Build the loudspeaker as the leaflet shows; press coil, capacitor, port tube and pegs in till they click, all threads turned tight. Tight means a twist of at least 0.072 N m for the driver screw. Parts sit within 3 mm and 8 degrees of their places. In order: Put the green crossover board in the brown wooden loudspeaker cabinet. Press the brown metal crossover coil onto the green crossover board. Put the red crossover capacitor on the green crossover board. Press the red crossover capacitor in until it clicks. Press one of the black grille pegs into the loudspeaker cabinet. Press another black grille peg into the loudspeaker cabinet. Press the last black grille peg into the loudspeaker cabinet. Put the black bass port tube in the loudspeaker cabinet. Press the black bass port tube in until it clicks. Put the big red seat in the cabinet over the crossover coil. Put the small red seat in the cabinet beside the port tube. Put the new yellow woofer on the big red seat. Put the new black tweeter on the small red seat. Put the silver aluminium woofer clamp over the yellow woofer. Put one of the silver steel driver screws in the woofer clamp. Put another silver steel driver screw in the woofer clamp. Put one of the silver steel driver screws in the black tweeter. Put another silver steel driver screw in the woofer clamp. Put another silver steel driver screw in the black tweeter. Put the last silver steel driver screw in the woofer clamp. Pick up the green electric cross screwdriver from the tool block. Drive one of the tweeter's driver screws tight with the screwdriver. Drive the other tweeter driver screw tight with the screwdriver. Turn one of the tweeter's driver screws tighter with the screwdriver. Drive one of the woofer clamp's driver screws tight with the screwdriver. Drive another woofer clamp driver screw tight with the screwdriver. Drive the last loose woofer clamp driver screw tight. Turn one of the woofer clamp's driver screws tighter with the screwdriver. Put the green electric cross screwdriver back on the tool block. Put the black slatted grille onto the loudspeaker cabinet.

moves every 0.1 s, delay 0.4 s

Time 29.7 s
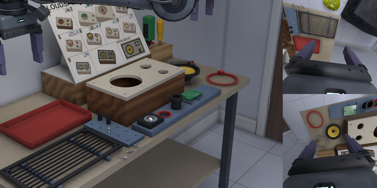C525 R555598647500600500435500424094e622551587 L425587491500600500435500424094e515543485

hold
B504503504
B512510515
B524520528
B534529540
B540535548
B542537551
B541536549
B536532543
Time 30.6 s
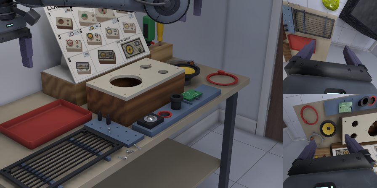C525 R539598644500600500440500420094e613551587 L419588480500600500440500420094e510543481

B528524533
B517514520
hold
hold
hold
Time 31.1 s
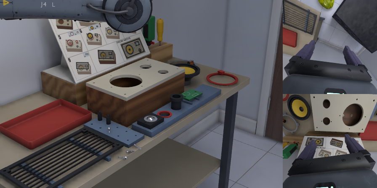C525 R492598631500600500454500411094e572551587 L401587449500600500454500411094e490543464

hold
hold
hold
hold
L499500500
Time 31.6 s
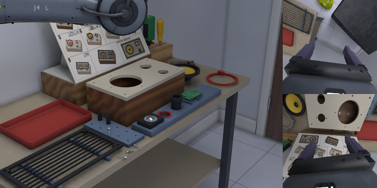C525 R484598627500600500457500410094e564551586 L399587442500600500457500410094e487543460

L497499502499501500500
L494497506498502501500
L491495509498504502500
L487494512497505503500
L484493515496507503500
L481491518495508503500
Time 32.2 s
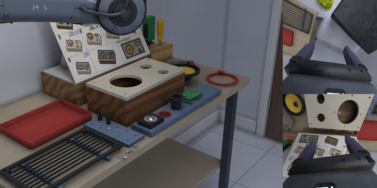C525 R484598627500600500457500410094e564551586 L398587443500600499456499410094e486543460

L479490521494509504500
L478490525493511505500
L478490528492512505500
L477489530492513506500
L477489531491514506500
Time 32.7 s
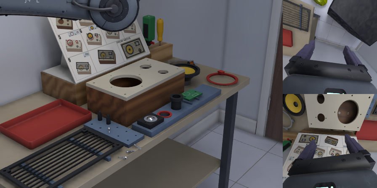C525 R484598627500600500457500410094e564551586 L391584450495600493447491416094e483541460

L479491532490515507500
L481493533490515507500
L482495534489516507500
L484497533488518506500
L487501531488518506500
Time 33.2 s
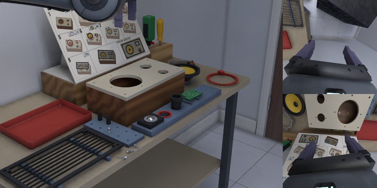C525 R484598627500600500457500410094e564551586 L379578464483597482432475431094e476537459

L490504528489518506500
L493507525488518505500e487487493
L494510522488519504500e486485492
L495511518489520504500e488485491
L498511517490520503500e489486490
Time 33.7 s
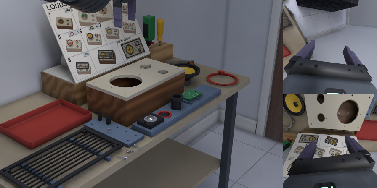C525 R484598627500600500457500410094e564551586 L369576484461587469419452466094e469531457

L501510518492521502500e488484489
L503508522495522502500e488482488
L508506528499523500500e487479488
L516506533503523497500e487477488
L525505534507521493500e486474489
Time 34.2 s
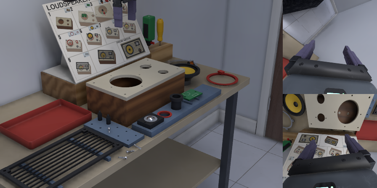C525 R484598627500600500457500410094e564551586 L366580494444576468419442504094e462523452

L535505531509518488500e486472490
L543505524509515484500e488473491
L549506514507511481500e489473492
L552506502504506479500e490474493
L552504492501503479500e492476493
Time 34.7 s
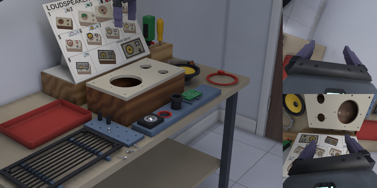C525 R484598627500600500457500410094e564551586 L372584509435575491428442539094e455511446

L550502485499500480500e494479494
L545501480497498481500e496482494
L540500478496497483500e496483496
L534498479495496485500e497486496
L528497482495496488500e498489497
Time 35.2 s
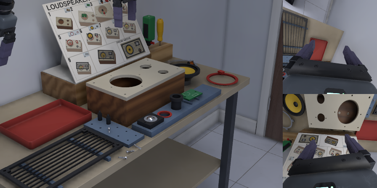C525 R484598627500600500457500410094e564551586 L397588516463592512421462548094e450497441

L521497485496497491500e499493498
L514498490497498494500e499494499
L508499495
L503499499500500499500
L501500500500500499500
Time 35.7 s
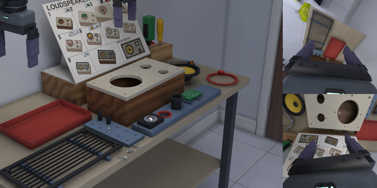C525 R484598627500600500457500410094e564551586 L421588503494600503411493545094e448489438

hold
hold
hold
hold
R499499500
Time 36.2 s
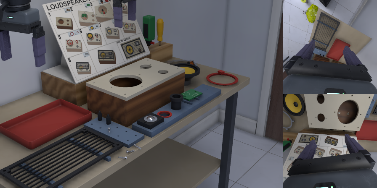C525 R484598627500600500457500410094e564551586 L425587499500600500410500543094e448487437

R496497501501499501500
R491494502503496502500
R484489502505494502500
R478484502507492503500
R473480502509489505500 L499500500
R469477501511487506500
R466474499512485506500
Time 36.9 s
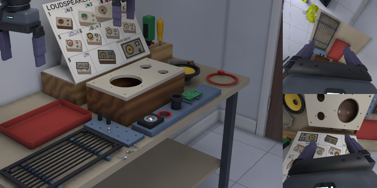C525 R483597627499600501458501409094e564551587 L425587500500600500410500543094e448487437

R464471497513483506500
R463470493515482506500
R463470490516480506500
R466472487516478506500
R471476484517476505500
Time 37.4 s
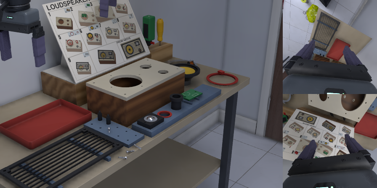C525 R467586628488597519479516404094e560549596 L425587500500600500410500543094e448487438

R477481482517476503500e489482531
R483487482517476501500e488479532
R490494484517475499500e491477533
R496504482514474498500e496476533
R501513480510473498500e499475532
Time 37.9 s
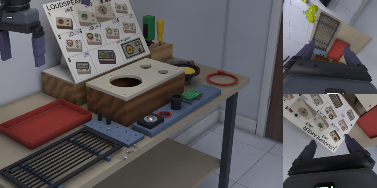C525 R448570622466586539514545412094e554542612 L425587500500600500410500543094e448487438

R509521480507473496500e502474531
R521530486505475492500e505474530
R534537493503477489500e507472529
R546541501502480486500e509471528
R557543510501483483500e512471526
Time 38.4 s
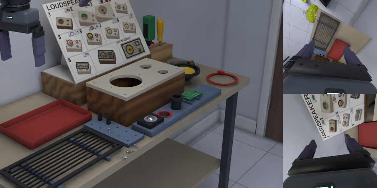C525 R443568613449575542547565441094e550528631 L425587500500600500410500543094e448487438

R566543517499486480500e514471524
R572538522498490479500e515472521
R561520519494500484500e513473518
R542501512489512490500e509475515
R529490508487519493500e507478512
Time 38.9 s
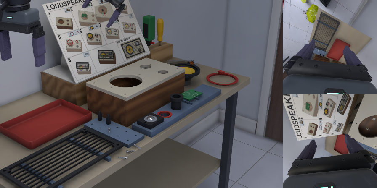C525 R463589610451584524581554476094e554513646 L425587500500600500410500543094e448487437

R526488506489520494500e507480510
R526488506490520493500e507482508
R526488505491519493500e508483507
R525488505493518493500e508485506
R524490504495517493500e507487505
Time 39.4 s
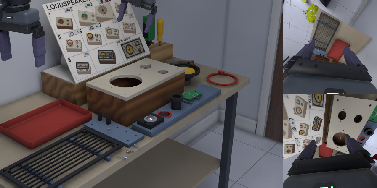C525 R493597618475596513589528464094e561499656 L425587500500600500410500543094e448487437

R521491503496515494500e506488504
R519492503496513494500e506490503
R516493502497511495500e505492503
R513494502498509496500e504494502
R509496501499507497500e503495502
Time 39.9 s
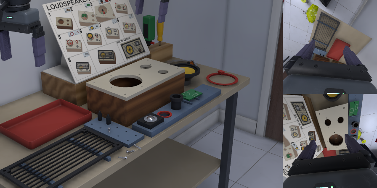C525 R507591621490599504573510432094e566490660 L425587500500600500410500543094e448487437

R506497500499504498500
R503499500
hold
hold
hold
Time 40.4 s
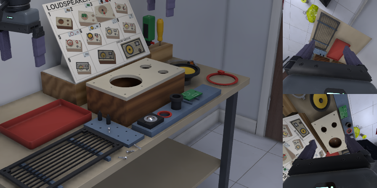C525 R515587622499600501558501418094e569485661 L425587500500600500410500543094e448487437

R500504500e499504500 L500504500e500504500
R500510500e499511500 L500510500e500510500
R500517500e500518500 L501517500e500517500
R500522500e499522500 L500522500e500522500
R500527500e499525499 L500527500e500525501
R500527500e499525499 L500527500e500525501
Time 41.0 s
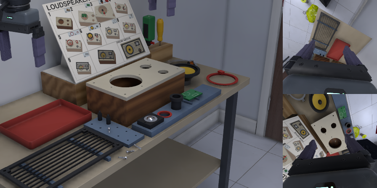C525 R516588622500600500557500418094e569486661 L425588500500600500410500543094e448488438

R500525500e499523499 L500524500e500523500
R500521500e500521500 L499521500e500521500
R500520500e500521500 L499521500e500521500
R500520500e500522500 L500521500e500521500
R500522500e500522500 L500521500e500522500
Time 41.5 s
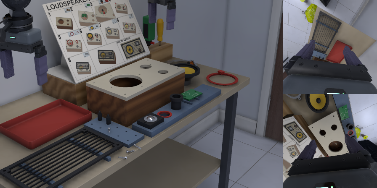C525 R516599622500600500557500418094e569498661 L425599500500600500410500543094e448500438

R500522500e500522500 L500521500e500522500
R500518500e500521500 L500518500e500520499
R500512500e501516501 L500512500e500516498
L500505500
hold
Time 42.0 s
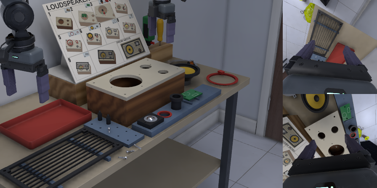C525 R516613622500600500557500418094e569510661 L425613500500600500410500543094e448512438

hold
hold
R500501500
R501502499500500500471
R509507495500498500500
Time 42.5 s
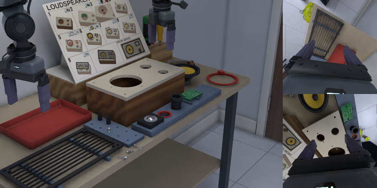C525 R516618622500600500557500418094e569516661 L425618500500600500410500543094e448518437

R520515490500496500500
R530522486500494500500
R536527482500493500500
R539529480500493500500
R539529480500493500500
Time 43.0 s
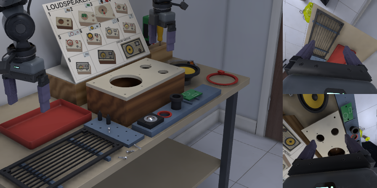C525 R517619621500600500558500419094e570517661 L425618500500600500410500543094e448518437

R532527484500494500500
R524525488500495500500
R513521493500497500500e499508497
R505516497
R501509500
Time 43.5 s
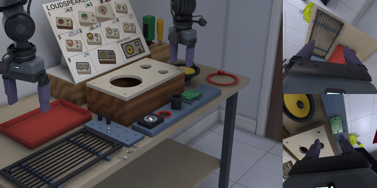C525 R536634612500600500568500426065e578523660 L425618500500600500410500543094e448518437

hold
hold
hold
hold
hold
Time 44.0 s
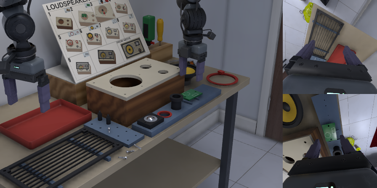C525 R543644608500600500571500430065e578528658 L425618500500600500410500543094e448518438

hold
R499507500
R499514501499499500500
R500517500
R501516500
R500516500
R500515500
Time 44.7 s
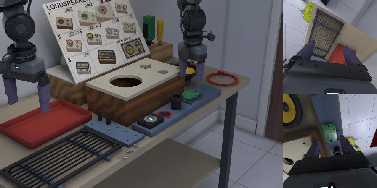C525 R543646608500600500571500430065e578528658 L425618500500600500410500543094e448518438

R500515500
R500516500
R500515500
R500513500
R500508500
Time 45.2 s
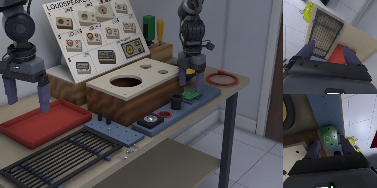C525 R543655608500600499572499430065e576533656 L425618500500600500410500543094e448518438

hold
hold
R500500500501500501460
R500500500501500501460
R500500500500500500460
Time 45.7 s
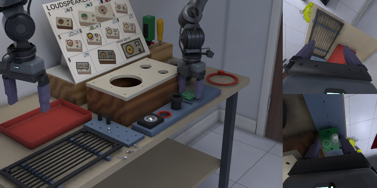C525 R543661608500600499572499430065e574537654 L425618500500600500410500543094e448518438

hold
R500500501500500500460
R500500500500500500490
R501500500500500500490
R500500500500500500490
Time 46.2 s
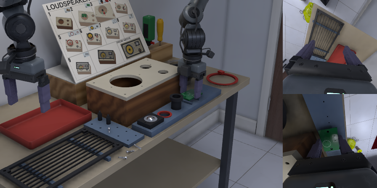C525 R543661608500600500572500430053e574537654 L425618500500600500410500543094e448518438

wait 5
R499488500e499492504
R498475499
R495464500
R494457499
R491452498
R487454496
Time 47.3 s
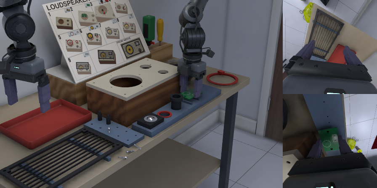C525 R543659608500600500572500430053e574536655 L425618500500600500410500543094e448518438

R473471493500499499500e476494501
R458490491500498499500e458505495
R449500489500498500500e452510490
R449504488500498500500e454510487
R450505488500498500500e456510484
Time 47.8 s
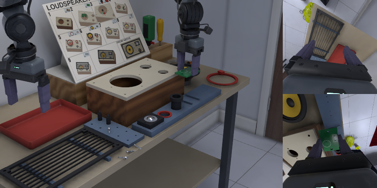C525 R539636607499600500572501430053e578525659 L425618500500600500410500543094e448518438

R449505488500498500500e458509482
R450504488e461507481
R453503489500498501500e464505480
R459504491
R465503492500499500500
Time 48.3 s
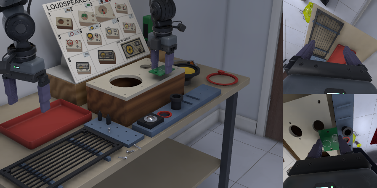C525 R513635602500600500574500433053e554530654 L425618500500600500410500543094e448518438

R474502494500499500500
R482501496
R492501499
hold
hold
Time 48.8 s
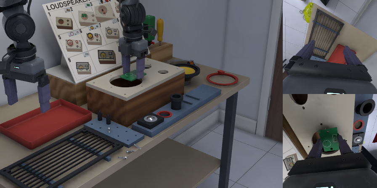C525 R489637597500600500576500435053e535533643 L425618500500600500410500543094e448518438

hold
hold
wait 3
R500509500
R500518499
R500525499500500501500
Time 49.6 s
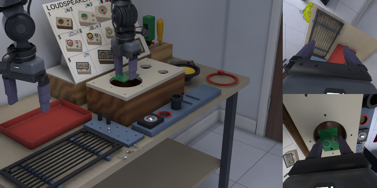C525 R484637596500600500577500436053e532533641 L425618500500600500410500543094e448518438

R500528500
R500530500
R500529500
R500526500e497510490
R500521500
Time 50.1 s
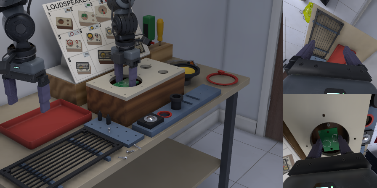C525 R484644595500600500577500436053e532537639 L425618500500600500410500543094e448518437

R499515500
R500511500
R500509500
R500508500
R500505500
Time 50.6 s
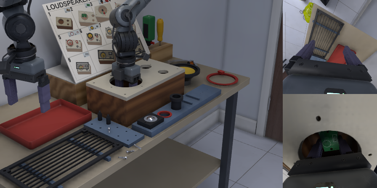C525 R484660596499600500577500436053e531544633 L425618500500600500410500543094e448518438

hold
hold
R500501500500500500510
hold
hold
hold
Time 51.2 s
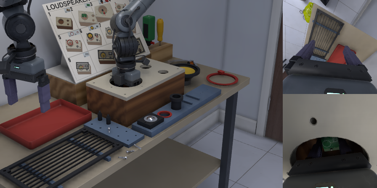C525 R485664596499600500577500436053e530546631 L425618500500600500410500543094e448518438

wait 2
R500498500
R500488500
R500476500
R500467501
R500463501
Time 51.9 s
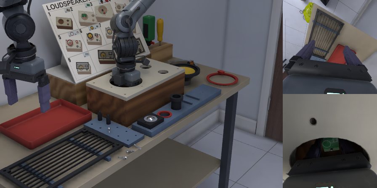C525 R484664596499600500576500436063e530546631 L425618500500600500410500543094e448518437

R500462501e500479514
R502464503
R510470517500502499500
R520479532500505499500
R527489541500506500500
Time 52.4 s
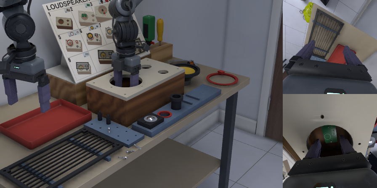C525 R485648596499600500576501436063e532540637 L425618500500600500410500543094e448518437

R528497543500506500473
R528500543500506500500
R528500544500506500500e537486519
R529500545500506500500e536486516
R528500545500506500500e536488513
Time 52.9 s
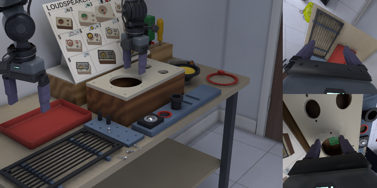C525 R492636608499600500573501431063e542530649 L425618500500600500410500543094e448518438

R528501544500506500500e535488511
R528501544500506500500
R528502544500506500500
R529505544500506499500
R528510543500506499500
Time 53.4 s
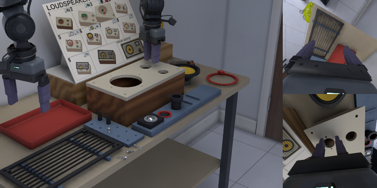C525 R510636634499600500563500422036e563524658 L425618500500600500410500543094e448518438

R527514542500506500500
R527516542500506500500
R527517542500506500500e509500499
R526517542500506500500e504502499
R526517542500506500500e502505498
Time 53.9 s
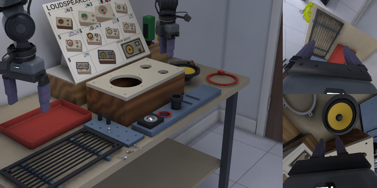C525 R524639656500600500555500416036e579519661 L425618500500600500410500543094e448518437

R526517541501506500500e499508498
R525516539501506500500
R522514534500505500500
R518512528500504500500
R513509520
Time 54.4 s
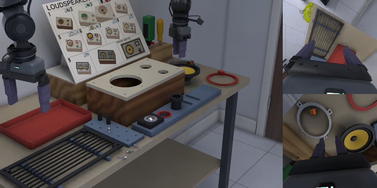C525 R540649681500600499544500410036e583521660 L425618500500600500410500543094e448518438

R509506514501502500500
R505503508
hold
hold
hold
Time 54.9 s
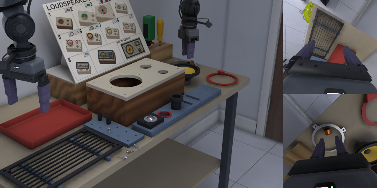C525 R550656697500600499537500407036e580527659 L425618500500600500410500543094e448518437

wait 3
R500509499500495500500
R500517499500491500500
R500518498500493500500
R500516499
R500514501
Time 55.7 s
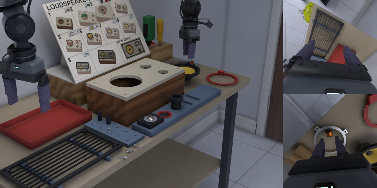C525 R551656698500600500536500407036e579528658 L425618500500600500410500543094e448518438

R500512500
R500507500500500500500
hold
R500500500
R500500500500500500464
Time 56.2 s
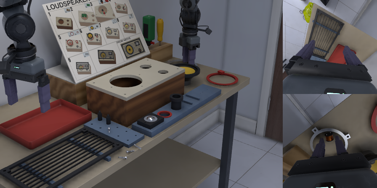C525 R551664698500600500545500411036e574536655 L425618500500600500410500543094e448518438

hold
hold
hold
hold
hold
hold
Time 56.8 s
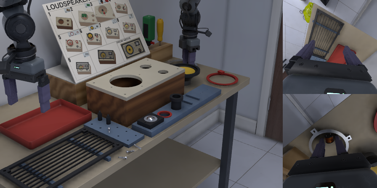C525 R551667698500600500545500411036e573538654 L425618500500600500410500543094e448518438

hold
R498490495
R495479489500499500500
R490471479500498500500
R485469467499497500500e520467512
R482469460499497500500
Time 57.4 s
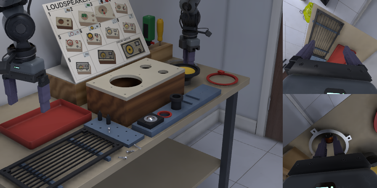C525 R551666697500600500545500411024e573538654 L425618500500600500410500543094e448518438

R481471457500497500500
R481477455500497500500
R479482453499497500500
R478484452499496500500
R478484452499496500500
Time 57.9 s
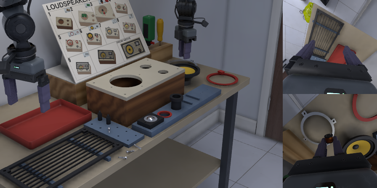C525 R544650682500600500548500413024e583522660 L425618500500600500410500543094e448518438

R478484451499496500500e488499501
R478485451500497500500e483500501
R479487452500497500500
R479490451500496499500
R478495450500496499500
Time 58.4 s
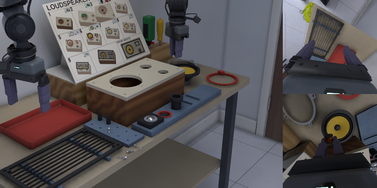C525 R532640656500600500554500416024e586518661 L425618500500600500410500543094e448518438

R476498450499496500500
R478500450499496500500
R478501450500496500500e459515488
R478501449500497500500e456514485
R477500450500497500500
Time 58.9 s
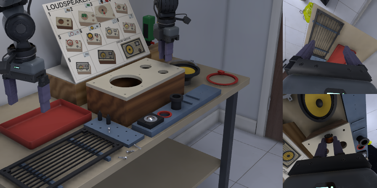C525 R520635629500600500560500420024e574521660 L425618500500600500410500543094e448518438

R478500450500496500500
R478501450500496500500
R477500450500496500500
R477500450500496500500e459512467
R478500450500497500500e461510464
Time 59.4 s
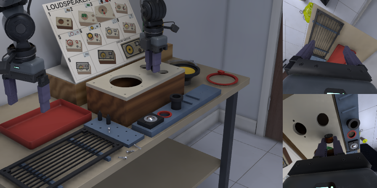C525 R507635601500600500565500424024e552530653 L425618500500600500410500543094e448518438

R478500450500497500500e464510462
R478501450500496500500e467509459
R478502451500496500500e470508457
R480509455500497500500e477509458
R483520461499497500500e484512459
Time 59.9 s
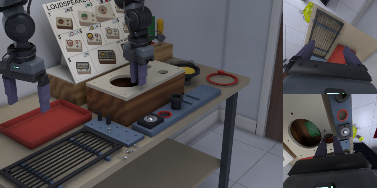C525 R495635574500600500570500429024e529538636 L425618500500600500410500543094e448518438

R488533470e492515464
R491542480500498501500
R493540486
R495534490
R497525494
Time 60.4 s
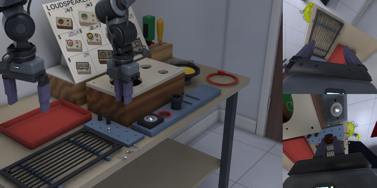C525 R484640551501600500575499433024e514543612 L425618500500600500410500543094e448518438

R499517497
R499512499
R500510499500499500500
R500506500
hold
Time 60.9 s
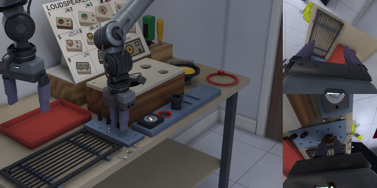C525 R481660543500600500576500435024e515552598 L425618500500600500410500543094e448518438

hold
hold
hold
hold
hold
R500500500500500500511
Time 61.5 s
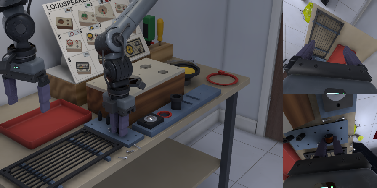C525 R481664543500600500576500435024e515553595 L425618500500600500410500543094e448518438

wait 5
R500495500
R501487501
R503481505
R508481511
R510484513e500492521
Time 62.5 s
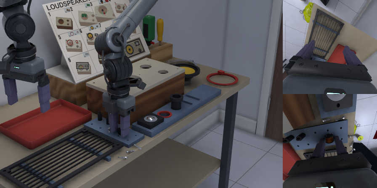C525 R481664543500600500576500435035e515553595 L425618500500600500410500543094e448518438

R509489511
R506493506
hold
hold
R500500500
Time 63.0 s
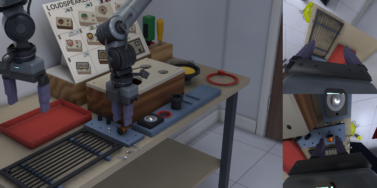C525 R483656546500600500576500435035e515550604 L425618500500600500410500543094e448518438

hold
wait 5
R500509500
R500517500501499499500
R500518500
R500516499500500500500
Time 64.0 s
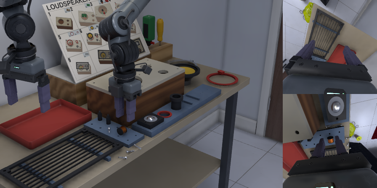C525 R485653548500600500576500435035e516549607 L425618500500600500410500543094e448518438

R500514501
R500512501
R500507500
hold
R500500500
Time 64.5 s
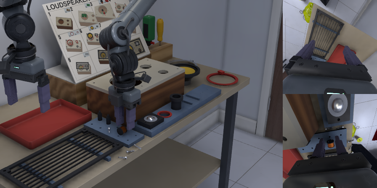C525 R485660548501600500577500436035e517552603 L425618500500600500410500543094e448518438

R500500500500500500465
hold
hold
hold
hold
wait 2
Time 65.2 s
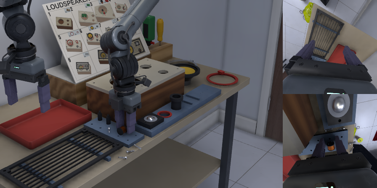C525 R485664548501600500577500436035e517553602 L425618500500600500410500543094e448518438

hold
R500488500
R500474500
R499462501e493483516
R500455501
R500455500
R500462500
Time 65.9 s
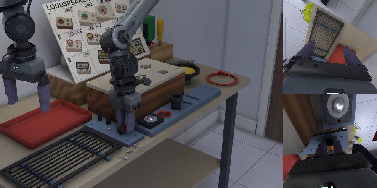C525 R485662548501600500577500436024e517553603 L425618500500600500410500543094e448518438

R500472499
R500480500e492486504
R500490500e493488502
hold
hold
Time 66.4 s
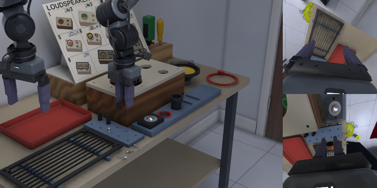C525 R485640548500600500577500436024e514544611 L425618500500600500410500543094e448518438

hold
B499499499
B499493490
B497482473
B495471456
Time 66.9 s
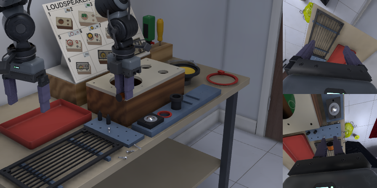C525 R485634548501600500577500436024e511540611 L425618500500600500410500543094e448518438

B493464445
B492461441
B492463444
B494470454
B497481470
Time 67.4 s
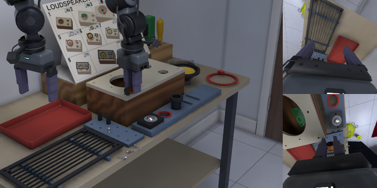C525 R494634563501600500570500429024e523540620 L429618520500600500414500552094e446518452

B499492487
B501492488
B502483474
B503471455
R504500506 B503462443
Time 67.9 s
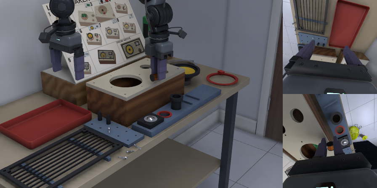C525 R513634587501600500557500418024e554540640 L442619556500600500424500565094e447518488

B503459440
B502462445
B502470456
B501482472
hold
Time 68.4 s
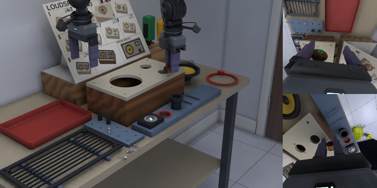C525 R528634606501600500545500411024e574540651 L454618586500600500434500576094e449518514

hold
hold
hold
hold
hold
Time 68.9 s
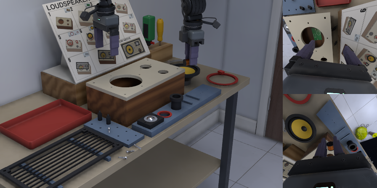C525 R544634620500600500534500406024e598540661 L467618608500600500444500583094e456518543

hold
hold
R494497489495496504500 L508499493504507497460
R486493477490491509500 L517498484507515495460
R480489465486487514500 L525497475511522494460
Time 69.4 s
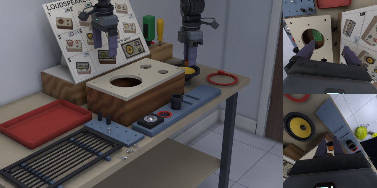C525 R543634619501600500534500406024e597540661 L466618607500600500443500582094e455518542

R476486459484485519500 L531496473515527493500
R474484455483484522500 L535496469518529492460
R473483453483483523500e518510502 L536495468520530493463
R473482454484484525500e515512499 L536494467521530496500
R474483457486486524500 L536494468523529498500
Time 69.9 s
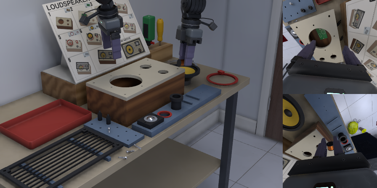C525 R538632611489599487546493411024e601541662 L473617601507599509461494592090e454517530

R479493465490491518500 L536494468524528499500
R483503474494495511500 L535493467525526500500
R488509483497498505500 L533494470525524501500
R492510490 L531497475524521502500
R496506495 L525505489516513502500
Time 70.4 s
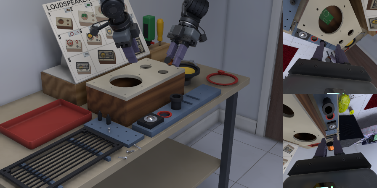C525 R522622584458576450574497433024e609548662 L495614582531588537518457588038e459511499

L517513503507506501500
R500500502 L512514510
L508511509
L504507504500500500500
hold
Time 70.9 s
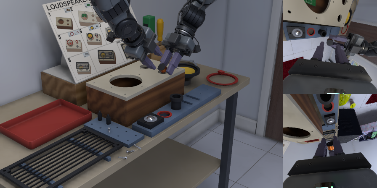C525 R517626577454571446576500435024e607553657 L509613570545572553545431556038e465506485

hold
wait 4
L502504503
L504508506
L505508507
L504507505
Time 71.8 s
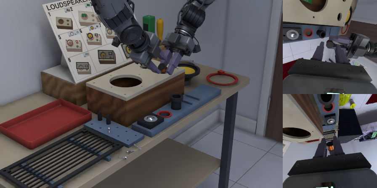C525 R517626578454571447576500435024e607553657 L513618573546571554546429554038e463511490

L502504503
L501501501
hold
L500500500500500500462
hold
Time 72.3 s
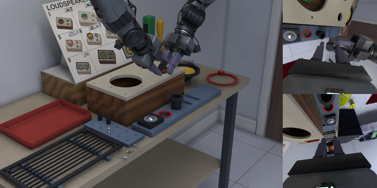C525 R517626578454571447576500435024e607553657 L515621576546571554546429554038e462515493

hold
hold
hold
hold
hold
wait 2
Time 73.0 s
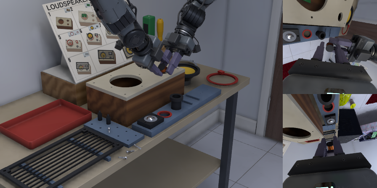C525 R517626578454571447576500435024e607553657 L515622576546571554546429554030e462515493

hold
R500500500500500500513
hold
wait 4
R502497503 L498497497
R505491507 L495492493
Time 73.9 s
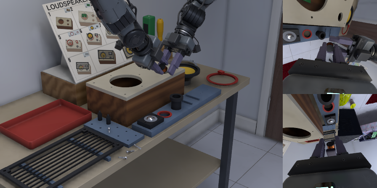C525 R517626578454571447576500435037e607553657 L515622576546571554546429554024e462515493

R508487510 L495492494
R509486510500499501500 L498497499
R509488510 L503504504
R507490508 L506508506
R504493505499500500513e503493506 L505507505
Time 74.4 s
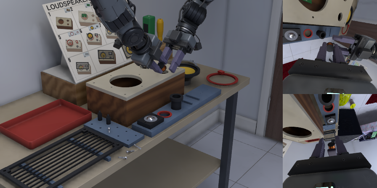C525 R518623580454571447576500435037e609552658 L514620574546571554546429554024e462513492

hold
hold
hold
hold
hold
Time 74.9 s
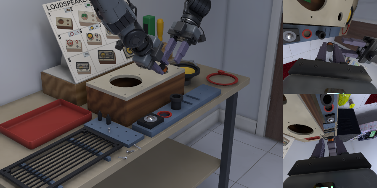C525 R522618584454571446576500435037e613548663 L516622576546571554546429554024e462515493

L500500500
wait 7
R510501508504500497500 L495502503494493498500
R522502517508500494500 L490504506487486495500
R533502525510500492500 L487505509482480492500e495501511
R540503529512500490500 L484507510479476491500
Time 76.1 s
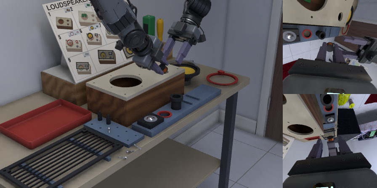C525 R522618584454570446576500435050e613548663 L516622576546571554546429554024e462515494

R543502531514500488500e507478516 L482507511478473491500
R545502533515500487500e504476514 L482507510478471492500
R546502534515499487500e504479512 L482507510478470493500
R546502534515500487500e502481510 L482507511479469494500
R545502533515500487500e500483508 L481507511480468496500
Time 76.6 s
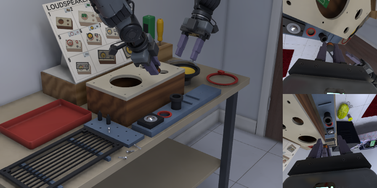C525 R535619593463582457576501435050e618543669 L510624580539579547520443580024e460516498

R543501532514500488500e499484506 L482507510481467497500
R539502528512500489500 L482507510482467498500
R533501524511500491500 L482506510483466498500
R524500517508500493500e492487503 L481506511484466500500
R516500511505499495500e488483503 L481506510485465501500
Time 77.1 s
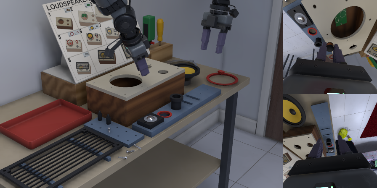C525 R563620613486598485576501435050e620532675 L499629586525592530458483589024e457519508

R508500507503499497500e491489501 L482506510487465503500
Re496496500 L482506510488466504500
L485505509490470504500
L487504508492474504500
L490503505494480503500
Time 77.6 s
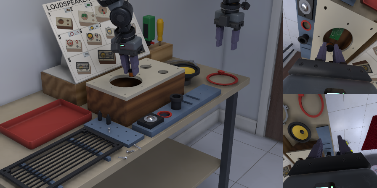C525 R576620623499600499577501436050e618524678 L490632591513598514415504552024e456524522

L494502503496486502500
L497501501498493502500
hold
hold
L500500500
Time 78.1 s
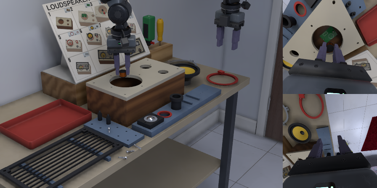C525 R577620623500600500577500436050e617523678 L482635596502600501400502501024e458529535

hold
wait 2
L499509499
L499520499
L500528499e505510507
L500531500
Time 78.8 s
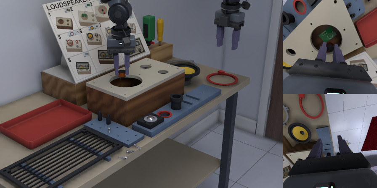C525 R577620623500600500577500436050e617523678 L481635596500600499400500495024e458529536

L499532500
L500530500
L500524500
L500518500500500500500
L500513500
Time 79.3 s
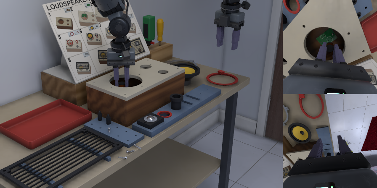C525 R577620623500600500577500436050e617523678 L481648596500600499400500495024e460534539

L500511500
L501510499
L501508499
L501507499
hold
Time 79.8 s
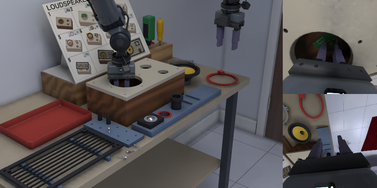C525 R577620623500600500577500436050e617523678 L481659596500600499400500495024e464540542

L501504499
L501501499
L500499499
L500496500
hold
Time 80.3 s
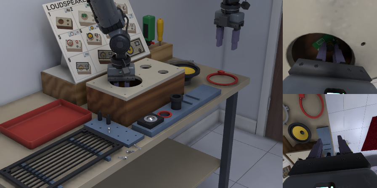C525 R577620623500600500577500436050e617523678 L481660596501600499400501495024e465541543

hold
hold
hold
hold
L500501500
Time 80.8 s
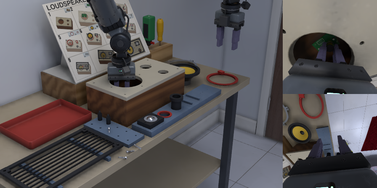C525 R577620623500600500577500436050e618523678 L481659596500600499400500495024e465541542

L500503500500500500510
L500503500
hold
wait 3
R500501502500501500482 L500498500
R501507510500502500500 L500489500
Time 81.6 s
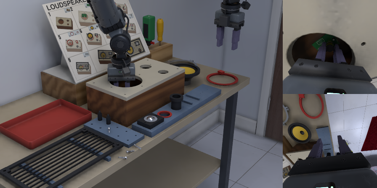C525 R577620623500600500577500436050e617523678 L481660596501600499400500495034e465541542

R501514519500502500500 L500478500e492487496
R502521529500503500500 L500470500e490483494
R502526536500505500500 L499466500e490482492
R503529540500505500500 L500464500
R503530541500505501500 L500464500
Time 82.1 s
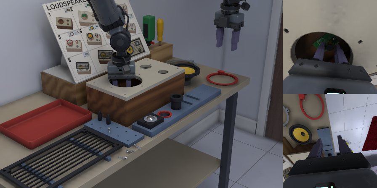C525 R577621625500600500576500435050e619523678 L481658596501600499400500495034e464541542

R503530541500505501500 L499467500
R503529541501505500500 L500471500
R503529540501505500500 L500476501500500500500
R503528538500505500500e502506498 L500483500
R503525533500505500500 L501492500
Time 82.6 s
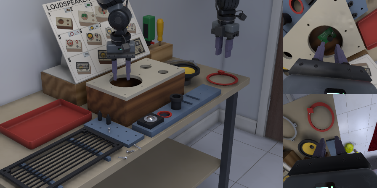C525 R579637647500600500570500428032e631526679 L481638596500600499400500495034e459531537

R501520528500504501500 L500498500
R501515520
R501510514500501500500
R500505507
R500501502501501500500
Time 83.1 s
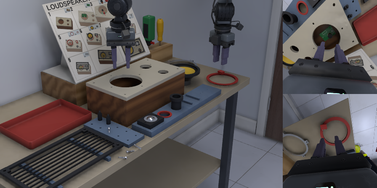C525 R580651665500600500563500423032e633531678 L481629596500600499400500495034e457526535

hold
R500500500500500500500
hold
hold
hold
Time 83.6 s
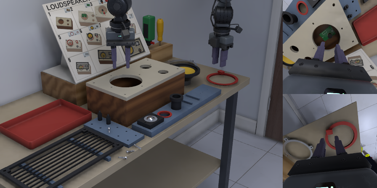C525 R581656672500600500561500421032e633533677 L481628596500600499400500495034e457526535

R500508499
R500517499
R501519499
R501516500
R500513500
R500511500
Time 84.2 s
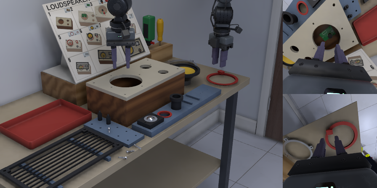C525 R581657672500600500561500421032e632534676 L481629596500600499400500495034e457526535

R500506500
hold
hold
R500500500500500500468
hold
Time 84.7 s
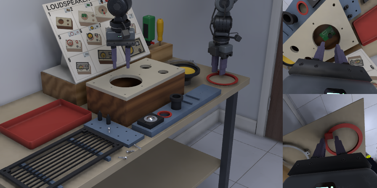C525 R581666672500600500561500421032e629539673 L481629596500600499400500495034e457526535

hold
hold
hold
hold
hold
hold
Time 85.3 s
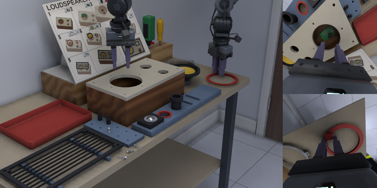C525 R581666672500600500561500421024e629540673 L481629596500600499400500495034e457526535

R498492496500495502500 L512497504501510495500
R496483490500489504500e506485509 L524493509502520490500
R493479483501478507500 L535490513503528487500e500497511
R489478475502468510500 L541489514505533484500e501498515
R487478470504464511500e518491505 L543488515507535483500
R487479469506464511500e520495503 L544488514509535483500
R487479470507464512500e519496502 L545487515512534482500
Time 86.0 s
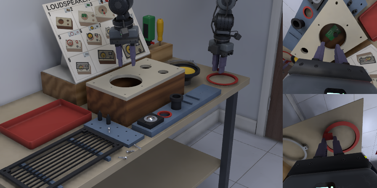C525 R579662669496600500571503429023e631536675 L488627598510599500402510515034e457526536

R486478470508463512500e516496502 L544486515515534482500
R487477470511464512500e516499500 L543486515517533482500
R487477470512465512500e518502498 L543486515519531482500
R488478470514465512500e516504497 L544487515521529483500
R487478469515465512500e515507496 L542489513521527484500
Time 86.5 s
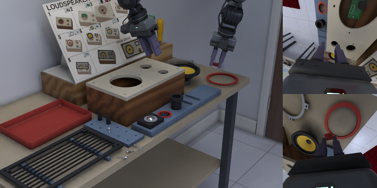C525 R572649653474597500596525491023e639531678 L512620606542591499439528574034e458526544

R487478470517467512500e513509495 L535498509516518488500
R487477470518467512500e511509495 L528508505509509494500
R487477469520468512500e511512493 L521513501504504498500
R487477470521469512500e508514492 L515512501
R487477470523470512500e507517490 L507507500
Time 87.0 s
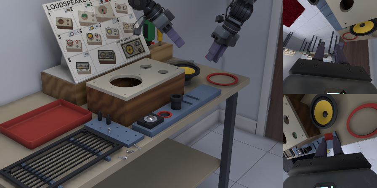C525 R565637636454589500572537558023e648532677 L535613614568574499496506600034e461529551

R487479471523472512500e504519489
R486488478518479509500e499519489
R484499486512487506500e492517491
R485507494506493503500
R488510498
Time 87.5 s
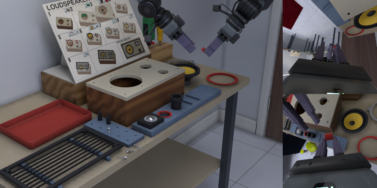C525 R558624620435576501519515597023e652539673 L544618614570571499501500600034e465535555

R493507500
hold
hold
hold
hold
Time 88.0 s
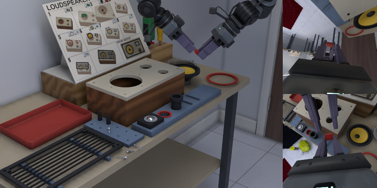C525 R550625614429571500501500600023e648546669 L544618614570571499501500600034e465535555

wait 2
L504505500499500498500
L508510500499500497500
L510510499
L508508499
L504505500
hold
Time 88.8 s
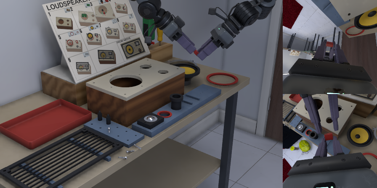C525 R550625614430571500501500600023e648546669 L545620614571570499501501600034e465535555

hold
L500499500500500500466
hold
hold
hold
hold
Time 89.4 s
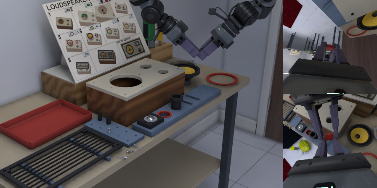C525 R550625614430571500501500600023e648546669 L548622614572569498501501600034e467538557

hold
hold
hold
R500500500500500500513
hold
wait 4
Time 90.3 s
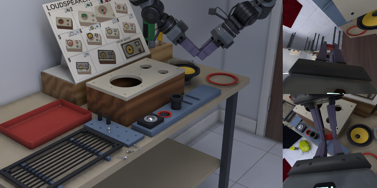C525 R550625614430571500500500600023e648546669 L548622614572569498501501600023e467538557

R504496500 L496497500
R512488500 L489491500
R519486502500500495500 L481491498502502503500
R522490505500500486500 L475498494504505507500
R521495507500500481500e483471518 L472504491506507510500
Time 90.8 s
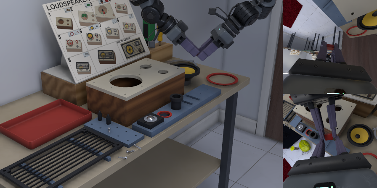C525 R550625614430571500500500600036e648546669 L548622614572569498501501600023e467538557

R518499508500500480500e464469519 L471507490506508511500
R516502509501500480500e453472515 L472509489506508512500
R515503509501500480500e445474509 L474509490506508512500
R517503509500500478500e444476504 L468511488506510514500
R520503512501500474500e445480499 L457514484507514518500
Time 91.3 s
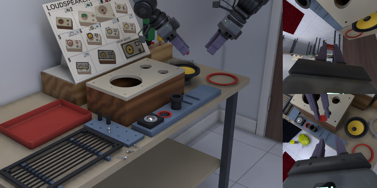C525 R560620615442582499500501600036e649537674 L537620612565576499508495600023e463533553

R519501512501501474500 L449517480508517522500
R515500509501501479500 L446517479507519523500
R511500505501501486500 L450515481505518522500
R505500502 L457513484503515519500e496491495
R501500501500500498500 L465510487502512515500
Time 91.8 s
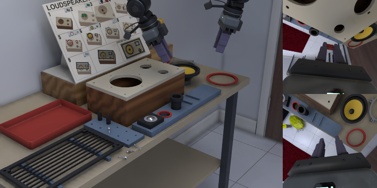C525 R569621620478598499500500600036e623524679 L519626606543590498529488595023e459526550

L474507491501510511500
L484505494500506507500
L493502497500502503500
hold
hold
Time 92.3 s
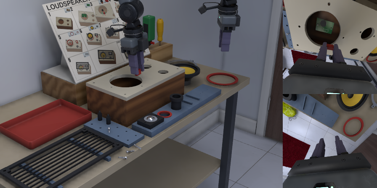C525 R574621623499600500501500600036e614522677 L495634596509600499558495581023e457521545

hold
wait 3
L500510500
L500521500
L501528500500501500500
L501531500
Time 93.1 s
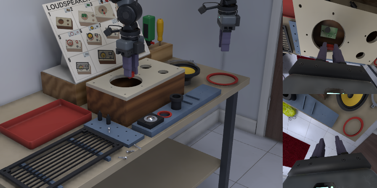C525 R574621623500600500501500600036e613522677 L489635594501600500564500577023e457521544

L500532501
L500531501
L500524500e507512508
L500517500
L499512500
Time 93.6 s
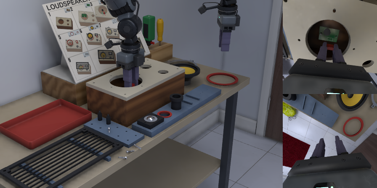C525 R574621623500600500501500600036e613522677 L489647594501600499565500576023e459528547

L500510499
L500506500
hold
hold
hold
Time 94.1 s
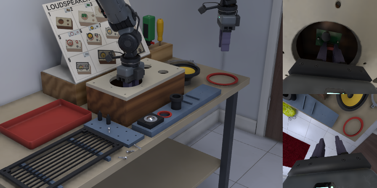C525 R574621623500600500501500600036e613522677 L489659594501600499565500576023e463534551

L500500500500500500510
L500500500500500500509
hold
hold
L500499500
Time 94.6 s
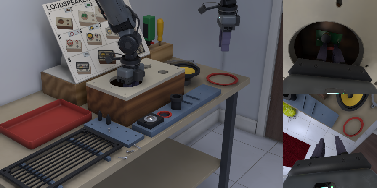C525 R574621623500600500501500600036e613522677 L489660594501600500565500576023e463535551

L500492500
L499485500500503500500
L498489501500513500500
L497496501500524500490
L497500501500532500500
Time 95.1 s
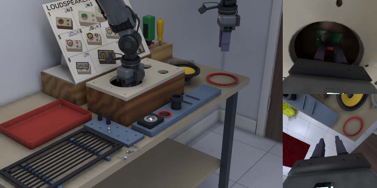C525 R574621623500600500501500600036e613522677 L489660594501600499565500576032e463535551

L495500501500536500500
L495500501501537500500e500497504
L495500501501536500500e499496501
R500500499 L496501500500532500500e500500499
L496501501500527501500e500501499
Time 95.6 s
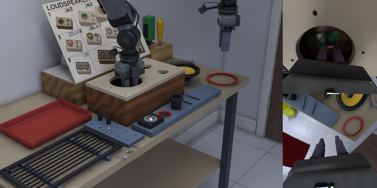C525 R574621623500600500501500600036e613522677 L488656595500600499589500545022e462531552

L497502500500519501500
L499504500500512500500
L500507499
L501509498500501500500
L502511497
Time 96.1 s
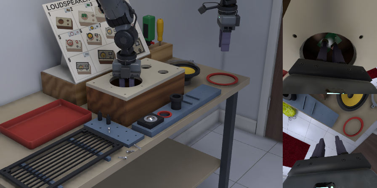C525 R574621623500600500501500600036e613521677 L485656595500600500600500491022e462529553

L503514497
L503515497
L503513497
L503505497
L502495498
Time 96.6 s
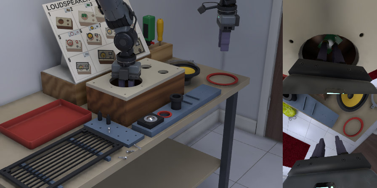C525 R573621623500600500501500600036e613521677 L485658595500600500598500480022e462530554

L501485499
L499477501
L498478502
L499484501
L501492500
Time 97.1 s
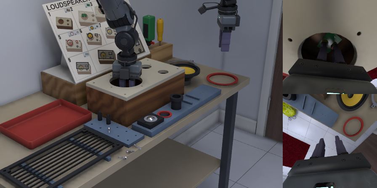C525 R574621623500600500501500600036e613522677 L486656595499600500598501480022e462530554

hold
L500500500
hold
hold
hold
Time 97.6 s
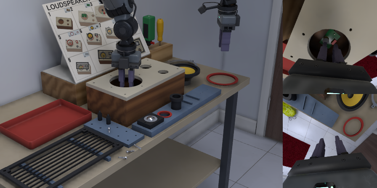C525 R574621623500600500501500600036e613521677 L485648595500600500598500480022e459524551

hold
L500487500
L499476501500498499500
L494475502500490499500
L492480504500480500500
L490487506500470500500
L486493507500463500526e499498497
L485495507499461500500e500501498
L486495509500461500500e500502497
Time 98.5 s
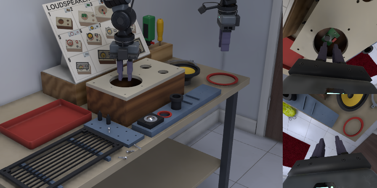C525 R574621623500600500501500600036e613521677 L484639596500600500600500491022e457520548

L486496508500460500500
L486496507500460500500
L485495507500460500500
L485495508500460500500
L486495508500461500500
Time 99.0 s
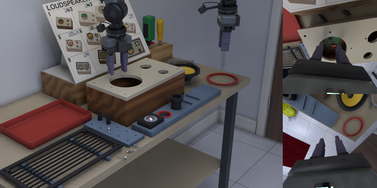C525 R574621623500600500501500600036e613521677 L476635600500600500582500557047e456519545

L486496508500461500500
L485496507500460500500
L485495508500460500500e501501504
L486495508500460500500
L486495508500461500500
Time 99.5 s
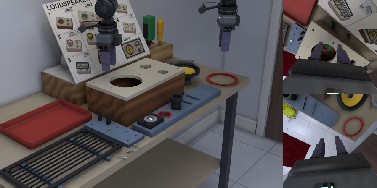C525 R574621623500600500501500600036e613521677 L468632604500600500520499598048e457522544

L488496506499466500500
L489496506500471500500
L492497505500477500500
L494499502500484500500
L498500501500492500500
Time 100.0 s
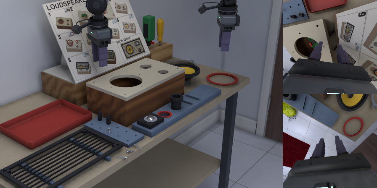C525 R574621623500600500501500600036e613521677 L461630609500600500448500585048e457523545

hold
hold
hold
hold
hold
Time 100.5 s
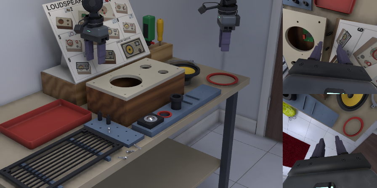C525 R574621623500600500501500600036e613521677 L457629610500600500424500565048e458525545

hold
L503501505500490500500
L506504509500480500500
L509506513500472500500
L511507516500466500500
L512508517500462500500e508511516
L512509517500461500500e509511516
L511508517500462500500e510512515
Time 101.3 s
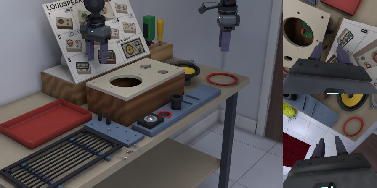C525 R574621623500600500501500600036e613521677 L459630613500600500412500548048e459526547

L512507517500462500500
L512508517500462500500
L512508516500462500500
L511510515500465500500
L508512513500471500500
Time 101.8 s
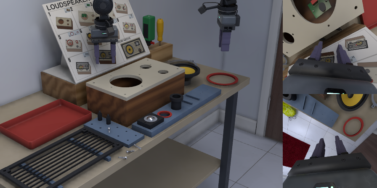C525 R574621623500600500501500600036e613521677 L465634621500600500401500486048e464533555

L504516509500483500500
L499518505500494500500
L494513505
L489505508
L488501510
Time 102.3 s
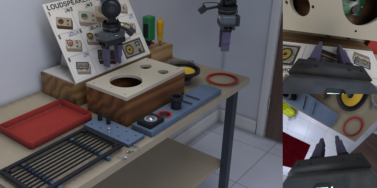C525 R574621623500600500501500600036e613521677 L471640630500600500433500425048e471540563

L489499509
L493499506
hold
hold
hold
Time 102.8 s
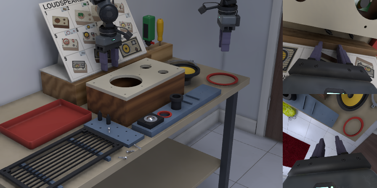C525 R574621623500600500501500600036e613522677 L467644634501600500435500424048e475542569

L504496491
L505493481
R500500499 L495494467e479496465
L485497459e478494460
L481498460
L484498466
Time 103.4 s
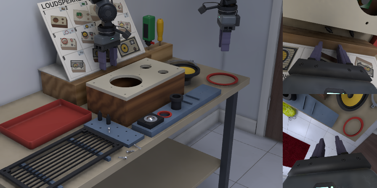C525 R574621623500600500501500600036e613521677 L467643634500600500435500424048e475541569

L488499475
L491501482
L495511491
L499522498
L500531501
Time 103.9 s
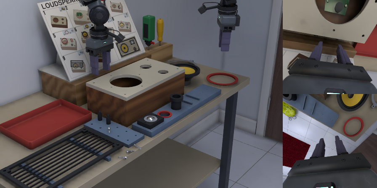C525 R574621623500600500501500600036e613521677 L460641615500600500435500424048e465539549

L499534502
L498532501
L499527501
L499522501
L500518500
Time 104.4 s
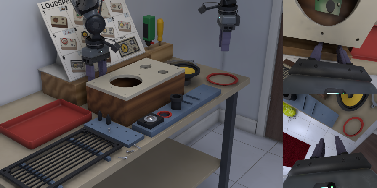C525 R574621623500600500501500600036e613522677 L458650610500600500435500424048e466542548

L500515500
L500512500
L500507500
hold
hold
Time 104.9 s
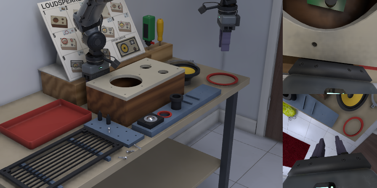C525 R574621623500600500501500600036e613521677 L457663610500600499435500424048e473549554

L499500500500500500460
L500500500500500500460
L500500500501500500460
hold
L500500499500500500460
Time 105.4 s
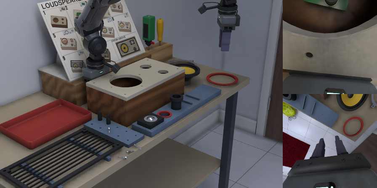C525 R574621623500600500501500600036e613521677 L457667610500600500435500424048e475550556

L501500501500500500471
hold
L500500500
hold
hold
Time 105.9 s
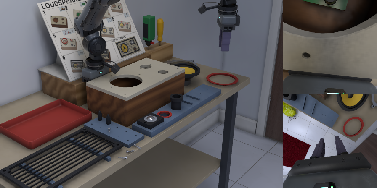C525 R574621623500600500501500600036e613522677 L457667610500600500435500424022e475550556

L500491500
L500482500e489489492
L499476500e486486490
L500472500
L500465500
L500459500
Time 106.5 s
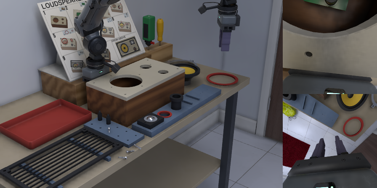C525 R574621623500600500501500600036e613522677 L457666611500600500435500424014e474550555

L500457500
L501459498499501500500
L504467490499507499500
L509477478500515499500
L514489464500524500500e490485466
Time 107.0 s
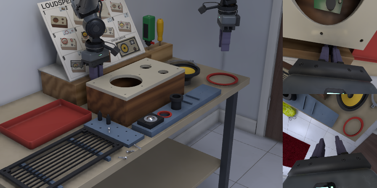C525 R574621623500600500501500600036e613521677 L457648610500600501435500424013e466542547

L519500455500531500500
L521504452500534499500
L521505450500535499500
L520504451500535500500
L520504451500534500500
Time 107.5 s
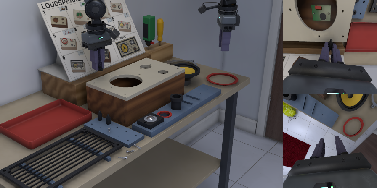C525 R574621623500600500501500600036e613521677 L461633601500600500420500440013e460533534

L520505451500534500500
L520507452500534500500
L518517457500531500500
L516528463500526500500
L512537471500521500500
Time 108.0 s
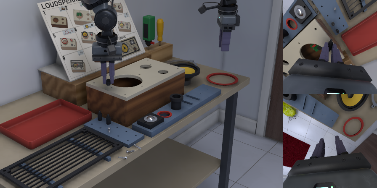C525 R574621623500600500501500600036e613521677 L471635577500600500400500495013e459526512

L509540478500516500500e503513504
L507536484500512500500
L504528489500509500500
L503521492500505500500
L501515496500502500500
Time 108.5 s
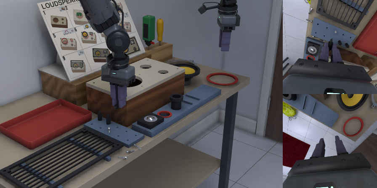C525 R574621623500600500501500600036e613521677 L480644553500600500413500550013e461525501

L501511499500501500500
L501509500500501500500
L500506499
hold
hold
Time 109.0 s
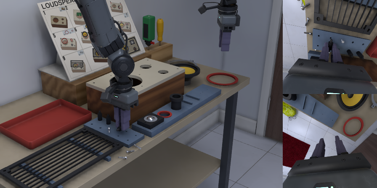C525 R574621623500600500501500600036e613521677 L483661546500600499423501564013e463531504

hold
hold
hold
hold
L500500500500500500534
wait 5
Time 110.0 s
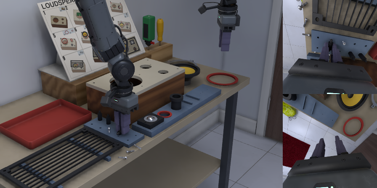C525 R574621623500600500501500600036e613521677 L483664546500600499424501565013e463533505

hold
hold
L500496500
L500489500
L500484500
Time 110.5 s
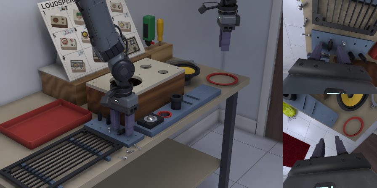C525 R574621623500600500501500600036e613521677 L483664546500600499424501565047e463533505

L500483501
L500484501
L500487501
L500492501
hold
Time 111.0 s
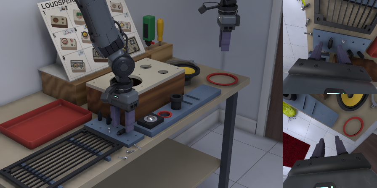C525 R574621623500600500501500600036e613521677 L483660546500600500424500565047e463530503

hold
L501500500500500500477
hold
L500500500
hold
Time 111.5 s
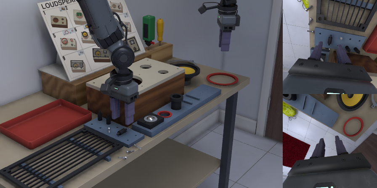C525 R574621623500600500501500600036e613521677 L483654546500600500424500565047e462527501

hold
hold
hold
hold
hold
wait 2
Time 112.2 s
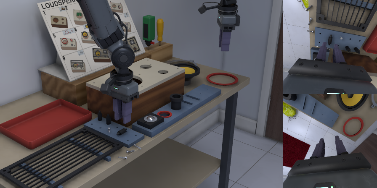C525 R574621623500600500501500600036e613521677 L483654546500600500424500565024e462527501

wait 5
L500509499
L500518498501500500500
L500519499
L500515500
L499513500
L500511500
L500507500
L500502500
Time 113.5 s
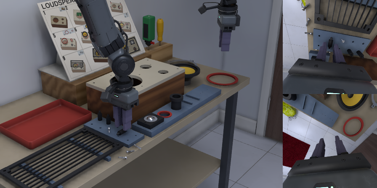C525 R574621623500600500501500600036e613521677 L483661546500600500424500565024e463530503

hold
L500500500500500500476
L500500500
hold
hold
hold
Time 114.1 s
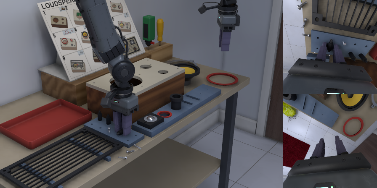C525 R574621623500600500501500600036e613521677 L483665546500600500424500565024e464533504

hold
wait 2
R490497494494506504483 L502488502501504500500
R478494487488513509500 L505475505502510499500
R468490482482518511500 L510464511504520497500
R462487479477522512500 L514457515506529496500
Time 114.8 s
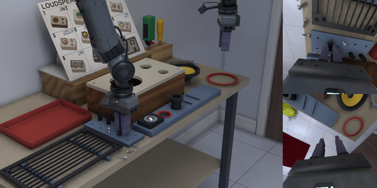C525 R574621623500600500501500600036e613521677 L483665546500600500424500565013e464533504

R459486478474524512500 L517454518508534497500
R459485477472523511500 L519456518510536497500
R460485477471521509500 L520467519511538498500
R462487479472519507500e515522492 L519478520512539499500
R470498481481512505500e502520491 L520486521513538500500
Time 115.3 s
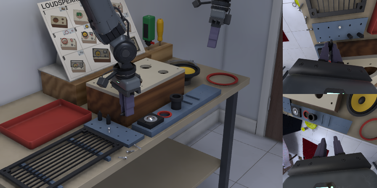C525 R561617616482596478525526593026e625525679 L487650550504600506445498584013e462524499

R479509483490506503500 L520490520514538501500
R486513485 L520491520515538503500
R491511490 L520491520516537504500e499502505
R496506495 L520491521517537505500e497500506
L519490520517536506500e499503505
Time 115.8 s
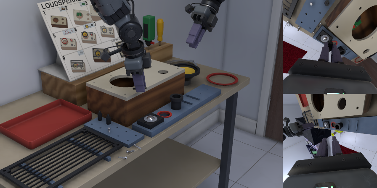C525 R540612603455572448546569556019e634536675 L499633562517596521520476595013e462517495

L520490519518536507500e499503503
L520491519519535507500
L519491520520534508500
L519490520521533510500
L519490520522533511500
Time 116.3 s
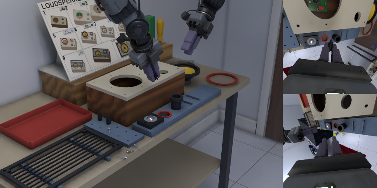C525 R537616600454571447546570554019e630541672 L509628572527591533572459555013e461518497

L520490519522532512500
L519490519523531513500
L519491519523529512500
L517497518518522510500
L516505517512514507500
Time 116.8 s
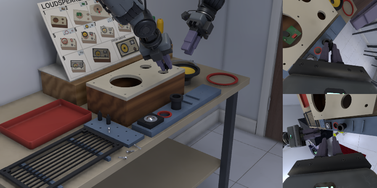C525 R537616600454571447546570554019e630541672 L520623582538581545592466483013e460521500

R500500500 L512510514506507504500
L509510510502502501500
L504506505
L501502501
hold
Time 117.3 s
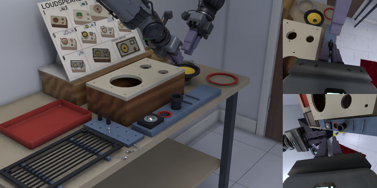C525 R537616600454571447546570554019e630541672 L530622593546571553576499436013e461527506

hold
hold
hold
hold
R497504497499500500500
R495508494
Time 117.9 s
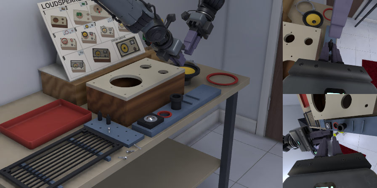C525 R537616600454571447546570554019e630541672 L532624595546571553576500435013e461531509

R495509492
R495508494
hold
R499501499
hold
R500500500500500500481
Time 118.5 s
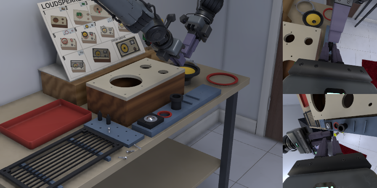C525 R535619597454570446546571554019e628544671 L532624595546571553576500435013e461531509

hold
hold
hold
hold
hold
hold
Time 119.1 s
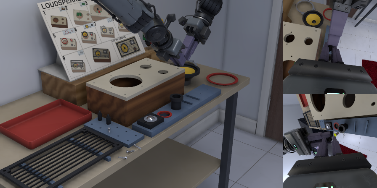C525 R534620597454571446546571554018e627544670 L532624595546571553576500435013e461531509

hold
L500500500500500500513
hold
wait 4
R503497503 L497496497
R506491508 L492488490
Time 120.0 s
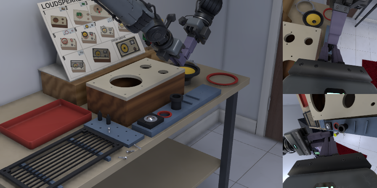C525 R534620597454571446546571554005e627544670 L532624595545571554576500435016e461531509

R506493514505500496500 L484485484497500503500
R502502521512499489500 L475490479490500508500
R497511529519499483500 L466496473482500515500
R494517536525500479500 L458501467474501521500e492484510
R494519536527500478500 L455504466472500523500e490492524
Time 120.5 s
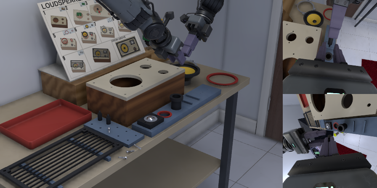C525 R536618599455571447546570554005e629543671 L530621592545572553576500435026e461528507

R494517533525500480500 L458503470475500521500e491499532
R495512527521500483500 L466501475479500518500
R497508519515500487500 L475500482484500514500
R498505512509500492500 L485501489490500508500
R500502505504500497500 L494501495
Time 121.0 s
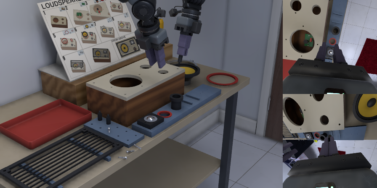C525 R534625616484597480562526574005e606533670 L509620576517597520576500435026e458519507

hold
hold
hold
L500500500500500501500
hold
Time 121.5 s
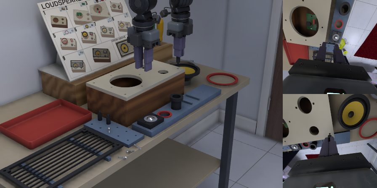C525 R533628623500600499565501576005e589529661 L500620569501600500576500435026e456520518

hold
hold
R499508500501500500500
R499515500
R501514498501500501500
R501510499
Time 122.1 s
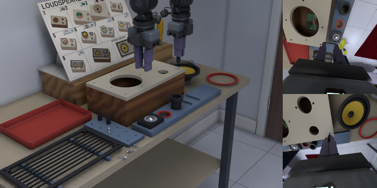C525 R533628623500600499565501576005e589529661 L500620569500600500576500435026e456520518

R502510499
R502512499
R503515499
R503515499
R504515499
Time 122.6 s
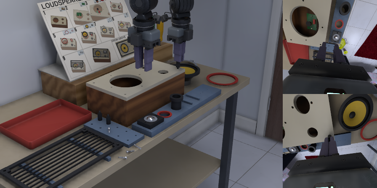C525 R533633623499600501565500576005e589532659 L500620570500600500576500435026e456520519

R504514499
R503510499
R502506499
R501502499
R500499499
hold
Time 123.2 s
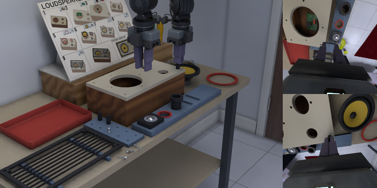C525 R533635623499600501565500576005e589533659 L500620570500600500576500435026e456520519

hold
hold
R500499499500500499514
hold
hold
hold
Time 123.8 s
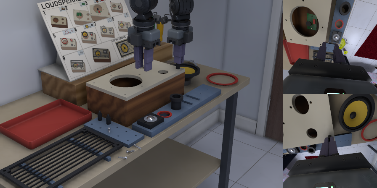C525 R533635623499600501565500576005e589533659 L500620570500600500576500435026e456520518

R500499500
hold
R500496501 L499500503500495500528
R500490500e500491504 L497501509500485500500
R500487501 L494501515500474500500
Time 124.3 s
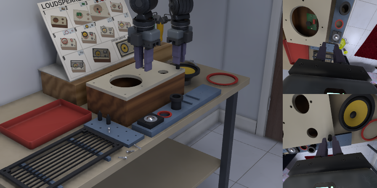C525 R533634623500600501565499576019e588533659 L500620569500600500576500435026e456520518

R500488501499500500500 L491500519500466500500
R500492500 L490500521500462500500
L491500522500460500500
R500499500 L491501522500459500500
L490501522500459500500
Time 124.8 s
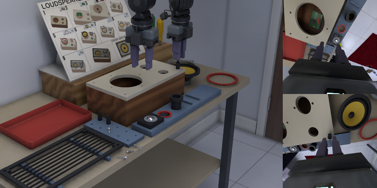C525 R533630623500600501565499576019e588530660 L498620574500600500592500460046e456521521

L491500522500459500500
L491500521500460500500e501502516
L491501522500460500500
L490501522500459500500
L490500522500459500500
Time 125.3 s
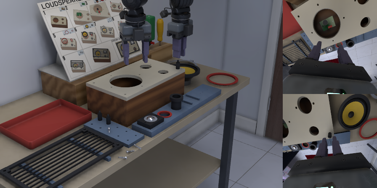C525 R533629623500600500565500576019e588529661 L493620586500600500594500535054e456524528

L491500522500459501500
L491501522500460501500e501499517
L491501522500460500500e501496519
L490500523500459500500e502499517
L491500522500459500500e503499517
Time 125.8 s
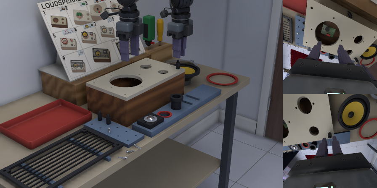C525 R533629623500600500565500576019e588529661 L488620597501600500550500587054e457526536

L491500522500459500500e503497518
L490500522500459500500e504500517
L490500522500460500500e505504516
L491501521500460500500e505500518
L491501522500459501500e505497519
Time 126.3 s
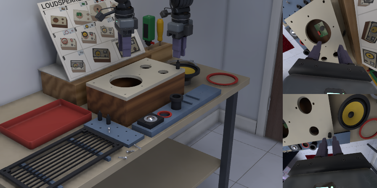C525 R533629623500600500565500576019e588529661 L483621609500600500475500597054e458526546

R500500500 L490500523500459501500e507502518
L491500521500462500500e507504514
L493500518500467500500e506500515
L494500514500473500500e504495513
L495500511500481500500
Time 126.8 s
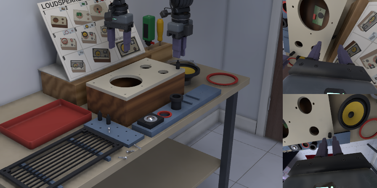C525 R533629623500600500565500576019e588529661 L478621623500600500410500544054e461525556

L497500506500489500500
L499501502500495500500
hold
L500500500
hold
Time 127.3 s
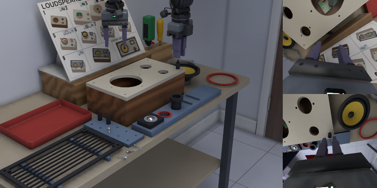C525 R533629623500600500565500576019e588529661 L474621631500600500400500494054e464525564

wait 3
L501509499500490500500
L501518499500479500500
L502526498500471500500
L502530498500466501500
L502530498500467501500
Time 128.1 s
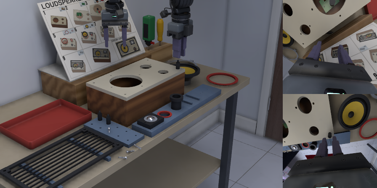C525 R533629623500600500565500576019e588529661 L474621631500600500400500492054e465526564

L502526498501471500500
L501519500501478500500
L500515499500485500500
L500518501500492500500
L500525501e509508508
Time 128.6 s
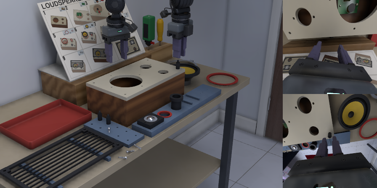C525 R533629623500600500565500576019e588529661 L475636630500600500422500438054e469535564

L499530501e512509511
L497533502
L497531502
L499527501
L499522501
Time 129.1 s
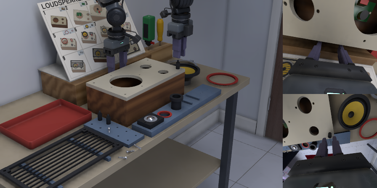C525 R533629623500600500565500576019e588529661 L475648630500600500435500424054e474541566

L499519500
L500515501
L500512501
L500507500
L500503499500500501460
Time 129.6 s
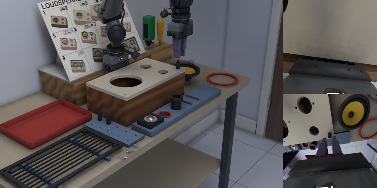C525 R533629623500600500565500576019e588529661 L474663631500600500435500424054e483548573

L500500500500500501460
L500500499500500500460
hold
L500500500500500500460
L500500500500500500467
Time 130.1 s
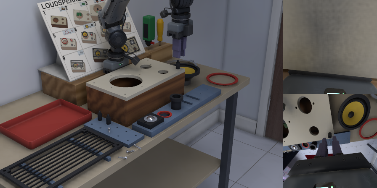C525 R533629623500600500565500576019e588529661 L474667631499600500435500424054e488550576

hold
hold
hold
hold
hold
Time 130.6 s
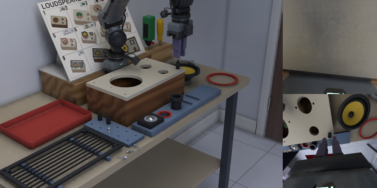C525 R533629623500600500565500576019e588529661 L474667631500600500435500424015e488550575

hold
L500491500
L500481500
L500474500
L500470500
L500464500e478482488
L500458500
L500456500
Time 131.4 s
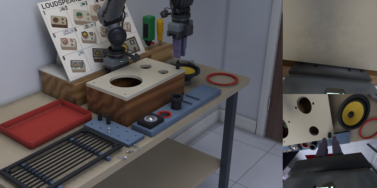C525 R533629623500600500565500576019e588529661 L474663631499600500435500424013e484549573

L500458499500502500500
L503468497499512500500
L506481495499523500500
L509493494500532499500
L510500492500538499500e494491497
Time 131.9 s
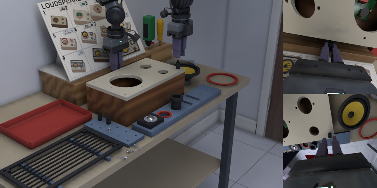C525 R533629623500600500565500576019e588529661 L474643631499600501435500424013e472540566

L510503492500540500500
L510504492500541500500
L511504491500541500500
L510504491500540500500
L509503492500539500500
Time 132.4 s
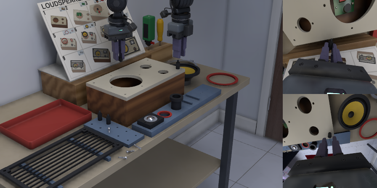C525 R533629623500600500565500576019e588529661 L478633628500600500408500462013e467534562

L509503493500536500500e497492501
L507505495500528500500
L505507496500519500500
L503509498500511500500
L501509499
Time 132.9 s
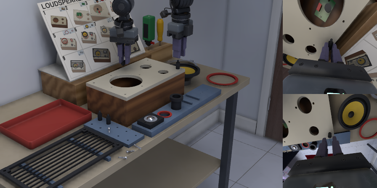C525 R533629623500600500565500576019e588529661 L483635624500600500407500537013e465531561

L500506500500501500500
hold
hold
hold
hold
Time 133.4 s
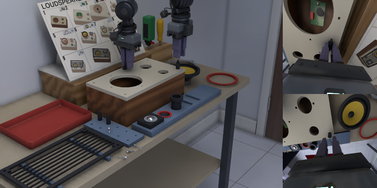C525 R533629623500600500565500576019e588529661 L485639622500600500424500564013e466531562

hold
hold
L500500500500500500540
L500500500500500500540
L500500500500500500540
L500500500500500500540
L500500500500500500540
L500500500500500500533
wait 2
R504500503 L500496500
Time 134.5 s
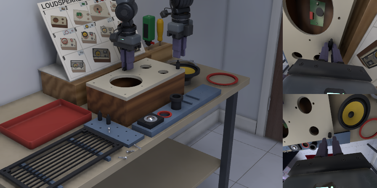C525 R533629623500600500565500576019e588529661 L485640622500600500424500565015e466531562

R513500509 L500489500
R520500515 L501484501
R523500516 L502482502
R521500514 L502484502
R516500511 L502488502
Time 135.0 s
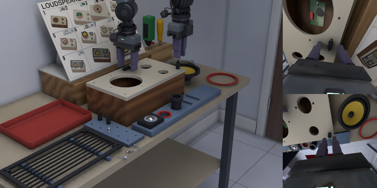C525 R534629623500600500565500576019e589529661 L485639622500600500424500565055e466531562

R509500507 L501492502
R504500503
R501500500
hold
L500500500500500500470
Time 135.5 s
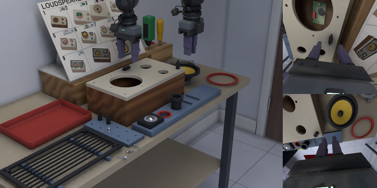C525 R544629630500600500565500576019e599528669 L486631622500600501424500565055e464527561

L500500500
hold
hold
hold
hold
hold
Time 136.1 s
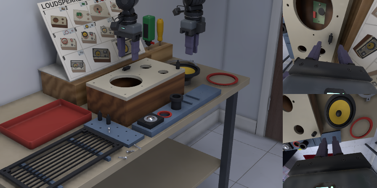C525 R545629632500600500565500576019e600527669 L486630623500600500424500565055e464526561

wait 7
L499509498
L497517496
L497519496
L498516498
L499514499
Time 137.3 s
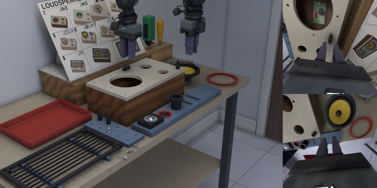C525 R545629632500600500565500576019e600528669 L486630623500600500424500565025e464527561

L500511500
L500506500
hold
L500500500
L500500500499500500475
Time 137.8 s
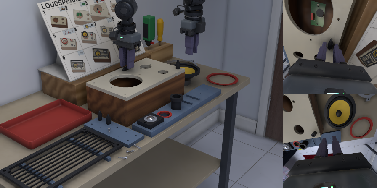C525 R545629632500600500565500576019e600527669 L485639621500600500424500565025e465531561

hold
hold
hold
hold
hold
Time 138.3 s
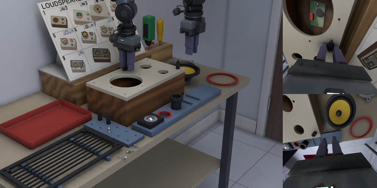C525 R545629631500600500565500576019e600528669 L485640621500600500424500565025e466532562

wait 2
R498493489493500506500 L503493498501505499500e495493497
R496485476485500512500 L506487496503512498500e491488492
R495478465478500518500 L511488493506523497500
R493472457473500522500 L516492489508533496500
R493469454471500524500 L519493487509537497500
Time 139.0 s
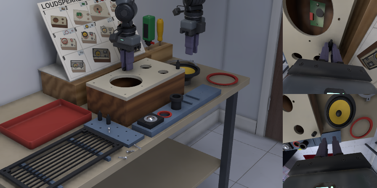C525 R545629632500600500565500576019e600528669 L485640621500600499424500565013e466532562

R492470457472500523500 L519493488510538498500
R490485466481500516500e528518495 L518493488511538498500
R488502475490500509500e505516492 L518492487512538499500
R488511482e494514492 L517492487513537501500
R492511489 L518492488514537502500
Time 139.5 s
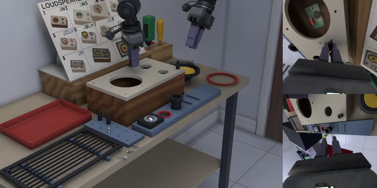C525 R542615610464583457554556563019e626533676 L493634616508599511469492595013e460526553

R496507495 L519492488515537503500e495492479
L519492488516537503500e495491479
R500500500 L519493488517536504500
L519492487518535506500
L518492487518534507500
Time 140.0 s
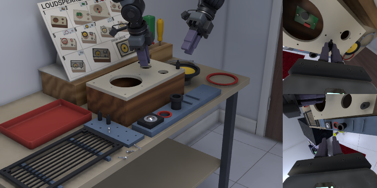C525 R537616599455571446546570554019e630541672 L503630609520595524538470588013e456522541

L518492487519534508500
L518492488520534509500
L518492487521533510500
L519492487522532511500e503503476
L519491487522531511500e504504476
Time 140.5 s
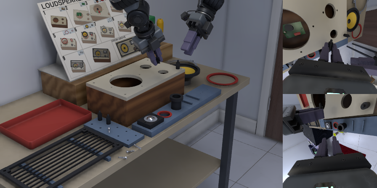C525 R537616599455571446546570554019e630541672 L513626602531588537584457532013e455519529

L518492487523530512500e506506475
L517493489523528513500
L516499494518521511500
L515506502512514507500
L512510507506507503500
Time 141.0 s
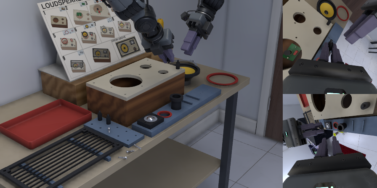C525 R537616599455571446546570554019e630542672 L523621595541577549589476462013e456520517

L509510508
L504507505
hold
L500500500
hold
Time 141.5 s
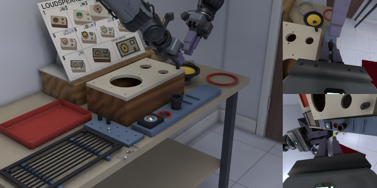C525 R537616599455571446546570554019e630542672 L531622594546570554576500435013e457524515

hold
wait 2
R498504497
R495508494
R494509493
R495507495
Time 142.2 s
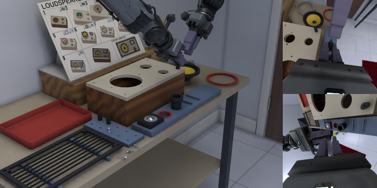C525 R537616599455571446546570554019e630542672 L532624595546570554576500435013e457526517

R498504497
hold
hold
R500500500500500500481
hold
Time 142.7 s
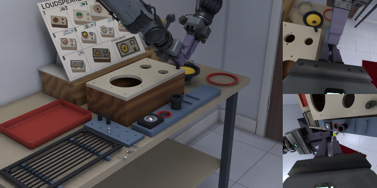C525 R534620597455571446546570554019e627544670 L532624595546570554576500435013e457526517

hold
hold
hold
hold
hold
hold
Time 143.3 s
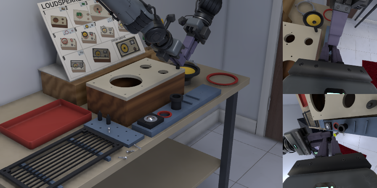C525 R534620596455571446546570554008e627544670 L532624595546570554576500435013e457526517

L500500500500500500513
hold
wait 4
R501497503 L497496497
R504492506 L492488491
R506490508 L487486485495500504500
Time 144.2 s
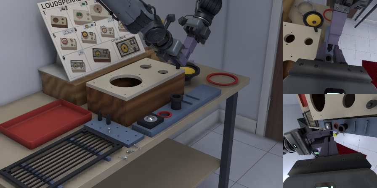C525 R534620596455571446546570554005e627544670 L532624595546570554576500435026e458526517

R506490507 L482490482488500510500
R504493505 L479496481481501515500
R502497502 L477502480474501520500
L475504480472500523500e491493557
R500500501 L476502483475500522500e495494570
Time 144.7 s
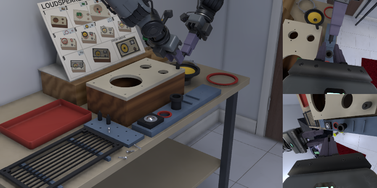C525 R536617599455571446546570554005e629542671 L529620591544573552576500436026e457521512

L480501486480500518500e500495566
L485500490485500513500
L490500493490500509500
hold
hold
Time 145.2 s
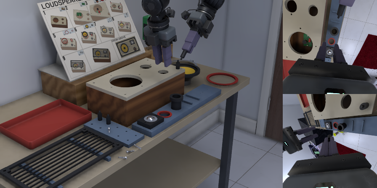C525 R537616600455571446546570554005e630541672 L516620580510599511576499435026e454516531

hold
B500504503
B498514510
B496527521
B494540531
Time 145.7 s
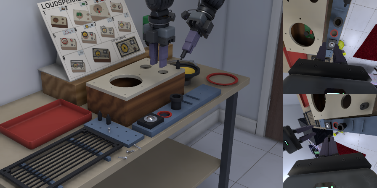C525 R537616600455571446546570554005e630541672 L512620578500600500576500435026e455515545

B491550538
B489556543
B489558545
B490556543
B492550538
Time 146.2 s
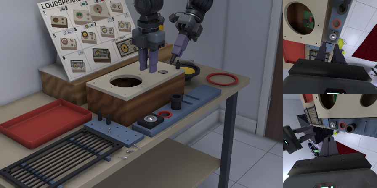C525 R524616587459571443542570557005e616541667 L501620563500600500581500441026e448515530

B494542532
B496530523
B497516513
hold
hold
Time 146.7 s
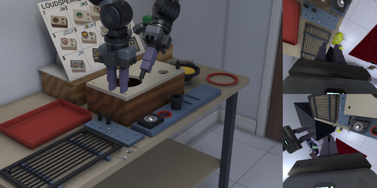C525 R499616552468571437532570563005e577541646 L480620525500600500589500454026e433515485

hold
hold
hold
hold
hold
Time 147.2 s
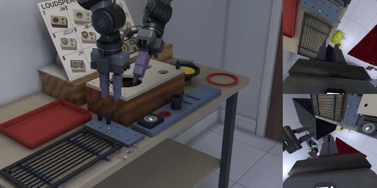C525 R495616546470571436530570564005e566541640 L477620518500600500590500457026e431515471

R496506509509500496500 L493500492
R491513519519500491500 L486500483
R485518526526500488500 L482499478
R483521532531500486500 L482500478
R485519533532500486500 L486500483
R487514530529500488500 L490500488
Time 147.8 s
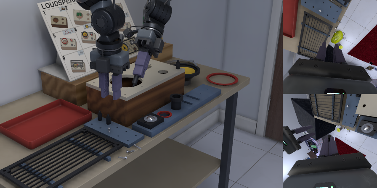C525 R495617547472575440532566568005e564540639 L476620516500600500590500457026e431514469

R490510524522500490500 L495500494
R493507516515500493500
R497504509508500497500
R499501503503500499500
hold
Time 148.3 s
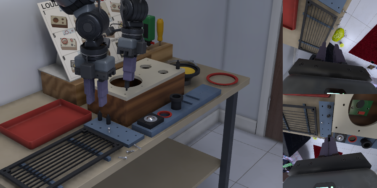C525 R487626563493599486542515590005e536531625 L468620506500600500590500457026e433511453

hold
hold
hold
hold
R501507500
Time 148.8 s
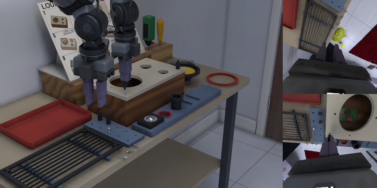C525 R485628567500600500542500591005e529529617 L467620506500600500590500457026e434511452

R501514500
R501514499
R501511500500500501500
R501510500
R502512500
R502514500
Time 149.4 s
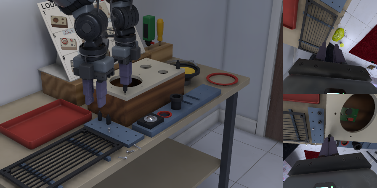C525 R486631567500600500542500591005e529531617 L467620506500600500590500457026e434511452

R503517501
hold
hold
R503509500
R502505500
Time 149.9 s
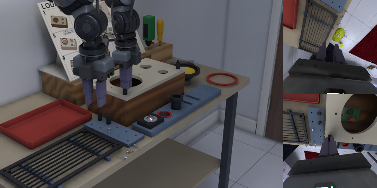C525 R486635567499600500542500591005e530533616 L467620506500600500590500457026e434511452

R501502500
R500499500
R500498500
hold
L500500500
hold
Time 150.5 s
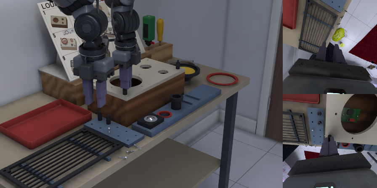C525 R485635567499600500542500591005e530533616 L467620506500600500590500457026e434511452

hold
R500498500500500500514
hold
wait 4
R502496500 L500503505500500500493
R505487501 L499507515
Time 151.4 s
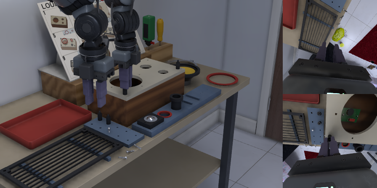C525 R485635567499600500542500591009e530533616 L467620506500600500590500457026e434511452

R517485504e506491515 L497512526500499500500
R534492508e515495523 L497516535500498500500
R547498509 L498519541
R552500509499500499500 L497520543500498500500
R552500509 L496520544e502514545
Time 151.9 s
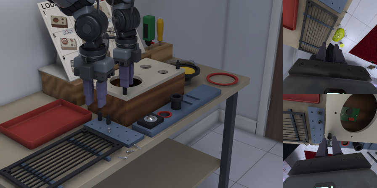C525 R486632567499600500542500591019e530531617 L467621509500600500590500457026e433512456

R551499510 L496520544501498500500e505513544
R552499510 L496520544
R551500509 L496520544500498500500
R546500508 L497520543
R539499508 L497519542500498500500
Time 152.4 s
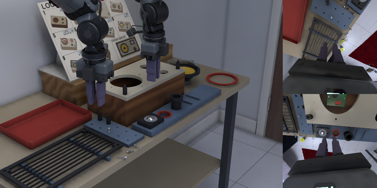C525 R510629571499600499542501591019e542531631 L465632531500600499592500460019e432520480

R531499506 L496518537
R523500504 L496515532501499501500
R513500502 L498512525
R505500500 L498508518
L498505511500499500500
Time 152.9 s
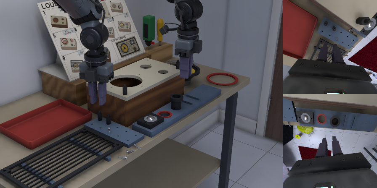C525 R536629576499600499542501591019e559532642 L464643555501600499593499464019e438528502

R500501500
L500500500
R500500500
hold
hold
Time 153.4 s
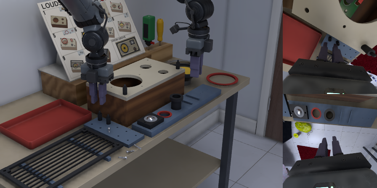C525 R543628577500600499542501591019e564532644 L463649567500600500594500465019e444533513

hold
hold
L500509500
L500518500500501500500
L501519500
L500516500
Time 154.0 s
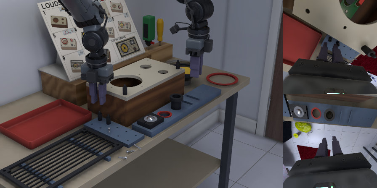C525 R543629577500600499542501591019e564532644 L463649567500600500594500466019e444533513

L499513500
L500511500
L501507500
hold
hold
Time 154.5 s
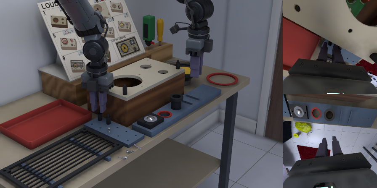C525 R543629577500600499542501591019e564532644 L462657567500600500594500465019e448537514

L499499500500500500481
hold
hold
hold
hold
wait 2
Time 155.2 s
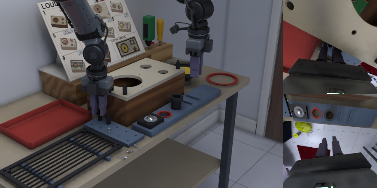C525 R543629577500600499542501591019e564532644 L462659567500600500594500465019e449539515

hold
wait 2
L500489500
L500478501
L499472503
L499469506
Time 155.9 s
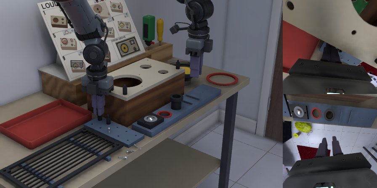C525 R543629577500600499542501591019e564532644 L462659567500600500594500465005e449539515

L497462511
L495456517
L493459523
L492467527
L492480530
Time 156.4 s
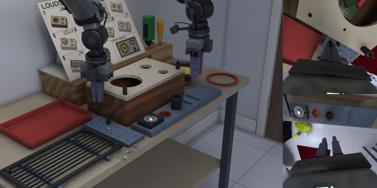C525 R543629577500600499542501591019e564532644 L462646569500600500594500465005e444532513

L492491530
L493498525
L495500518
L497501509
hold
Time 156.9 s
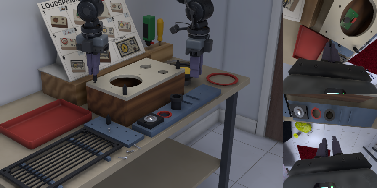C525 R543629577500600499542501591019e564532644 L458628583500600500594500465005e444522520

L500500500
hold
hold
hold
hold
L500507500
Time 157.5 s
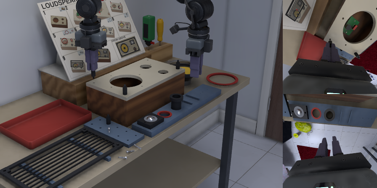C525 R543629577500600499542501591019e564532644 L456628590500600500594500465005e449522527

L500514500
L501514500
L501511500
L500510499
L501511498
L501513497
L502515497
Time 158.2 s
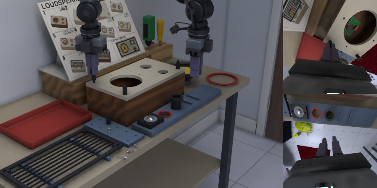C525 R543629577500600499542501591019e564532644 L456632590500600500594500465005e450524528

L502513497
L502512497
L501509498
L501505499
L500501499
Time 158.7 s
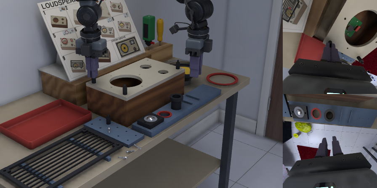C525 R543629577500600499542501591019e564532644 L456635590500600500594500465005e451526528

L500498500
hold
hold
hold
L500497500499500500514
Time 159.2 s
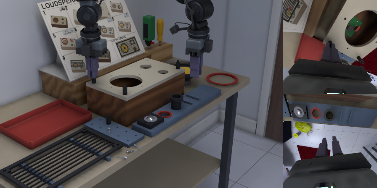C525 R543629577500600499542501591019e564532644 L456635590500600500594500465005e451526528

hold
hold
hold
hold
L500500500
R494500499 L499496498
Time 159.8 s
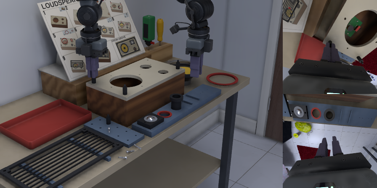C525 R543629577500600499542501591019e564532644 L456635590500600500594500465005e452526528

R482499496500498500500 L496488495
R467499492500496500500e472496488 L486486485
R455498489500495500500 L475492471
R449498488500495500500 L467497461
R448498488500495500500 L465500457
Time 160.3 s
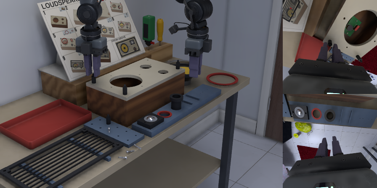C525 R541629577500600499542501591019e563532643 L456633590500600499593500465019e451525528

R447498488500495500500 L465500457
R447498488500494500500 L465499458
R447498488500494500500 L465499458
R447498488500495501500 L465500458
R447498488500495501500 L468499461e491490468
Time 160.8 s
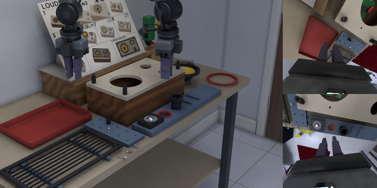C525 R519628572500600499534500594019e546530634 L443629574500600499594500465019e440520513

R448500489500495500500 L472499467e494491473
R455511490500495500500 L478499474e496494480
R468530493 L484500481
R482541496500498501500 L491500488
R490541498
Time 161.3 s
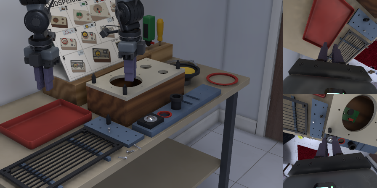C525 R486627565500600499523501597019e530528619 L422629550500600499594500465019e432516493

R493533499
R496524500
R498515500
R499506500501499500500
hold
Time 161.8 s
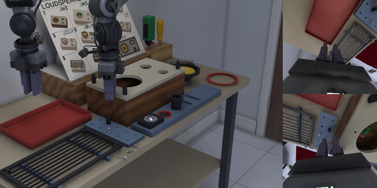C525 R473644562500600499518501598019e522534601 L416629542500600499594500465019e431514486

R500500501500500500500
hold
hold
hold
hold
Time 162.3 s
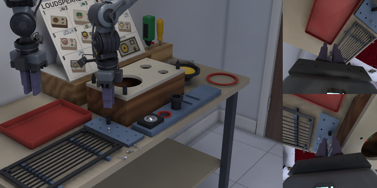C525 R472649562500600500518500598019e522538596 L416628543500600499594500465019e431514486

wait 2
R500506500
R499511500
R499512499
R499512499
R500512500
R500512500e506509493
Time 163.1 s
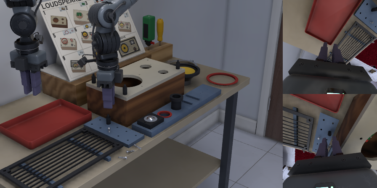C525 R472649562500600500518500598019e522539596 L416628543500600499594500465019e431514486

R500511500
R501510500
R500506500
hold
L500500500
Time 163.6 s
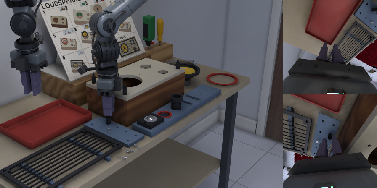C525 R471656562500600500518500598019e523543591 L416628543500600499594500465019e431514486

R500500500500500501481
hold
hold
hold
hold
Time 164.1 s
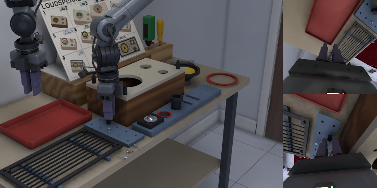C525 R472659562500600500518500598019e524545588 L416629543500600499594500465019e431514486

hold
hold
hold
R500490500
R500478500
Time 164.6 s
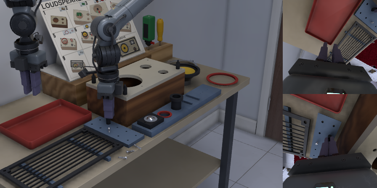C525 R471659562499600500518500598005e524545589 L416628543500600499594500465019e431514486

R500471503
R502468505
R504461508
R505455512500500499500
R507455520
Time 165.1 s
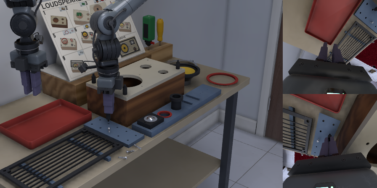C525 R471653562499600500518500598005e524542593 L416629542500600499594500465019e431514486

R510462527
R515477537
R518492545
R520500549
R520502549
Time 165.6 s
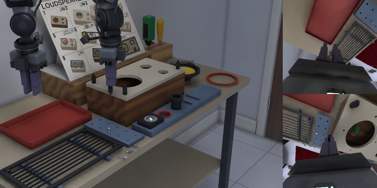C525 R474630569499600500518500598005e525531610 L416628542500600499594500465019e431514486

R519502550
R519501550
R519501550
R519502549
R520502549
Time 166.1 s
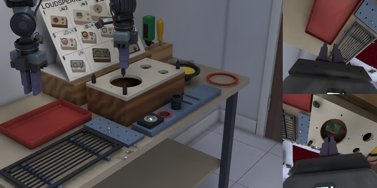C525 R484627592500600500518500598005e538525629 L416629543500600499594500465019e431514486

R519501549
R519501549e526490516
R518501548e523490513
R516501542
R513501534500500501500
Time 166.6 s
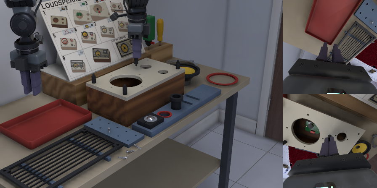C525 R495628622500600500518500598005e554522643 L416629542500600499594500465019e431514486

R510501525
R507500517
R503500508
hold
R500500500
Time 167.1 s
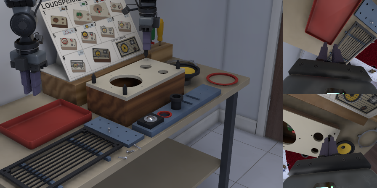C525 R505628644499600499518501598005e565518649 L416629543500600499594500465019e431514486

hold
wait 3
R500508500
R500514500
R500514499
R500511499
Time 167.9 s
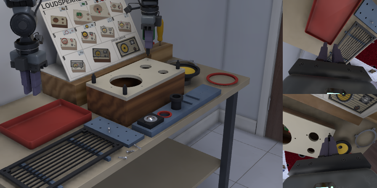C525 R506628647499600500518501598005e568517650 L416629543500600499594500465019e431514486

R501510499
R502511499
R502514498
R503515497
R503514497
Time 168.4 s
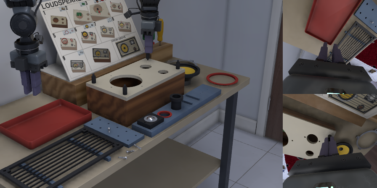C525 R506633647499600499518501598005e566520649 L416629543500600499594500465019e431514486

R503513498
R502510498
R502506499
R501502499
R500499500
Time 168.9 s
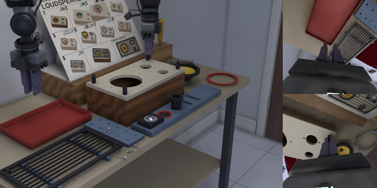C525 R506635647498600500518501598005e566521648 L416629543500600499594500465019e431514486

R500498500
L500500500
hold
hold
R500498500500500499514
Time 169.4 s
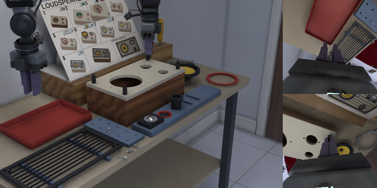C525 R506635647499600500518500598005e566521648 L416629542500600499594500465019e431514486

hold
hold
R500498500499500500500
hold
hold
R501496498
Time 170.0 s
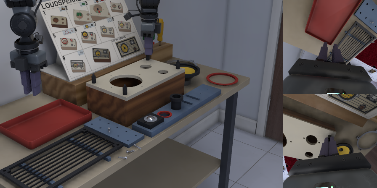C525 R505635647499600500518500598011e565521648 L416629542500600499594500465019e431514486

R502487496
R506484486
R512489470
R517497457500500500540
R518504452e505503501
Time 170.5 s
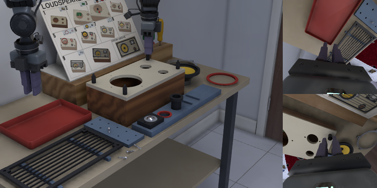C525 R506633647499600499518501598019e566521649 L416629542500600499594500465019e431514486

R519508452
R518509452500500499500
R519510452
R518510452
R519511454
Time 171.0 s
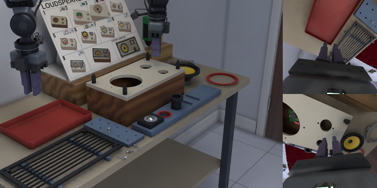C525 R513630627499600500518501598019e571519651 L416629542500600499594500465019e431514486

R518513455
R516515461
R512517468
R509517476
R506514484
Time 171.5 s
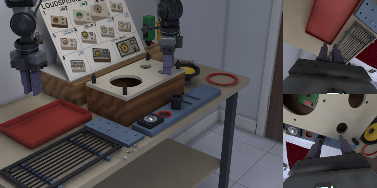C525 R522635604500600500518500598059e569527647 L416629543500600499594500465019e431514486

R504509491
hold
hold
hold
hold
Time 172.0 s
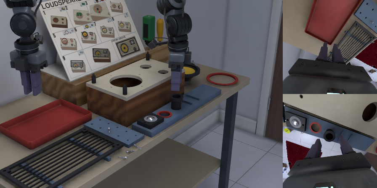C525 R529644587500600500518500598059e565537642 L416629542500600499594500465019e431514486

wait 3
R500509500
R499517500500501500500
R500518499e496507494
R500516500
R500514501
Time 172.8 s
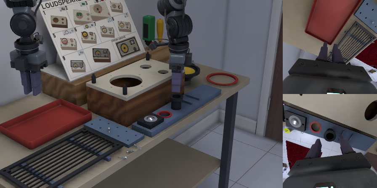C525 R529645587500600499518501598059e565537641 L416629543500600499594500465019e431514486

R501511500
R500506499
hold
hold
R500500500501500500460
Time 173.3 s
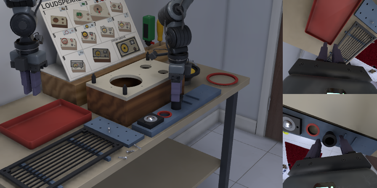C525 R529654587500600500519500598059e564541639 L416629543500600499594500465019e431514486

R500500500501500500460
R500500500500500500460
hold
R500499501500500500460
R499500500500500500490
R499500500500500500490
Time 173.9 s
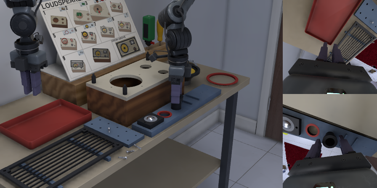C525 R529655587500600500519500598059e564542638 L416629543500600499594500465019e431514486

R500500500500500500490
hold
hold
hold
hold
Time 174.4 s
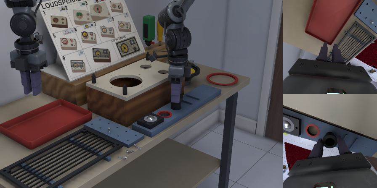C525 R528655587500600500519500598047e564542638 L416629543500600499594500465019e431514486

hold
R500489500
R500478500
R499474501
R499473502
R498468507
R495463514
R492460521
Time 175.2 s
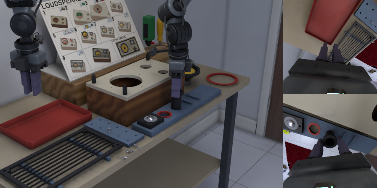C525 R528648587500600500519500598047e564540640 L416629543500600499594500465019e431514486

R490460526
R488472533
R487487539e510480509
R487496537
R487500532
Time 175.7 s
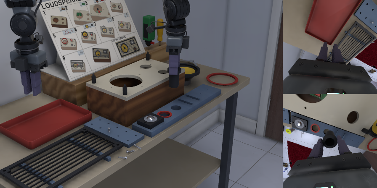C525 R526629594500600500519500598047e566529646 L416629543500600499594500465019e431514486

R491502525
R494501518
R497501509
hold
R500500499
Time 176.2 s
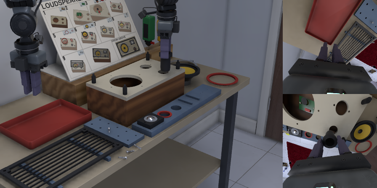C525 R519624613500600500519500598047e571519651 L416629543500600499594500465019e431514486

hold
hold
hold
hold
R500508500
R500517500500500501500
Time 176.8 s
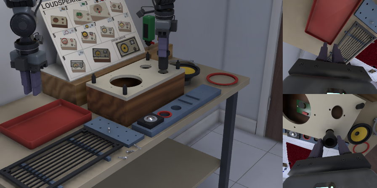C525 R518624616500600500519500598047e572519651 L416629543500600499594500465019e431514486

R500520500
R500520500500500501500
R500519500
R500518500
R500515500
R500512500
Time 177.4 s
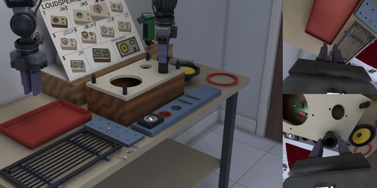C525 R518630616499600500519500598047e572522650 L416629542500600499594500465019e431514486

R500509500
R500508501
R500505500
hold
hold
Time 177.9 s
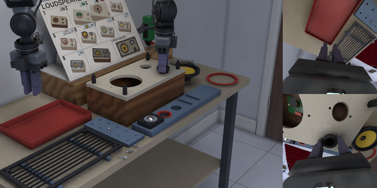C525 R518639616499600500519500598047e571527648 L416629543500600499594500465019e431514486

R500501500500500500511
hold
hold
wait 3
R500499500
R500495500
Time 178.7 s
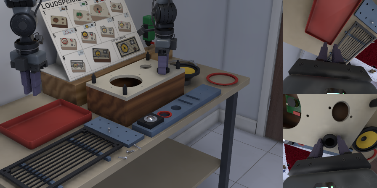C525 R518641616499600500518500598052e571528648 L416629543500600499594500465019e431514486

R500491500
R500492500
R500495500
R500497500
hold
hold
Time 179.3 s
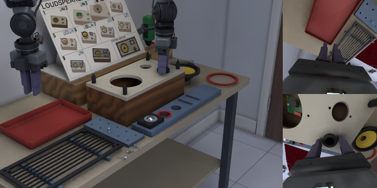C525 R518639616499600500519500598058e571527648 L416629543500600499594500465019e431514486

R500500500500500500471
hold
hold
hold
hold
hold
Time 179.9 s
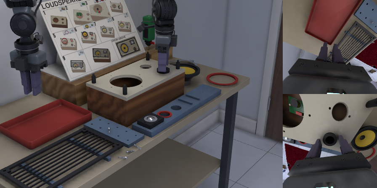C525 R518637616499600500519500598058e571526648 L416629542500600499594500465019e431514486

R500501500
R501505500
R502509499
R502511498
R503515498
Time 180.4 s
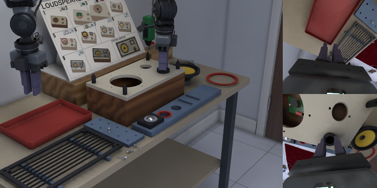C525 R518637616499600500519500598029e571526648 L416629543500600499594500465019e431514486

R503515498
R503514498
R502510499500500501500
R501505499
R500500500
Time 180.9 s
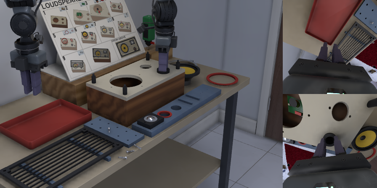C525 R518638616499600500518500598029e571527648 L416629543500600499594500465019e431514486

R500496500
R499496500
hold
hold
hold
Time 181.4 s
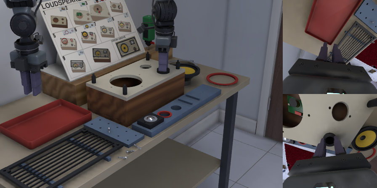C525 R518638616499600500518500598029e571527648 L416629542500600499594500465019e431514486

R504490503e503491504
R510480507
R521478516
R532481522500500499540
R540489527500500499540
R543498530500500500540
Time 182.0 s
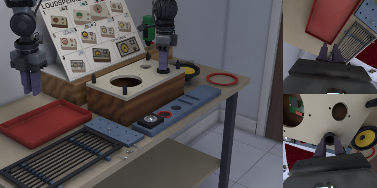C525 R518637616499600500518500598029e572525649 L416629542500600499594500465019e431514486

R544506530500500500540
R543511530500500499536
R541517529e535494498
R540521528
R540523528
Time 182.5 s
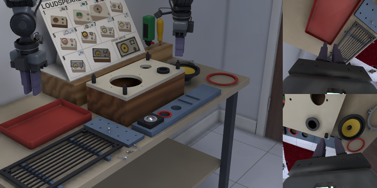C525 R536628629499600500519500598038e593517654 L416629543500600499594500465019e431514486

R540524528
R540523528500499500500
R538522526
R533519523500500500500
R528516520
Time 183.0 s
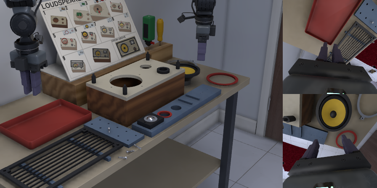C525 R559637644500600500519500598074e612515652 L416629543500600499594500465019e431514486

R521512515
R514508510
R507504505
hold
hold
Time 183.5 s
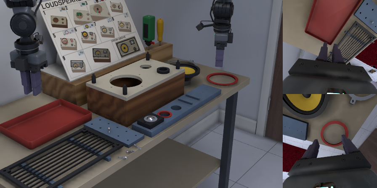C525 R577648657500600500518500598074e620517650 L416629542500600499594500465019e431514486

hold
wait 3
R500509500
R500519499
R500524498e482514502
R499525499
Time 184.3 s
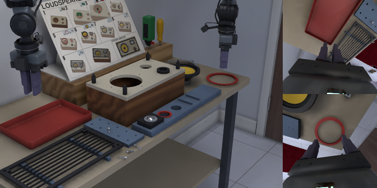C525 R583651660500600500518500598074e621517649 L416629543500600499594500465019e431514486

R499522501
R501519500
R501515500
R500511500500500500515
R500507500
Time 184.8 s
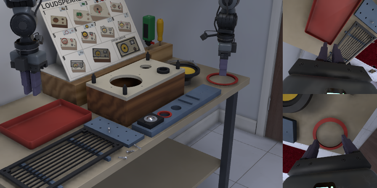C525 R582660660500600500518500598074e614523650 L416629542500600499594500465019e431514486

R500504500
hold
R500501500
hold
hold
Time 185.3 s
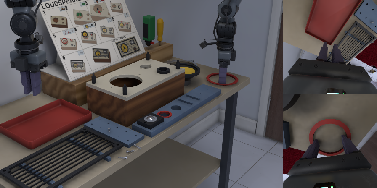C525 R583668660500600500518500598074e610529649 L416629542500600499594500465019e431514486

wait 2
R498489498
R494476496
R488465494
R482459489
R475459483
R469463479
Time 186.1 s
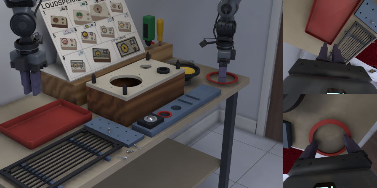C525 R582665659500600500518500598086e611528649 L416629542500600499594500465019e431514486

R464468476
R461471474
R460473473e477496506
R460474473e472497506
R460477473e469497506
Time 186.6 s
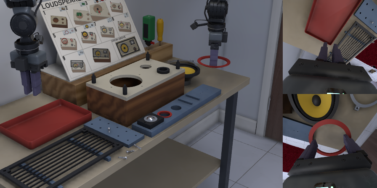C525 R569644651500600500518500598086e617517651 L416629543500600499594500465019e431514486

R459481472
R457488471
R455494470
R455498469
R455500469
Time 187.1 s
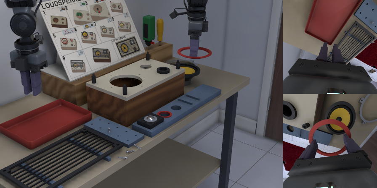C525 R547630637500600500518500598086e605515654 L416629543500600499594500465019e431514486

R455502470
R455505470e449509484
R456508470
R456511470
R457513471
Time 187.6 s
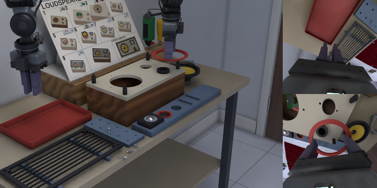C525 R522628620500600500518500598086e580519653 L416629543500600499594500465019e431514486

R459513472
R464511475
R469509479
R477507486500500500500
R485505490
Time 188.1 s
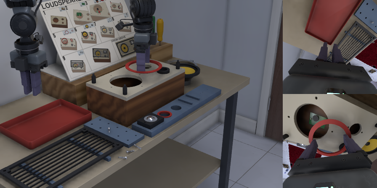C525 R498633604500600500518500598086e553526641 L416629542500600499594500465019e431514486

R493502495
hold
hold
hold
hold
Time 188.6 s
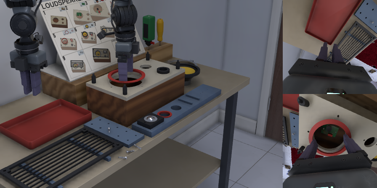C525 R484637595501600500518500598086e539531628 L416629542500600499594500465019e431514486

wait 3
R500505501500500501500
R500510502
R500512501
R499510499
hold
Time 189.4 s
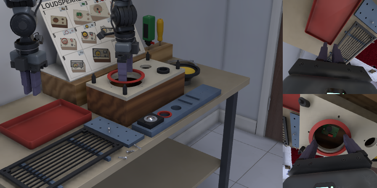C525 R484637595500600500518500598086e539531628 L416629543500600499594500465019e431514486

hold
hold
R501499499
R501494499
R500490500
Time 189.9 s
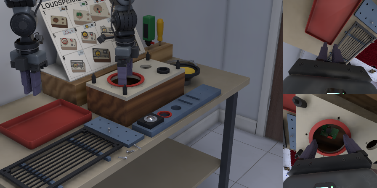C525 R484641596500600501518499598086e539533627 L416629543500600499594500465019e431514486

R500490500
R500494499
hold
hold
hold
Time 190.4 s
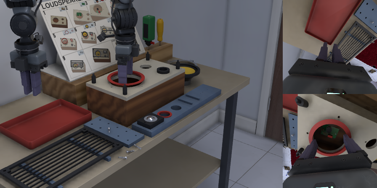C525 R484639596500600500518500598086e539532628 L416629542500600499594500465019e431514486

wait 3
R500505500500500501500
R500510500
R501511500
R500509500
R499505500
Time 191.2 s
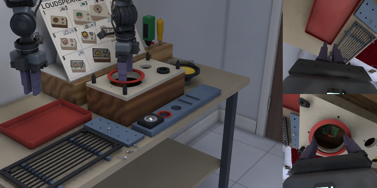C525 R484637596500600500518500598086e540531628 L416629542500600499594500465019e431514486

R500502500
hold
hold
hold
R500500500500500500490
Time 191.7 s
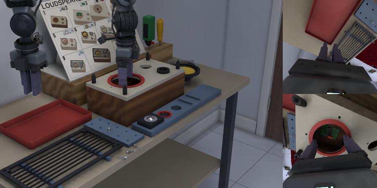C525 R484642596499600500518501598086e540533627 L416629542500600499594500465019e431514486

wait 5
R500499500
R503491498500499500500
R507483495500496500500
R520484488500488500500
R534489479500480500486
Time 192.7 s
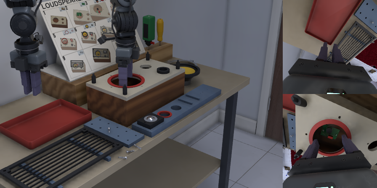C525 R484642596499600500518501598076e540533627 L416629543500600499594500465019e431514486

R542491473500476500500e508491511
R543491473500475499500
R542493473500474499500
R541500474500475499500
R532517480500482499500
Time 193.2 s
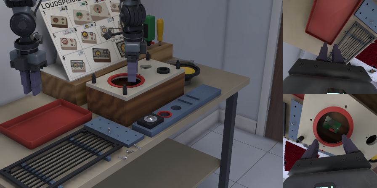C525 R491636592499600500505501600076e543530632 L416629543500600499594500465019e431514486

R519534487500489499500
R510538493500494500500
R506534496500497500500
R503526499500498500500
R502518499
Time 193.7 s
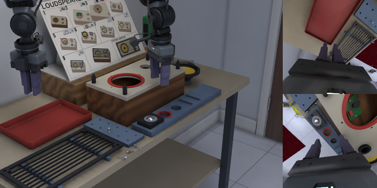C525 R515636576500600500457500591062e545530634 L416629543500600499594500465019e431514486

R501509499500499500500
hold
R500500500
hold
hold
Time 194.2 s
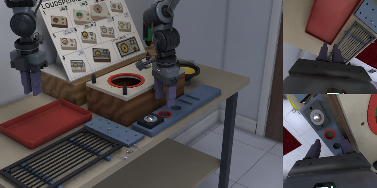C525 R518651574500600500451500587062e546539629 L416629542500600499594500465019e431514486

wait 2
R500509500
R499517500
R500519500
R499516500
R500514500
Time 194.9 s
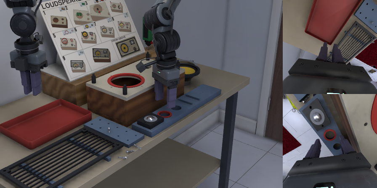C525 R518653574500600500450500587062e546540628 L416629543500600499594500465019e431514486

R500511500
R500506501
hold
R500500500
R500500499500500501460
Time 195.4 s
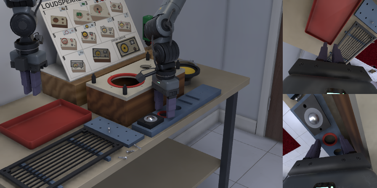C525 R518662574500600500451500587062e546544625 L416629542500600499594500465019e431514486

R500500499500500501460
R500500500500500500460
hold
R499500500500500500460
R500500500500500500490
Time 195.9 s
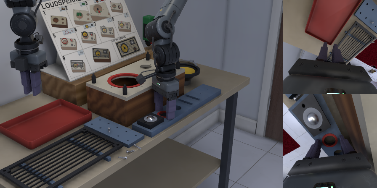C525 R518663574500600500450500587062e546545624 L416629543500600499594500465019e431514486

R500500500500500500490
R500500500500501500490
hold
R500500500500500500500
hold
hold
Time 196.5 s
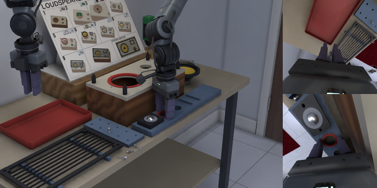C525 R518663574500600500450500587049e546545624 L416629543500600499594500465019e431514486

hold
R500489501
R500478502
R498469507
R497463510
R496457513
R496456516e500469518
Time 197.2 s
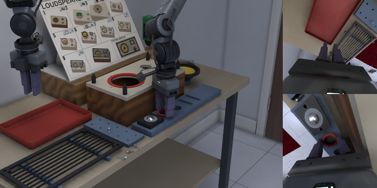C525 R518660574499600500451500587049e546544625 L416629542500600499594500465019e431514486

R493466526
R490478537
R487488544
R486494547
R486497547
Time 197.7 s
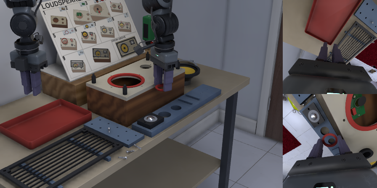C525 R516639581499600500451500587049e547531635 L416629542500600499594500465019e431514486

R486498547
R486498547
R487499545
R489502538
R491505531
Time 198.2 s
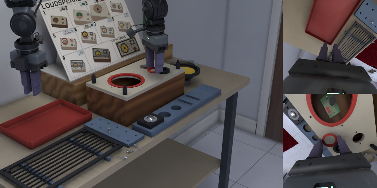C525 R509634606500600500451500587049e555521644 L416629543500600499594500465019e431514486

R493506522
R495505515
R498503508
hold
hold
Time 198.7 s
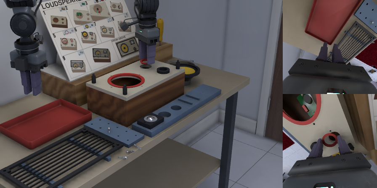C525 R503635627500600500451500587049e557518646 L416629543500600499594500465019e431514486

hold
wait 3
R500505500
R500509500
R501509499
R500508500
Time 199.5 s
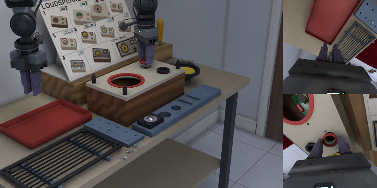C525 R502636630500600500451500587049e557519645 L416629543500600499594500465019e431514486

R500507500
R500506500
R500504500
hold
R500501500499500500500
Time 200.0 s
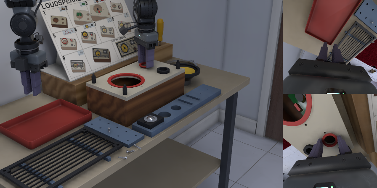C525 R502640630500600500451500587049e557521644 L416629543500600499594500465019e431514486

hold
hold
R500501500500500500511
hold
hold
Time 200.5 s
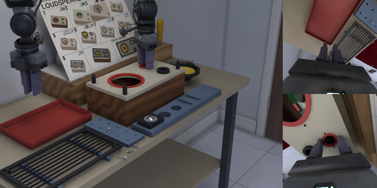C525 R502641630500600499451501587049e556522644 L416629543500600499594500465019e431514486

hold
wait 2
R500499502
R501492502
R503482502
R510475506
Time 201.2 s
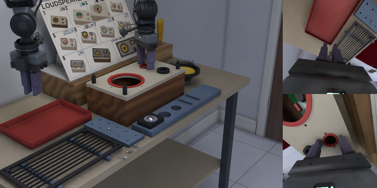C525 R502641629500600499451501587059e556522644 L416629542500600499594500465019e431514486

R518474512500500500520e520479514
R529480518e527480515
R536488522
R540499523
R540509524
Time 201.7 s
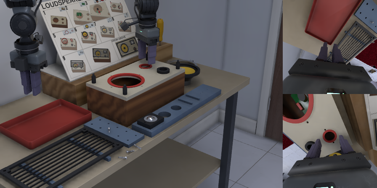C525 R504634631500600499451501587060e560517647 L416629542500600499594500465019e431514486

R539514523e538508506
R536514522e534511503
R532512519
R525510516
R519508512
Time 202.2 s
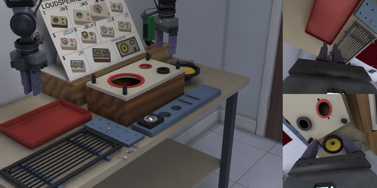C525 R524630642500600499451501587080e578511654 L416629543500600499594500465019e431514486

R513505508
R507503504
R502501502
hold
hold
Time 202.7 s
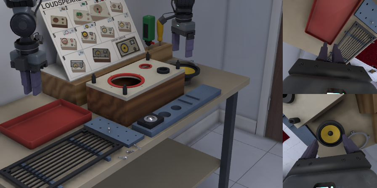C525 R540636652500600499451501587080e592514655 L416629542500600499594500465019e431514486

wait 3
R500509500
R500518499501500500500
R500524498
R499525499e494521495
R500523500
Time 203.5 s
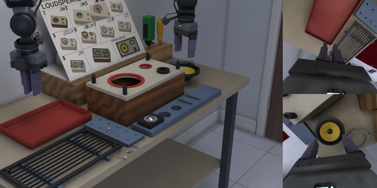C525 R541637653500600499451501587080e594514655 L416629542500600499594500465019e431514486

R501519500
R500515500501499500500
R500511500501499499514
R500507500500500500500
R500504500
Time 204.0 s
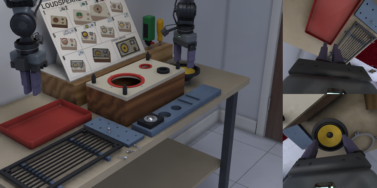C525 R541649653500600500451500587080e590523653 L416629542500600499594500465019e431514486

hold
hold
hold
hold
hold
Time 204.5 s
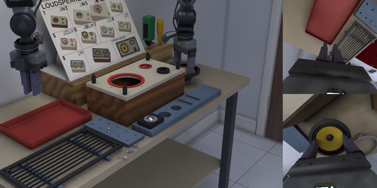C525 R541654653500600500450500587080e588526651 L416629542500600499594500465019e431514486

hold
R498488498
R495475496
R489462493
R486454489 L500500501501500500500
R484450485
R482452482 L499500500
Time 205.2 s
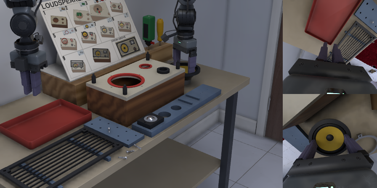C525 R541652652500600500450500587090e588525652 L416629542500600499594500465019e431514486

R476460477
R469470470
R464482464e463497496
R462491462
R461495462
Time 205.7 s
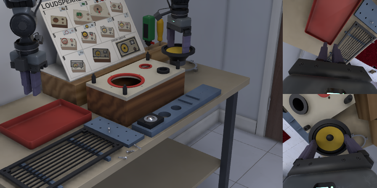C525 R533628644500600501450500587090e591514655 L416629542500600500594500465019e431514486

R462495461500500500500
R462496461
R461497462
R463500462
R464502463
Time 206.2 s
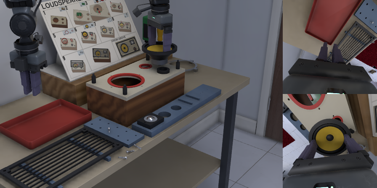C525 R513622624500600501450500587090e572514652 L416629542500600500594500465019e431514486

R468503468
R473503473
R481501481
R487500487
R493499494
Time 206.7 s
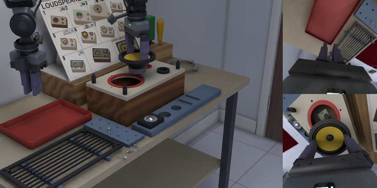C525 R492622603501600501450500587090e548519640 L416629542500600500594500465019e431514486

hold
hold
hold
hold
hold
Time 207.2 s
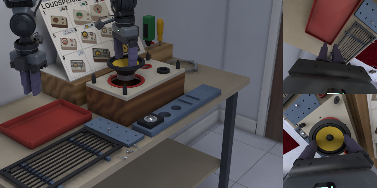C525 R484624595500600501450500587090e538521632 L416629542500600500594500465019e431514486

hold
R499506501
R499514501
R500517500
R499516501
R499515501
R500514500
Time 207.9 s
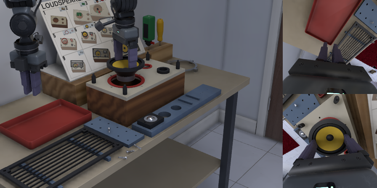C525 R485627596500600501450500587090e538522631 L416629542500600500594500465019e431514486

R500511500
R500508500
R499505501
R499505501
hold
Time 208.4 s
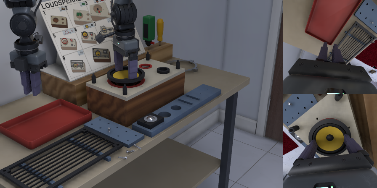C525 R485636596500600501450500587090e538528628 L416629542500600500594500465019e431514486

R500499499
hold
R500499500
hold
hold
R500498500
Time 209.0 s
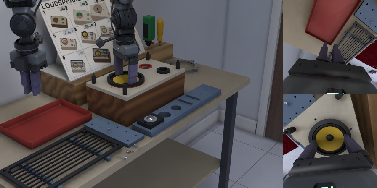C525 R484640596500600501450500587090e537530627 L416629542500600500594500465019e431514486

R500498500500500500490
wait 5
R501499500
R502491498 L501500500
R504484494500498500500e498488505
R510483483500495500500e498489504
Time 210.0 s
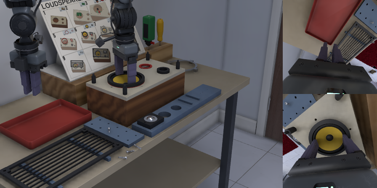C525 R484639596500600501450500587080e537530627 L416629542500600500594500465019e431514486

R518486471500492499488
R522487463500490500500
R523487461500489500500
R524488460500489500500
R524491460499489499500
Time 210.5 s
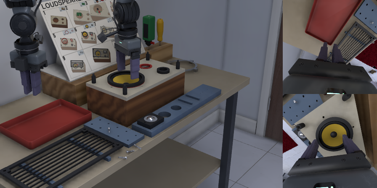C525 R486633592500600501447500585080e537526629 L416629543500600500594500465019e431514486

R522505463499490499500
R519521469500492500500
R513534479500495500500
R507541489500497500500
R503538495500498500500
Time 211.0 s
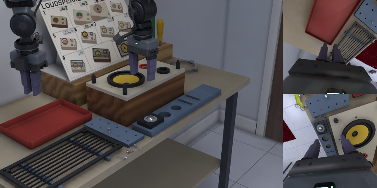C525 R500627569500600500430500571068e534526626 L416629542500600500594500465019e431514486

R502531497
R501523498
R502516498500499500500
R501508499
hold
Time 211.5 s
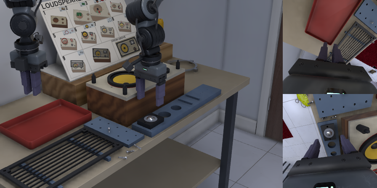C525 R505646560501600500424500565068e533537617 L416629542500600500594500465019e431514486

hold
hold
hold
hold
hold
R499509499
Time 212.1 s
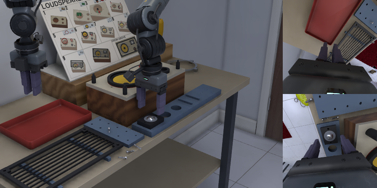C525 R506652560501600500424500565068e534541614 L416629543500600500594500465019e431514486

R499518499499500501500
R500519499
R500516500
R500514499
R500512499
R500508500
hold
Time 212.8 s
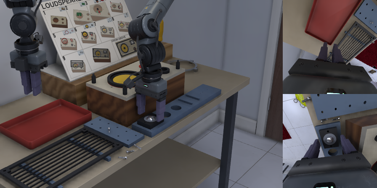C525 R505659559500600500424500565068e535544613 L416629543500600500594500465019e431514486

hold
R500499500500500500460
R500500500500500500460
R500500500500500500460
hold
R500500500500500500460
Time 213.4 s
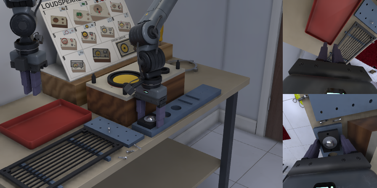C525 R505663559500600499424500565068e535547610 L416629543500600500594500465019e431514486

R500500501500500500460
R500500501500500500490
R500500500500500500490
R500500500500500500490
hold
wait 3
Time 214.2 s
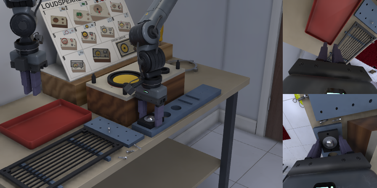C525 R505663559500600499424500565055e535547610 L416629543500600500594500465019e431514486

hold
R500489500
R500478500
R499472502
R499470504
R499465511
R499460518
R499458526
R498460532
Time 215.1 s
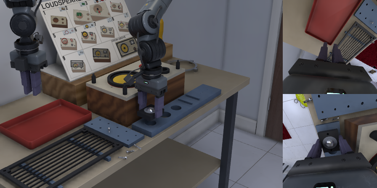C525 R505653560499600499424500565055e535543614 L416629543500600500594500465019e431514486

R497473540
R497486548
R498493552
R498495554
R497496554
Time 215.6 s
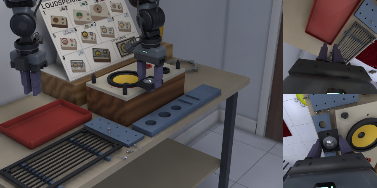C525 R505634571499600499424500565055e537529628 L416629542500600500594500465019e431514486

R496497554
R497501552
R497504550
R498505544
R498506537
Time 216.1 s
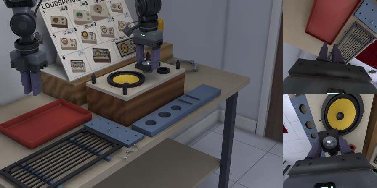C525 R504629599500600499424500565055e550520641 L416629543500600500594500465019e431514486

R499505527
R499504519
R499502510
hold
hold
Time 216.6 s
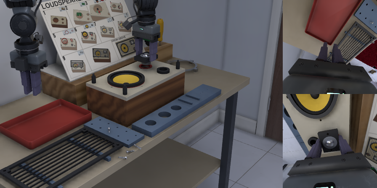C525 R503632626500600499424500565055e558517646 L416629543500600500594500465019e431514486

hold
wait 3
R500504499499500500500
R500508499499500501500
R500509499
R500508500
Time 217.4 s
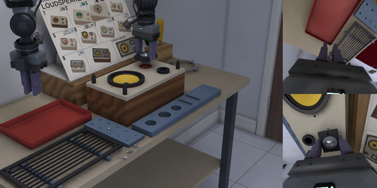C525 R502632630500600499424500565055e558517646 L416629542500600500594500465019e431514486

R500508500
R500508500
R500507500
R499507500
hold
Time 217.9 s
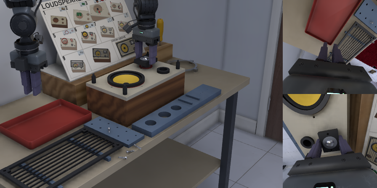C525 R502637629499600499424500565055e558519646 L416629542500600500594500465019e431514486

R500501500
hold
hold
R501501500499500500511
hold
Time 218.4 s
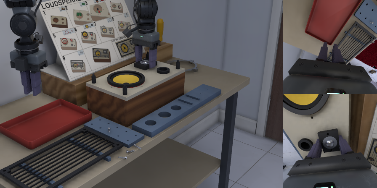C525 R502640629499600499424500565055e557522645 L416629543500600500594500465019e431514486

hold
hold
hold
hold
R499494500
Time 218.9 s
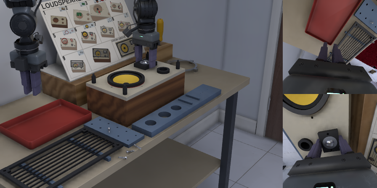C525 R502640629499600498424500565055e557522645 L416629543500600500594500465019e431514486

R499484500e500487504
R505479505500503500500
R514480514500510500500
R524484522500519499500
R532488530500525499500
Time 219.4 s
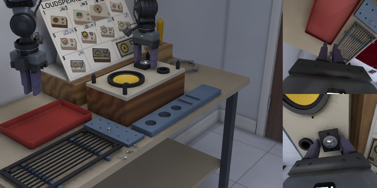C525 R502639629499600498424501565066e558521645 L416629542500600500594500465019e431514486

R535497534500528499463
R536508534500528499500
R535516532500528500500
R535521532500527500500
R534523533500527499500
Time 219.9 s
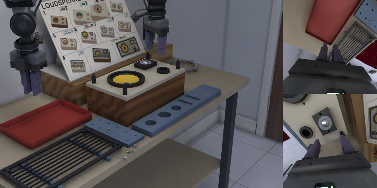C525 R512630638499600498443501582066e570515651 L416629542500600500594500465019e431514485

R533523533501527500500
R533522532501526500500
R534523531500526500500
R533522531500526500500
R533522531501526500500
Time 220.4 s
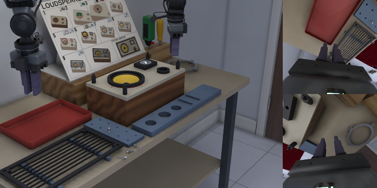C525 R533639658499600499498501600029e587519653 L416629543500600500594500465019e431514485

R529520528501524500500
R525517524500520500500
R520513519500516500500
R514510514501511500500
R508506508501507500500
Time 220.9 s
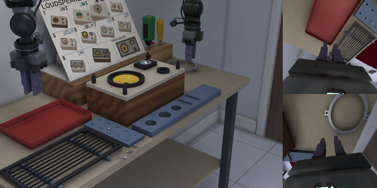C525 R552652675499600500546501589029e596526652 L416629543500600500594500465019e431514485

R503502503500503500500
R500500501
hold
hold
hold
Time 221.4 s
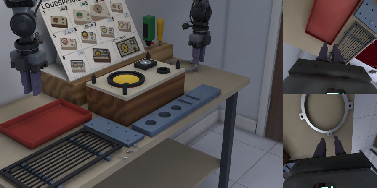C525 R560657683499600500565500576029e597531650 L416629542500600500594500465019e431514486

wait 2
R500509500
R500518499500500499500
R500520498
R499516499
R501513501500499500500
R501511501
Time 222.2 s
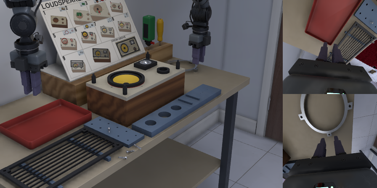C525 R560659683499600500565500576029e596532649 L416629543500600500594500465019e431514486

R500507500500500500500
hold
hold
R500499501500500500471
R500499500
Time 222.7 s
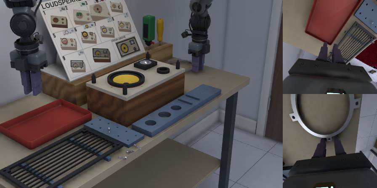C525 R560667683500600500564500576029e590539646 L416629543500600500594500465019e431514486

hold
hold
hold
hold
hold
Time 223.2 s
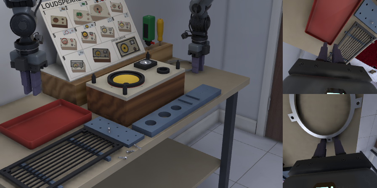C525 R560668683500600500565500576022e589540645 L416629543500600500594500465019e431514486

hold
R498490496
R494479490e514478511
R489471482
R484467473
R481465467
R480464466
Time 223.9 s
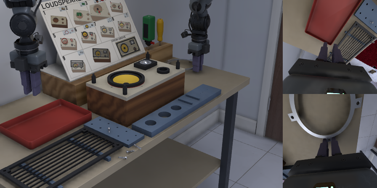C525 R559665681500600500565500576015e591538646 L416629542500600500594500465019e431514486

R480464466
R480464466
R480464465
R479466465
R478473462
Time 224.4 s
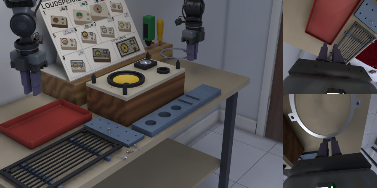C525 R550646666500600500565500576015e600525652 L416629542500600500594500465019e431514486

R476482458e480497502
R474492455
R473499454
R473502453
R474503453
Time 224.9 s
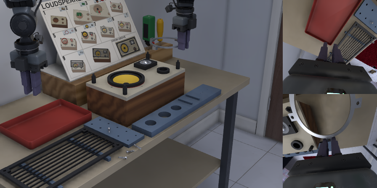C525 R538629646500600500565500576015e601519653 L416629543500600500594500465019e431514486

R473502454
R473502454
R473502454
R473502454e457511481
R474503455
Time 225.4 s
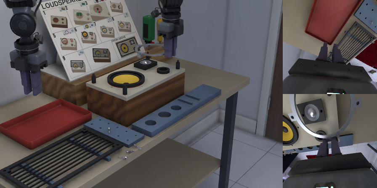C525 R523629621500600500565500576015e583524652 L416629543500600500594500465019e431514486

R475505457
R478507462
R482507468
R487506478
R492505485
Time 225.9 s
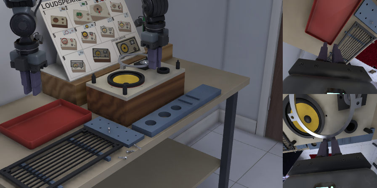C525 R510630598500600500565500576015e560531642 L416629543500600500594500465019e431514486

R496503493
hold
hold
R500499500
hold
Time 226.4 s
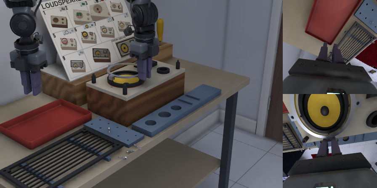C525 R501633582500600500565500576015e548537632 L416629542500600500594500465019e431514486

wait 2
R500506501
R500511501
R500511500500500501500
R500508500
R500507500
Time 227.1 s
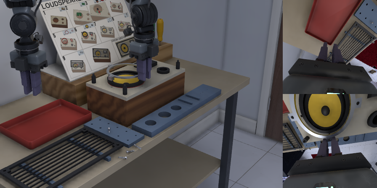C525 R500633582500600500565500576015e547537631 L416629543500600500594500465019e431514486

R499506500
R500504500
hold
hold
R500501500500500500511
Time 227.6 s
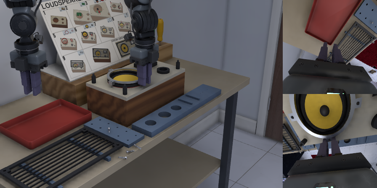C525 R501639582500600500565501576015e548539630 L416629543500600500594500465019e431514486

hold
hold
hold
hold
hold
R502495500 L505502501500499500500
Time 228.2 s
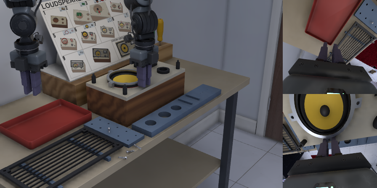C525 R500639582499600500564500576015e548540630 L416629543500600500594500465019e431514486

R506486500 L516507501500497500500
R518483500 L529513503500495500500
R535487499 L539517503500493500500
R549492499 L545519504500492500500
R554494499500500499500e529497519 L547520504500492500500
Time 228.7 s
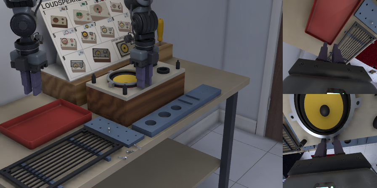C525 R500640582499600500565501576026e548540630 L416629543500600500594500465019e431514486

R553494500 L547520505500492500500
R551493499 L547520504500491500500
R549493498 L547520504500491499500
R543494499 L546520503500492499500
R533496500 L541518504500493500500
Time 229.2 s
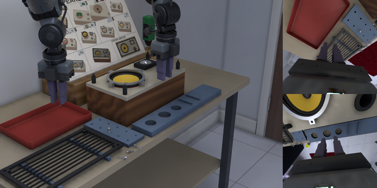C525 R518633581499600500565501576026e559538639 L435637544500600500597500476019e433522487

R523498500 L535515504500493500500
R514498500 L527512503500495500500
L519509501500496500500
L512505500
R499501499
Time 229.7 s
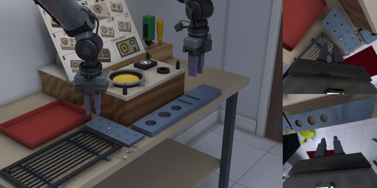C525 R543629581500600500565500576026e575537645 L460648546500600500600500492019e438533493

hold
R500500500 L500500500
hold
hold
hold
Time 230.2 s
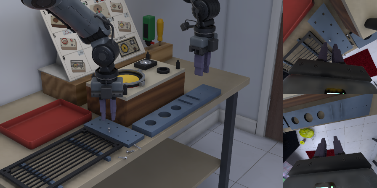C525 R548628581500600500565500576026e577537645 L472653547500600500600500500019e441538496

hold
L500509500
L500518501
L500519501
L500516501
L499514500
L500511500500500501500
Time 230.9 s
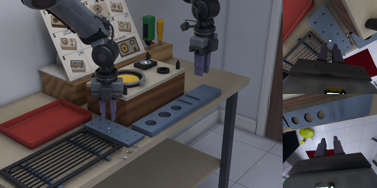C525 R548628581500600500565500576026e577537645 L472654547500600500600500499019e442539496

hold
L500502500
hold
L500500499500500500481
hold
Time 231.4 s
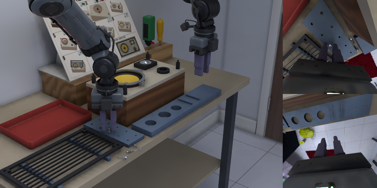C525 R548628581500600500565500576026e577537645 L472662547500600499600500499019e445544498

hold
hold
hold
hold
hold
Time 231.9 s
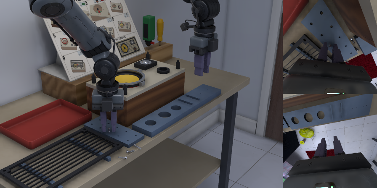C525 R548628581500600500565500576026e577537645 L472663547500600500600500499019e445544498

hold
L500490500
L500480501
L499475504
L500473508e492485503
L501470517e494484510
L500467525e497484517
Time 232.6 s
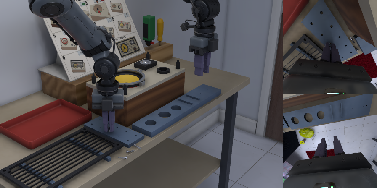C525 R548629581500600500565500576026e577537645 L472663547500600499600500499008e444543497

L500464530
L500463533
L500468534
L501475535
L501482534
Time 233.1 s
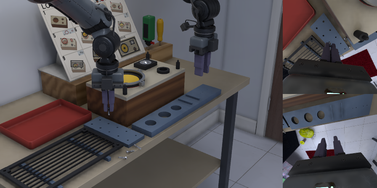C525 R548628581500600500565500576026e577537645 L472646554500600500600500500008e441535501

L500489531
L500494523
L500496516
L500498508
hold
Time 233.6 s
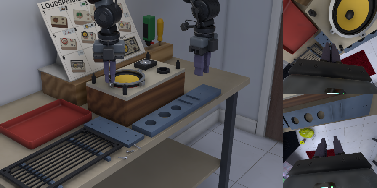C525 R548629581500600500565500576026e577537645 L472630573500600500600500500008e443528514

L500500500
hold
hold
hold
hold
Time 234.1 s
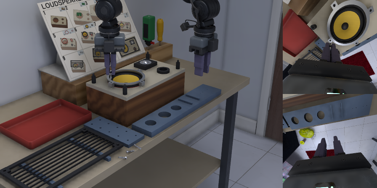C525 R548628581500600500564500576026e577537645 L473628580500600500600500499008e446527520

L500504501
L500508502
L500508501
L500506500501500499500
L500506500
L500507500500500500500
L501509500
L500509500
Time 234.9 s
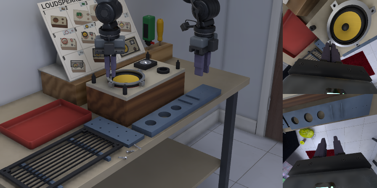C525 R549628581500600500565500576026e578537645 L473631581500600499600500499008e447528521

L499508500
L500506500
L501503500
hold
hold
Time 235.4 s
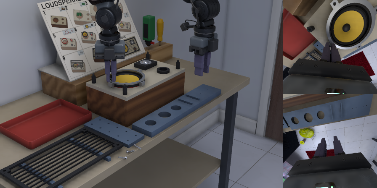C525 R548628581500600500565500576026e578537645 L473635581500600500600500499008e448531521

L500501500500500500511
hold
hold
hold
L500499500
L501491497500498500500
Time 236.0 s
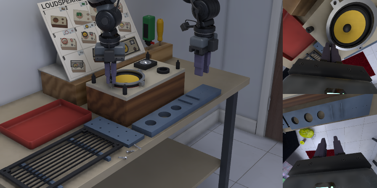C525 R548629581500600500565500576026e578537645 L473636581500600500600500499008e449531521

L503483492501495501500
L509484477502486504500
L515490463504477506540
L519494455505472506540
L519498454506471506540
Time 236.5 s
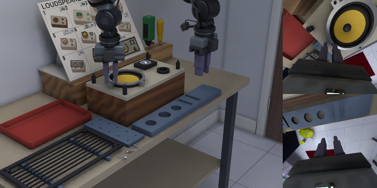C525 R548629581500600500565500576026e578537645 L473636580500600500600500500019e448531520

L517511459507474506540
L515526463506477505540
L513537468505480503540e508524482
L511540474505483503534
L508536479505487503500
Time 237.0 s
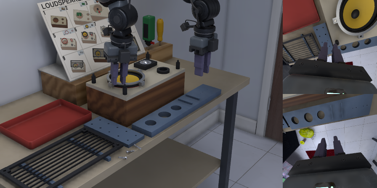C525 R548628581500600500565500576026e578537645 L480629561489599506591507541019e442534506

L507530482504490502500
L505523487503492501500
L503516491502495500500
L501508496501497500500
hold
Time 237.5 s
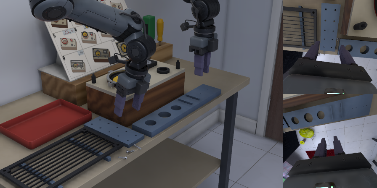C525 R548628581500600500565500576026e577537645 L487646546480597511572508569066e446546495

hold
hold
hold
hold
hold
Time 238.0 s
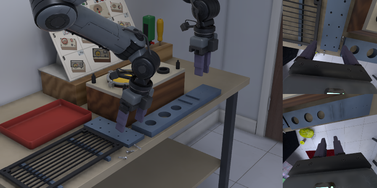C525 R548628581500600500565500576026e577537645 L488655540477597512563506577081e448550492

L500508500500501500500
L500517499501501500500
L501518499
L501514500
L501513501
L501512500
L504507496
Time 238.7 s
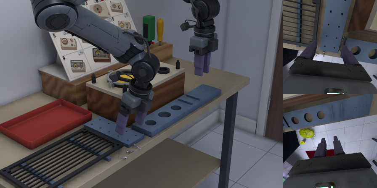C525 R548628581500600500565500576026e577537645 L488659540477596513564505577081e448551493

L508503492
L511501491
L511500491
L510500492
L509500492
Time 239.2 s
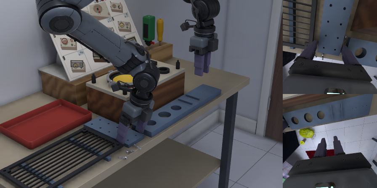C525 R548628581500600500565500576026e577537645 L489665540477596513564505577081e450553494

L506500495
hold
hold
hold
hold
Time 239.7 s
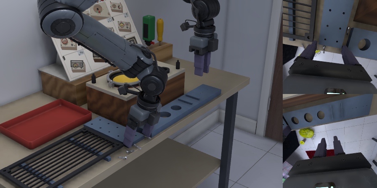C525 R548628581500600500565500576026e577537645 L494665535477596513564505577081e452554493

L499492501
L499485502499500499500
L506485504497500495500
L516488506495500491500
L522492507494501489500e505504508
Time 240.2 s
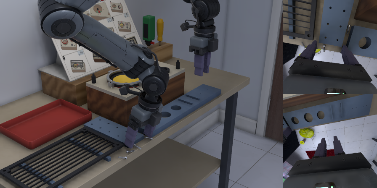C525 R548629581500600500565500576026e577537645 L495665535477596513564505577081e452555492

L523496507493501488460
L519498506494500490460
L515499504496500492460
hold
L502500500499500499460
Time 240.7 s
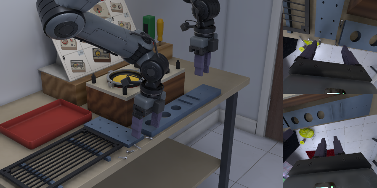C525 R549629581500600500565500576026e577537645 L501659537488599507565502576081e452555492

L500500499500500500460
hold
hold
hold
hold
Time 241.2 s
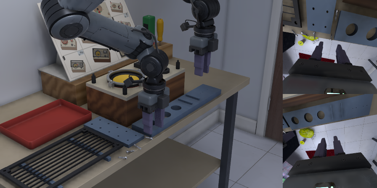C525 R548628581500600500565500576026e577537645 L507658539500600500565500576037e454556495

L500508501499499500500
L501517502
L501518501
L500515501
L500513500
L500512500
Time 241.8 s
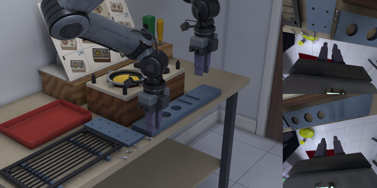C525 R548628581500600500565500576026e577537645 L507659539500600500565500576018e454557495

L500507500
hold
L500500500
L500500500500500500482
hold
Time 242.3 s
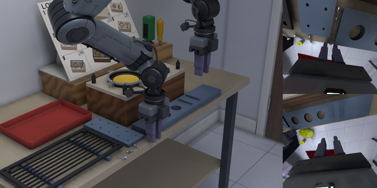C525 R548628581500600500565500576026e577537645 L508668539500600499565500576018e457559496

hold
hold
hold
hold
hold
hold
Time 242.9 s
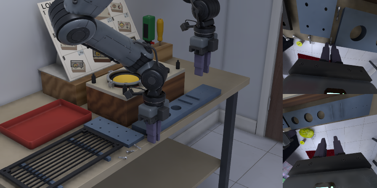C525 R548628581500600500565500576026e577537645 L507668539500600499565500576008e457560496

L500489500
L498479500
L488480499500502500500
L478487497500504500500
L472495496499505500500
L471502495499505500500
L477507497500504500500
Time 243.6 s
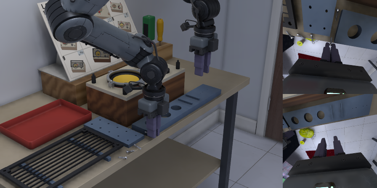C525 R549628581500600500565500576026e577537645 L507663539500600500565500576008e456558495

L487508498500503500500
L494509499
L497509500
L499506500
hold
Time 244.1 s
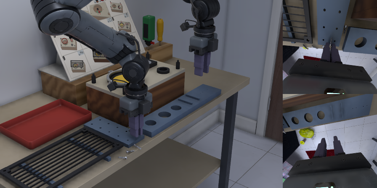C525 R548628581500600500565500576026e577537645 L494662537500600499571501571008e449552491

hold
hold
hold
hold
hold
L500500500500500500511
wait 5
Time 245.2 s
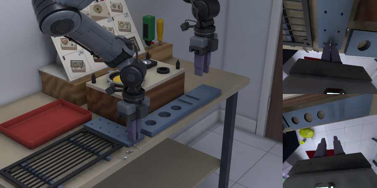C525 R548628581500600500565500576026e577537645 L492665537500600499572501570008e450553491

L500495500
L500487501
L497483503500498500500
L493482506500495500500
L491484508501493500500
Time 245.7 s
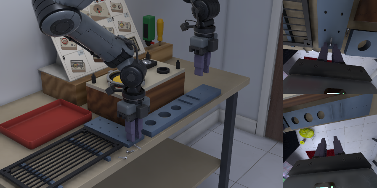C525 R548628581500600500565500576026e577537645 L492665537500600499572501570019e450553491

L493487507500494500500
L495492504500496500500
L498497503
hold
L500500500500500500496
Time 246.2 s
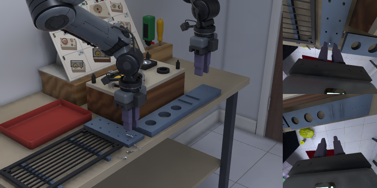C525 R548628581500600500565500576026e577537645 L489656540500600500566500575019e447550490

hold
L500500500
hold
hold
hold
hold
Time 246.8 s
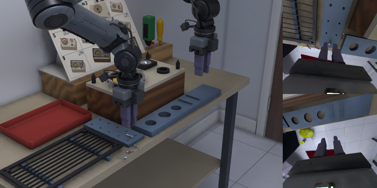C525 R548628581500600500565500576026e577537645 L488655540500600500564500577019e446549490

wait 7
L498509503500502500500
L495517505500504500500e504502508
L495519505500504500500
L496516504500503500500
L498514501
L500511500
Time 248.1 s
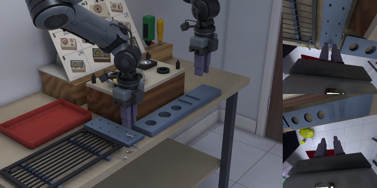C525 R548629581500600500565500576026e577537645 L488656541500600500565500576015e447549491

L501507500
hold
hold
hold
L499500499500500500486
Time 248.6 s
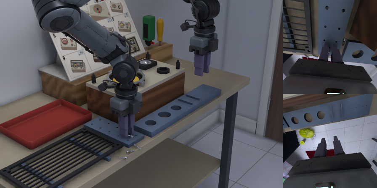C525 R548629581500600500564500576026e578537645 L486665543500600499568501573015e449551494

hold
hold
hold
hold
hold
hold
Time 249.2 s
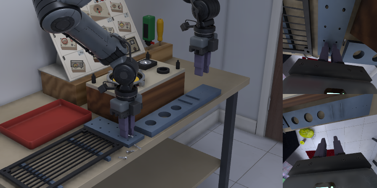C525 R548628581500600500565500576026e578537645 L486666543500600500568500573015e450552494

hold
R489495494497503506494 L501488502501496498500
R476490487493508512500 L503476504502490494500
R465485481489512518500 L504468507503480489500
R457481476486514522500e538500505 L506463510504472484500
R453477474483515524500e540502502 L508459511503468481500
R451475475481515524500e538507497 L508458511500468479500
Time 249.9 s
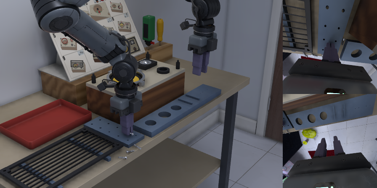C525 R545627579494600497567507574026e579537646 L487662543502600501565498576002e449551493

R453475477481514523500e529511493 L508457513498468478500
R456479480482512521500 L507457513497469477500
R464493484488508514500 L506457512495470476500
R473506487494504507500 L507460511493472477500e497493484
R481511491497501504500 L509475510494480482500e499497492
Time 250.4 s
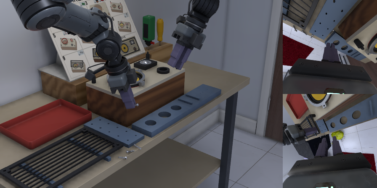C525 R521616566452585477571553546020e596538647 L491640549531594513513482598002e443546478

R488511495 L511491510496488488500
R495507498500500500500 L513504508498494494500
L510510506
L505508502
hold
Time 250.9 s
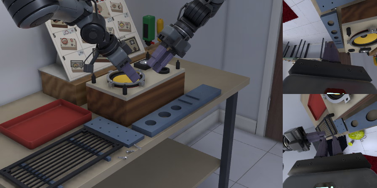C525 R506616559436570470564571530020e596547641 L495622555555580525461498592002e441542469

hold
L500500500
hold
hold
hold
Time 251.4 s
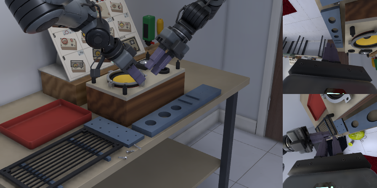C525 R505617559436571470564571530020e595548641 L498625557557578526458500591002e443545471

R496505498
R492509496500499499500
R491510495
R493508496
R497505498
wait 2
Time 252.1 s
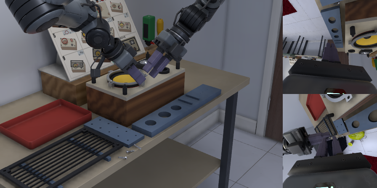C525 R502619557437571470564570530020e593549640 L498625557556578526458500591002e443545471

R500500501500500500480
hold
R500500500
hold
hold
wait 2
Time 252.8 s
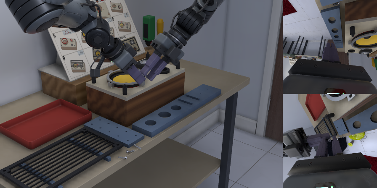C525 R501621557437571469564570530020e591551639 L498625557556578526458500591002e443545471

hold
L500500500500500500513
hold
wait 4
R503497502 L497496499
R508491505 L492488496
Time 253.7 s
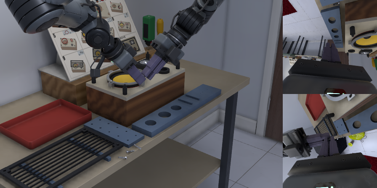C525 R501621557437571470564570530008e591551638 L498625557556578526458500591005e443545471

R508492511502500494500 L485485492498500503500
R503501519506500485500 L481488487495500509500
R496509526510499479500e450479508 L479492484492500516500
R492514530513499475500e425469504 L480498482489500522500
R491516534514500473500e418468493 L481502482488500524500
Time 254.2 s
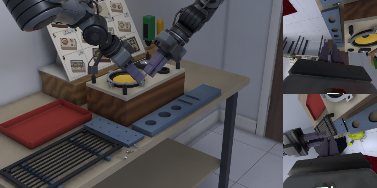C525 R504619558438572470565569530008e593549640 L496621555556579526458500591015e442544469

R492515535514501473500e428477483 L482502482489500524500e494491526
R493512531514501475500 L483502483490500522500e493486532
R495508524511500480500 L486501487492501518500e493483532
R496505517507500486500 L489500491494500512500e495485527
R498503509504500492500 L496500495496500506500e498493516
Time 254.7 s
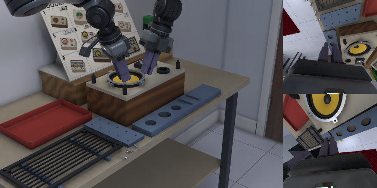C525 R501625573473595486586531541008e566537642 L485619546524596511458501591015e438537473

L499500498e500498507
hold
L501500500500500500500
L501500500
hold
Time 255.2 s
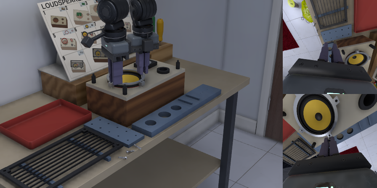C525 R499628583500600500590500543008e546532633 L479619541501600500458500591015e435530486

hold
hold
R500505500500500499500
R500508500499500498500
R500508499
R500506500
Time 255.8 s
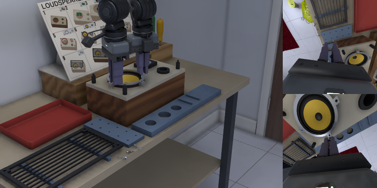C525 R499628583500600500590500543008e545532633 L479619541500600500458500591015e435530486

R501506500
R500506500
R500508500
R500510500
R500509500
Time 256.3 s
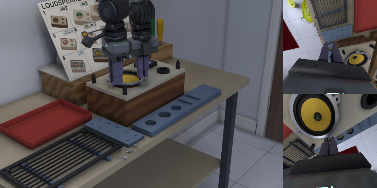C525 R499632583501600499590499543008e545534632 L479619541500600500458500591015e435530486

R500506500
hold
hold
hold
R500501500500500500511
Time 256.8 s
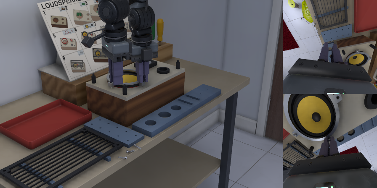C525 R499636583501600499590499543008e545536630 L479619541500600500458500591015e436530486

hold
hold
hold
hold
hold
R500495499 L500505501501504502540e499497503
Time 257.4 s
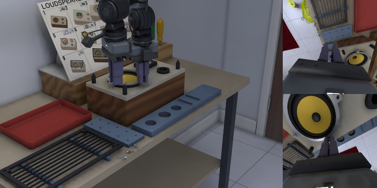C525 R499637583501600499590499543008e545536630 L479619541500600500458500591015e436530486

R500486499 L501514502503512505540e499496508
R500481500 L501522503505520508540e502503507
R500482501501500501500 L501529504506527511540
R500488500 L503534505506530513540
R500495500 L503535505505532515540
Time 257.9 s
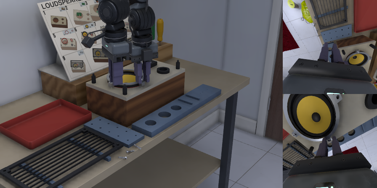C525 R499636582501600499590499543019e545536630 L479620541499600500460499592015e435530487

L502535505504532517528
L502535505502531518500
L502532505501528517500
L502527505500524516500e509504529
L500520503500519513500e510506521
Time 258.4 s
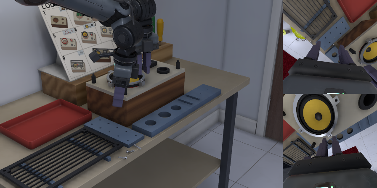C525 R499629582500600500590500543019e545533632 L480634543484598513504487599060e439536490

L501515502500513509500e509506516
L500509501500508506500
hold
hold
hold
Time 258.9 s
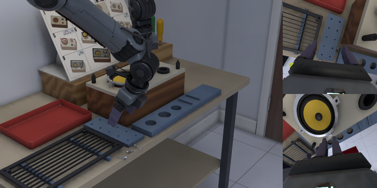C525 R499629583500600500590500543019e545533632 L481652546464589530559497581081e444541502

hold
hold
L500501500
hold
hold
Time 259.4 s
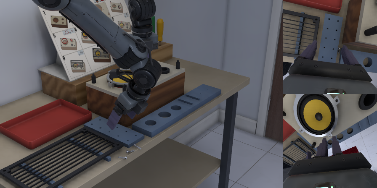C525 R499629582500600500590500543019e545533632 L481655546462587532565500576081e446541506

hold
hold
hold
L501500500
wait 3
L494506506e501503497
L489513511e503507495
L489514509500501501500e504508496
L494513504e504507498
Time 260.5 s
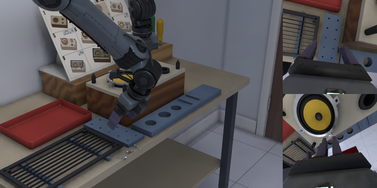C525 R499629583500600500590500543019e545533632 L482655546462587532564500576081e446541506

L498513501500500500500e505507499
L500512500e505508498
L503510498e504508497
L505507496e503507496
L508503493e502506494
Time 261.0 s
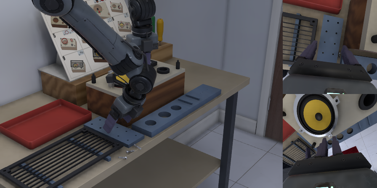C525 R499629583500600500590500543019e545533632 L478660550462586532565501576081e447545504

L510501492e502505493
L510500491
L510500491
L511501491
L512501490
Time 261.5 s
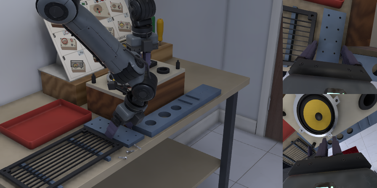C525 R499629583500600500590500543019e545533632 L480665548462587532565500576081e450549502

L511501490
L511501491
L511501491
R501500500 L511501491
L511501491
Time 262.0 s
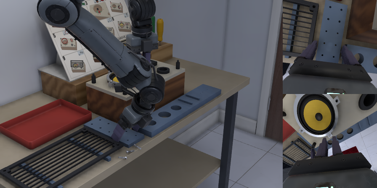C525 R499629583500600500590500543019e545533632 L485665543462586533565500576081e451550501

L510501491
L506501494
hold
hold
L502501499
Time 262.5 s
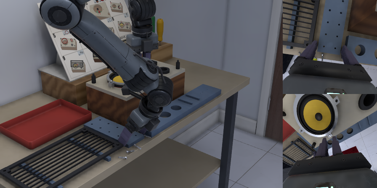C525 R499629583500600500590500543019e545533632 L491665539462586533565500576081e452552502

L503501497
hold
L501501499
hold
hold
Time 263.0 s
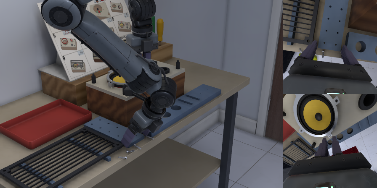C525 R499629583500600500590500543019e545532632 L492665537462586533565500576081e453552502

L499491501
L501483502498500498500
L510485505493499491500e492501473
L521491506487499484500e501513464
L527495507485498481500e512522469
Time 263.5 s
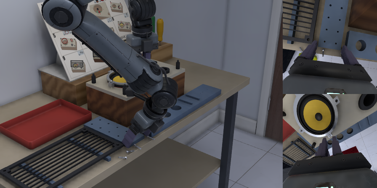C525 R499629583500600500590500543019e545533632 L493665537462586533565500576081e453553502

L527497505484498480460e519523485
L523497504485498483460
L517497503489498487460
L511498502494499493500
L504500500497500497460
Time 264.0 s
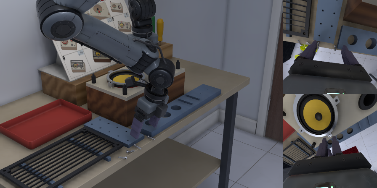C525 R499629583500600500590500543019e545533632 L500659539477595520564499577081e452556489

L501500500499501499460
L499500500500500500465
hold
hold
hold
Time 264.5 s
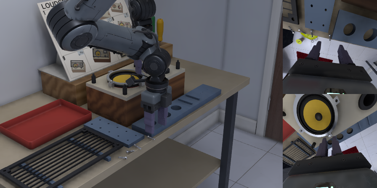C525 R499629583500600500590500543019e545533632 L509658540500600500561500579056e458561491

hold
hold
hold
L500509500500501500500
L501517500
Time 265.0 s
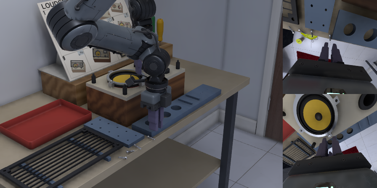C525 R499629583500600500590500543019e545533632 L509658540500600499561500579014e458561491

L501518499501501501500
L501515500
L500514500500500500500
L500512501
L500507500
hold
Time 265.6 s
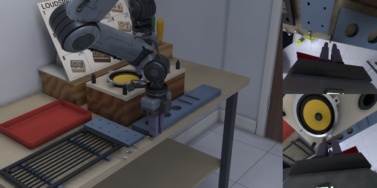C525 R499629583500600500590500543019e545533632 L509663540500600500562500578014e459563491

hold
L499500500500500500486
hold
hold
hold
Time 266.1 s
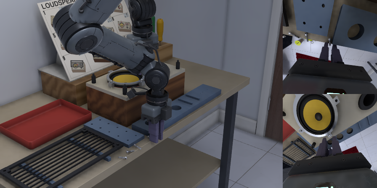C525 R499629583500600500590500543019e545533632 L509668540500600500562500578014e461564492

hold
hold
R503495495494497505500 L501489501
R506489488489492510500 L501477501501501500500
R510484484485488515500 L500473502501504499500
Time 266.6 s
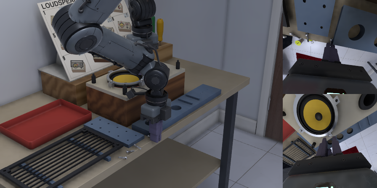C525 R499629583500600500590500543019e545533632 L509668540500600500562500578002e461564492

R512480479481486520500 L497472503503509498500
R513477479480485523500 L493472505507521495500
R513476478481485524500 L490471508511532494500
R510477477483487525500 L488470508514536495500
R507482479486490523500e547503504 L488470509516536495500
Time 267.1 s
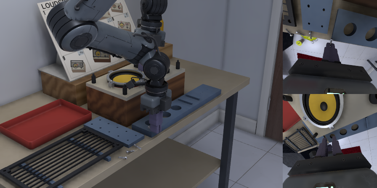C525 R502623577484597481582524552019e557532640 L509659540501600502566498575002e458562490

R501496482491494515500e521507498 L489470509517536497500
R493508485496497507500 L487469510519536499500
R491512488498499502500 L487469509520535501500
R494510491 L488469509521534502500
R497506496 L489469510522534503500
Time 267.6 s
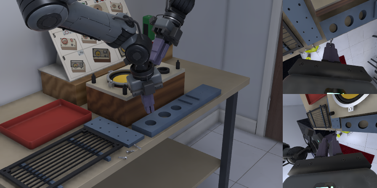C525 R507612565456573448549568555019e590534648 L504643545516597520595479522002e444547482

L489470510523532504500
R500500500 L494482510518524504500
L500496510512515503500
L504506511507507502500
L505511508
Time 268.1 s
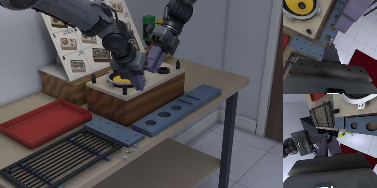C525 R504617560454571446546571554019e588539646 L497625550534585540587488452002e436532468

L504508504
hold
hold
hold
hold
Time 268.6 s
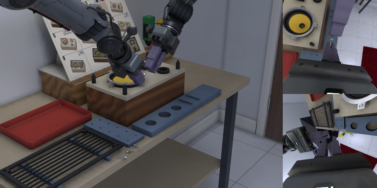C525 R504617560454571446546571554019e588539646 L497625555539579547576501435002e436531466

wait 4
L499500500
hold
hold
hold
R497505497501499499500
R493509494
R492509493500500499500
R495508494 L500500500500501500500
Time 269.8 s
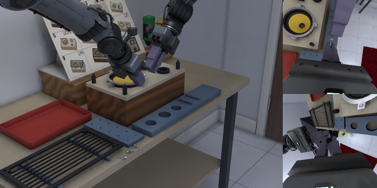C525 R504617560454571446546571554019e588539646 L497625555539580547576501435002e436532467

hold
R499501499
R500500500500500500481
hold
hold
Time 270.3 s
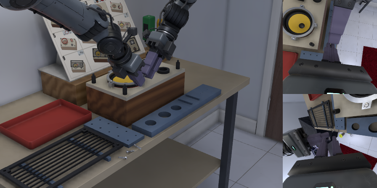C525 R501621558456572446547570554019e583542644 L497625555539580546576501435002e436532467

hold
hold
hold
R500500500
hold
hold
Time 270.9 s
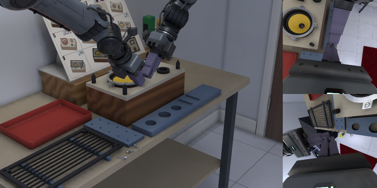C525 R501621558456572446547570554008e583542643 L497625555539580546576501435002e436532467

L500500500500500500513
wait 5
R502497503 L498495497
R506491508 L493486492
R506490515500503497500 L488483486495496501500
R502494523500508491500 L485488481486491504500
R499501532501514484500 L483495479478486507500e492485517
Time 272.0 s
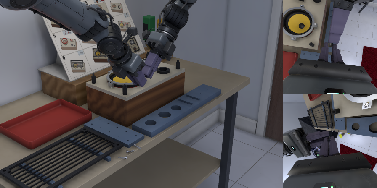C525 R501621558456572446547570554008e583542643 L497625555539580546576501435015e436532467

R496507543501521478500 L481500477473481510500e491487535
R494510550502525475500 L481502477473478512500e493490545
R493511552504528475500 L482502479476479513500
R493510551505530476500 L485501483481483512500
R494510551506531478500 L488500488486488509500
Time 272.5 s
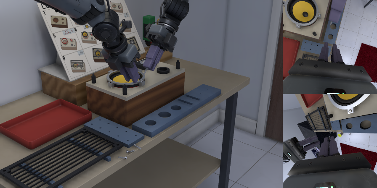C525 R503618568459577451562563548008e586537647 L491619547529589535584494445015e434524466

R494510552508532479500e474492497 L493500493491493506500
R493510551509532481500e471493495 L497500497496497503500
R494509547510530485500
R496507540509526488500 L500501499
R497505532508520491500
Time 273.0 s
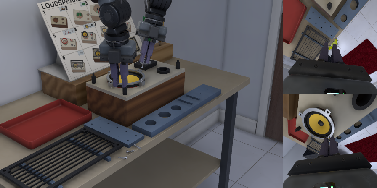C525 R500624596478594474597524505008e576532647 L482620537503600503598498479015e432521487

R497504523506515494500
R498503514504509496500
R500501506502504498500
R500500501
hold
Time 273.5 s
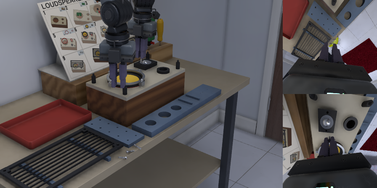C525 R498628620497600496590501457008e564530644 L481620536500600500598500482015e433521489

hold
hold
hold
hold
R500505499
R499508498499500501500
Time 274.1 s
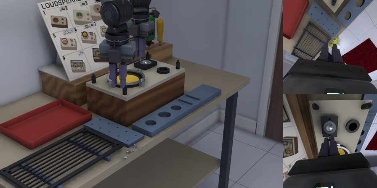C525 R497628623500600500586500449008e561530643 L481620536500600500598500481015e433521489

R499508498
R500506500
R500505500
R500506500
R500509500
R501510500
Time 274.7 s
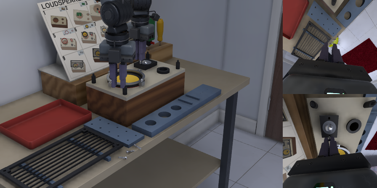C525 R497631623499600499586500449008e561532643 L481620536500600500598500481015e433521489

R501508500
R500506501
hold
hold
hold
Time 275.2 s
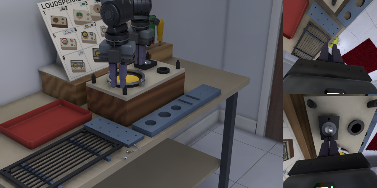C525 R497636623499600499586500449008e561534642 L481620536500600500598500481015e433521489

R500501500500500500511
hold
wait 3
L500499500
R500495500 L503506499500494500495
R500486500 L508518496500485500500
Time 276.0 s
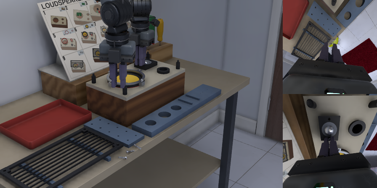C525 R497636623499600499586500450008e561534641 L481620536500600500598500481015e433521489

R500481500501500500500 L514531493500475500500
R500483501 L517540491500466500500
R500489500501500499500 L519545490500461500500
R500494500 L520546489500460500500
L518544490501463500500
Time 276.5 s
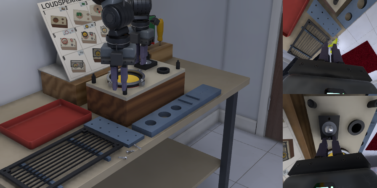C525 R497634623499600499586500449019e561533642 L483624535500600500600500492015e434524489

L516539491501467500500
L513530493500473500500
L509522496500480500500
L505513498501488500500
L502505499
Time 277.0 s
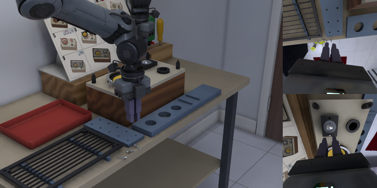C525 R497628623500600500586500450019e561531643 L493647530501600500581500558010e442544485

Le500498503
R500500500
hold
hold
hold
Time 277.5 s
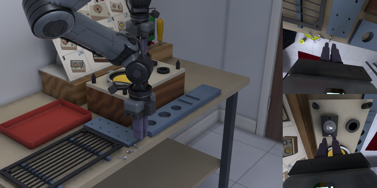C525 R497629623500600500586500450019e561531643 L497658528501600500559499581010e447551482

R500500500
hold
hold
L500509500499500501500
L500517500
L501518500
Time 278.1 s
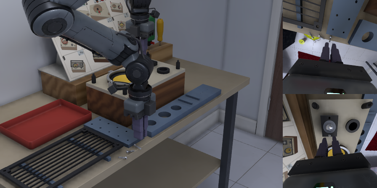C525 R497629623500600500586500450019e561531643 L497658528501600501559499581010e447551483

L500516499
L500514499
L500511500
L499506500
hold
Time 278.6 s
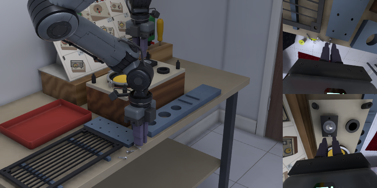C525 R497629623500600500586500450019e561531643 L497664528500600500559500581010e449553484

hold
L501500500500500500490
hold
L500500500
hold
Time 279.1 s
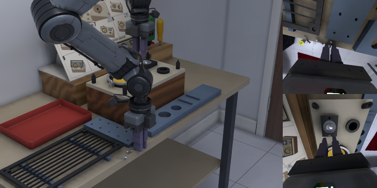C525 R497629623500600500586500450019e561531643 L497668527500600500559500581010e451555484

hold
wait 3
R502497489497492503500 L500489503501506499500
R505493476493483507500 L500477507504513498500
R507490465491476511500 L499470512508523496500
R508488458490471514500e529496512 L499467517511532494500
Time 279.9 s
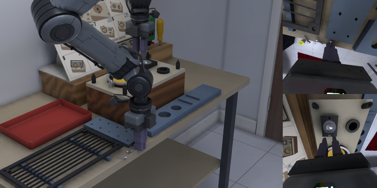C525 R497629623500600500586500450019e561531643 L497668528500600500559500581002e451555484

R509486454490469516500 L498464519513536494500
R510485454491469518500 L498463520515536496500
R510486453493469520500 L499464520517536498500
R510486453494470522500 L500464520519536499500e486470489
R509485454495471524500 L499463520520535500500
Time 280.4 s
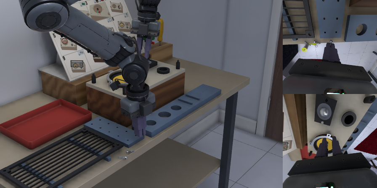C525 R500625608487598486598510481019e571530647 L497656533507599509582489556002e443546483

R509485455497472525500 L498462520521535502500
R510486455498474525500 L498463519522534504500
R508488458499478524500 L499466519522531505500
R501499467499486517500 L502478518518524504500
R494510477499493508500 L504492516512516503500
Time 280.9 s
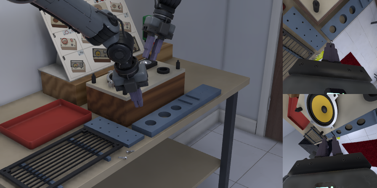C525 R504616583466586461582547533019e587531649 L496636544525592530597479487002e435529477

R490513485500497503500e486511494 L505504513506508502500
R492511491e487508495 L506510509
R497507496e494504498 L505508505
hold
hold
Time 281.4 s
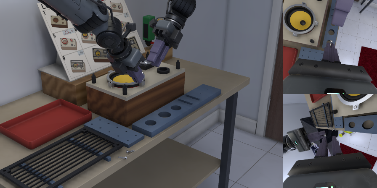C525 R507613564455571446547570553019e592538647 L497622553537582544579497439002e432522473

hold
hold
hold
hold
R496504497500500499500
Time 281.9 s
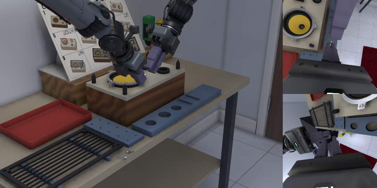C525 R504617560454571446545571554019e588540645 L498624556538580546576500435002e433524476

R493508494501499498500
R493509493501499498500
R495508494
R498505497
hold
R500500500
R500500499500500500481
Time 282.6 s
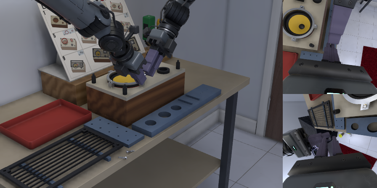C525 R502619559456572446546570555019e584542644 L498624556538581545576500435002e433524476

hold
R500500500
hold
hold
hold
hold
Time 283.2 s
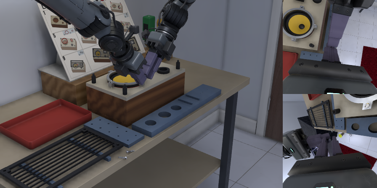C525 R501621558457572446547569555019e583543643 L498624556538580545576500435002e433524476

hold
L500501500500500500513
hold
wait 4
R502497502 L498495497
R506491507 L494486492
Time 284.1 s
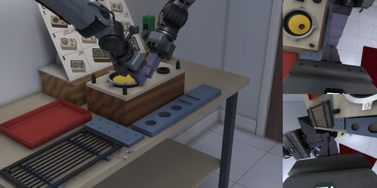C525 R501621558457572446547569555008e583543643 L498625556538580546576500435012e433525476

R506490514502500499500 L488483486495497502500e498489481
R503495521505500496500 L484487482487491504500e498489490
R498502530509500492500 L483494479479485506500e496487511
R494509541514500489500 L481500477474480509500e495485533
R493512549517500486500 L480502477473479512500
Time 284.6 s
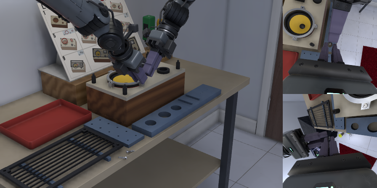C525 R502619559457572446547569555008e585541644 L497622554538580546576500436015e432522473

R493513551519500485500 L481501479476480513500
R492513550519500485500 L484500484482483512500
R493512548518500486500 L489501487487487509500
R494510544517500487500 L494501492491492506500
R495509538514500489500 L498500497
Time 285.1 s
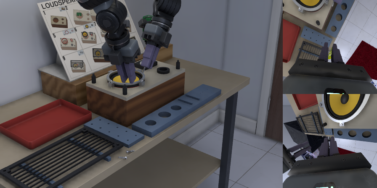C525 R501621577469587462556549567008e578533647 L488619543516597519592492462015e431516482

R496507530511500491500e474490491
R497505521508500493500e480493492 L500500499
R498503513505500496500
hold
R500500501501499500500
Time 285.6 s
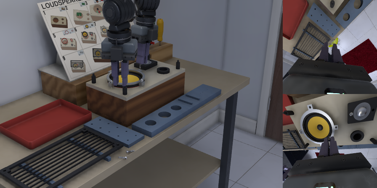C525 R498627601491599489563514576008e560527644 L483619537500600500598500482015e432514496

hold
R500500499500500500500
hold
hold
hold
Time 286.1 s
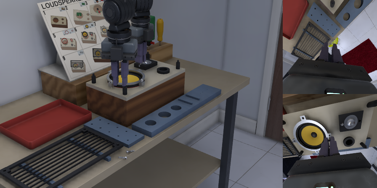C525 R497628609500600500564500577008e554525642 L483619537500600500598500482015e432514496

R500505500500500499500
R501509500
R501508499
R500505500
R499505501
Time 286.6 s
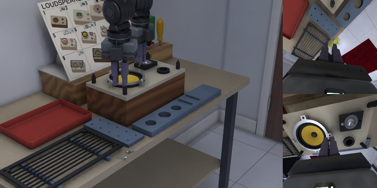C525 R497629609500600500564500577008e554525642 L483619537500600500598500482015e432514496

R500506500499500500500
R500508500
R500510501
R500509500
R500506499
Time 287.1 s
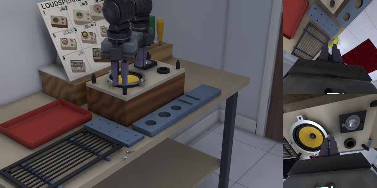C525 R497633609501600500564500577008e553527640 L482619537500600500598500482015e432514496

hold
R500501500
hold
hold
R500501500500500500511
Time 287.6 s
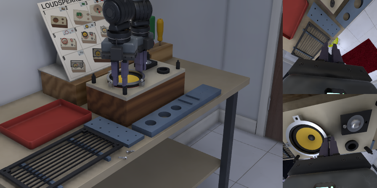C525 R498636609501600499564500577008e553529639 L483619537500600500598500482015e432514496

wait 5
R500495501 L501503499500495500495
R500486501 L502509497500486500500
R500481500 L504515495500477500500
R500482500501500500500 L505520494500469500500
R500489500 L505522492500464500500
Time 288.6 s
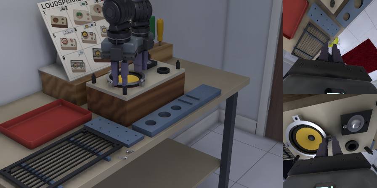C525 R498637609501600499564500577019e553530639 L483619537500600500598500482015e432514496

R500495500 L505523492500463500500
L506523492500463500500e505519493
L506523492500463500500e506519493
L506523492500463501500
L506523492500463501500
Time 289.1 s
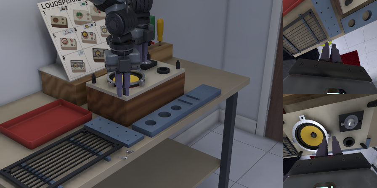C525 R497629609500600500564500577019e554526641 L485627534500600500596500529010e434523493

L506523492500463500500
L505523492500463500500
L505523492501463500500
L506523492501463500500
L506521492500466500500
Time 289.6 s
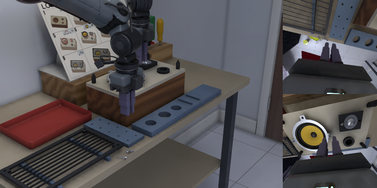C525 R497629609500600500564500577019e554525641 L488639530500600499560501580010e438535488

L505518494500470500500e509513491
L503515496500477500500
L502511497500483500500
L502506498500489500500
L501502499
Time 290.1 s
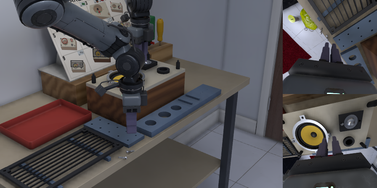C525 R497629609501600500564500577019e554526641 L490652526500600500493500600010e443546479

hold
hold
hold
hold
hold
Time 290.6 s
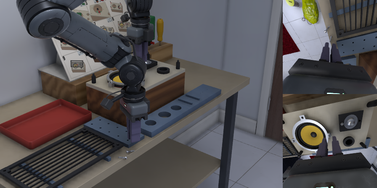C525 R498629609501600500564500577019e554525641 L492658524500600499460501592010e446549477

hold
L501509500501500500504
L501518500
L502519500
L501515501
L500513501
L500511499
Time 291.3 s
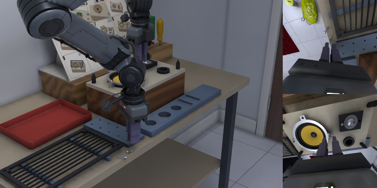C525 R497629609500600500564500577019e554525641 L492661524500600500460500592010e446550477

L500506499
L500502500
hold
hold
L500499500500500500486
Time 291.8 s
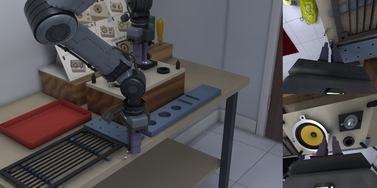C525 R498629609501600500564500577019e554525641 L492668524500600500460500592014e449553478

hold
hold
hold
hold
hold
hold
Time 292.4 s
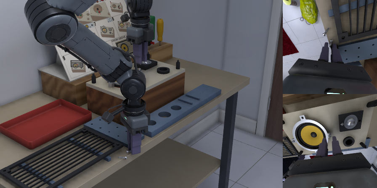C525 R497629609500600500564500577019e554525641 L492668524500600500460500592013e449554478

hold
R503495487495500505500 L500492502501504500500
R507490473489500509500 L500483504502510499500
R511486462484500513500 L502480508504521497500e486483503
R512482453481501516500 L501480511507531496500e484479505
R513479448479501517500 L501479513508536497500
R513477446478500518500 L502478513509536497500
R514477447478500518500e549511503 L502479514510536498500
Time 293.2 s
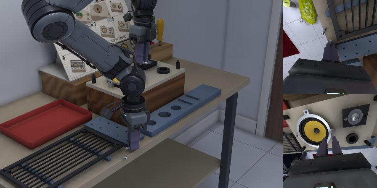C525 R499626603494599492563510577019e560526644 L492665525501600502467498594002e447551478

R513479451479500517500 L501479513512536499500
R504491461485500512500 L501478513512536500500
R496505471492500506500 L501478513513536501500e492484494
R491511480497500503500 L499478514514535503500e494487490
R492512488 L500478513515535503500e494485492
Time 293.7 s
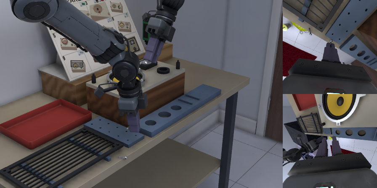C525 R506615576464583457553556563019e586531649 L493653532512598513530484594002e440540479

R496508494 L502478514515535504500e495487491
L502478514516534505500e498493486
L501478514517533506500
L501478513518533507500
L501478513518533508500
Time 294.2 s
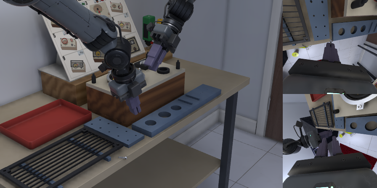C525 R505616561454571446546571554019e589540646 L494642538521594525578468554002e435530476

L501478513518532508500e499493490
L501478513519531509500e500495488
L502480512519529509500e498492493
L504490513515521507500
L506502513509512505500
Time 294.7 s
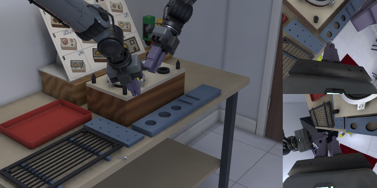C525 R504617561454571446546571554019e588540645 L495629546532587538594474479002e433524471

L507510511504506503500
L506511508
L503507504
R500500500
hold
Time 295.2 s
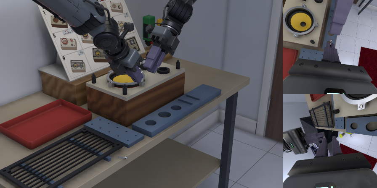C525 R504617561454571446546571554019e588540645 L496622553540579546577499436002e433523470

L500500500
hold
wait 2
R497503497499500500500
R495506495
R495507494
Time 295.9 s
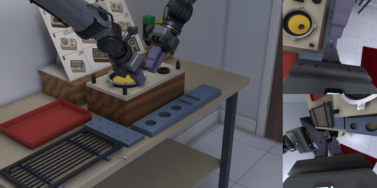C525 R504617561454571446546571554019e588540645 L498625556540579546576500435002e433526474

R496506495
R497506496
R497505497
R498503497
hold
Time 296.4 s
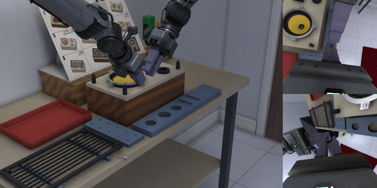C525 R502619559454570445546571553019e586542644 L498625556540579546576500435002e433526474

hold
R500500501500500500481
hold
hold
hold
hold
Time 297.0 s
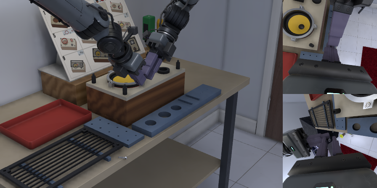C525 R501621557454570446546571554019e585544643 L498625556540579546576500435002e433526474

hold
hold
hold
L500500500501500500513
hold
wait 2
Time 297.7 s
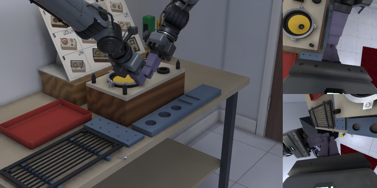C525 R501621557454570445546571554008e585544643 L498625556540579546576500435002e433526474

hold
hold
R502496502 L498495497
R506491507 L493486492
R507490515503497500500 L488484487495496501500
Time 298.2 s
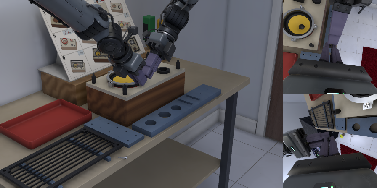C525 R501621557454570446546571554008e585544643 L498625556540579547576500435011e433526473

R506493522507493501500 L484488482486491504500
R504499532512488502500 L482494479478486507500
R503506543518483503500 L481500477473481510500e494482535
R502509551522479503500 L481503477472478512500
R502509553523477502500e485474509 L482502479476479513500
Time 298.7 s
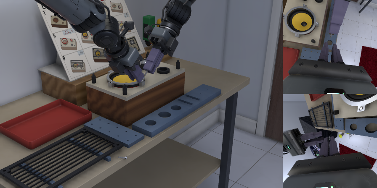C525 R503618562456572446544569557008e587541645 L494620551537582544579498438015e432522469

R502509554522475501500 L485501483481483512500
R502509554521474500500 L488500488486488510500
R503509554520474498500 L493500493491493507500
R502508554519473497500
R502508552518472496500 L499500499499499501500
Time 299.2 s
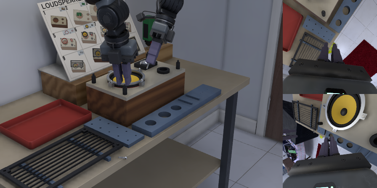C525 R505621584467586460518547586008e584529650 L485619540511598514595493469015e431514485

R502508552516473495500 L499500499
R502507548514475494500
R502505541512478494500e479487496
R502504532509483495500
R501503523506488496500
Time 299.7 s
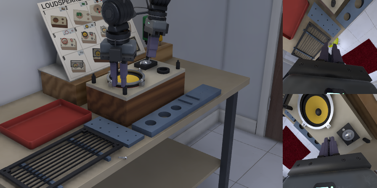C525 R507626617488598484465511593008e574518652 L482619537500600501598500482015e432513496

R501502514504492497500
hold
hold
hold
hold
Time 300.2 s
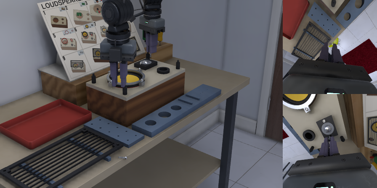C525 R508628635500600499437501578008e565513650 L482619537500600501598500482015e432513496

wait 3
R500505500
R501509499
R501508499
R500506500
R499506500
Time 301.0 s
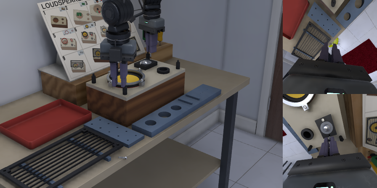C525 R508628636501600500436500577008e564513650 L482619537500600501598500482015e432513496

R500506500
R500508500
R500510500
R500508500
R500506500
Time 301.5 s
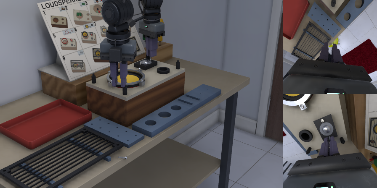C525 R508633636501600500436501577008e563515649 L482619537500600501598500482015e432513496

hold
hold
hold
R500501500500500500511
hold
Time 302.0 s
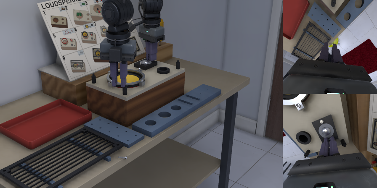C525 R508636636501600500436501577008e562518648 L482619537500600501598500482015e432513496

hold
hold
hold
hold
R500495500 L500504497500495500500
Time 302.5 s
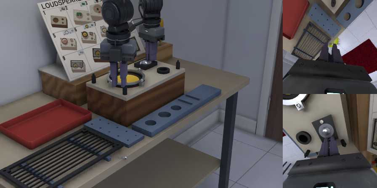C525 R508637636501600500436501577008e562518648 L482619537500600501598500482015e432513496

R500486500 L500510493500487500500
R500481500500500501500 L501516488500478500500
R500483500 L501521485500470500500
R500488500 L500525482500465500500
L499526481500464500500
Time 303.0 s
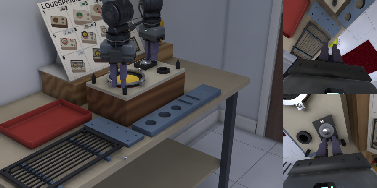C525 R508636636501600500436501577019e562518648 L482620536500600501599500485015e432514495

L500525481500464500500e504519479
R500500500 L500525481500463500500e504517479
L499525482500464500500e505516478
L499525482500464500500e506516477
L500523483500467500500e507515479
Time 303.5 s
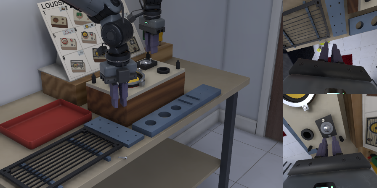C525 R508629636500600500436500577019e564513650 L482633527500600500589500546015e433524486

L500520485500471500500e507513482
L499516488500477501500e505510486
R500500500 L500512492501484500500e504507490
L500507495501490500500
hold
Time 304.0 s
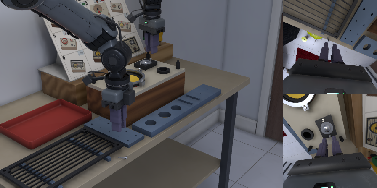C525 R508629636500600500436500577019e564513650 L481646517500600500541500591015e436533474

hold
hold
hold
hold
hold
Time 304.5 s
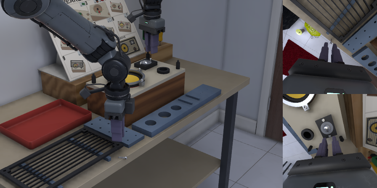C525 R508629636500600500436500577019e564513650 L481651514499600500520500598015e438536469

hold
L505509502499496500503
L509517503499492500500
L509517503500492499500
L506512502500494499500
L503506501500497500500
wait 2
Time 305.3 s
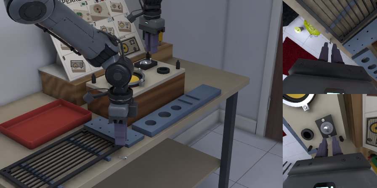C525 R508629636500600500436500577019e564513650 L483655515499600499514501599015e439540471

L500500499
hold
hold
hold
L499509500500499500500
L498517500
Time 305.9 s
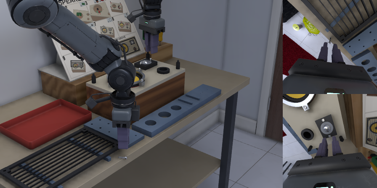C525 R508629636500600500436500577019e564513650 L485658515500600499509501600018e441542472

L499518500
L499515499501500500500
L499513500
L500512500
L501508501
hold
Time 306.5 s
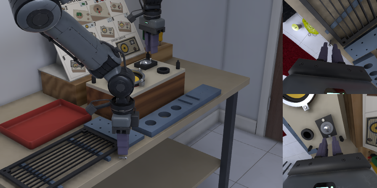C525 R508629636500600500436500577019e564513650 L485663515500600499508501600018e443545473

hold
L499500500500500500482
hold
hold
hold
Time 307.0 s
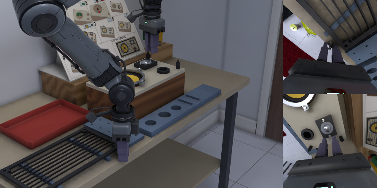C525 R508629636500600500436500577019e564513650 L485669515500600500508500600018e444547473

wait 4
L501491504500495500500
L502483510500489500500
L503481521500478500500e500500507
L505483532500468500500
L506489537500464500500
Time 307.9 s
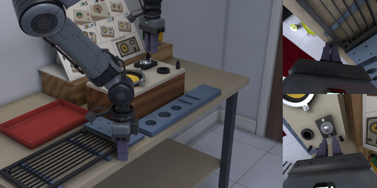C525 R508629636500600500436500577019e564513650 L484669515500600500508500600008e444547473

L506496535500463500500
L505501532500466500500
L504504528500471500500
L503507519500479500500
L502508511500487500500
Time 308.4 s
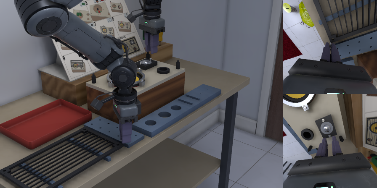C525 R508629636500600500436500577019e564513650 L486660526500600501470499595008e445549477

L501509505500494500500
L500509503500498500500e502501505
L500506501
hold
hold
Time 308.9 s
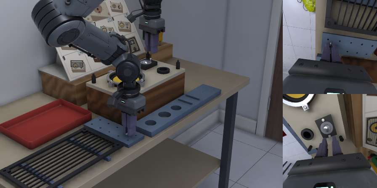C525 R508629636500600500436500577019e564513650 L489663540500600500425500566008e452557484

hold
hold
hold
hold
L500500500500500500511
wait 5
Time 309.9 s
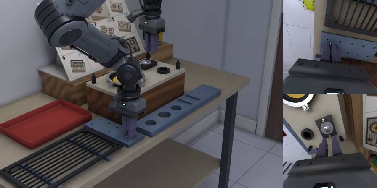C525 R508629636500600500436500577019e564513650 L489665541500600500423500564008e453557485

L500496500
L500490500
L499484500
L499482499
L500484499
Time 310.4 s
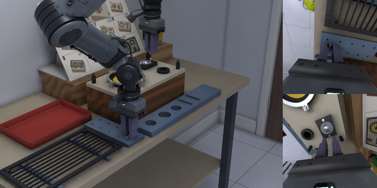C525 R508629636500600500436500577019e564513650 L489665541500600500423500564019e453557485

L500487499
L500492500
L500497500
hold
L500500500500500500496
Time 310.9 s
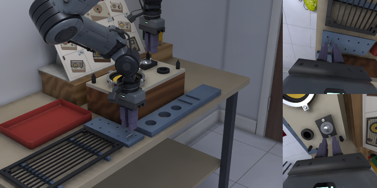C525 R508629636500600500436500577019e564513650 L488657541500600501423500564019e450555484

hold
hold
hold
hold
hold
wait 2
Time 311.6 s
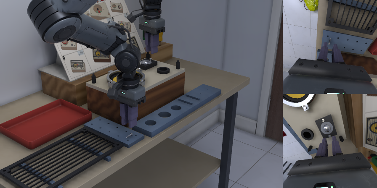C525 R508629636500600500436500577019e564513650 L488655541500600500423500564019e450554483

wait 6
L497508497499502500500
L495517494499504500500
L496519493500503500500
L497516495500502500500
L498513498
L499511500
L500507500
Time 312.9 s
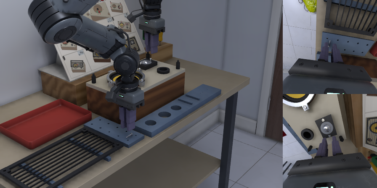C525 R508629636500600500436500577019e564513650 L487659540500600500425500567015e450555483

hold
hold
L499500500500500500485
hold
hold
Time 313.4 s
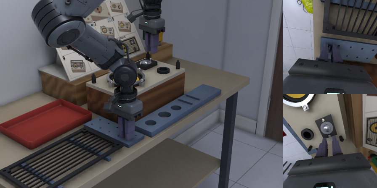C525 R508629636500600500436500577019e564513650 L486665538500600499427501568015e452557483

hold
hold
hold
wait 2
R507497494496508503500 L504490504501500499500
R514493486492517506500 L509480510503500498500
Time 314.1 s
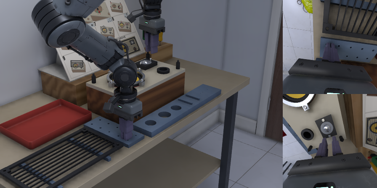C525 R508629636500600500436500577019e564513650 L486665538500600499427500568003e452557483

R521490481488524507500 L518476521506500495500e495494503
R524488477484529507500 L524474531508499493500
R526486475482531506500 L527471536510499492500
R527486474480531505500 L529470537510499491500
R527486473478531503500 L529471536510499491500
R527485475477530502500e554497494 L529470537510499491500
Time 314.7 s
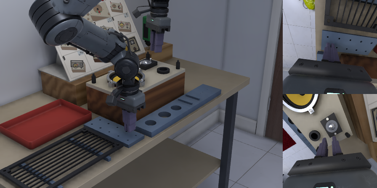C525 R512627632493600493450503586019e577514653 L489660541503600503427500568002e450555483

R526485475476529500500 L529470537510500491500
R526485475475527499500 L528470537511499491500e502500512
R526486475475525497500 L528470536511499491500
R522489476476522496500 L528469537510499491500
R510499479484515498500 L528469536510499491500
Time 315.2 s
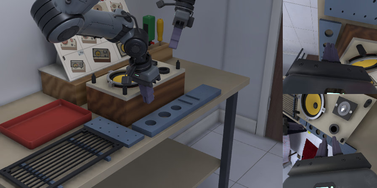C525 R528618616470589465509539592019e609514653 L506642563520595522425500566002e451555487

R498510482492507499500 L527472534509500492500
R493513486 L522485528507500494500
R493511491 L516498522505499496500
R496507495 L512508515
L508511509
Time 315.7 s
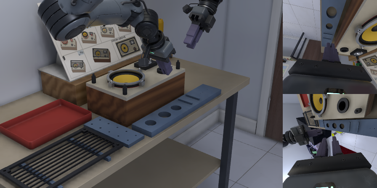C525 R539612603454572448545569556019e628513647 L522625583535585540424500565002e454556494

L503507504
L501502501
hold
hold
hold
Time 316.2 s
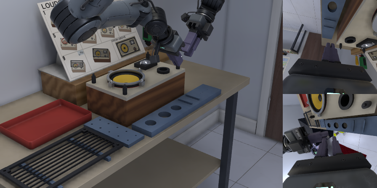C525 R536617598454571446546571554019e624517648 L531624594540579547424500565002e459560500

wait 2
R497504497499499500500
R494509494498499500500
R493510492
R495508493
R498504496
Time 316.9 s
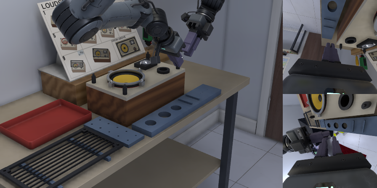C525 R536617599454571446546571554019e624517648 L531625594540579547424500565002e460560500

hold
hold
R500500500500499500481
hold
hold
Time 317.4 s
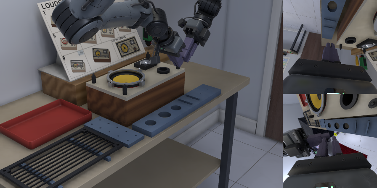C525 R534621596454570445545572553019e619521649 L531625594540579547424500565002e460560500

hold
hold
hold
hold
hold
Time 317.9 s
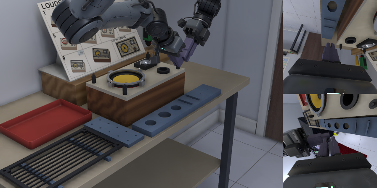C525 R534621596455570444545572553013e619521649 L531625594540579547424500565002e460560500

L500500500500500500513
hold
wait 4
R502497503 L498496497
R505490508 L494488493
R498490511503500498500 L489484488499500501500e486489493
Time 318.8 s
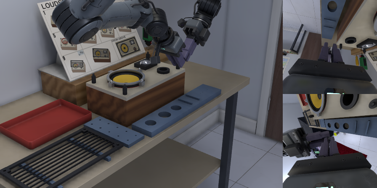C525 R534621596455570444545572553008e619521649 L531625594540579547424500565015e460560500

R482497510507500494500 L485486483497500503500
R464503507510500492500e459504510 L477492474492501506500
R453507505512500490500 L471498466488501510500
R448509506514500489500 L468501462485500512500
R448510505515500488500 L466503459484500513500
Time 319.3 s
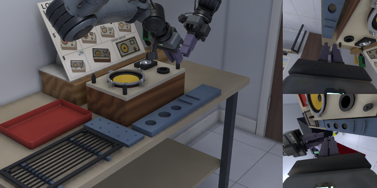C525 R534618599457573447547569556008e621518649 L528620590539580546424500565015e456558498

R448510505515500488500 L465502459484500513500e486476513
R448509506515500489500 L467502460484500513500e482464521
R449509506515500489500 L470501464485500512500e484460524
R449508506514500489500 L474501469487500510500e488463522
R453507504513500490500 L480501475490500508500e492470519
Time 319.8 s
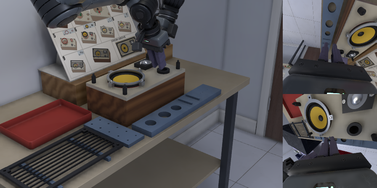C525 R507623602473590466558543569008e589522653 L511619571521595525424500565015e449550497

R460506503512500491500 L485500481492500506500e495476515
R469505503510500493500 L492500489495500503500e498483511
R477503503507500495500 L497500496e500493505
R487502501504500497500
R495501500
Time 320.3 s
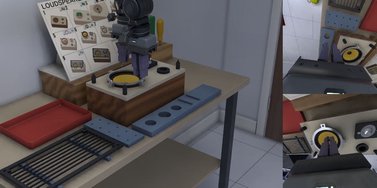C525 R480627606493599491564512576008e548522639 L497619554502600503424500565015e441531507

hold
hold
hold
hold
hold
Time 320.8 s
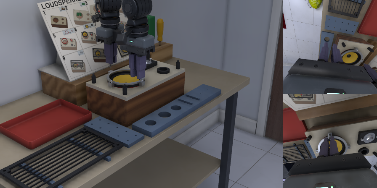C525 R471628607500600500564500577008e533522626 L495619552501600500424501565015e441527509

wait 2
R500505501500500499500
R500509501
R500508500499500499500
R500505500
R500505500
R500507500
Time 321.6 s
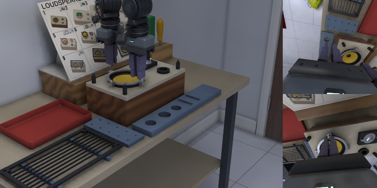C525 R472630607501600500564500577008e532523625 L495619552501600500424501565015e441527509

R500509500
R500509500
R500508500
R500506500
R500503500
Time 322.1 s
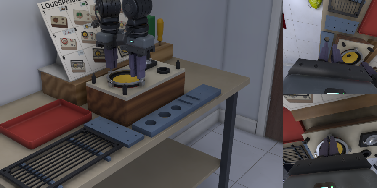C525 R472633607501600499564500577008e532525623 L495619552501600500424501565015e441527509

hold
hold
R500501501500500500511
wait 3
R500501500 L500500500
hold
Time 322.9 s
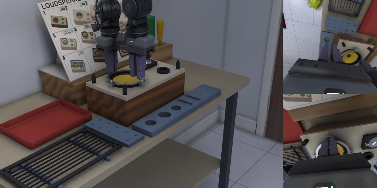C525 R472636607501600499564500577008e531527622 L495619552501600500424501565015e441527509

R500495501500501500500
R501486504501504501500
R504482514501513501500
R510484529502525502500
R513487539502534503540
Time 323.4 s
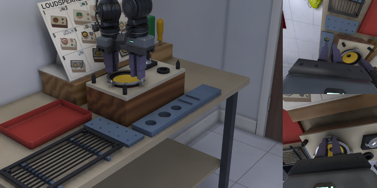C525 R472637607501600499564500577019e531527621 L495619552501600500424501565015e441527509

R515488542501537504500
R514488542501538505500e528497525
R514488542501538505500e527495522
R513488542500538505500
R514489543500538505500
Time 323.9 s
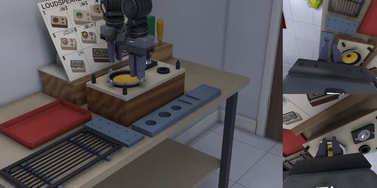C525 R475629618498600502586501550019e539524632 L495619552501600500424501565015e440527509

R515488543500538506500
R514488542499538507500
R514488542498537507500
R514488542498537507500
R514488542497538507500
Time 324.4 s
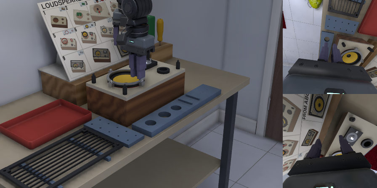C525 R483622641491599507598510480059e556523643 L495619552501600500424501565015e441527509

R514488543497538508500
R514488542497537509500
R514488542496537509500e519496506
R514488542496536509500
R513487543495536510500
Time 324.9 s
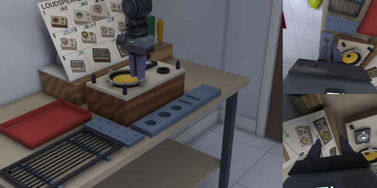C525 R490616662485598512564518425059e571523649 L495619552501600500424501565015e441527509

R514488543495537510500
R515490542494536510500
R512496538494533510500
R511507533495528509500
R507518522497519506500
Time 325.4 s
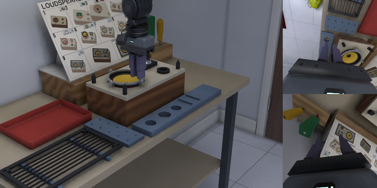C525 R499609688478596518489515402059e581522652 L495619552501600500424501565015e440527509

R503525509499509503500
R500526501
R500521500
R500513500
R500505500
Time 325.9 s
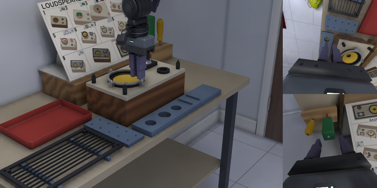C525 R506610707474594522436500423059e583525651 L495619552501600500424501565015e441527509

hold
hold
hold
hold
hold
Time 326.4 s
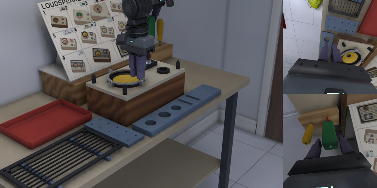C525 R506619707473594522435500424059e580529649 L495619552501600500424501565015e441527509

hold
R500489500
R500480499500500499500
R499486500
R498498499
R499508499
R500513500
R500514500
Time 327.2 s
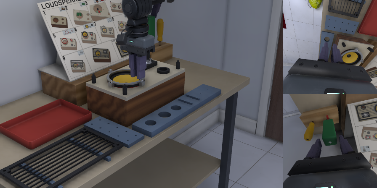C525 R506615707474594523435500424059e582527650 L495619552501600500424501565015e441527509

R500514500
R501514500
R500515499
R500515500
R500514501
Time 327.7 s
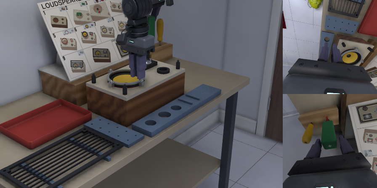C525 R506619707474594522435500424059e580529650 L495619552501600500424501565015e441527509

R500513500
R500512500
R500507500
hold
hold
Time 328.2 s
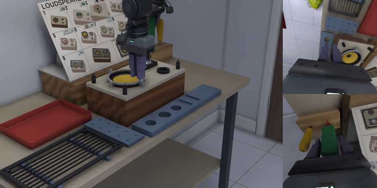C525 R506627707474594522435500424059e576532647 L495619552501600500424501565015e441527509

R501500500500500500460
R500500500500500500460
R500500500500500500460
hold
R500500500500500500460
R500500500500500500490
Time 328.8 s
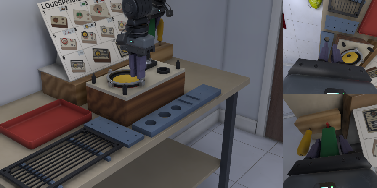C525 R506630707474594522435500424059e575534646 L495619552501600500424501565015e441527509

R500500500500500500490
R500500500500500500490
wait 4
R500489500e504491505
R500478500
R500471501
R500470501
R500469500
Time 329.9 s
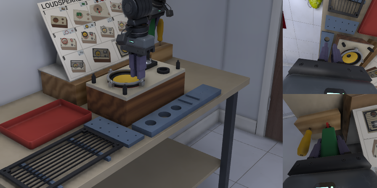C525 R506630707474594522435500424046e575534646 L495619552501600500424501565015e441527509

R499469499
R499470495500499500500
R498472487499498500500
R497471475499497500500
R496470463500495500500
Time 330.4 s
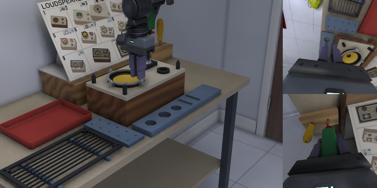C525 R506617707474594522435500424046e581527650 L495619552501600500424501565015e441527509

R496472455500494500500
R495476452500494500500
R494484449499494499500e508494502
R494491447499494499500
R494495445500493500500
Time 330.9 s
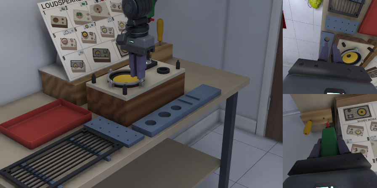C525 R505599696473594521439500421046e590522653 L495619552501600500424501565015e441527509

R494496445500493500500
R494497445499493500500e493499500
R493498445499493500500e489494501
R494501446500493500500e485492501
R494504448500494500500e483497500
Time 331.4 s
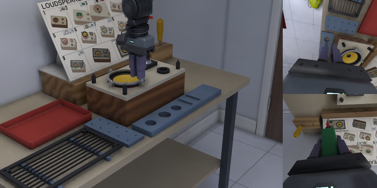C525 R502592671472594518447501415046e594521653 L495619552501600500424501565015e440527509

R495505455499495500500e483501499
R496505462499495500500e484498499
R497503473500496500500e487497499
R498502481e490499499
R499501490500499500500
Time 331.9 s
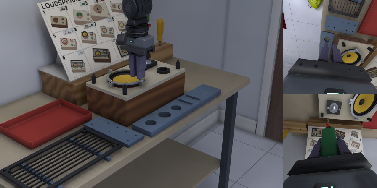C525 R498592639470594514460501408046e587519653 L495619552501600500424501565015e441527509

hold
hold
R500499501
hold
hold
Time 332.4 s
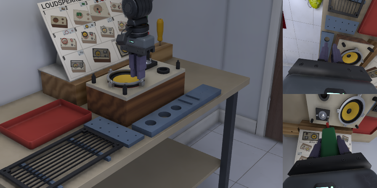C525 R497594625469594512465501406046e581519653 L495619552501600500424501565015e441527509

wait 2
R501503500500500501500
R501508499
R501509499
R500507500
R501507500
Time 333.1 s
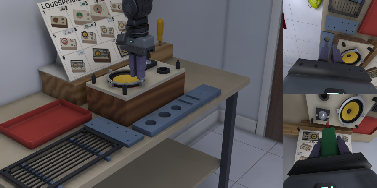C525 R497594625469594512465501406046e581519653 L495619552501600500424501565015e441527509

R502508499
R502508499
hold
hold
hold
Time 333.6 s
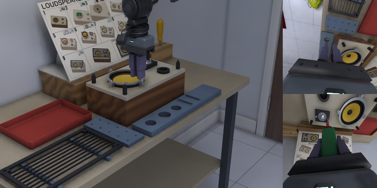C525 R497598625468594512465500406046e582521652 L495619552501600500424501565015e441527509

R502509499
hold
hold
hold
hold
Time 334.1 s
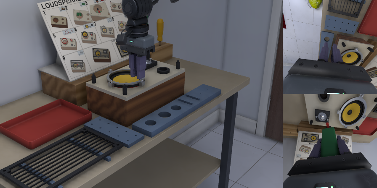C525 R497598624468594512465500406046e582521652 L495619552501600500424501565015e441527509

hold
hold
hold
R502508499
hold
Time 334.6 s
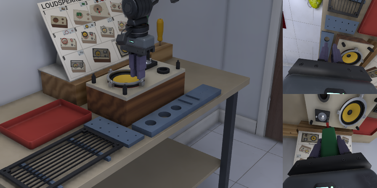C525 R497598624468594512465500406046e582522652 L495619552501600500424501565015e441527509

R502508499
hold
R502508499
hold
R502508499
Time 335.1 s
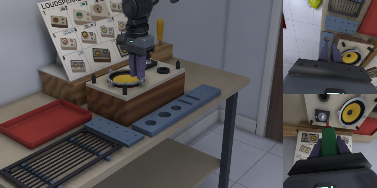C525 R497598624468594512465500406046e582522652 L495619552501600500424501565015e441527509

hold
R501504499
R500501500
R500500500
hold
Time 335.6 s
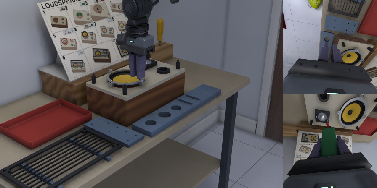C525 R497599624468594512465500406046e582522652 L495619552501600500424501565015e441527509

hold
hold
R500499500500498500500
R499498500500497500500
R499493501
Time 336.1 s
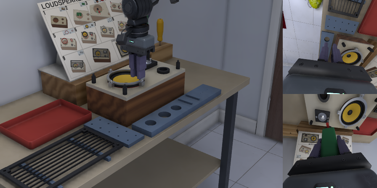C525 R497599624468594512465500406046e582522652 L495619552501600500424501565015e441527509

R501489502
R507490509
R512493516500501500500
R516495520
R516495521500501500500
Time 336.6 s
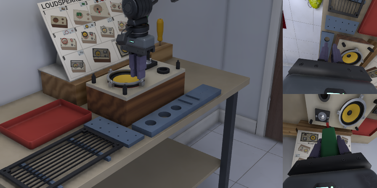C525 R497598624468594511468500405046e583521652 L495619552501600500424501565015e441527509

R513496517500502500500
R509498512
R505499506
hold
hold
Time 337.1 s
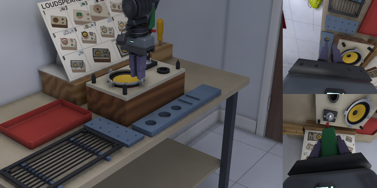C525 R504594634468594512466500406046e592518654 L495619552501600500424501565015e441527509

hold
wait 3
R500504500
R501509500
R501509500e501501500
R500507500
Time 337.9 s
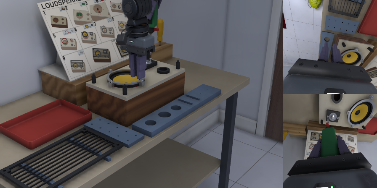C525 R506594636468594512465500406046e596517654 L495619552501600500424501565015e441527509

R500507500
R502509499
R502507499
R502508499
hold
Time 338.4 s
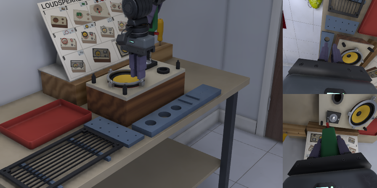C525 R506598636468594512465500406046e596518654 L495619552501600500424501565015e441527509

hold
hold
hold
hold
hold
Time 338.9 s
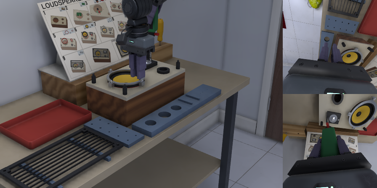C525 R506598636468594512465500406046e596519654 L495619552501600500424501565015e441527509

R502508499
hold
hold
hold
R501508499
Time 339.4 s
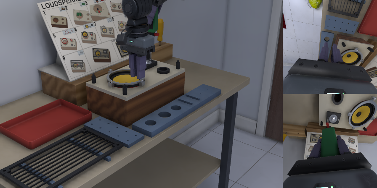C525 R506598636468594512465500406046e596519654 L495619552501600500424501565015e441527509

hold
hold
hold
R502508499
hold
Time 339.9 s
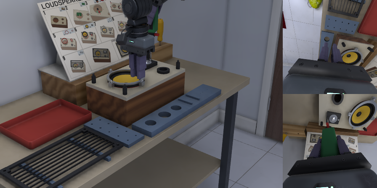C525 R506599636468594512465500406046e596519654 L495619552501600500424501565015e441527509

hold
hold
hold
hold
R502507498
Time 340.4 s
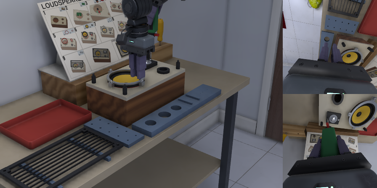C525 R506599636468594512465500406046e596519654 L495619552501600500424501565015e441527509

hold
R502508499
hold
R502509499
hold
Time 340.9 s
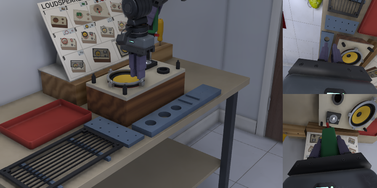C525 R506599635468594512466500406046e596519654 L495619552501600500424501565015e441527509

hold
hold
hold
hold
hold
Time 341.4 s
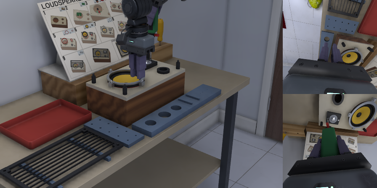C525 R506599635468594512467501406046e596519654 L495619552501600500424501565015e441527509

hold
R501504500
R499500501
R499499501500500500500
R499499501500498500500
R499499501500497500500
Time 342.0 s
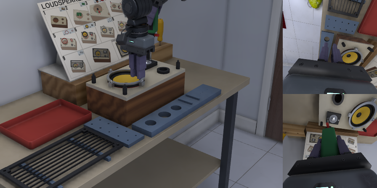C525 R506599635468594512467500406046e596519654 L495619552501600500424501565015e441527509

R499498500500497500500
R499493500
R498489499
R493490492500501500500
R487493484500502500500
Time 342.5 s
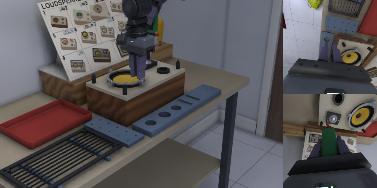C525 R506599635468594510469500405046e596519654 L495619552501600500424501565015e440527509

R483495480500503500500
R483495481500503500500e473500498
R486496485500502501500e477498497
R490497489500502500500
R495499494500501500500
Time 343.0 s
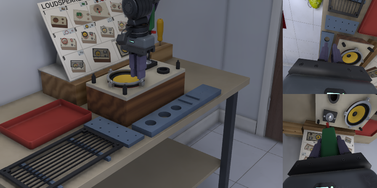C525 R503595632468594511469500405046e592519654 L495619552501600500424501565015e441527509

hold
hold
hold
R500499500
hold
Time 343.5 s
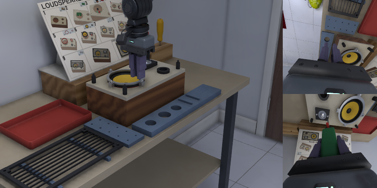C525 R496594625468594512465500406046e581519653 L495619552501600500424501565015e441527509

hold
R501505500
R501511499500500499500
R501512499
R501509500
R502508500
R502508499
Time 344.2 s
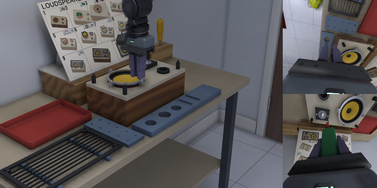C525 R496595625468594512465500406046e582519653 L495619552501600500424501565015e441527509

R502507499
hold
R502508499
hold
R503509499
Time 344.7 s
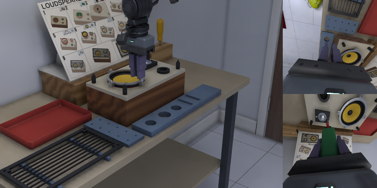C525 R497599625468594512465500406046e582522652 L495619552501600500424501565015e441527509

hold
hold
hold
hold
R501504500
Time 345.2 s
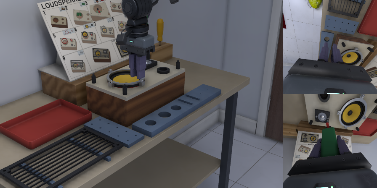C525 R497599624468594512467501406046e582522652 L495619552501600500424501565015e441527509

R500500501
R500499501499501499500
R500499501499499499500
R500499500500498500500
R500498500500497500500
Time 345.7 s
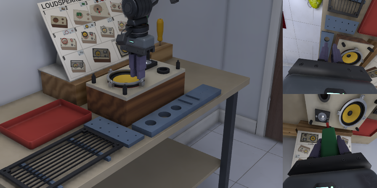C525 R497599624468594511467500405046e582522652 L495619552501600500424501565015e441527509

R500494500
R500489498500498499500
R499489489500494500500
R497492480500489500500
R498495474500486500500
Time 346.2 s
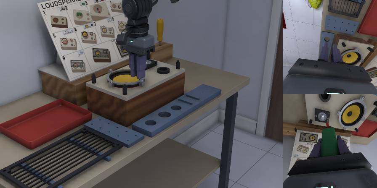C525 R497599624468594510470500405046e583522652 L495619552501600500424501565015e441527509

R498495473500485500500
R498496478500488500500
R498497485500491500500
R499498492
hold
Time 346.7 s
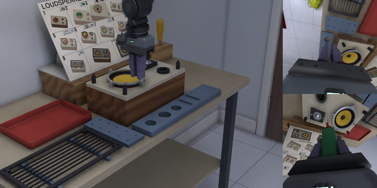C525 R496595615467594504488500401046e580520652 L495619552501600500424501565015e441527509

hold
hold
hold
hold
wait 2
R501505500500499501500
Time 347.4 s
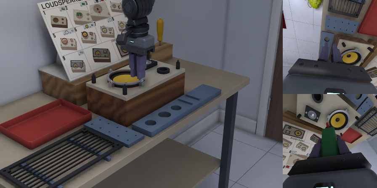C525 R495594610467594501499500400046e577521652 L495619552501600500424501565015e441527509

R501509500
R501509500500500501500e503502500
R499507500
R501507500
R502508499
R502509499
hold
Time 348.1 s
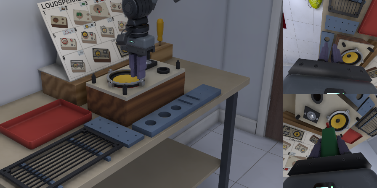C525 R495597610466594501499500400046e579522652 L495619552501600500424501565015e441527509

R502509499500500500500
hold
hold
hold
R501509499
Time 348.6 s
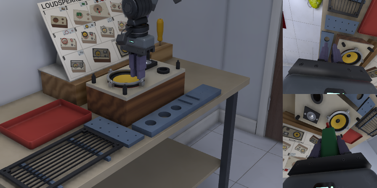C525 R496598610466594500499500400046e579523651 L495619552501600500424501565015e441527509

hold
R502509499
R502509498
hold
hold
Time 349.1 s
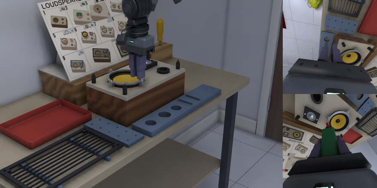C525 R496598610466594500499500400046e579523652 L495619552501600500424501565015e441527509

R502509499
hold
hold
hold
R502509498
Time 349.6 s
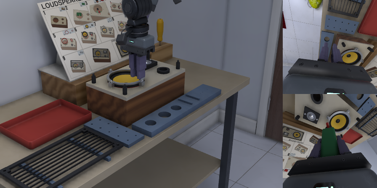C525 R496598610466594500499500400046e579523651 L495619552501600500424501565015e441527509

hold
hold
hold
R501505499
R500502499
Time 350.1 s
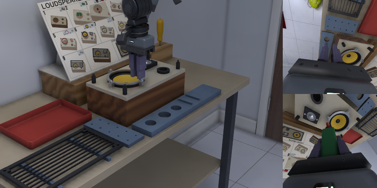C525 R496599610465594500499500400046e580523651 L495619552501600500424501565015e441527509

R500501500
hold
hold
R500501499
hold
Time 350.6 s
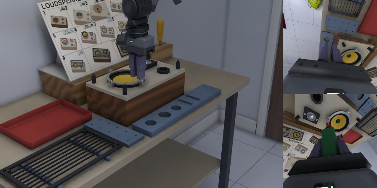C525 R496599610466594500499500400046e579523651 L495619552501600500424501565015e441527509

hold
hold
hold
hold
hold
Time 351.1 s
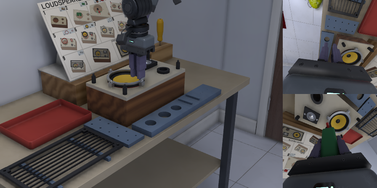C525 R496599610466594500499500400046e579523651 L495619552501600500424501565015e441527509

hold
hold
hold
hold
hold
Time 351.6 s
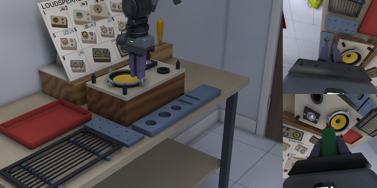C525 R496599610466594500499500400046e579523651 L495619552501600500424501565015e441527509

R499500500500499500500 L492500490e494488495
R499498500500498500500 L483500479e487482482
R498493500500498500500 L474500469e484486465
R497488498500499500500 L471500464e485490454
R491489490 L471500465
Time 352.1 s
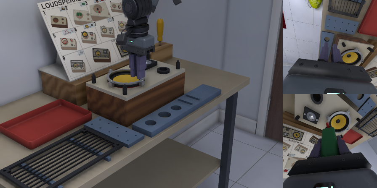C525 R496599610466594500499500400046e579523651 L495619552501600500424501565015e441527509

R483494481 L474500470
R476496473500501500500 L481501477
R472497467e456500485 L487500485
R471497465e452490483 L494500493
R471497466500501500500e455489481 L498500498
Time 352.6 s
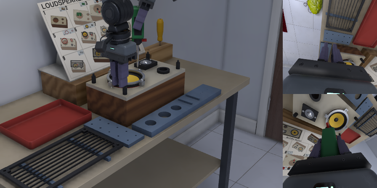C525 R493596607466594499502500400046e577522651 L481619535501600500424501565015e433520490

R475497471e464495481
R480498476e471493483
R485498482e478487489
R489497488e485490492
R495498495e493497495
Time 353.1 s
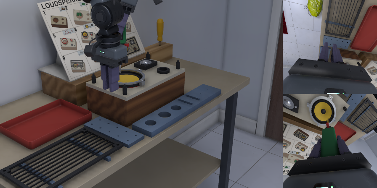C525 R478594589466594500500500400046e553520643 L476619529501600500424501565015e431518479

Re499500499
hold
R500499500
hold
hold
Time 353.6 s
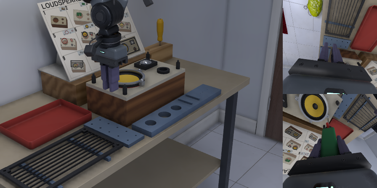C525 R471594582466594500500500400046e542516637 L476619529501600500424501565015e431518480

hold
R500504500
R500508500
R500509499
R500507500
R501507500
R502508500
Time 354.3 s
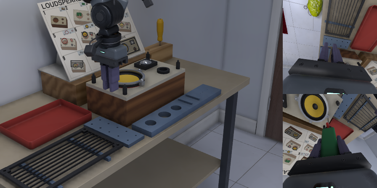C525 R471595582466594500500500400046e542517636 L476619529501600500424501565015e431518480

R502509500
hold
hold
hold
hold
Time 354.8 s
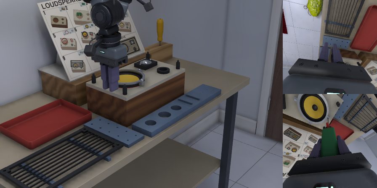C525 R472598582466594500500500400046e543519636 L476619530501600500424501565015e431518480

R502509500
hold
hold
R502509499
hold
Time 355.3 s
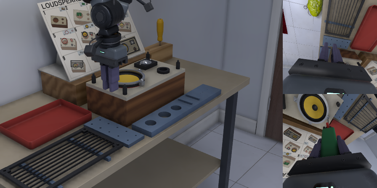C525 R472598582466594500500500400046e543519636 L476619529501600500424501565015e431518480

hold
R502509500
hold
hold
hold
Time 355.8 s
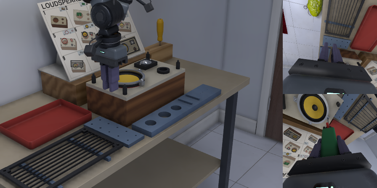C525 R472598582466594500500500400046e543519636 L476619529501600500424501565015e431518480

hold
R502509500
hold
hold
hold
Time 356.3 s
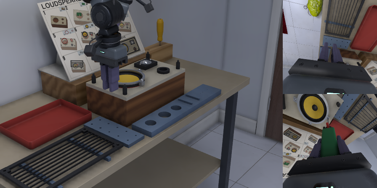C525 R472598582466594500500500400046e543520636 L476619529501600500424501565015e431518480

hold
hold
R503508500
hold
R503509500
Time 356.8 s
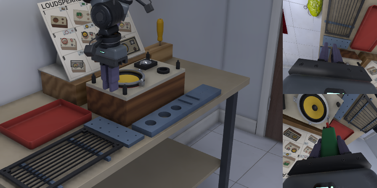C525 R472599582466594500500500400046e543520636 L476619529501600500424501565015e431518480

hold
hold
R503509500
hold
hold
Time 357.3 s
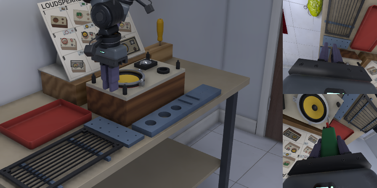C525 R472599582465594500500500400046e544520637 L476619529501600500424501565015e431518480

hold
hold
R503510501
R502507501
R500502501
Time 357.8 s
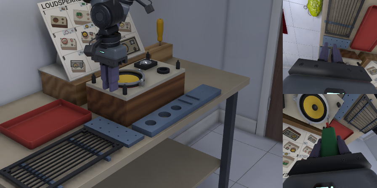C525 R472599581465594500502501400046e543520636 L476619529501600500424501565015e431518480

R499500501
R499499500500500500500 L500500500
R499499500500498500500
R499499500500497500500
R499496501
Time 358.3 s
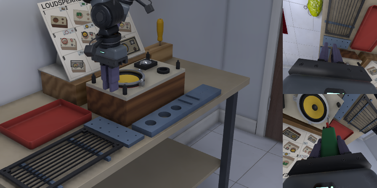C525 R472599582465594500502500400046e543520636 L476619529501600500424501565015e431518480

R500491501e500492503
R499489508
R498492519500501500500
R497495530
R497496538500503500500
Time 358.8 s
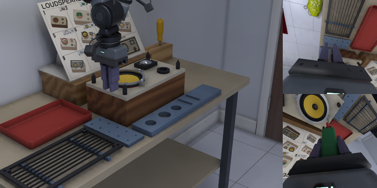C525 R472598582466594498505500400046e543520637 L476619529501600500424501565015e431518480

R497496540500503500500
R496496536500503500500
R497497528
R498497520500501500500
R499498512500501500500
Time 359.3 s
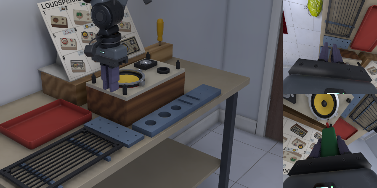C525 R471595596466594499502500400046e549516642 L476619529501600500424501565015e431518480

hold
hold
R500499500
hold
hold
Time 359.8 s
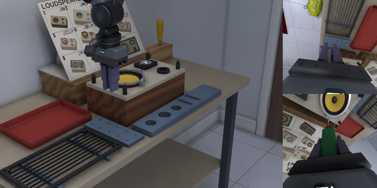C525 R470594608466594500499500400046e555515645 L476619529501600500424501565015e431518479

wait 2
R500504500e500499500
R500509500500500501500e501502500
R500509500
R501508501
R500507500
R502508500
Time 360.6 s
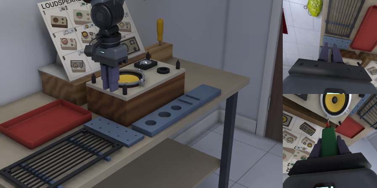C525 R469595608466594500499500400046e555514645 L476619529501600500424501565015e431518480

R502509500
hold
hold
R501509499
hold
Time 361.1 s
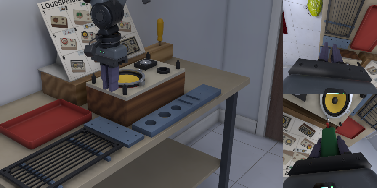C525 R470598608466594500499499400046e555516645 L476619530501600500424501565015e431518480

hold
R502509499
hold
hold
hold
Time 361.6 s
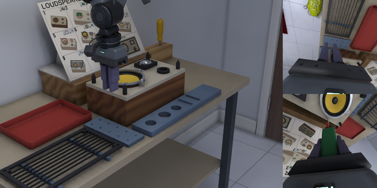C525 R470598608466594500499500400046e555516645 L476619529501600500424501565015e431518480

hold
R502509500
hold
hold
R502509499
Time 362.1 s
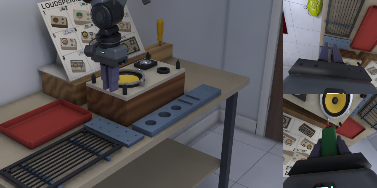C525 R470598608465594500499500400046e555516645 L476619529501600500424501565015e431518480

hold
hold
hold
hold
hold
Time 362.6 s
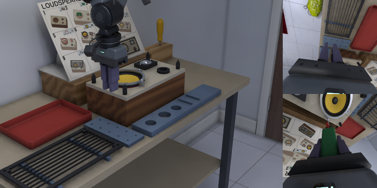C525 R470598608465594500499500400046e555517645 L476619529501600500424501565015e431518480

R502509499
hold
hold
hold
R502509499
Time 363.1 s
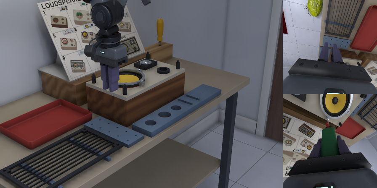C525 R470599608465594500499500400046e555517645 L476619529501600500424501565015e431518480

hold
R502509499
hold
hold
hold
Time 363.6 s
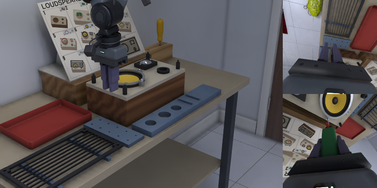C525 R470599608465594500500500400046e556517645 L476619529501600500424501565015e431518480

R502510500
hold
hold
hold
R501505501
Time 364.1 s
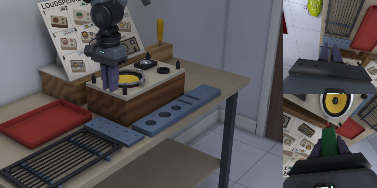C525 R470599607465594500501501400046e555517645 L476619529501600500424501565015e431518480

R499500501
R499499501500501500500
R499499501500499500500
R499499501500498500500
R499498500500497500500
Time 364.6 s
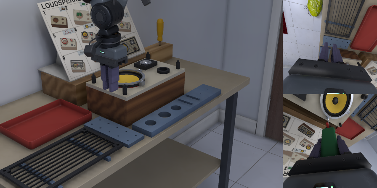C525 R470599607465594500501500400046e555517645 L476619529501600500424501565015e431518480

R500493500
R502489498
R510491492
R519495484500501500500e506496504
R528497477500502500500
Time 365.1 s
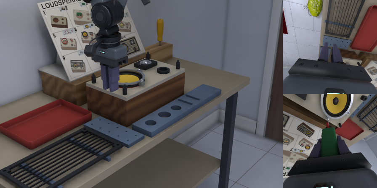C525 R470599608466594498505500400046e555517645 L476619529501600500424501565015e431518480

R533497472500502500500
R534497470500502500500
R534497472500502500500
R530498475
R524498480500501499500e495499498
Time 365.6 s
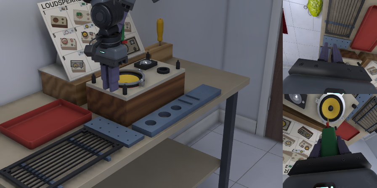C525 R477595601465594499503500400046e558515647 L476619529501600500424501565015e431518480

R517498485e494497498
R512498490500501500500e495494499
R507499494e496494499
Re498496500
hold
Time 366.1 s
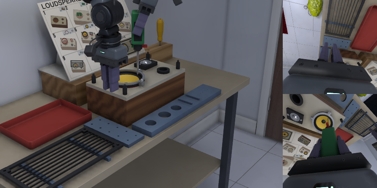C525 R495594586465594500500500400046e558517646 L476619529501600500424501565015e431518480

hold
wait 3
R500504500
R500509501
R501509501
R501507500
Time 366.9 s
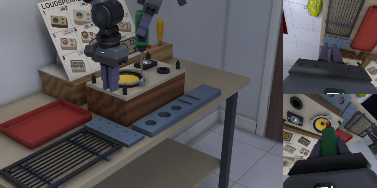C525 R497594584465594501499500400046e557515646 L476619529501600500424501565015e431518480

R501508500499500500500
R502508500
R502509500
R502509499
hold
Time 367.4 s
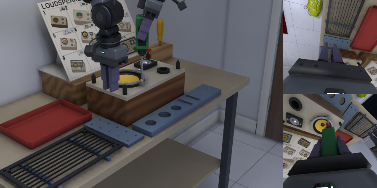C525 R497598584465594501499500400046e558518646 L476619529501600500424501565015e431518480

hold
hold
hold
hold
R501509499
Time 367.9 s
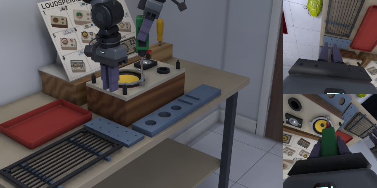C525 R498598584465594500499500400046e559518646 L476619530501600500424501565015e431518480

hold
R502509499
hold
hold
hold
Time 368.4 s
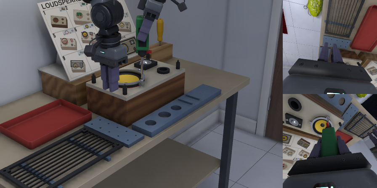C525 R498598584465594500499500400046e559518646 L476619529501600500424501565015e431518480

hold
hold
R501509499
hold
hold
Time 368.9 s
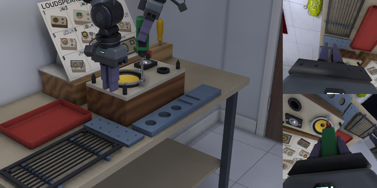C525 R498598584465594500499500400046e559518646 L476619530501600500424501565015e431518480

R502509499
hold
hold
hold
hold
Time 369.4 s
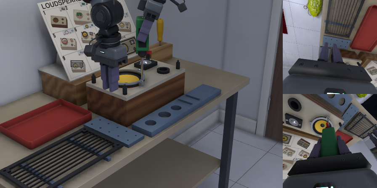C525 R498599584465594500499500400046e559519646 L476619529501600500424501565015e431518480

hold
R502509499
hold
R502509499
hold
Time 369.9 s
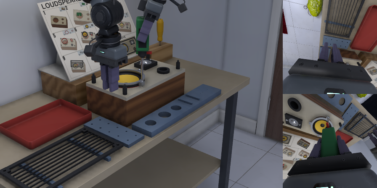C525 R498599584465594500499500400046e559519646 L476619529501600500424501565015e431518480

hold
R502510500
hold
hold
hold
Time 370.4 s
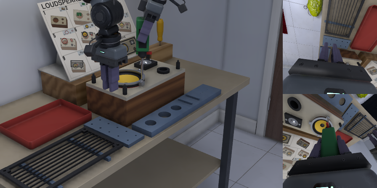C525 R498599584465594500501500400046e559519646 L476619529501600500424501565015e431518480

R501505500
R499500500
R498499500500501499500
R498499500500499499500
R499499500500497500500
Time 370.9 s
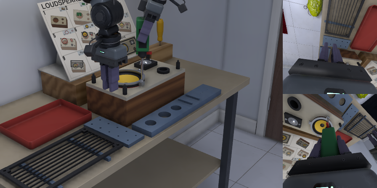C525 R498599584465594500501500400046e559519646 L476619530501600500424501565015e431518480

R500498500499497500500
R500493500499498501500
R500489503
R499491513500501500500
R497494525e515489508
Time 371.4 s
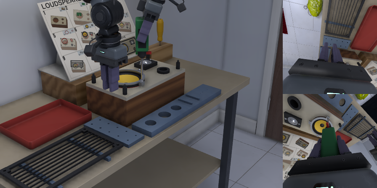C525 R497599584466594499503500400046e559519646 L476619529501600500424501565015e431518480

R496495535500502500500
R497496540500503500500
R497496538501503500500
R497497532501502500500
R497498524
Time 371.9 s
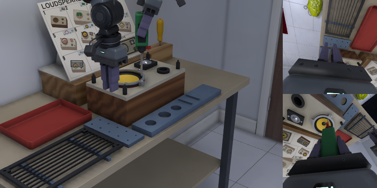C525 R497595589466594498504499400046e563515649 L476619529501600500424501565015e431518479

R498498517500501500500
hold
R500499502
hold
hold
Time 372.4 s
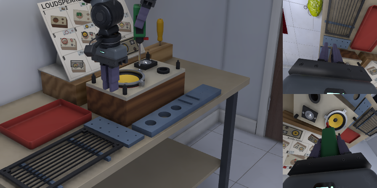C525 R495594607466594500500500400046e575512653 L476619529501600500424501565015e431518479

hold
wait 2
R500506501500500501500
R501512501
R502511501
R501508501
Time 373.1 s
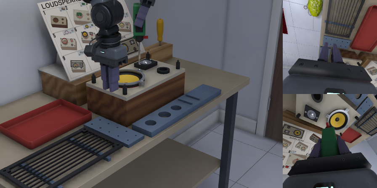C525 R495594610466594500499500400046e576512653 L476619529501600500424501565015e431518480

R501508500
R502508499
R502508499
hold
R502509499
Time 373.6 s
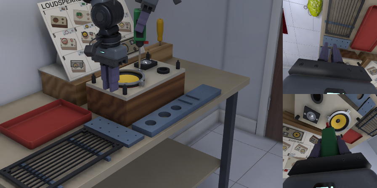C525 R496599610465594500499499400046e577515653 L476619529501600500424501565015e431518480

hold
R502509499
hold
hold
R502510500
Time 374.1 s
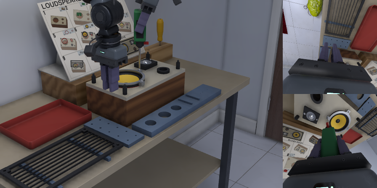C525 R496599610465594500500500400046e578515653 L476619529501600500424501565015e431518480

hold
hold
R502510500499503500500
R502507500
R500502501
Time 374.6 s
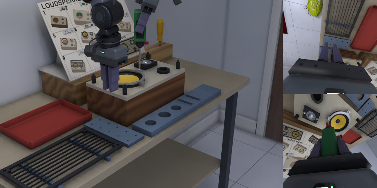C525 R496599609465594500502500400046e577515653 L476619529501600500424501565015e431518480

R499500501500502500500e498498500
R499499501500500500500e498496500
R499499501500498500500e500498500
R499499500500497500500e501498501
R500496500
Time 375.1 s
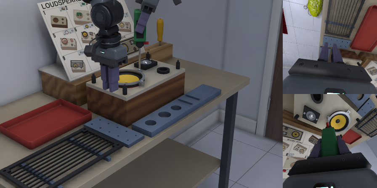C525 R496599610465594499501500400046e578516653 L476619529501600500424501565015e431518480

R500490501
R501488510500501500500
R502490524500504499500
R504493538500508499500
R504493547500511499500
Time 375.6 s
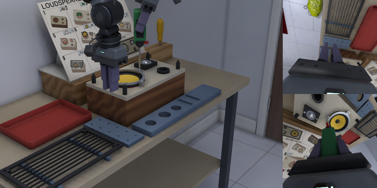C525 R496598610465594498505500400046e578514653 L476619529501600500424501565015e431518480

R505492552500512499500
R505492553500512500500e518491502
R505493554500512500500e516490502
R505494554500512499500
R505498553501512499500
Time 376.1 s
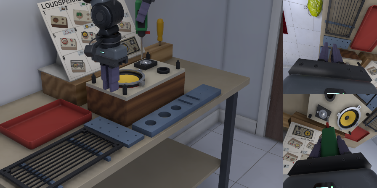C525 R497594625466594501494499400046e585511655 L476619529501600500424501565015e431518479

R505501553501512500500
R505504553501512501500
R505505554501512501500
R505508553500512500500e495500500
R505512552500512500500e491501500
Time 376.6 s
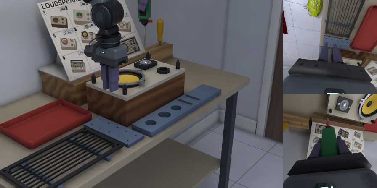C525 R500591654469595509471499404046e593507656 L476619529501600500424501565015e431518479

R505516550501511501500
R505521546501510501500
R504523541501509501500
R502521534501508501500
R502517526501506501500
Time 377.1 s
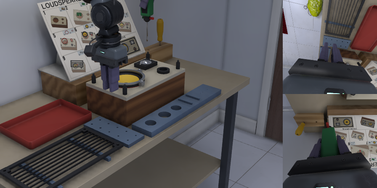C525 R503597686471594517448499414046e592508656 L476619529501600500424501565015e431518480

R502512519501504501500
R501507512501503500500
R500502505
hold
hold
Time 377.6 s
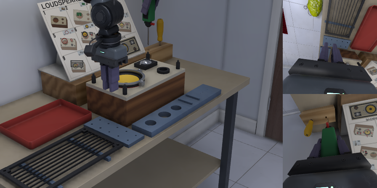C525 R505607704472594521437499422046e584514654 L476619529501600500424501565015e431518480

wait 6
R500499501
hold
hold
hold
R499505500
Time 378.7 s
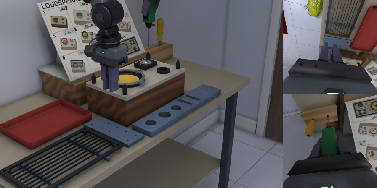C525 R506609707473594523435500424046e582516654 L476619529501600500424501565015e431518480

R499511500
R500512500
R500510500
R500512500
R500517500
R500522501500500500500
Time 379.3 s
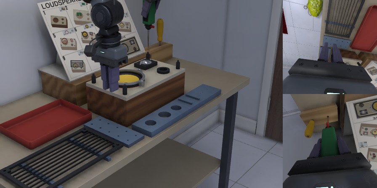C525 R506611708473594523435500424046e581517653 L476619529501600500424501565015e431518480

R500523501
R500519501e489509495
R500514500
R500510501
R500508501
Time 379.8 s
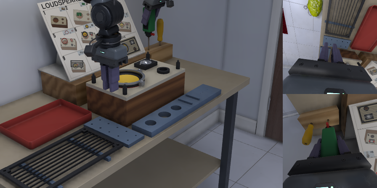C525 R506621707473594522435499424046e577522651 L476619529501600500424501565015e431518480

R500504501
hold
hold
R500501500500500500513
hold
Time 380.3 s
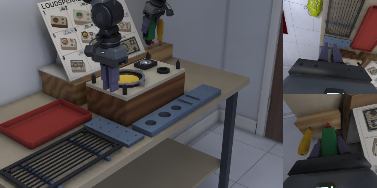C525 R506629707473594522435499424046e573527649 L476619529501600500424501565015e431518480

hold
hold
R500498500 L499501499500500501509
R500487501 L496509492
R500474501 L492518484
R500466500 L486527476
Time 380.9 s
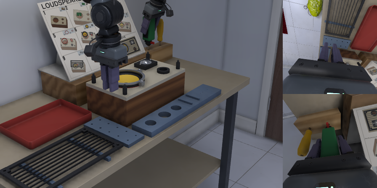C525 R506630707473594522435499424059e572527649 L476619529501600500424501565015e431518480

R501463498 L483533470e504506468
R509468492496500495500 L482536467
R518477485492500490500 L482536466
R525488478489500487500e493485502 L481536466
R530498474487500485500 L481535468
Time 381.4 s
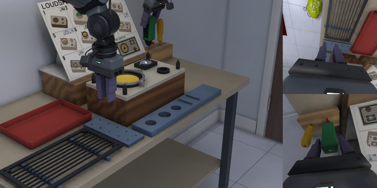C525 R506620708473594522435499424059e577521651 L472627523500600500424500565024e432521472

R526501478488500486500 L484531472
R519501485491500490500 L487526477500501500500e508510483
R509500492 L490519483
R504500497499500498500 L494513488
L496506494
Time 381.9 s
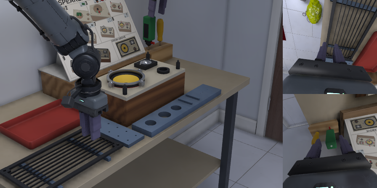C525 R514609700488599510435500424059e578513654 L463645507500600500424500565024e436525457

L499502498
hold
hold
hold
hold
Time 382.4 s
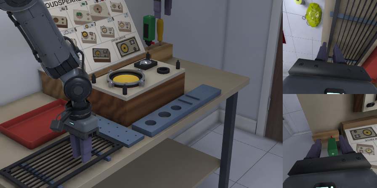C525 R521609695499600500435500424059e575513653 L457656496500600500424500565024e438528452

hold
L500509500500499500500
L500517500
L501518500
L500515500
L500513500
L500511500
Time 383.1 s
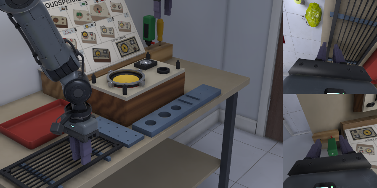C525 R521610694500600500435500424059e575513653 L457659496500600500424500565024e438529452

L500507500
L500502500
hold
L500500500500500500476
L500500500
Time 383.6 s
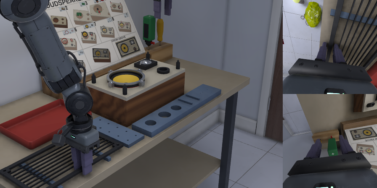C525 R521610695500600500435500424059e575513653 L457667496500600500424500565024e440534456

hold
hold
hold
hold
hold
hold
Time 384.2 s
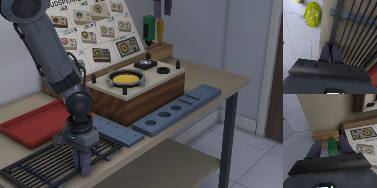C525 R521610695500600500435500424059e575513653 L457667496500600500424500565012e440535456

L502489503
L504478508
L507470517
L511465525e493487505
L514461529e492487510
L515460530e492489514
L515461529e492490517
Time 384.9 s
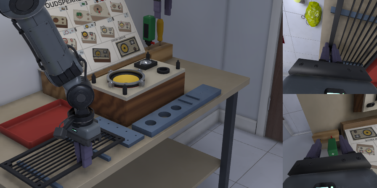C525 R521610694500600500435500424059e575513653 L459660499500600500424500565011e439533455

L516462530e493493522
L517466534e493495530
L519473538e494498540
L521484542e498504548
L523493545e503509552
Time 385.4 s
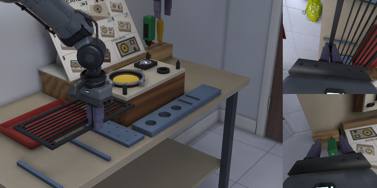C525 R521610694500600500435500424059e575513653 L467639514500600500424500565011e435526461

L525498546e508511553
L525500546e512511552
L524501546e515509551
L523500545
L523499546
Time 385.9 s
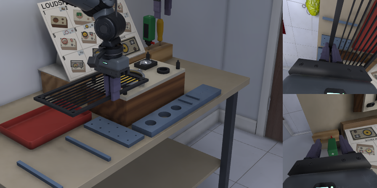C525 R521610694500600500435500424059e575513653 L477629534500600499424501565011e434527483

L524500546
L524500546
L524500546
L523500545
L522500543e530498536
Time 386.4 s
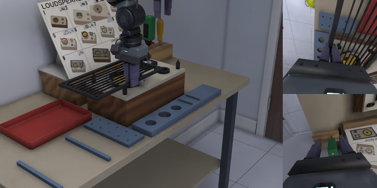C525 R521610695500600500435500424059e575513653 L492629561500600499424501565011e443532511

L519500537
L516499531
L512499523
L508500515
L503500507
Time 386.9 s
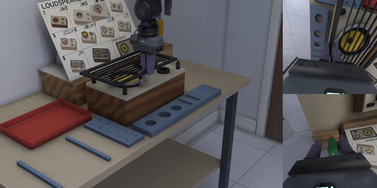C525 R521610695500600500435500424059e575513653 L504629584500600499424501565011e459534532

L501500502
hold
hold
hold
hold
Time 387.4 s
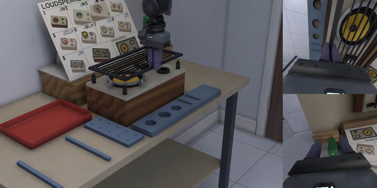C525 R521610695500600500435500424059e575513653 L510629595500600499424501565011e469533541

hold
L499505500
L499509500
L500508500
L500505500
L500504500
L500504500
L500504500
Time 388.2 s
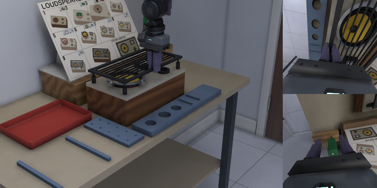C525 R521610695500600500435500424059e575513653 L509632595500600499424501565011e470534541

L500503500
L500502500
hold
hold
hold
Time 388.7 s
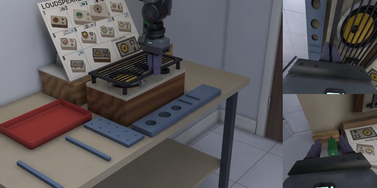C525 R521610695500600500435500424059e575513653 L510634595500600500424500565011e470536540

L499502500
L499504500500500500512
hold
L500501500
hold
hold
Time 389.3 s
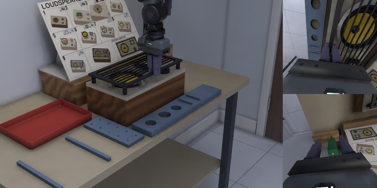C525 R521610695500600500435500424059e575513653 L510635595500600500424501565011e471536540

hold
L500498500
L499490497
L498482491
L496482476e477490487
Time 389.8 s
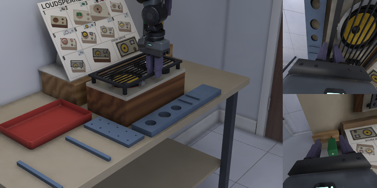C525 R521610695500600500435500424059e575513653 L509636595500600500424500565023e471537540

L494486460500500500500e469485482
L492493449e467489475
L492499445e469498469
L492501445e473502466
L492500446e475502465
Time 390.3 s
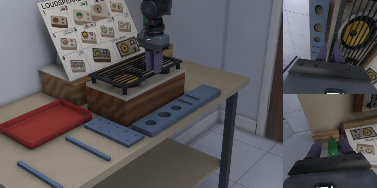C525 R521609695500600500435500424059e575513653 L508629587500600500424500565023e465534537

L492501446e477501464
L492501446e479500463
L492501446
L492501448
L493500453
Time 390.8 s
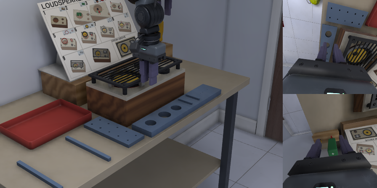C525 R521610695500600500435500424059e575513653 L503628558500600500424500565023e449531521

L494500461
L495501471e494503469
L497501481
L499500490
hold
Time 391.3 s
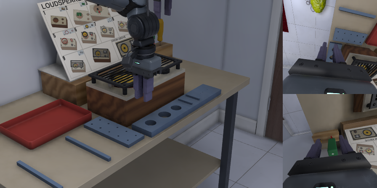C525 R521610694500600500435500424059e575513653 L499628530500600500424500565023e439532499

hold
hold
hold
hold
hold
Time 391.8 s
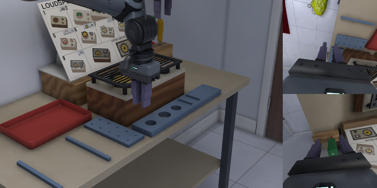C525 R521610695500600500435500424059e575513653 L498628523500600500424500565023e437532489

hold
hold
hold
hold
hold
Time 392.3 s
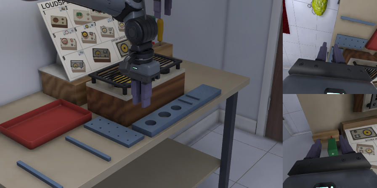C525 R521610695500600500435500424059e575513653 L498628523500600500424500565023e437532490

hold
hold
hold
hold
hold
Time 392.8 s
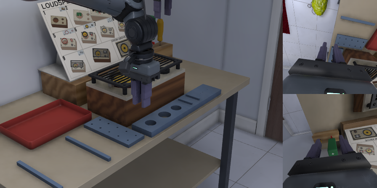C525 R521610695500600500435500424059e575513653 L498628523500600500424500565023e437532490

done
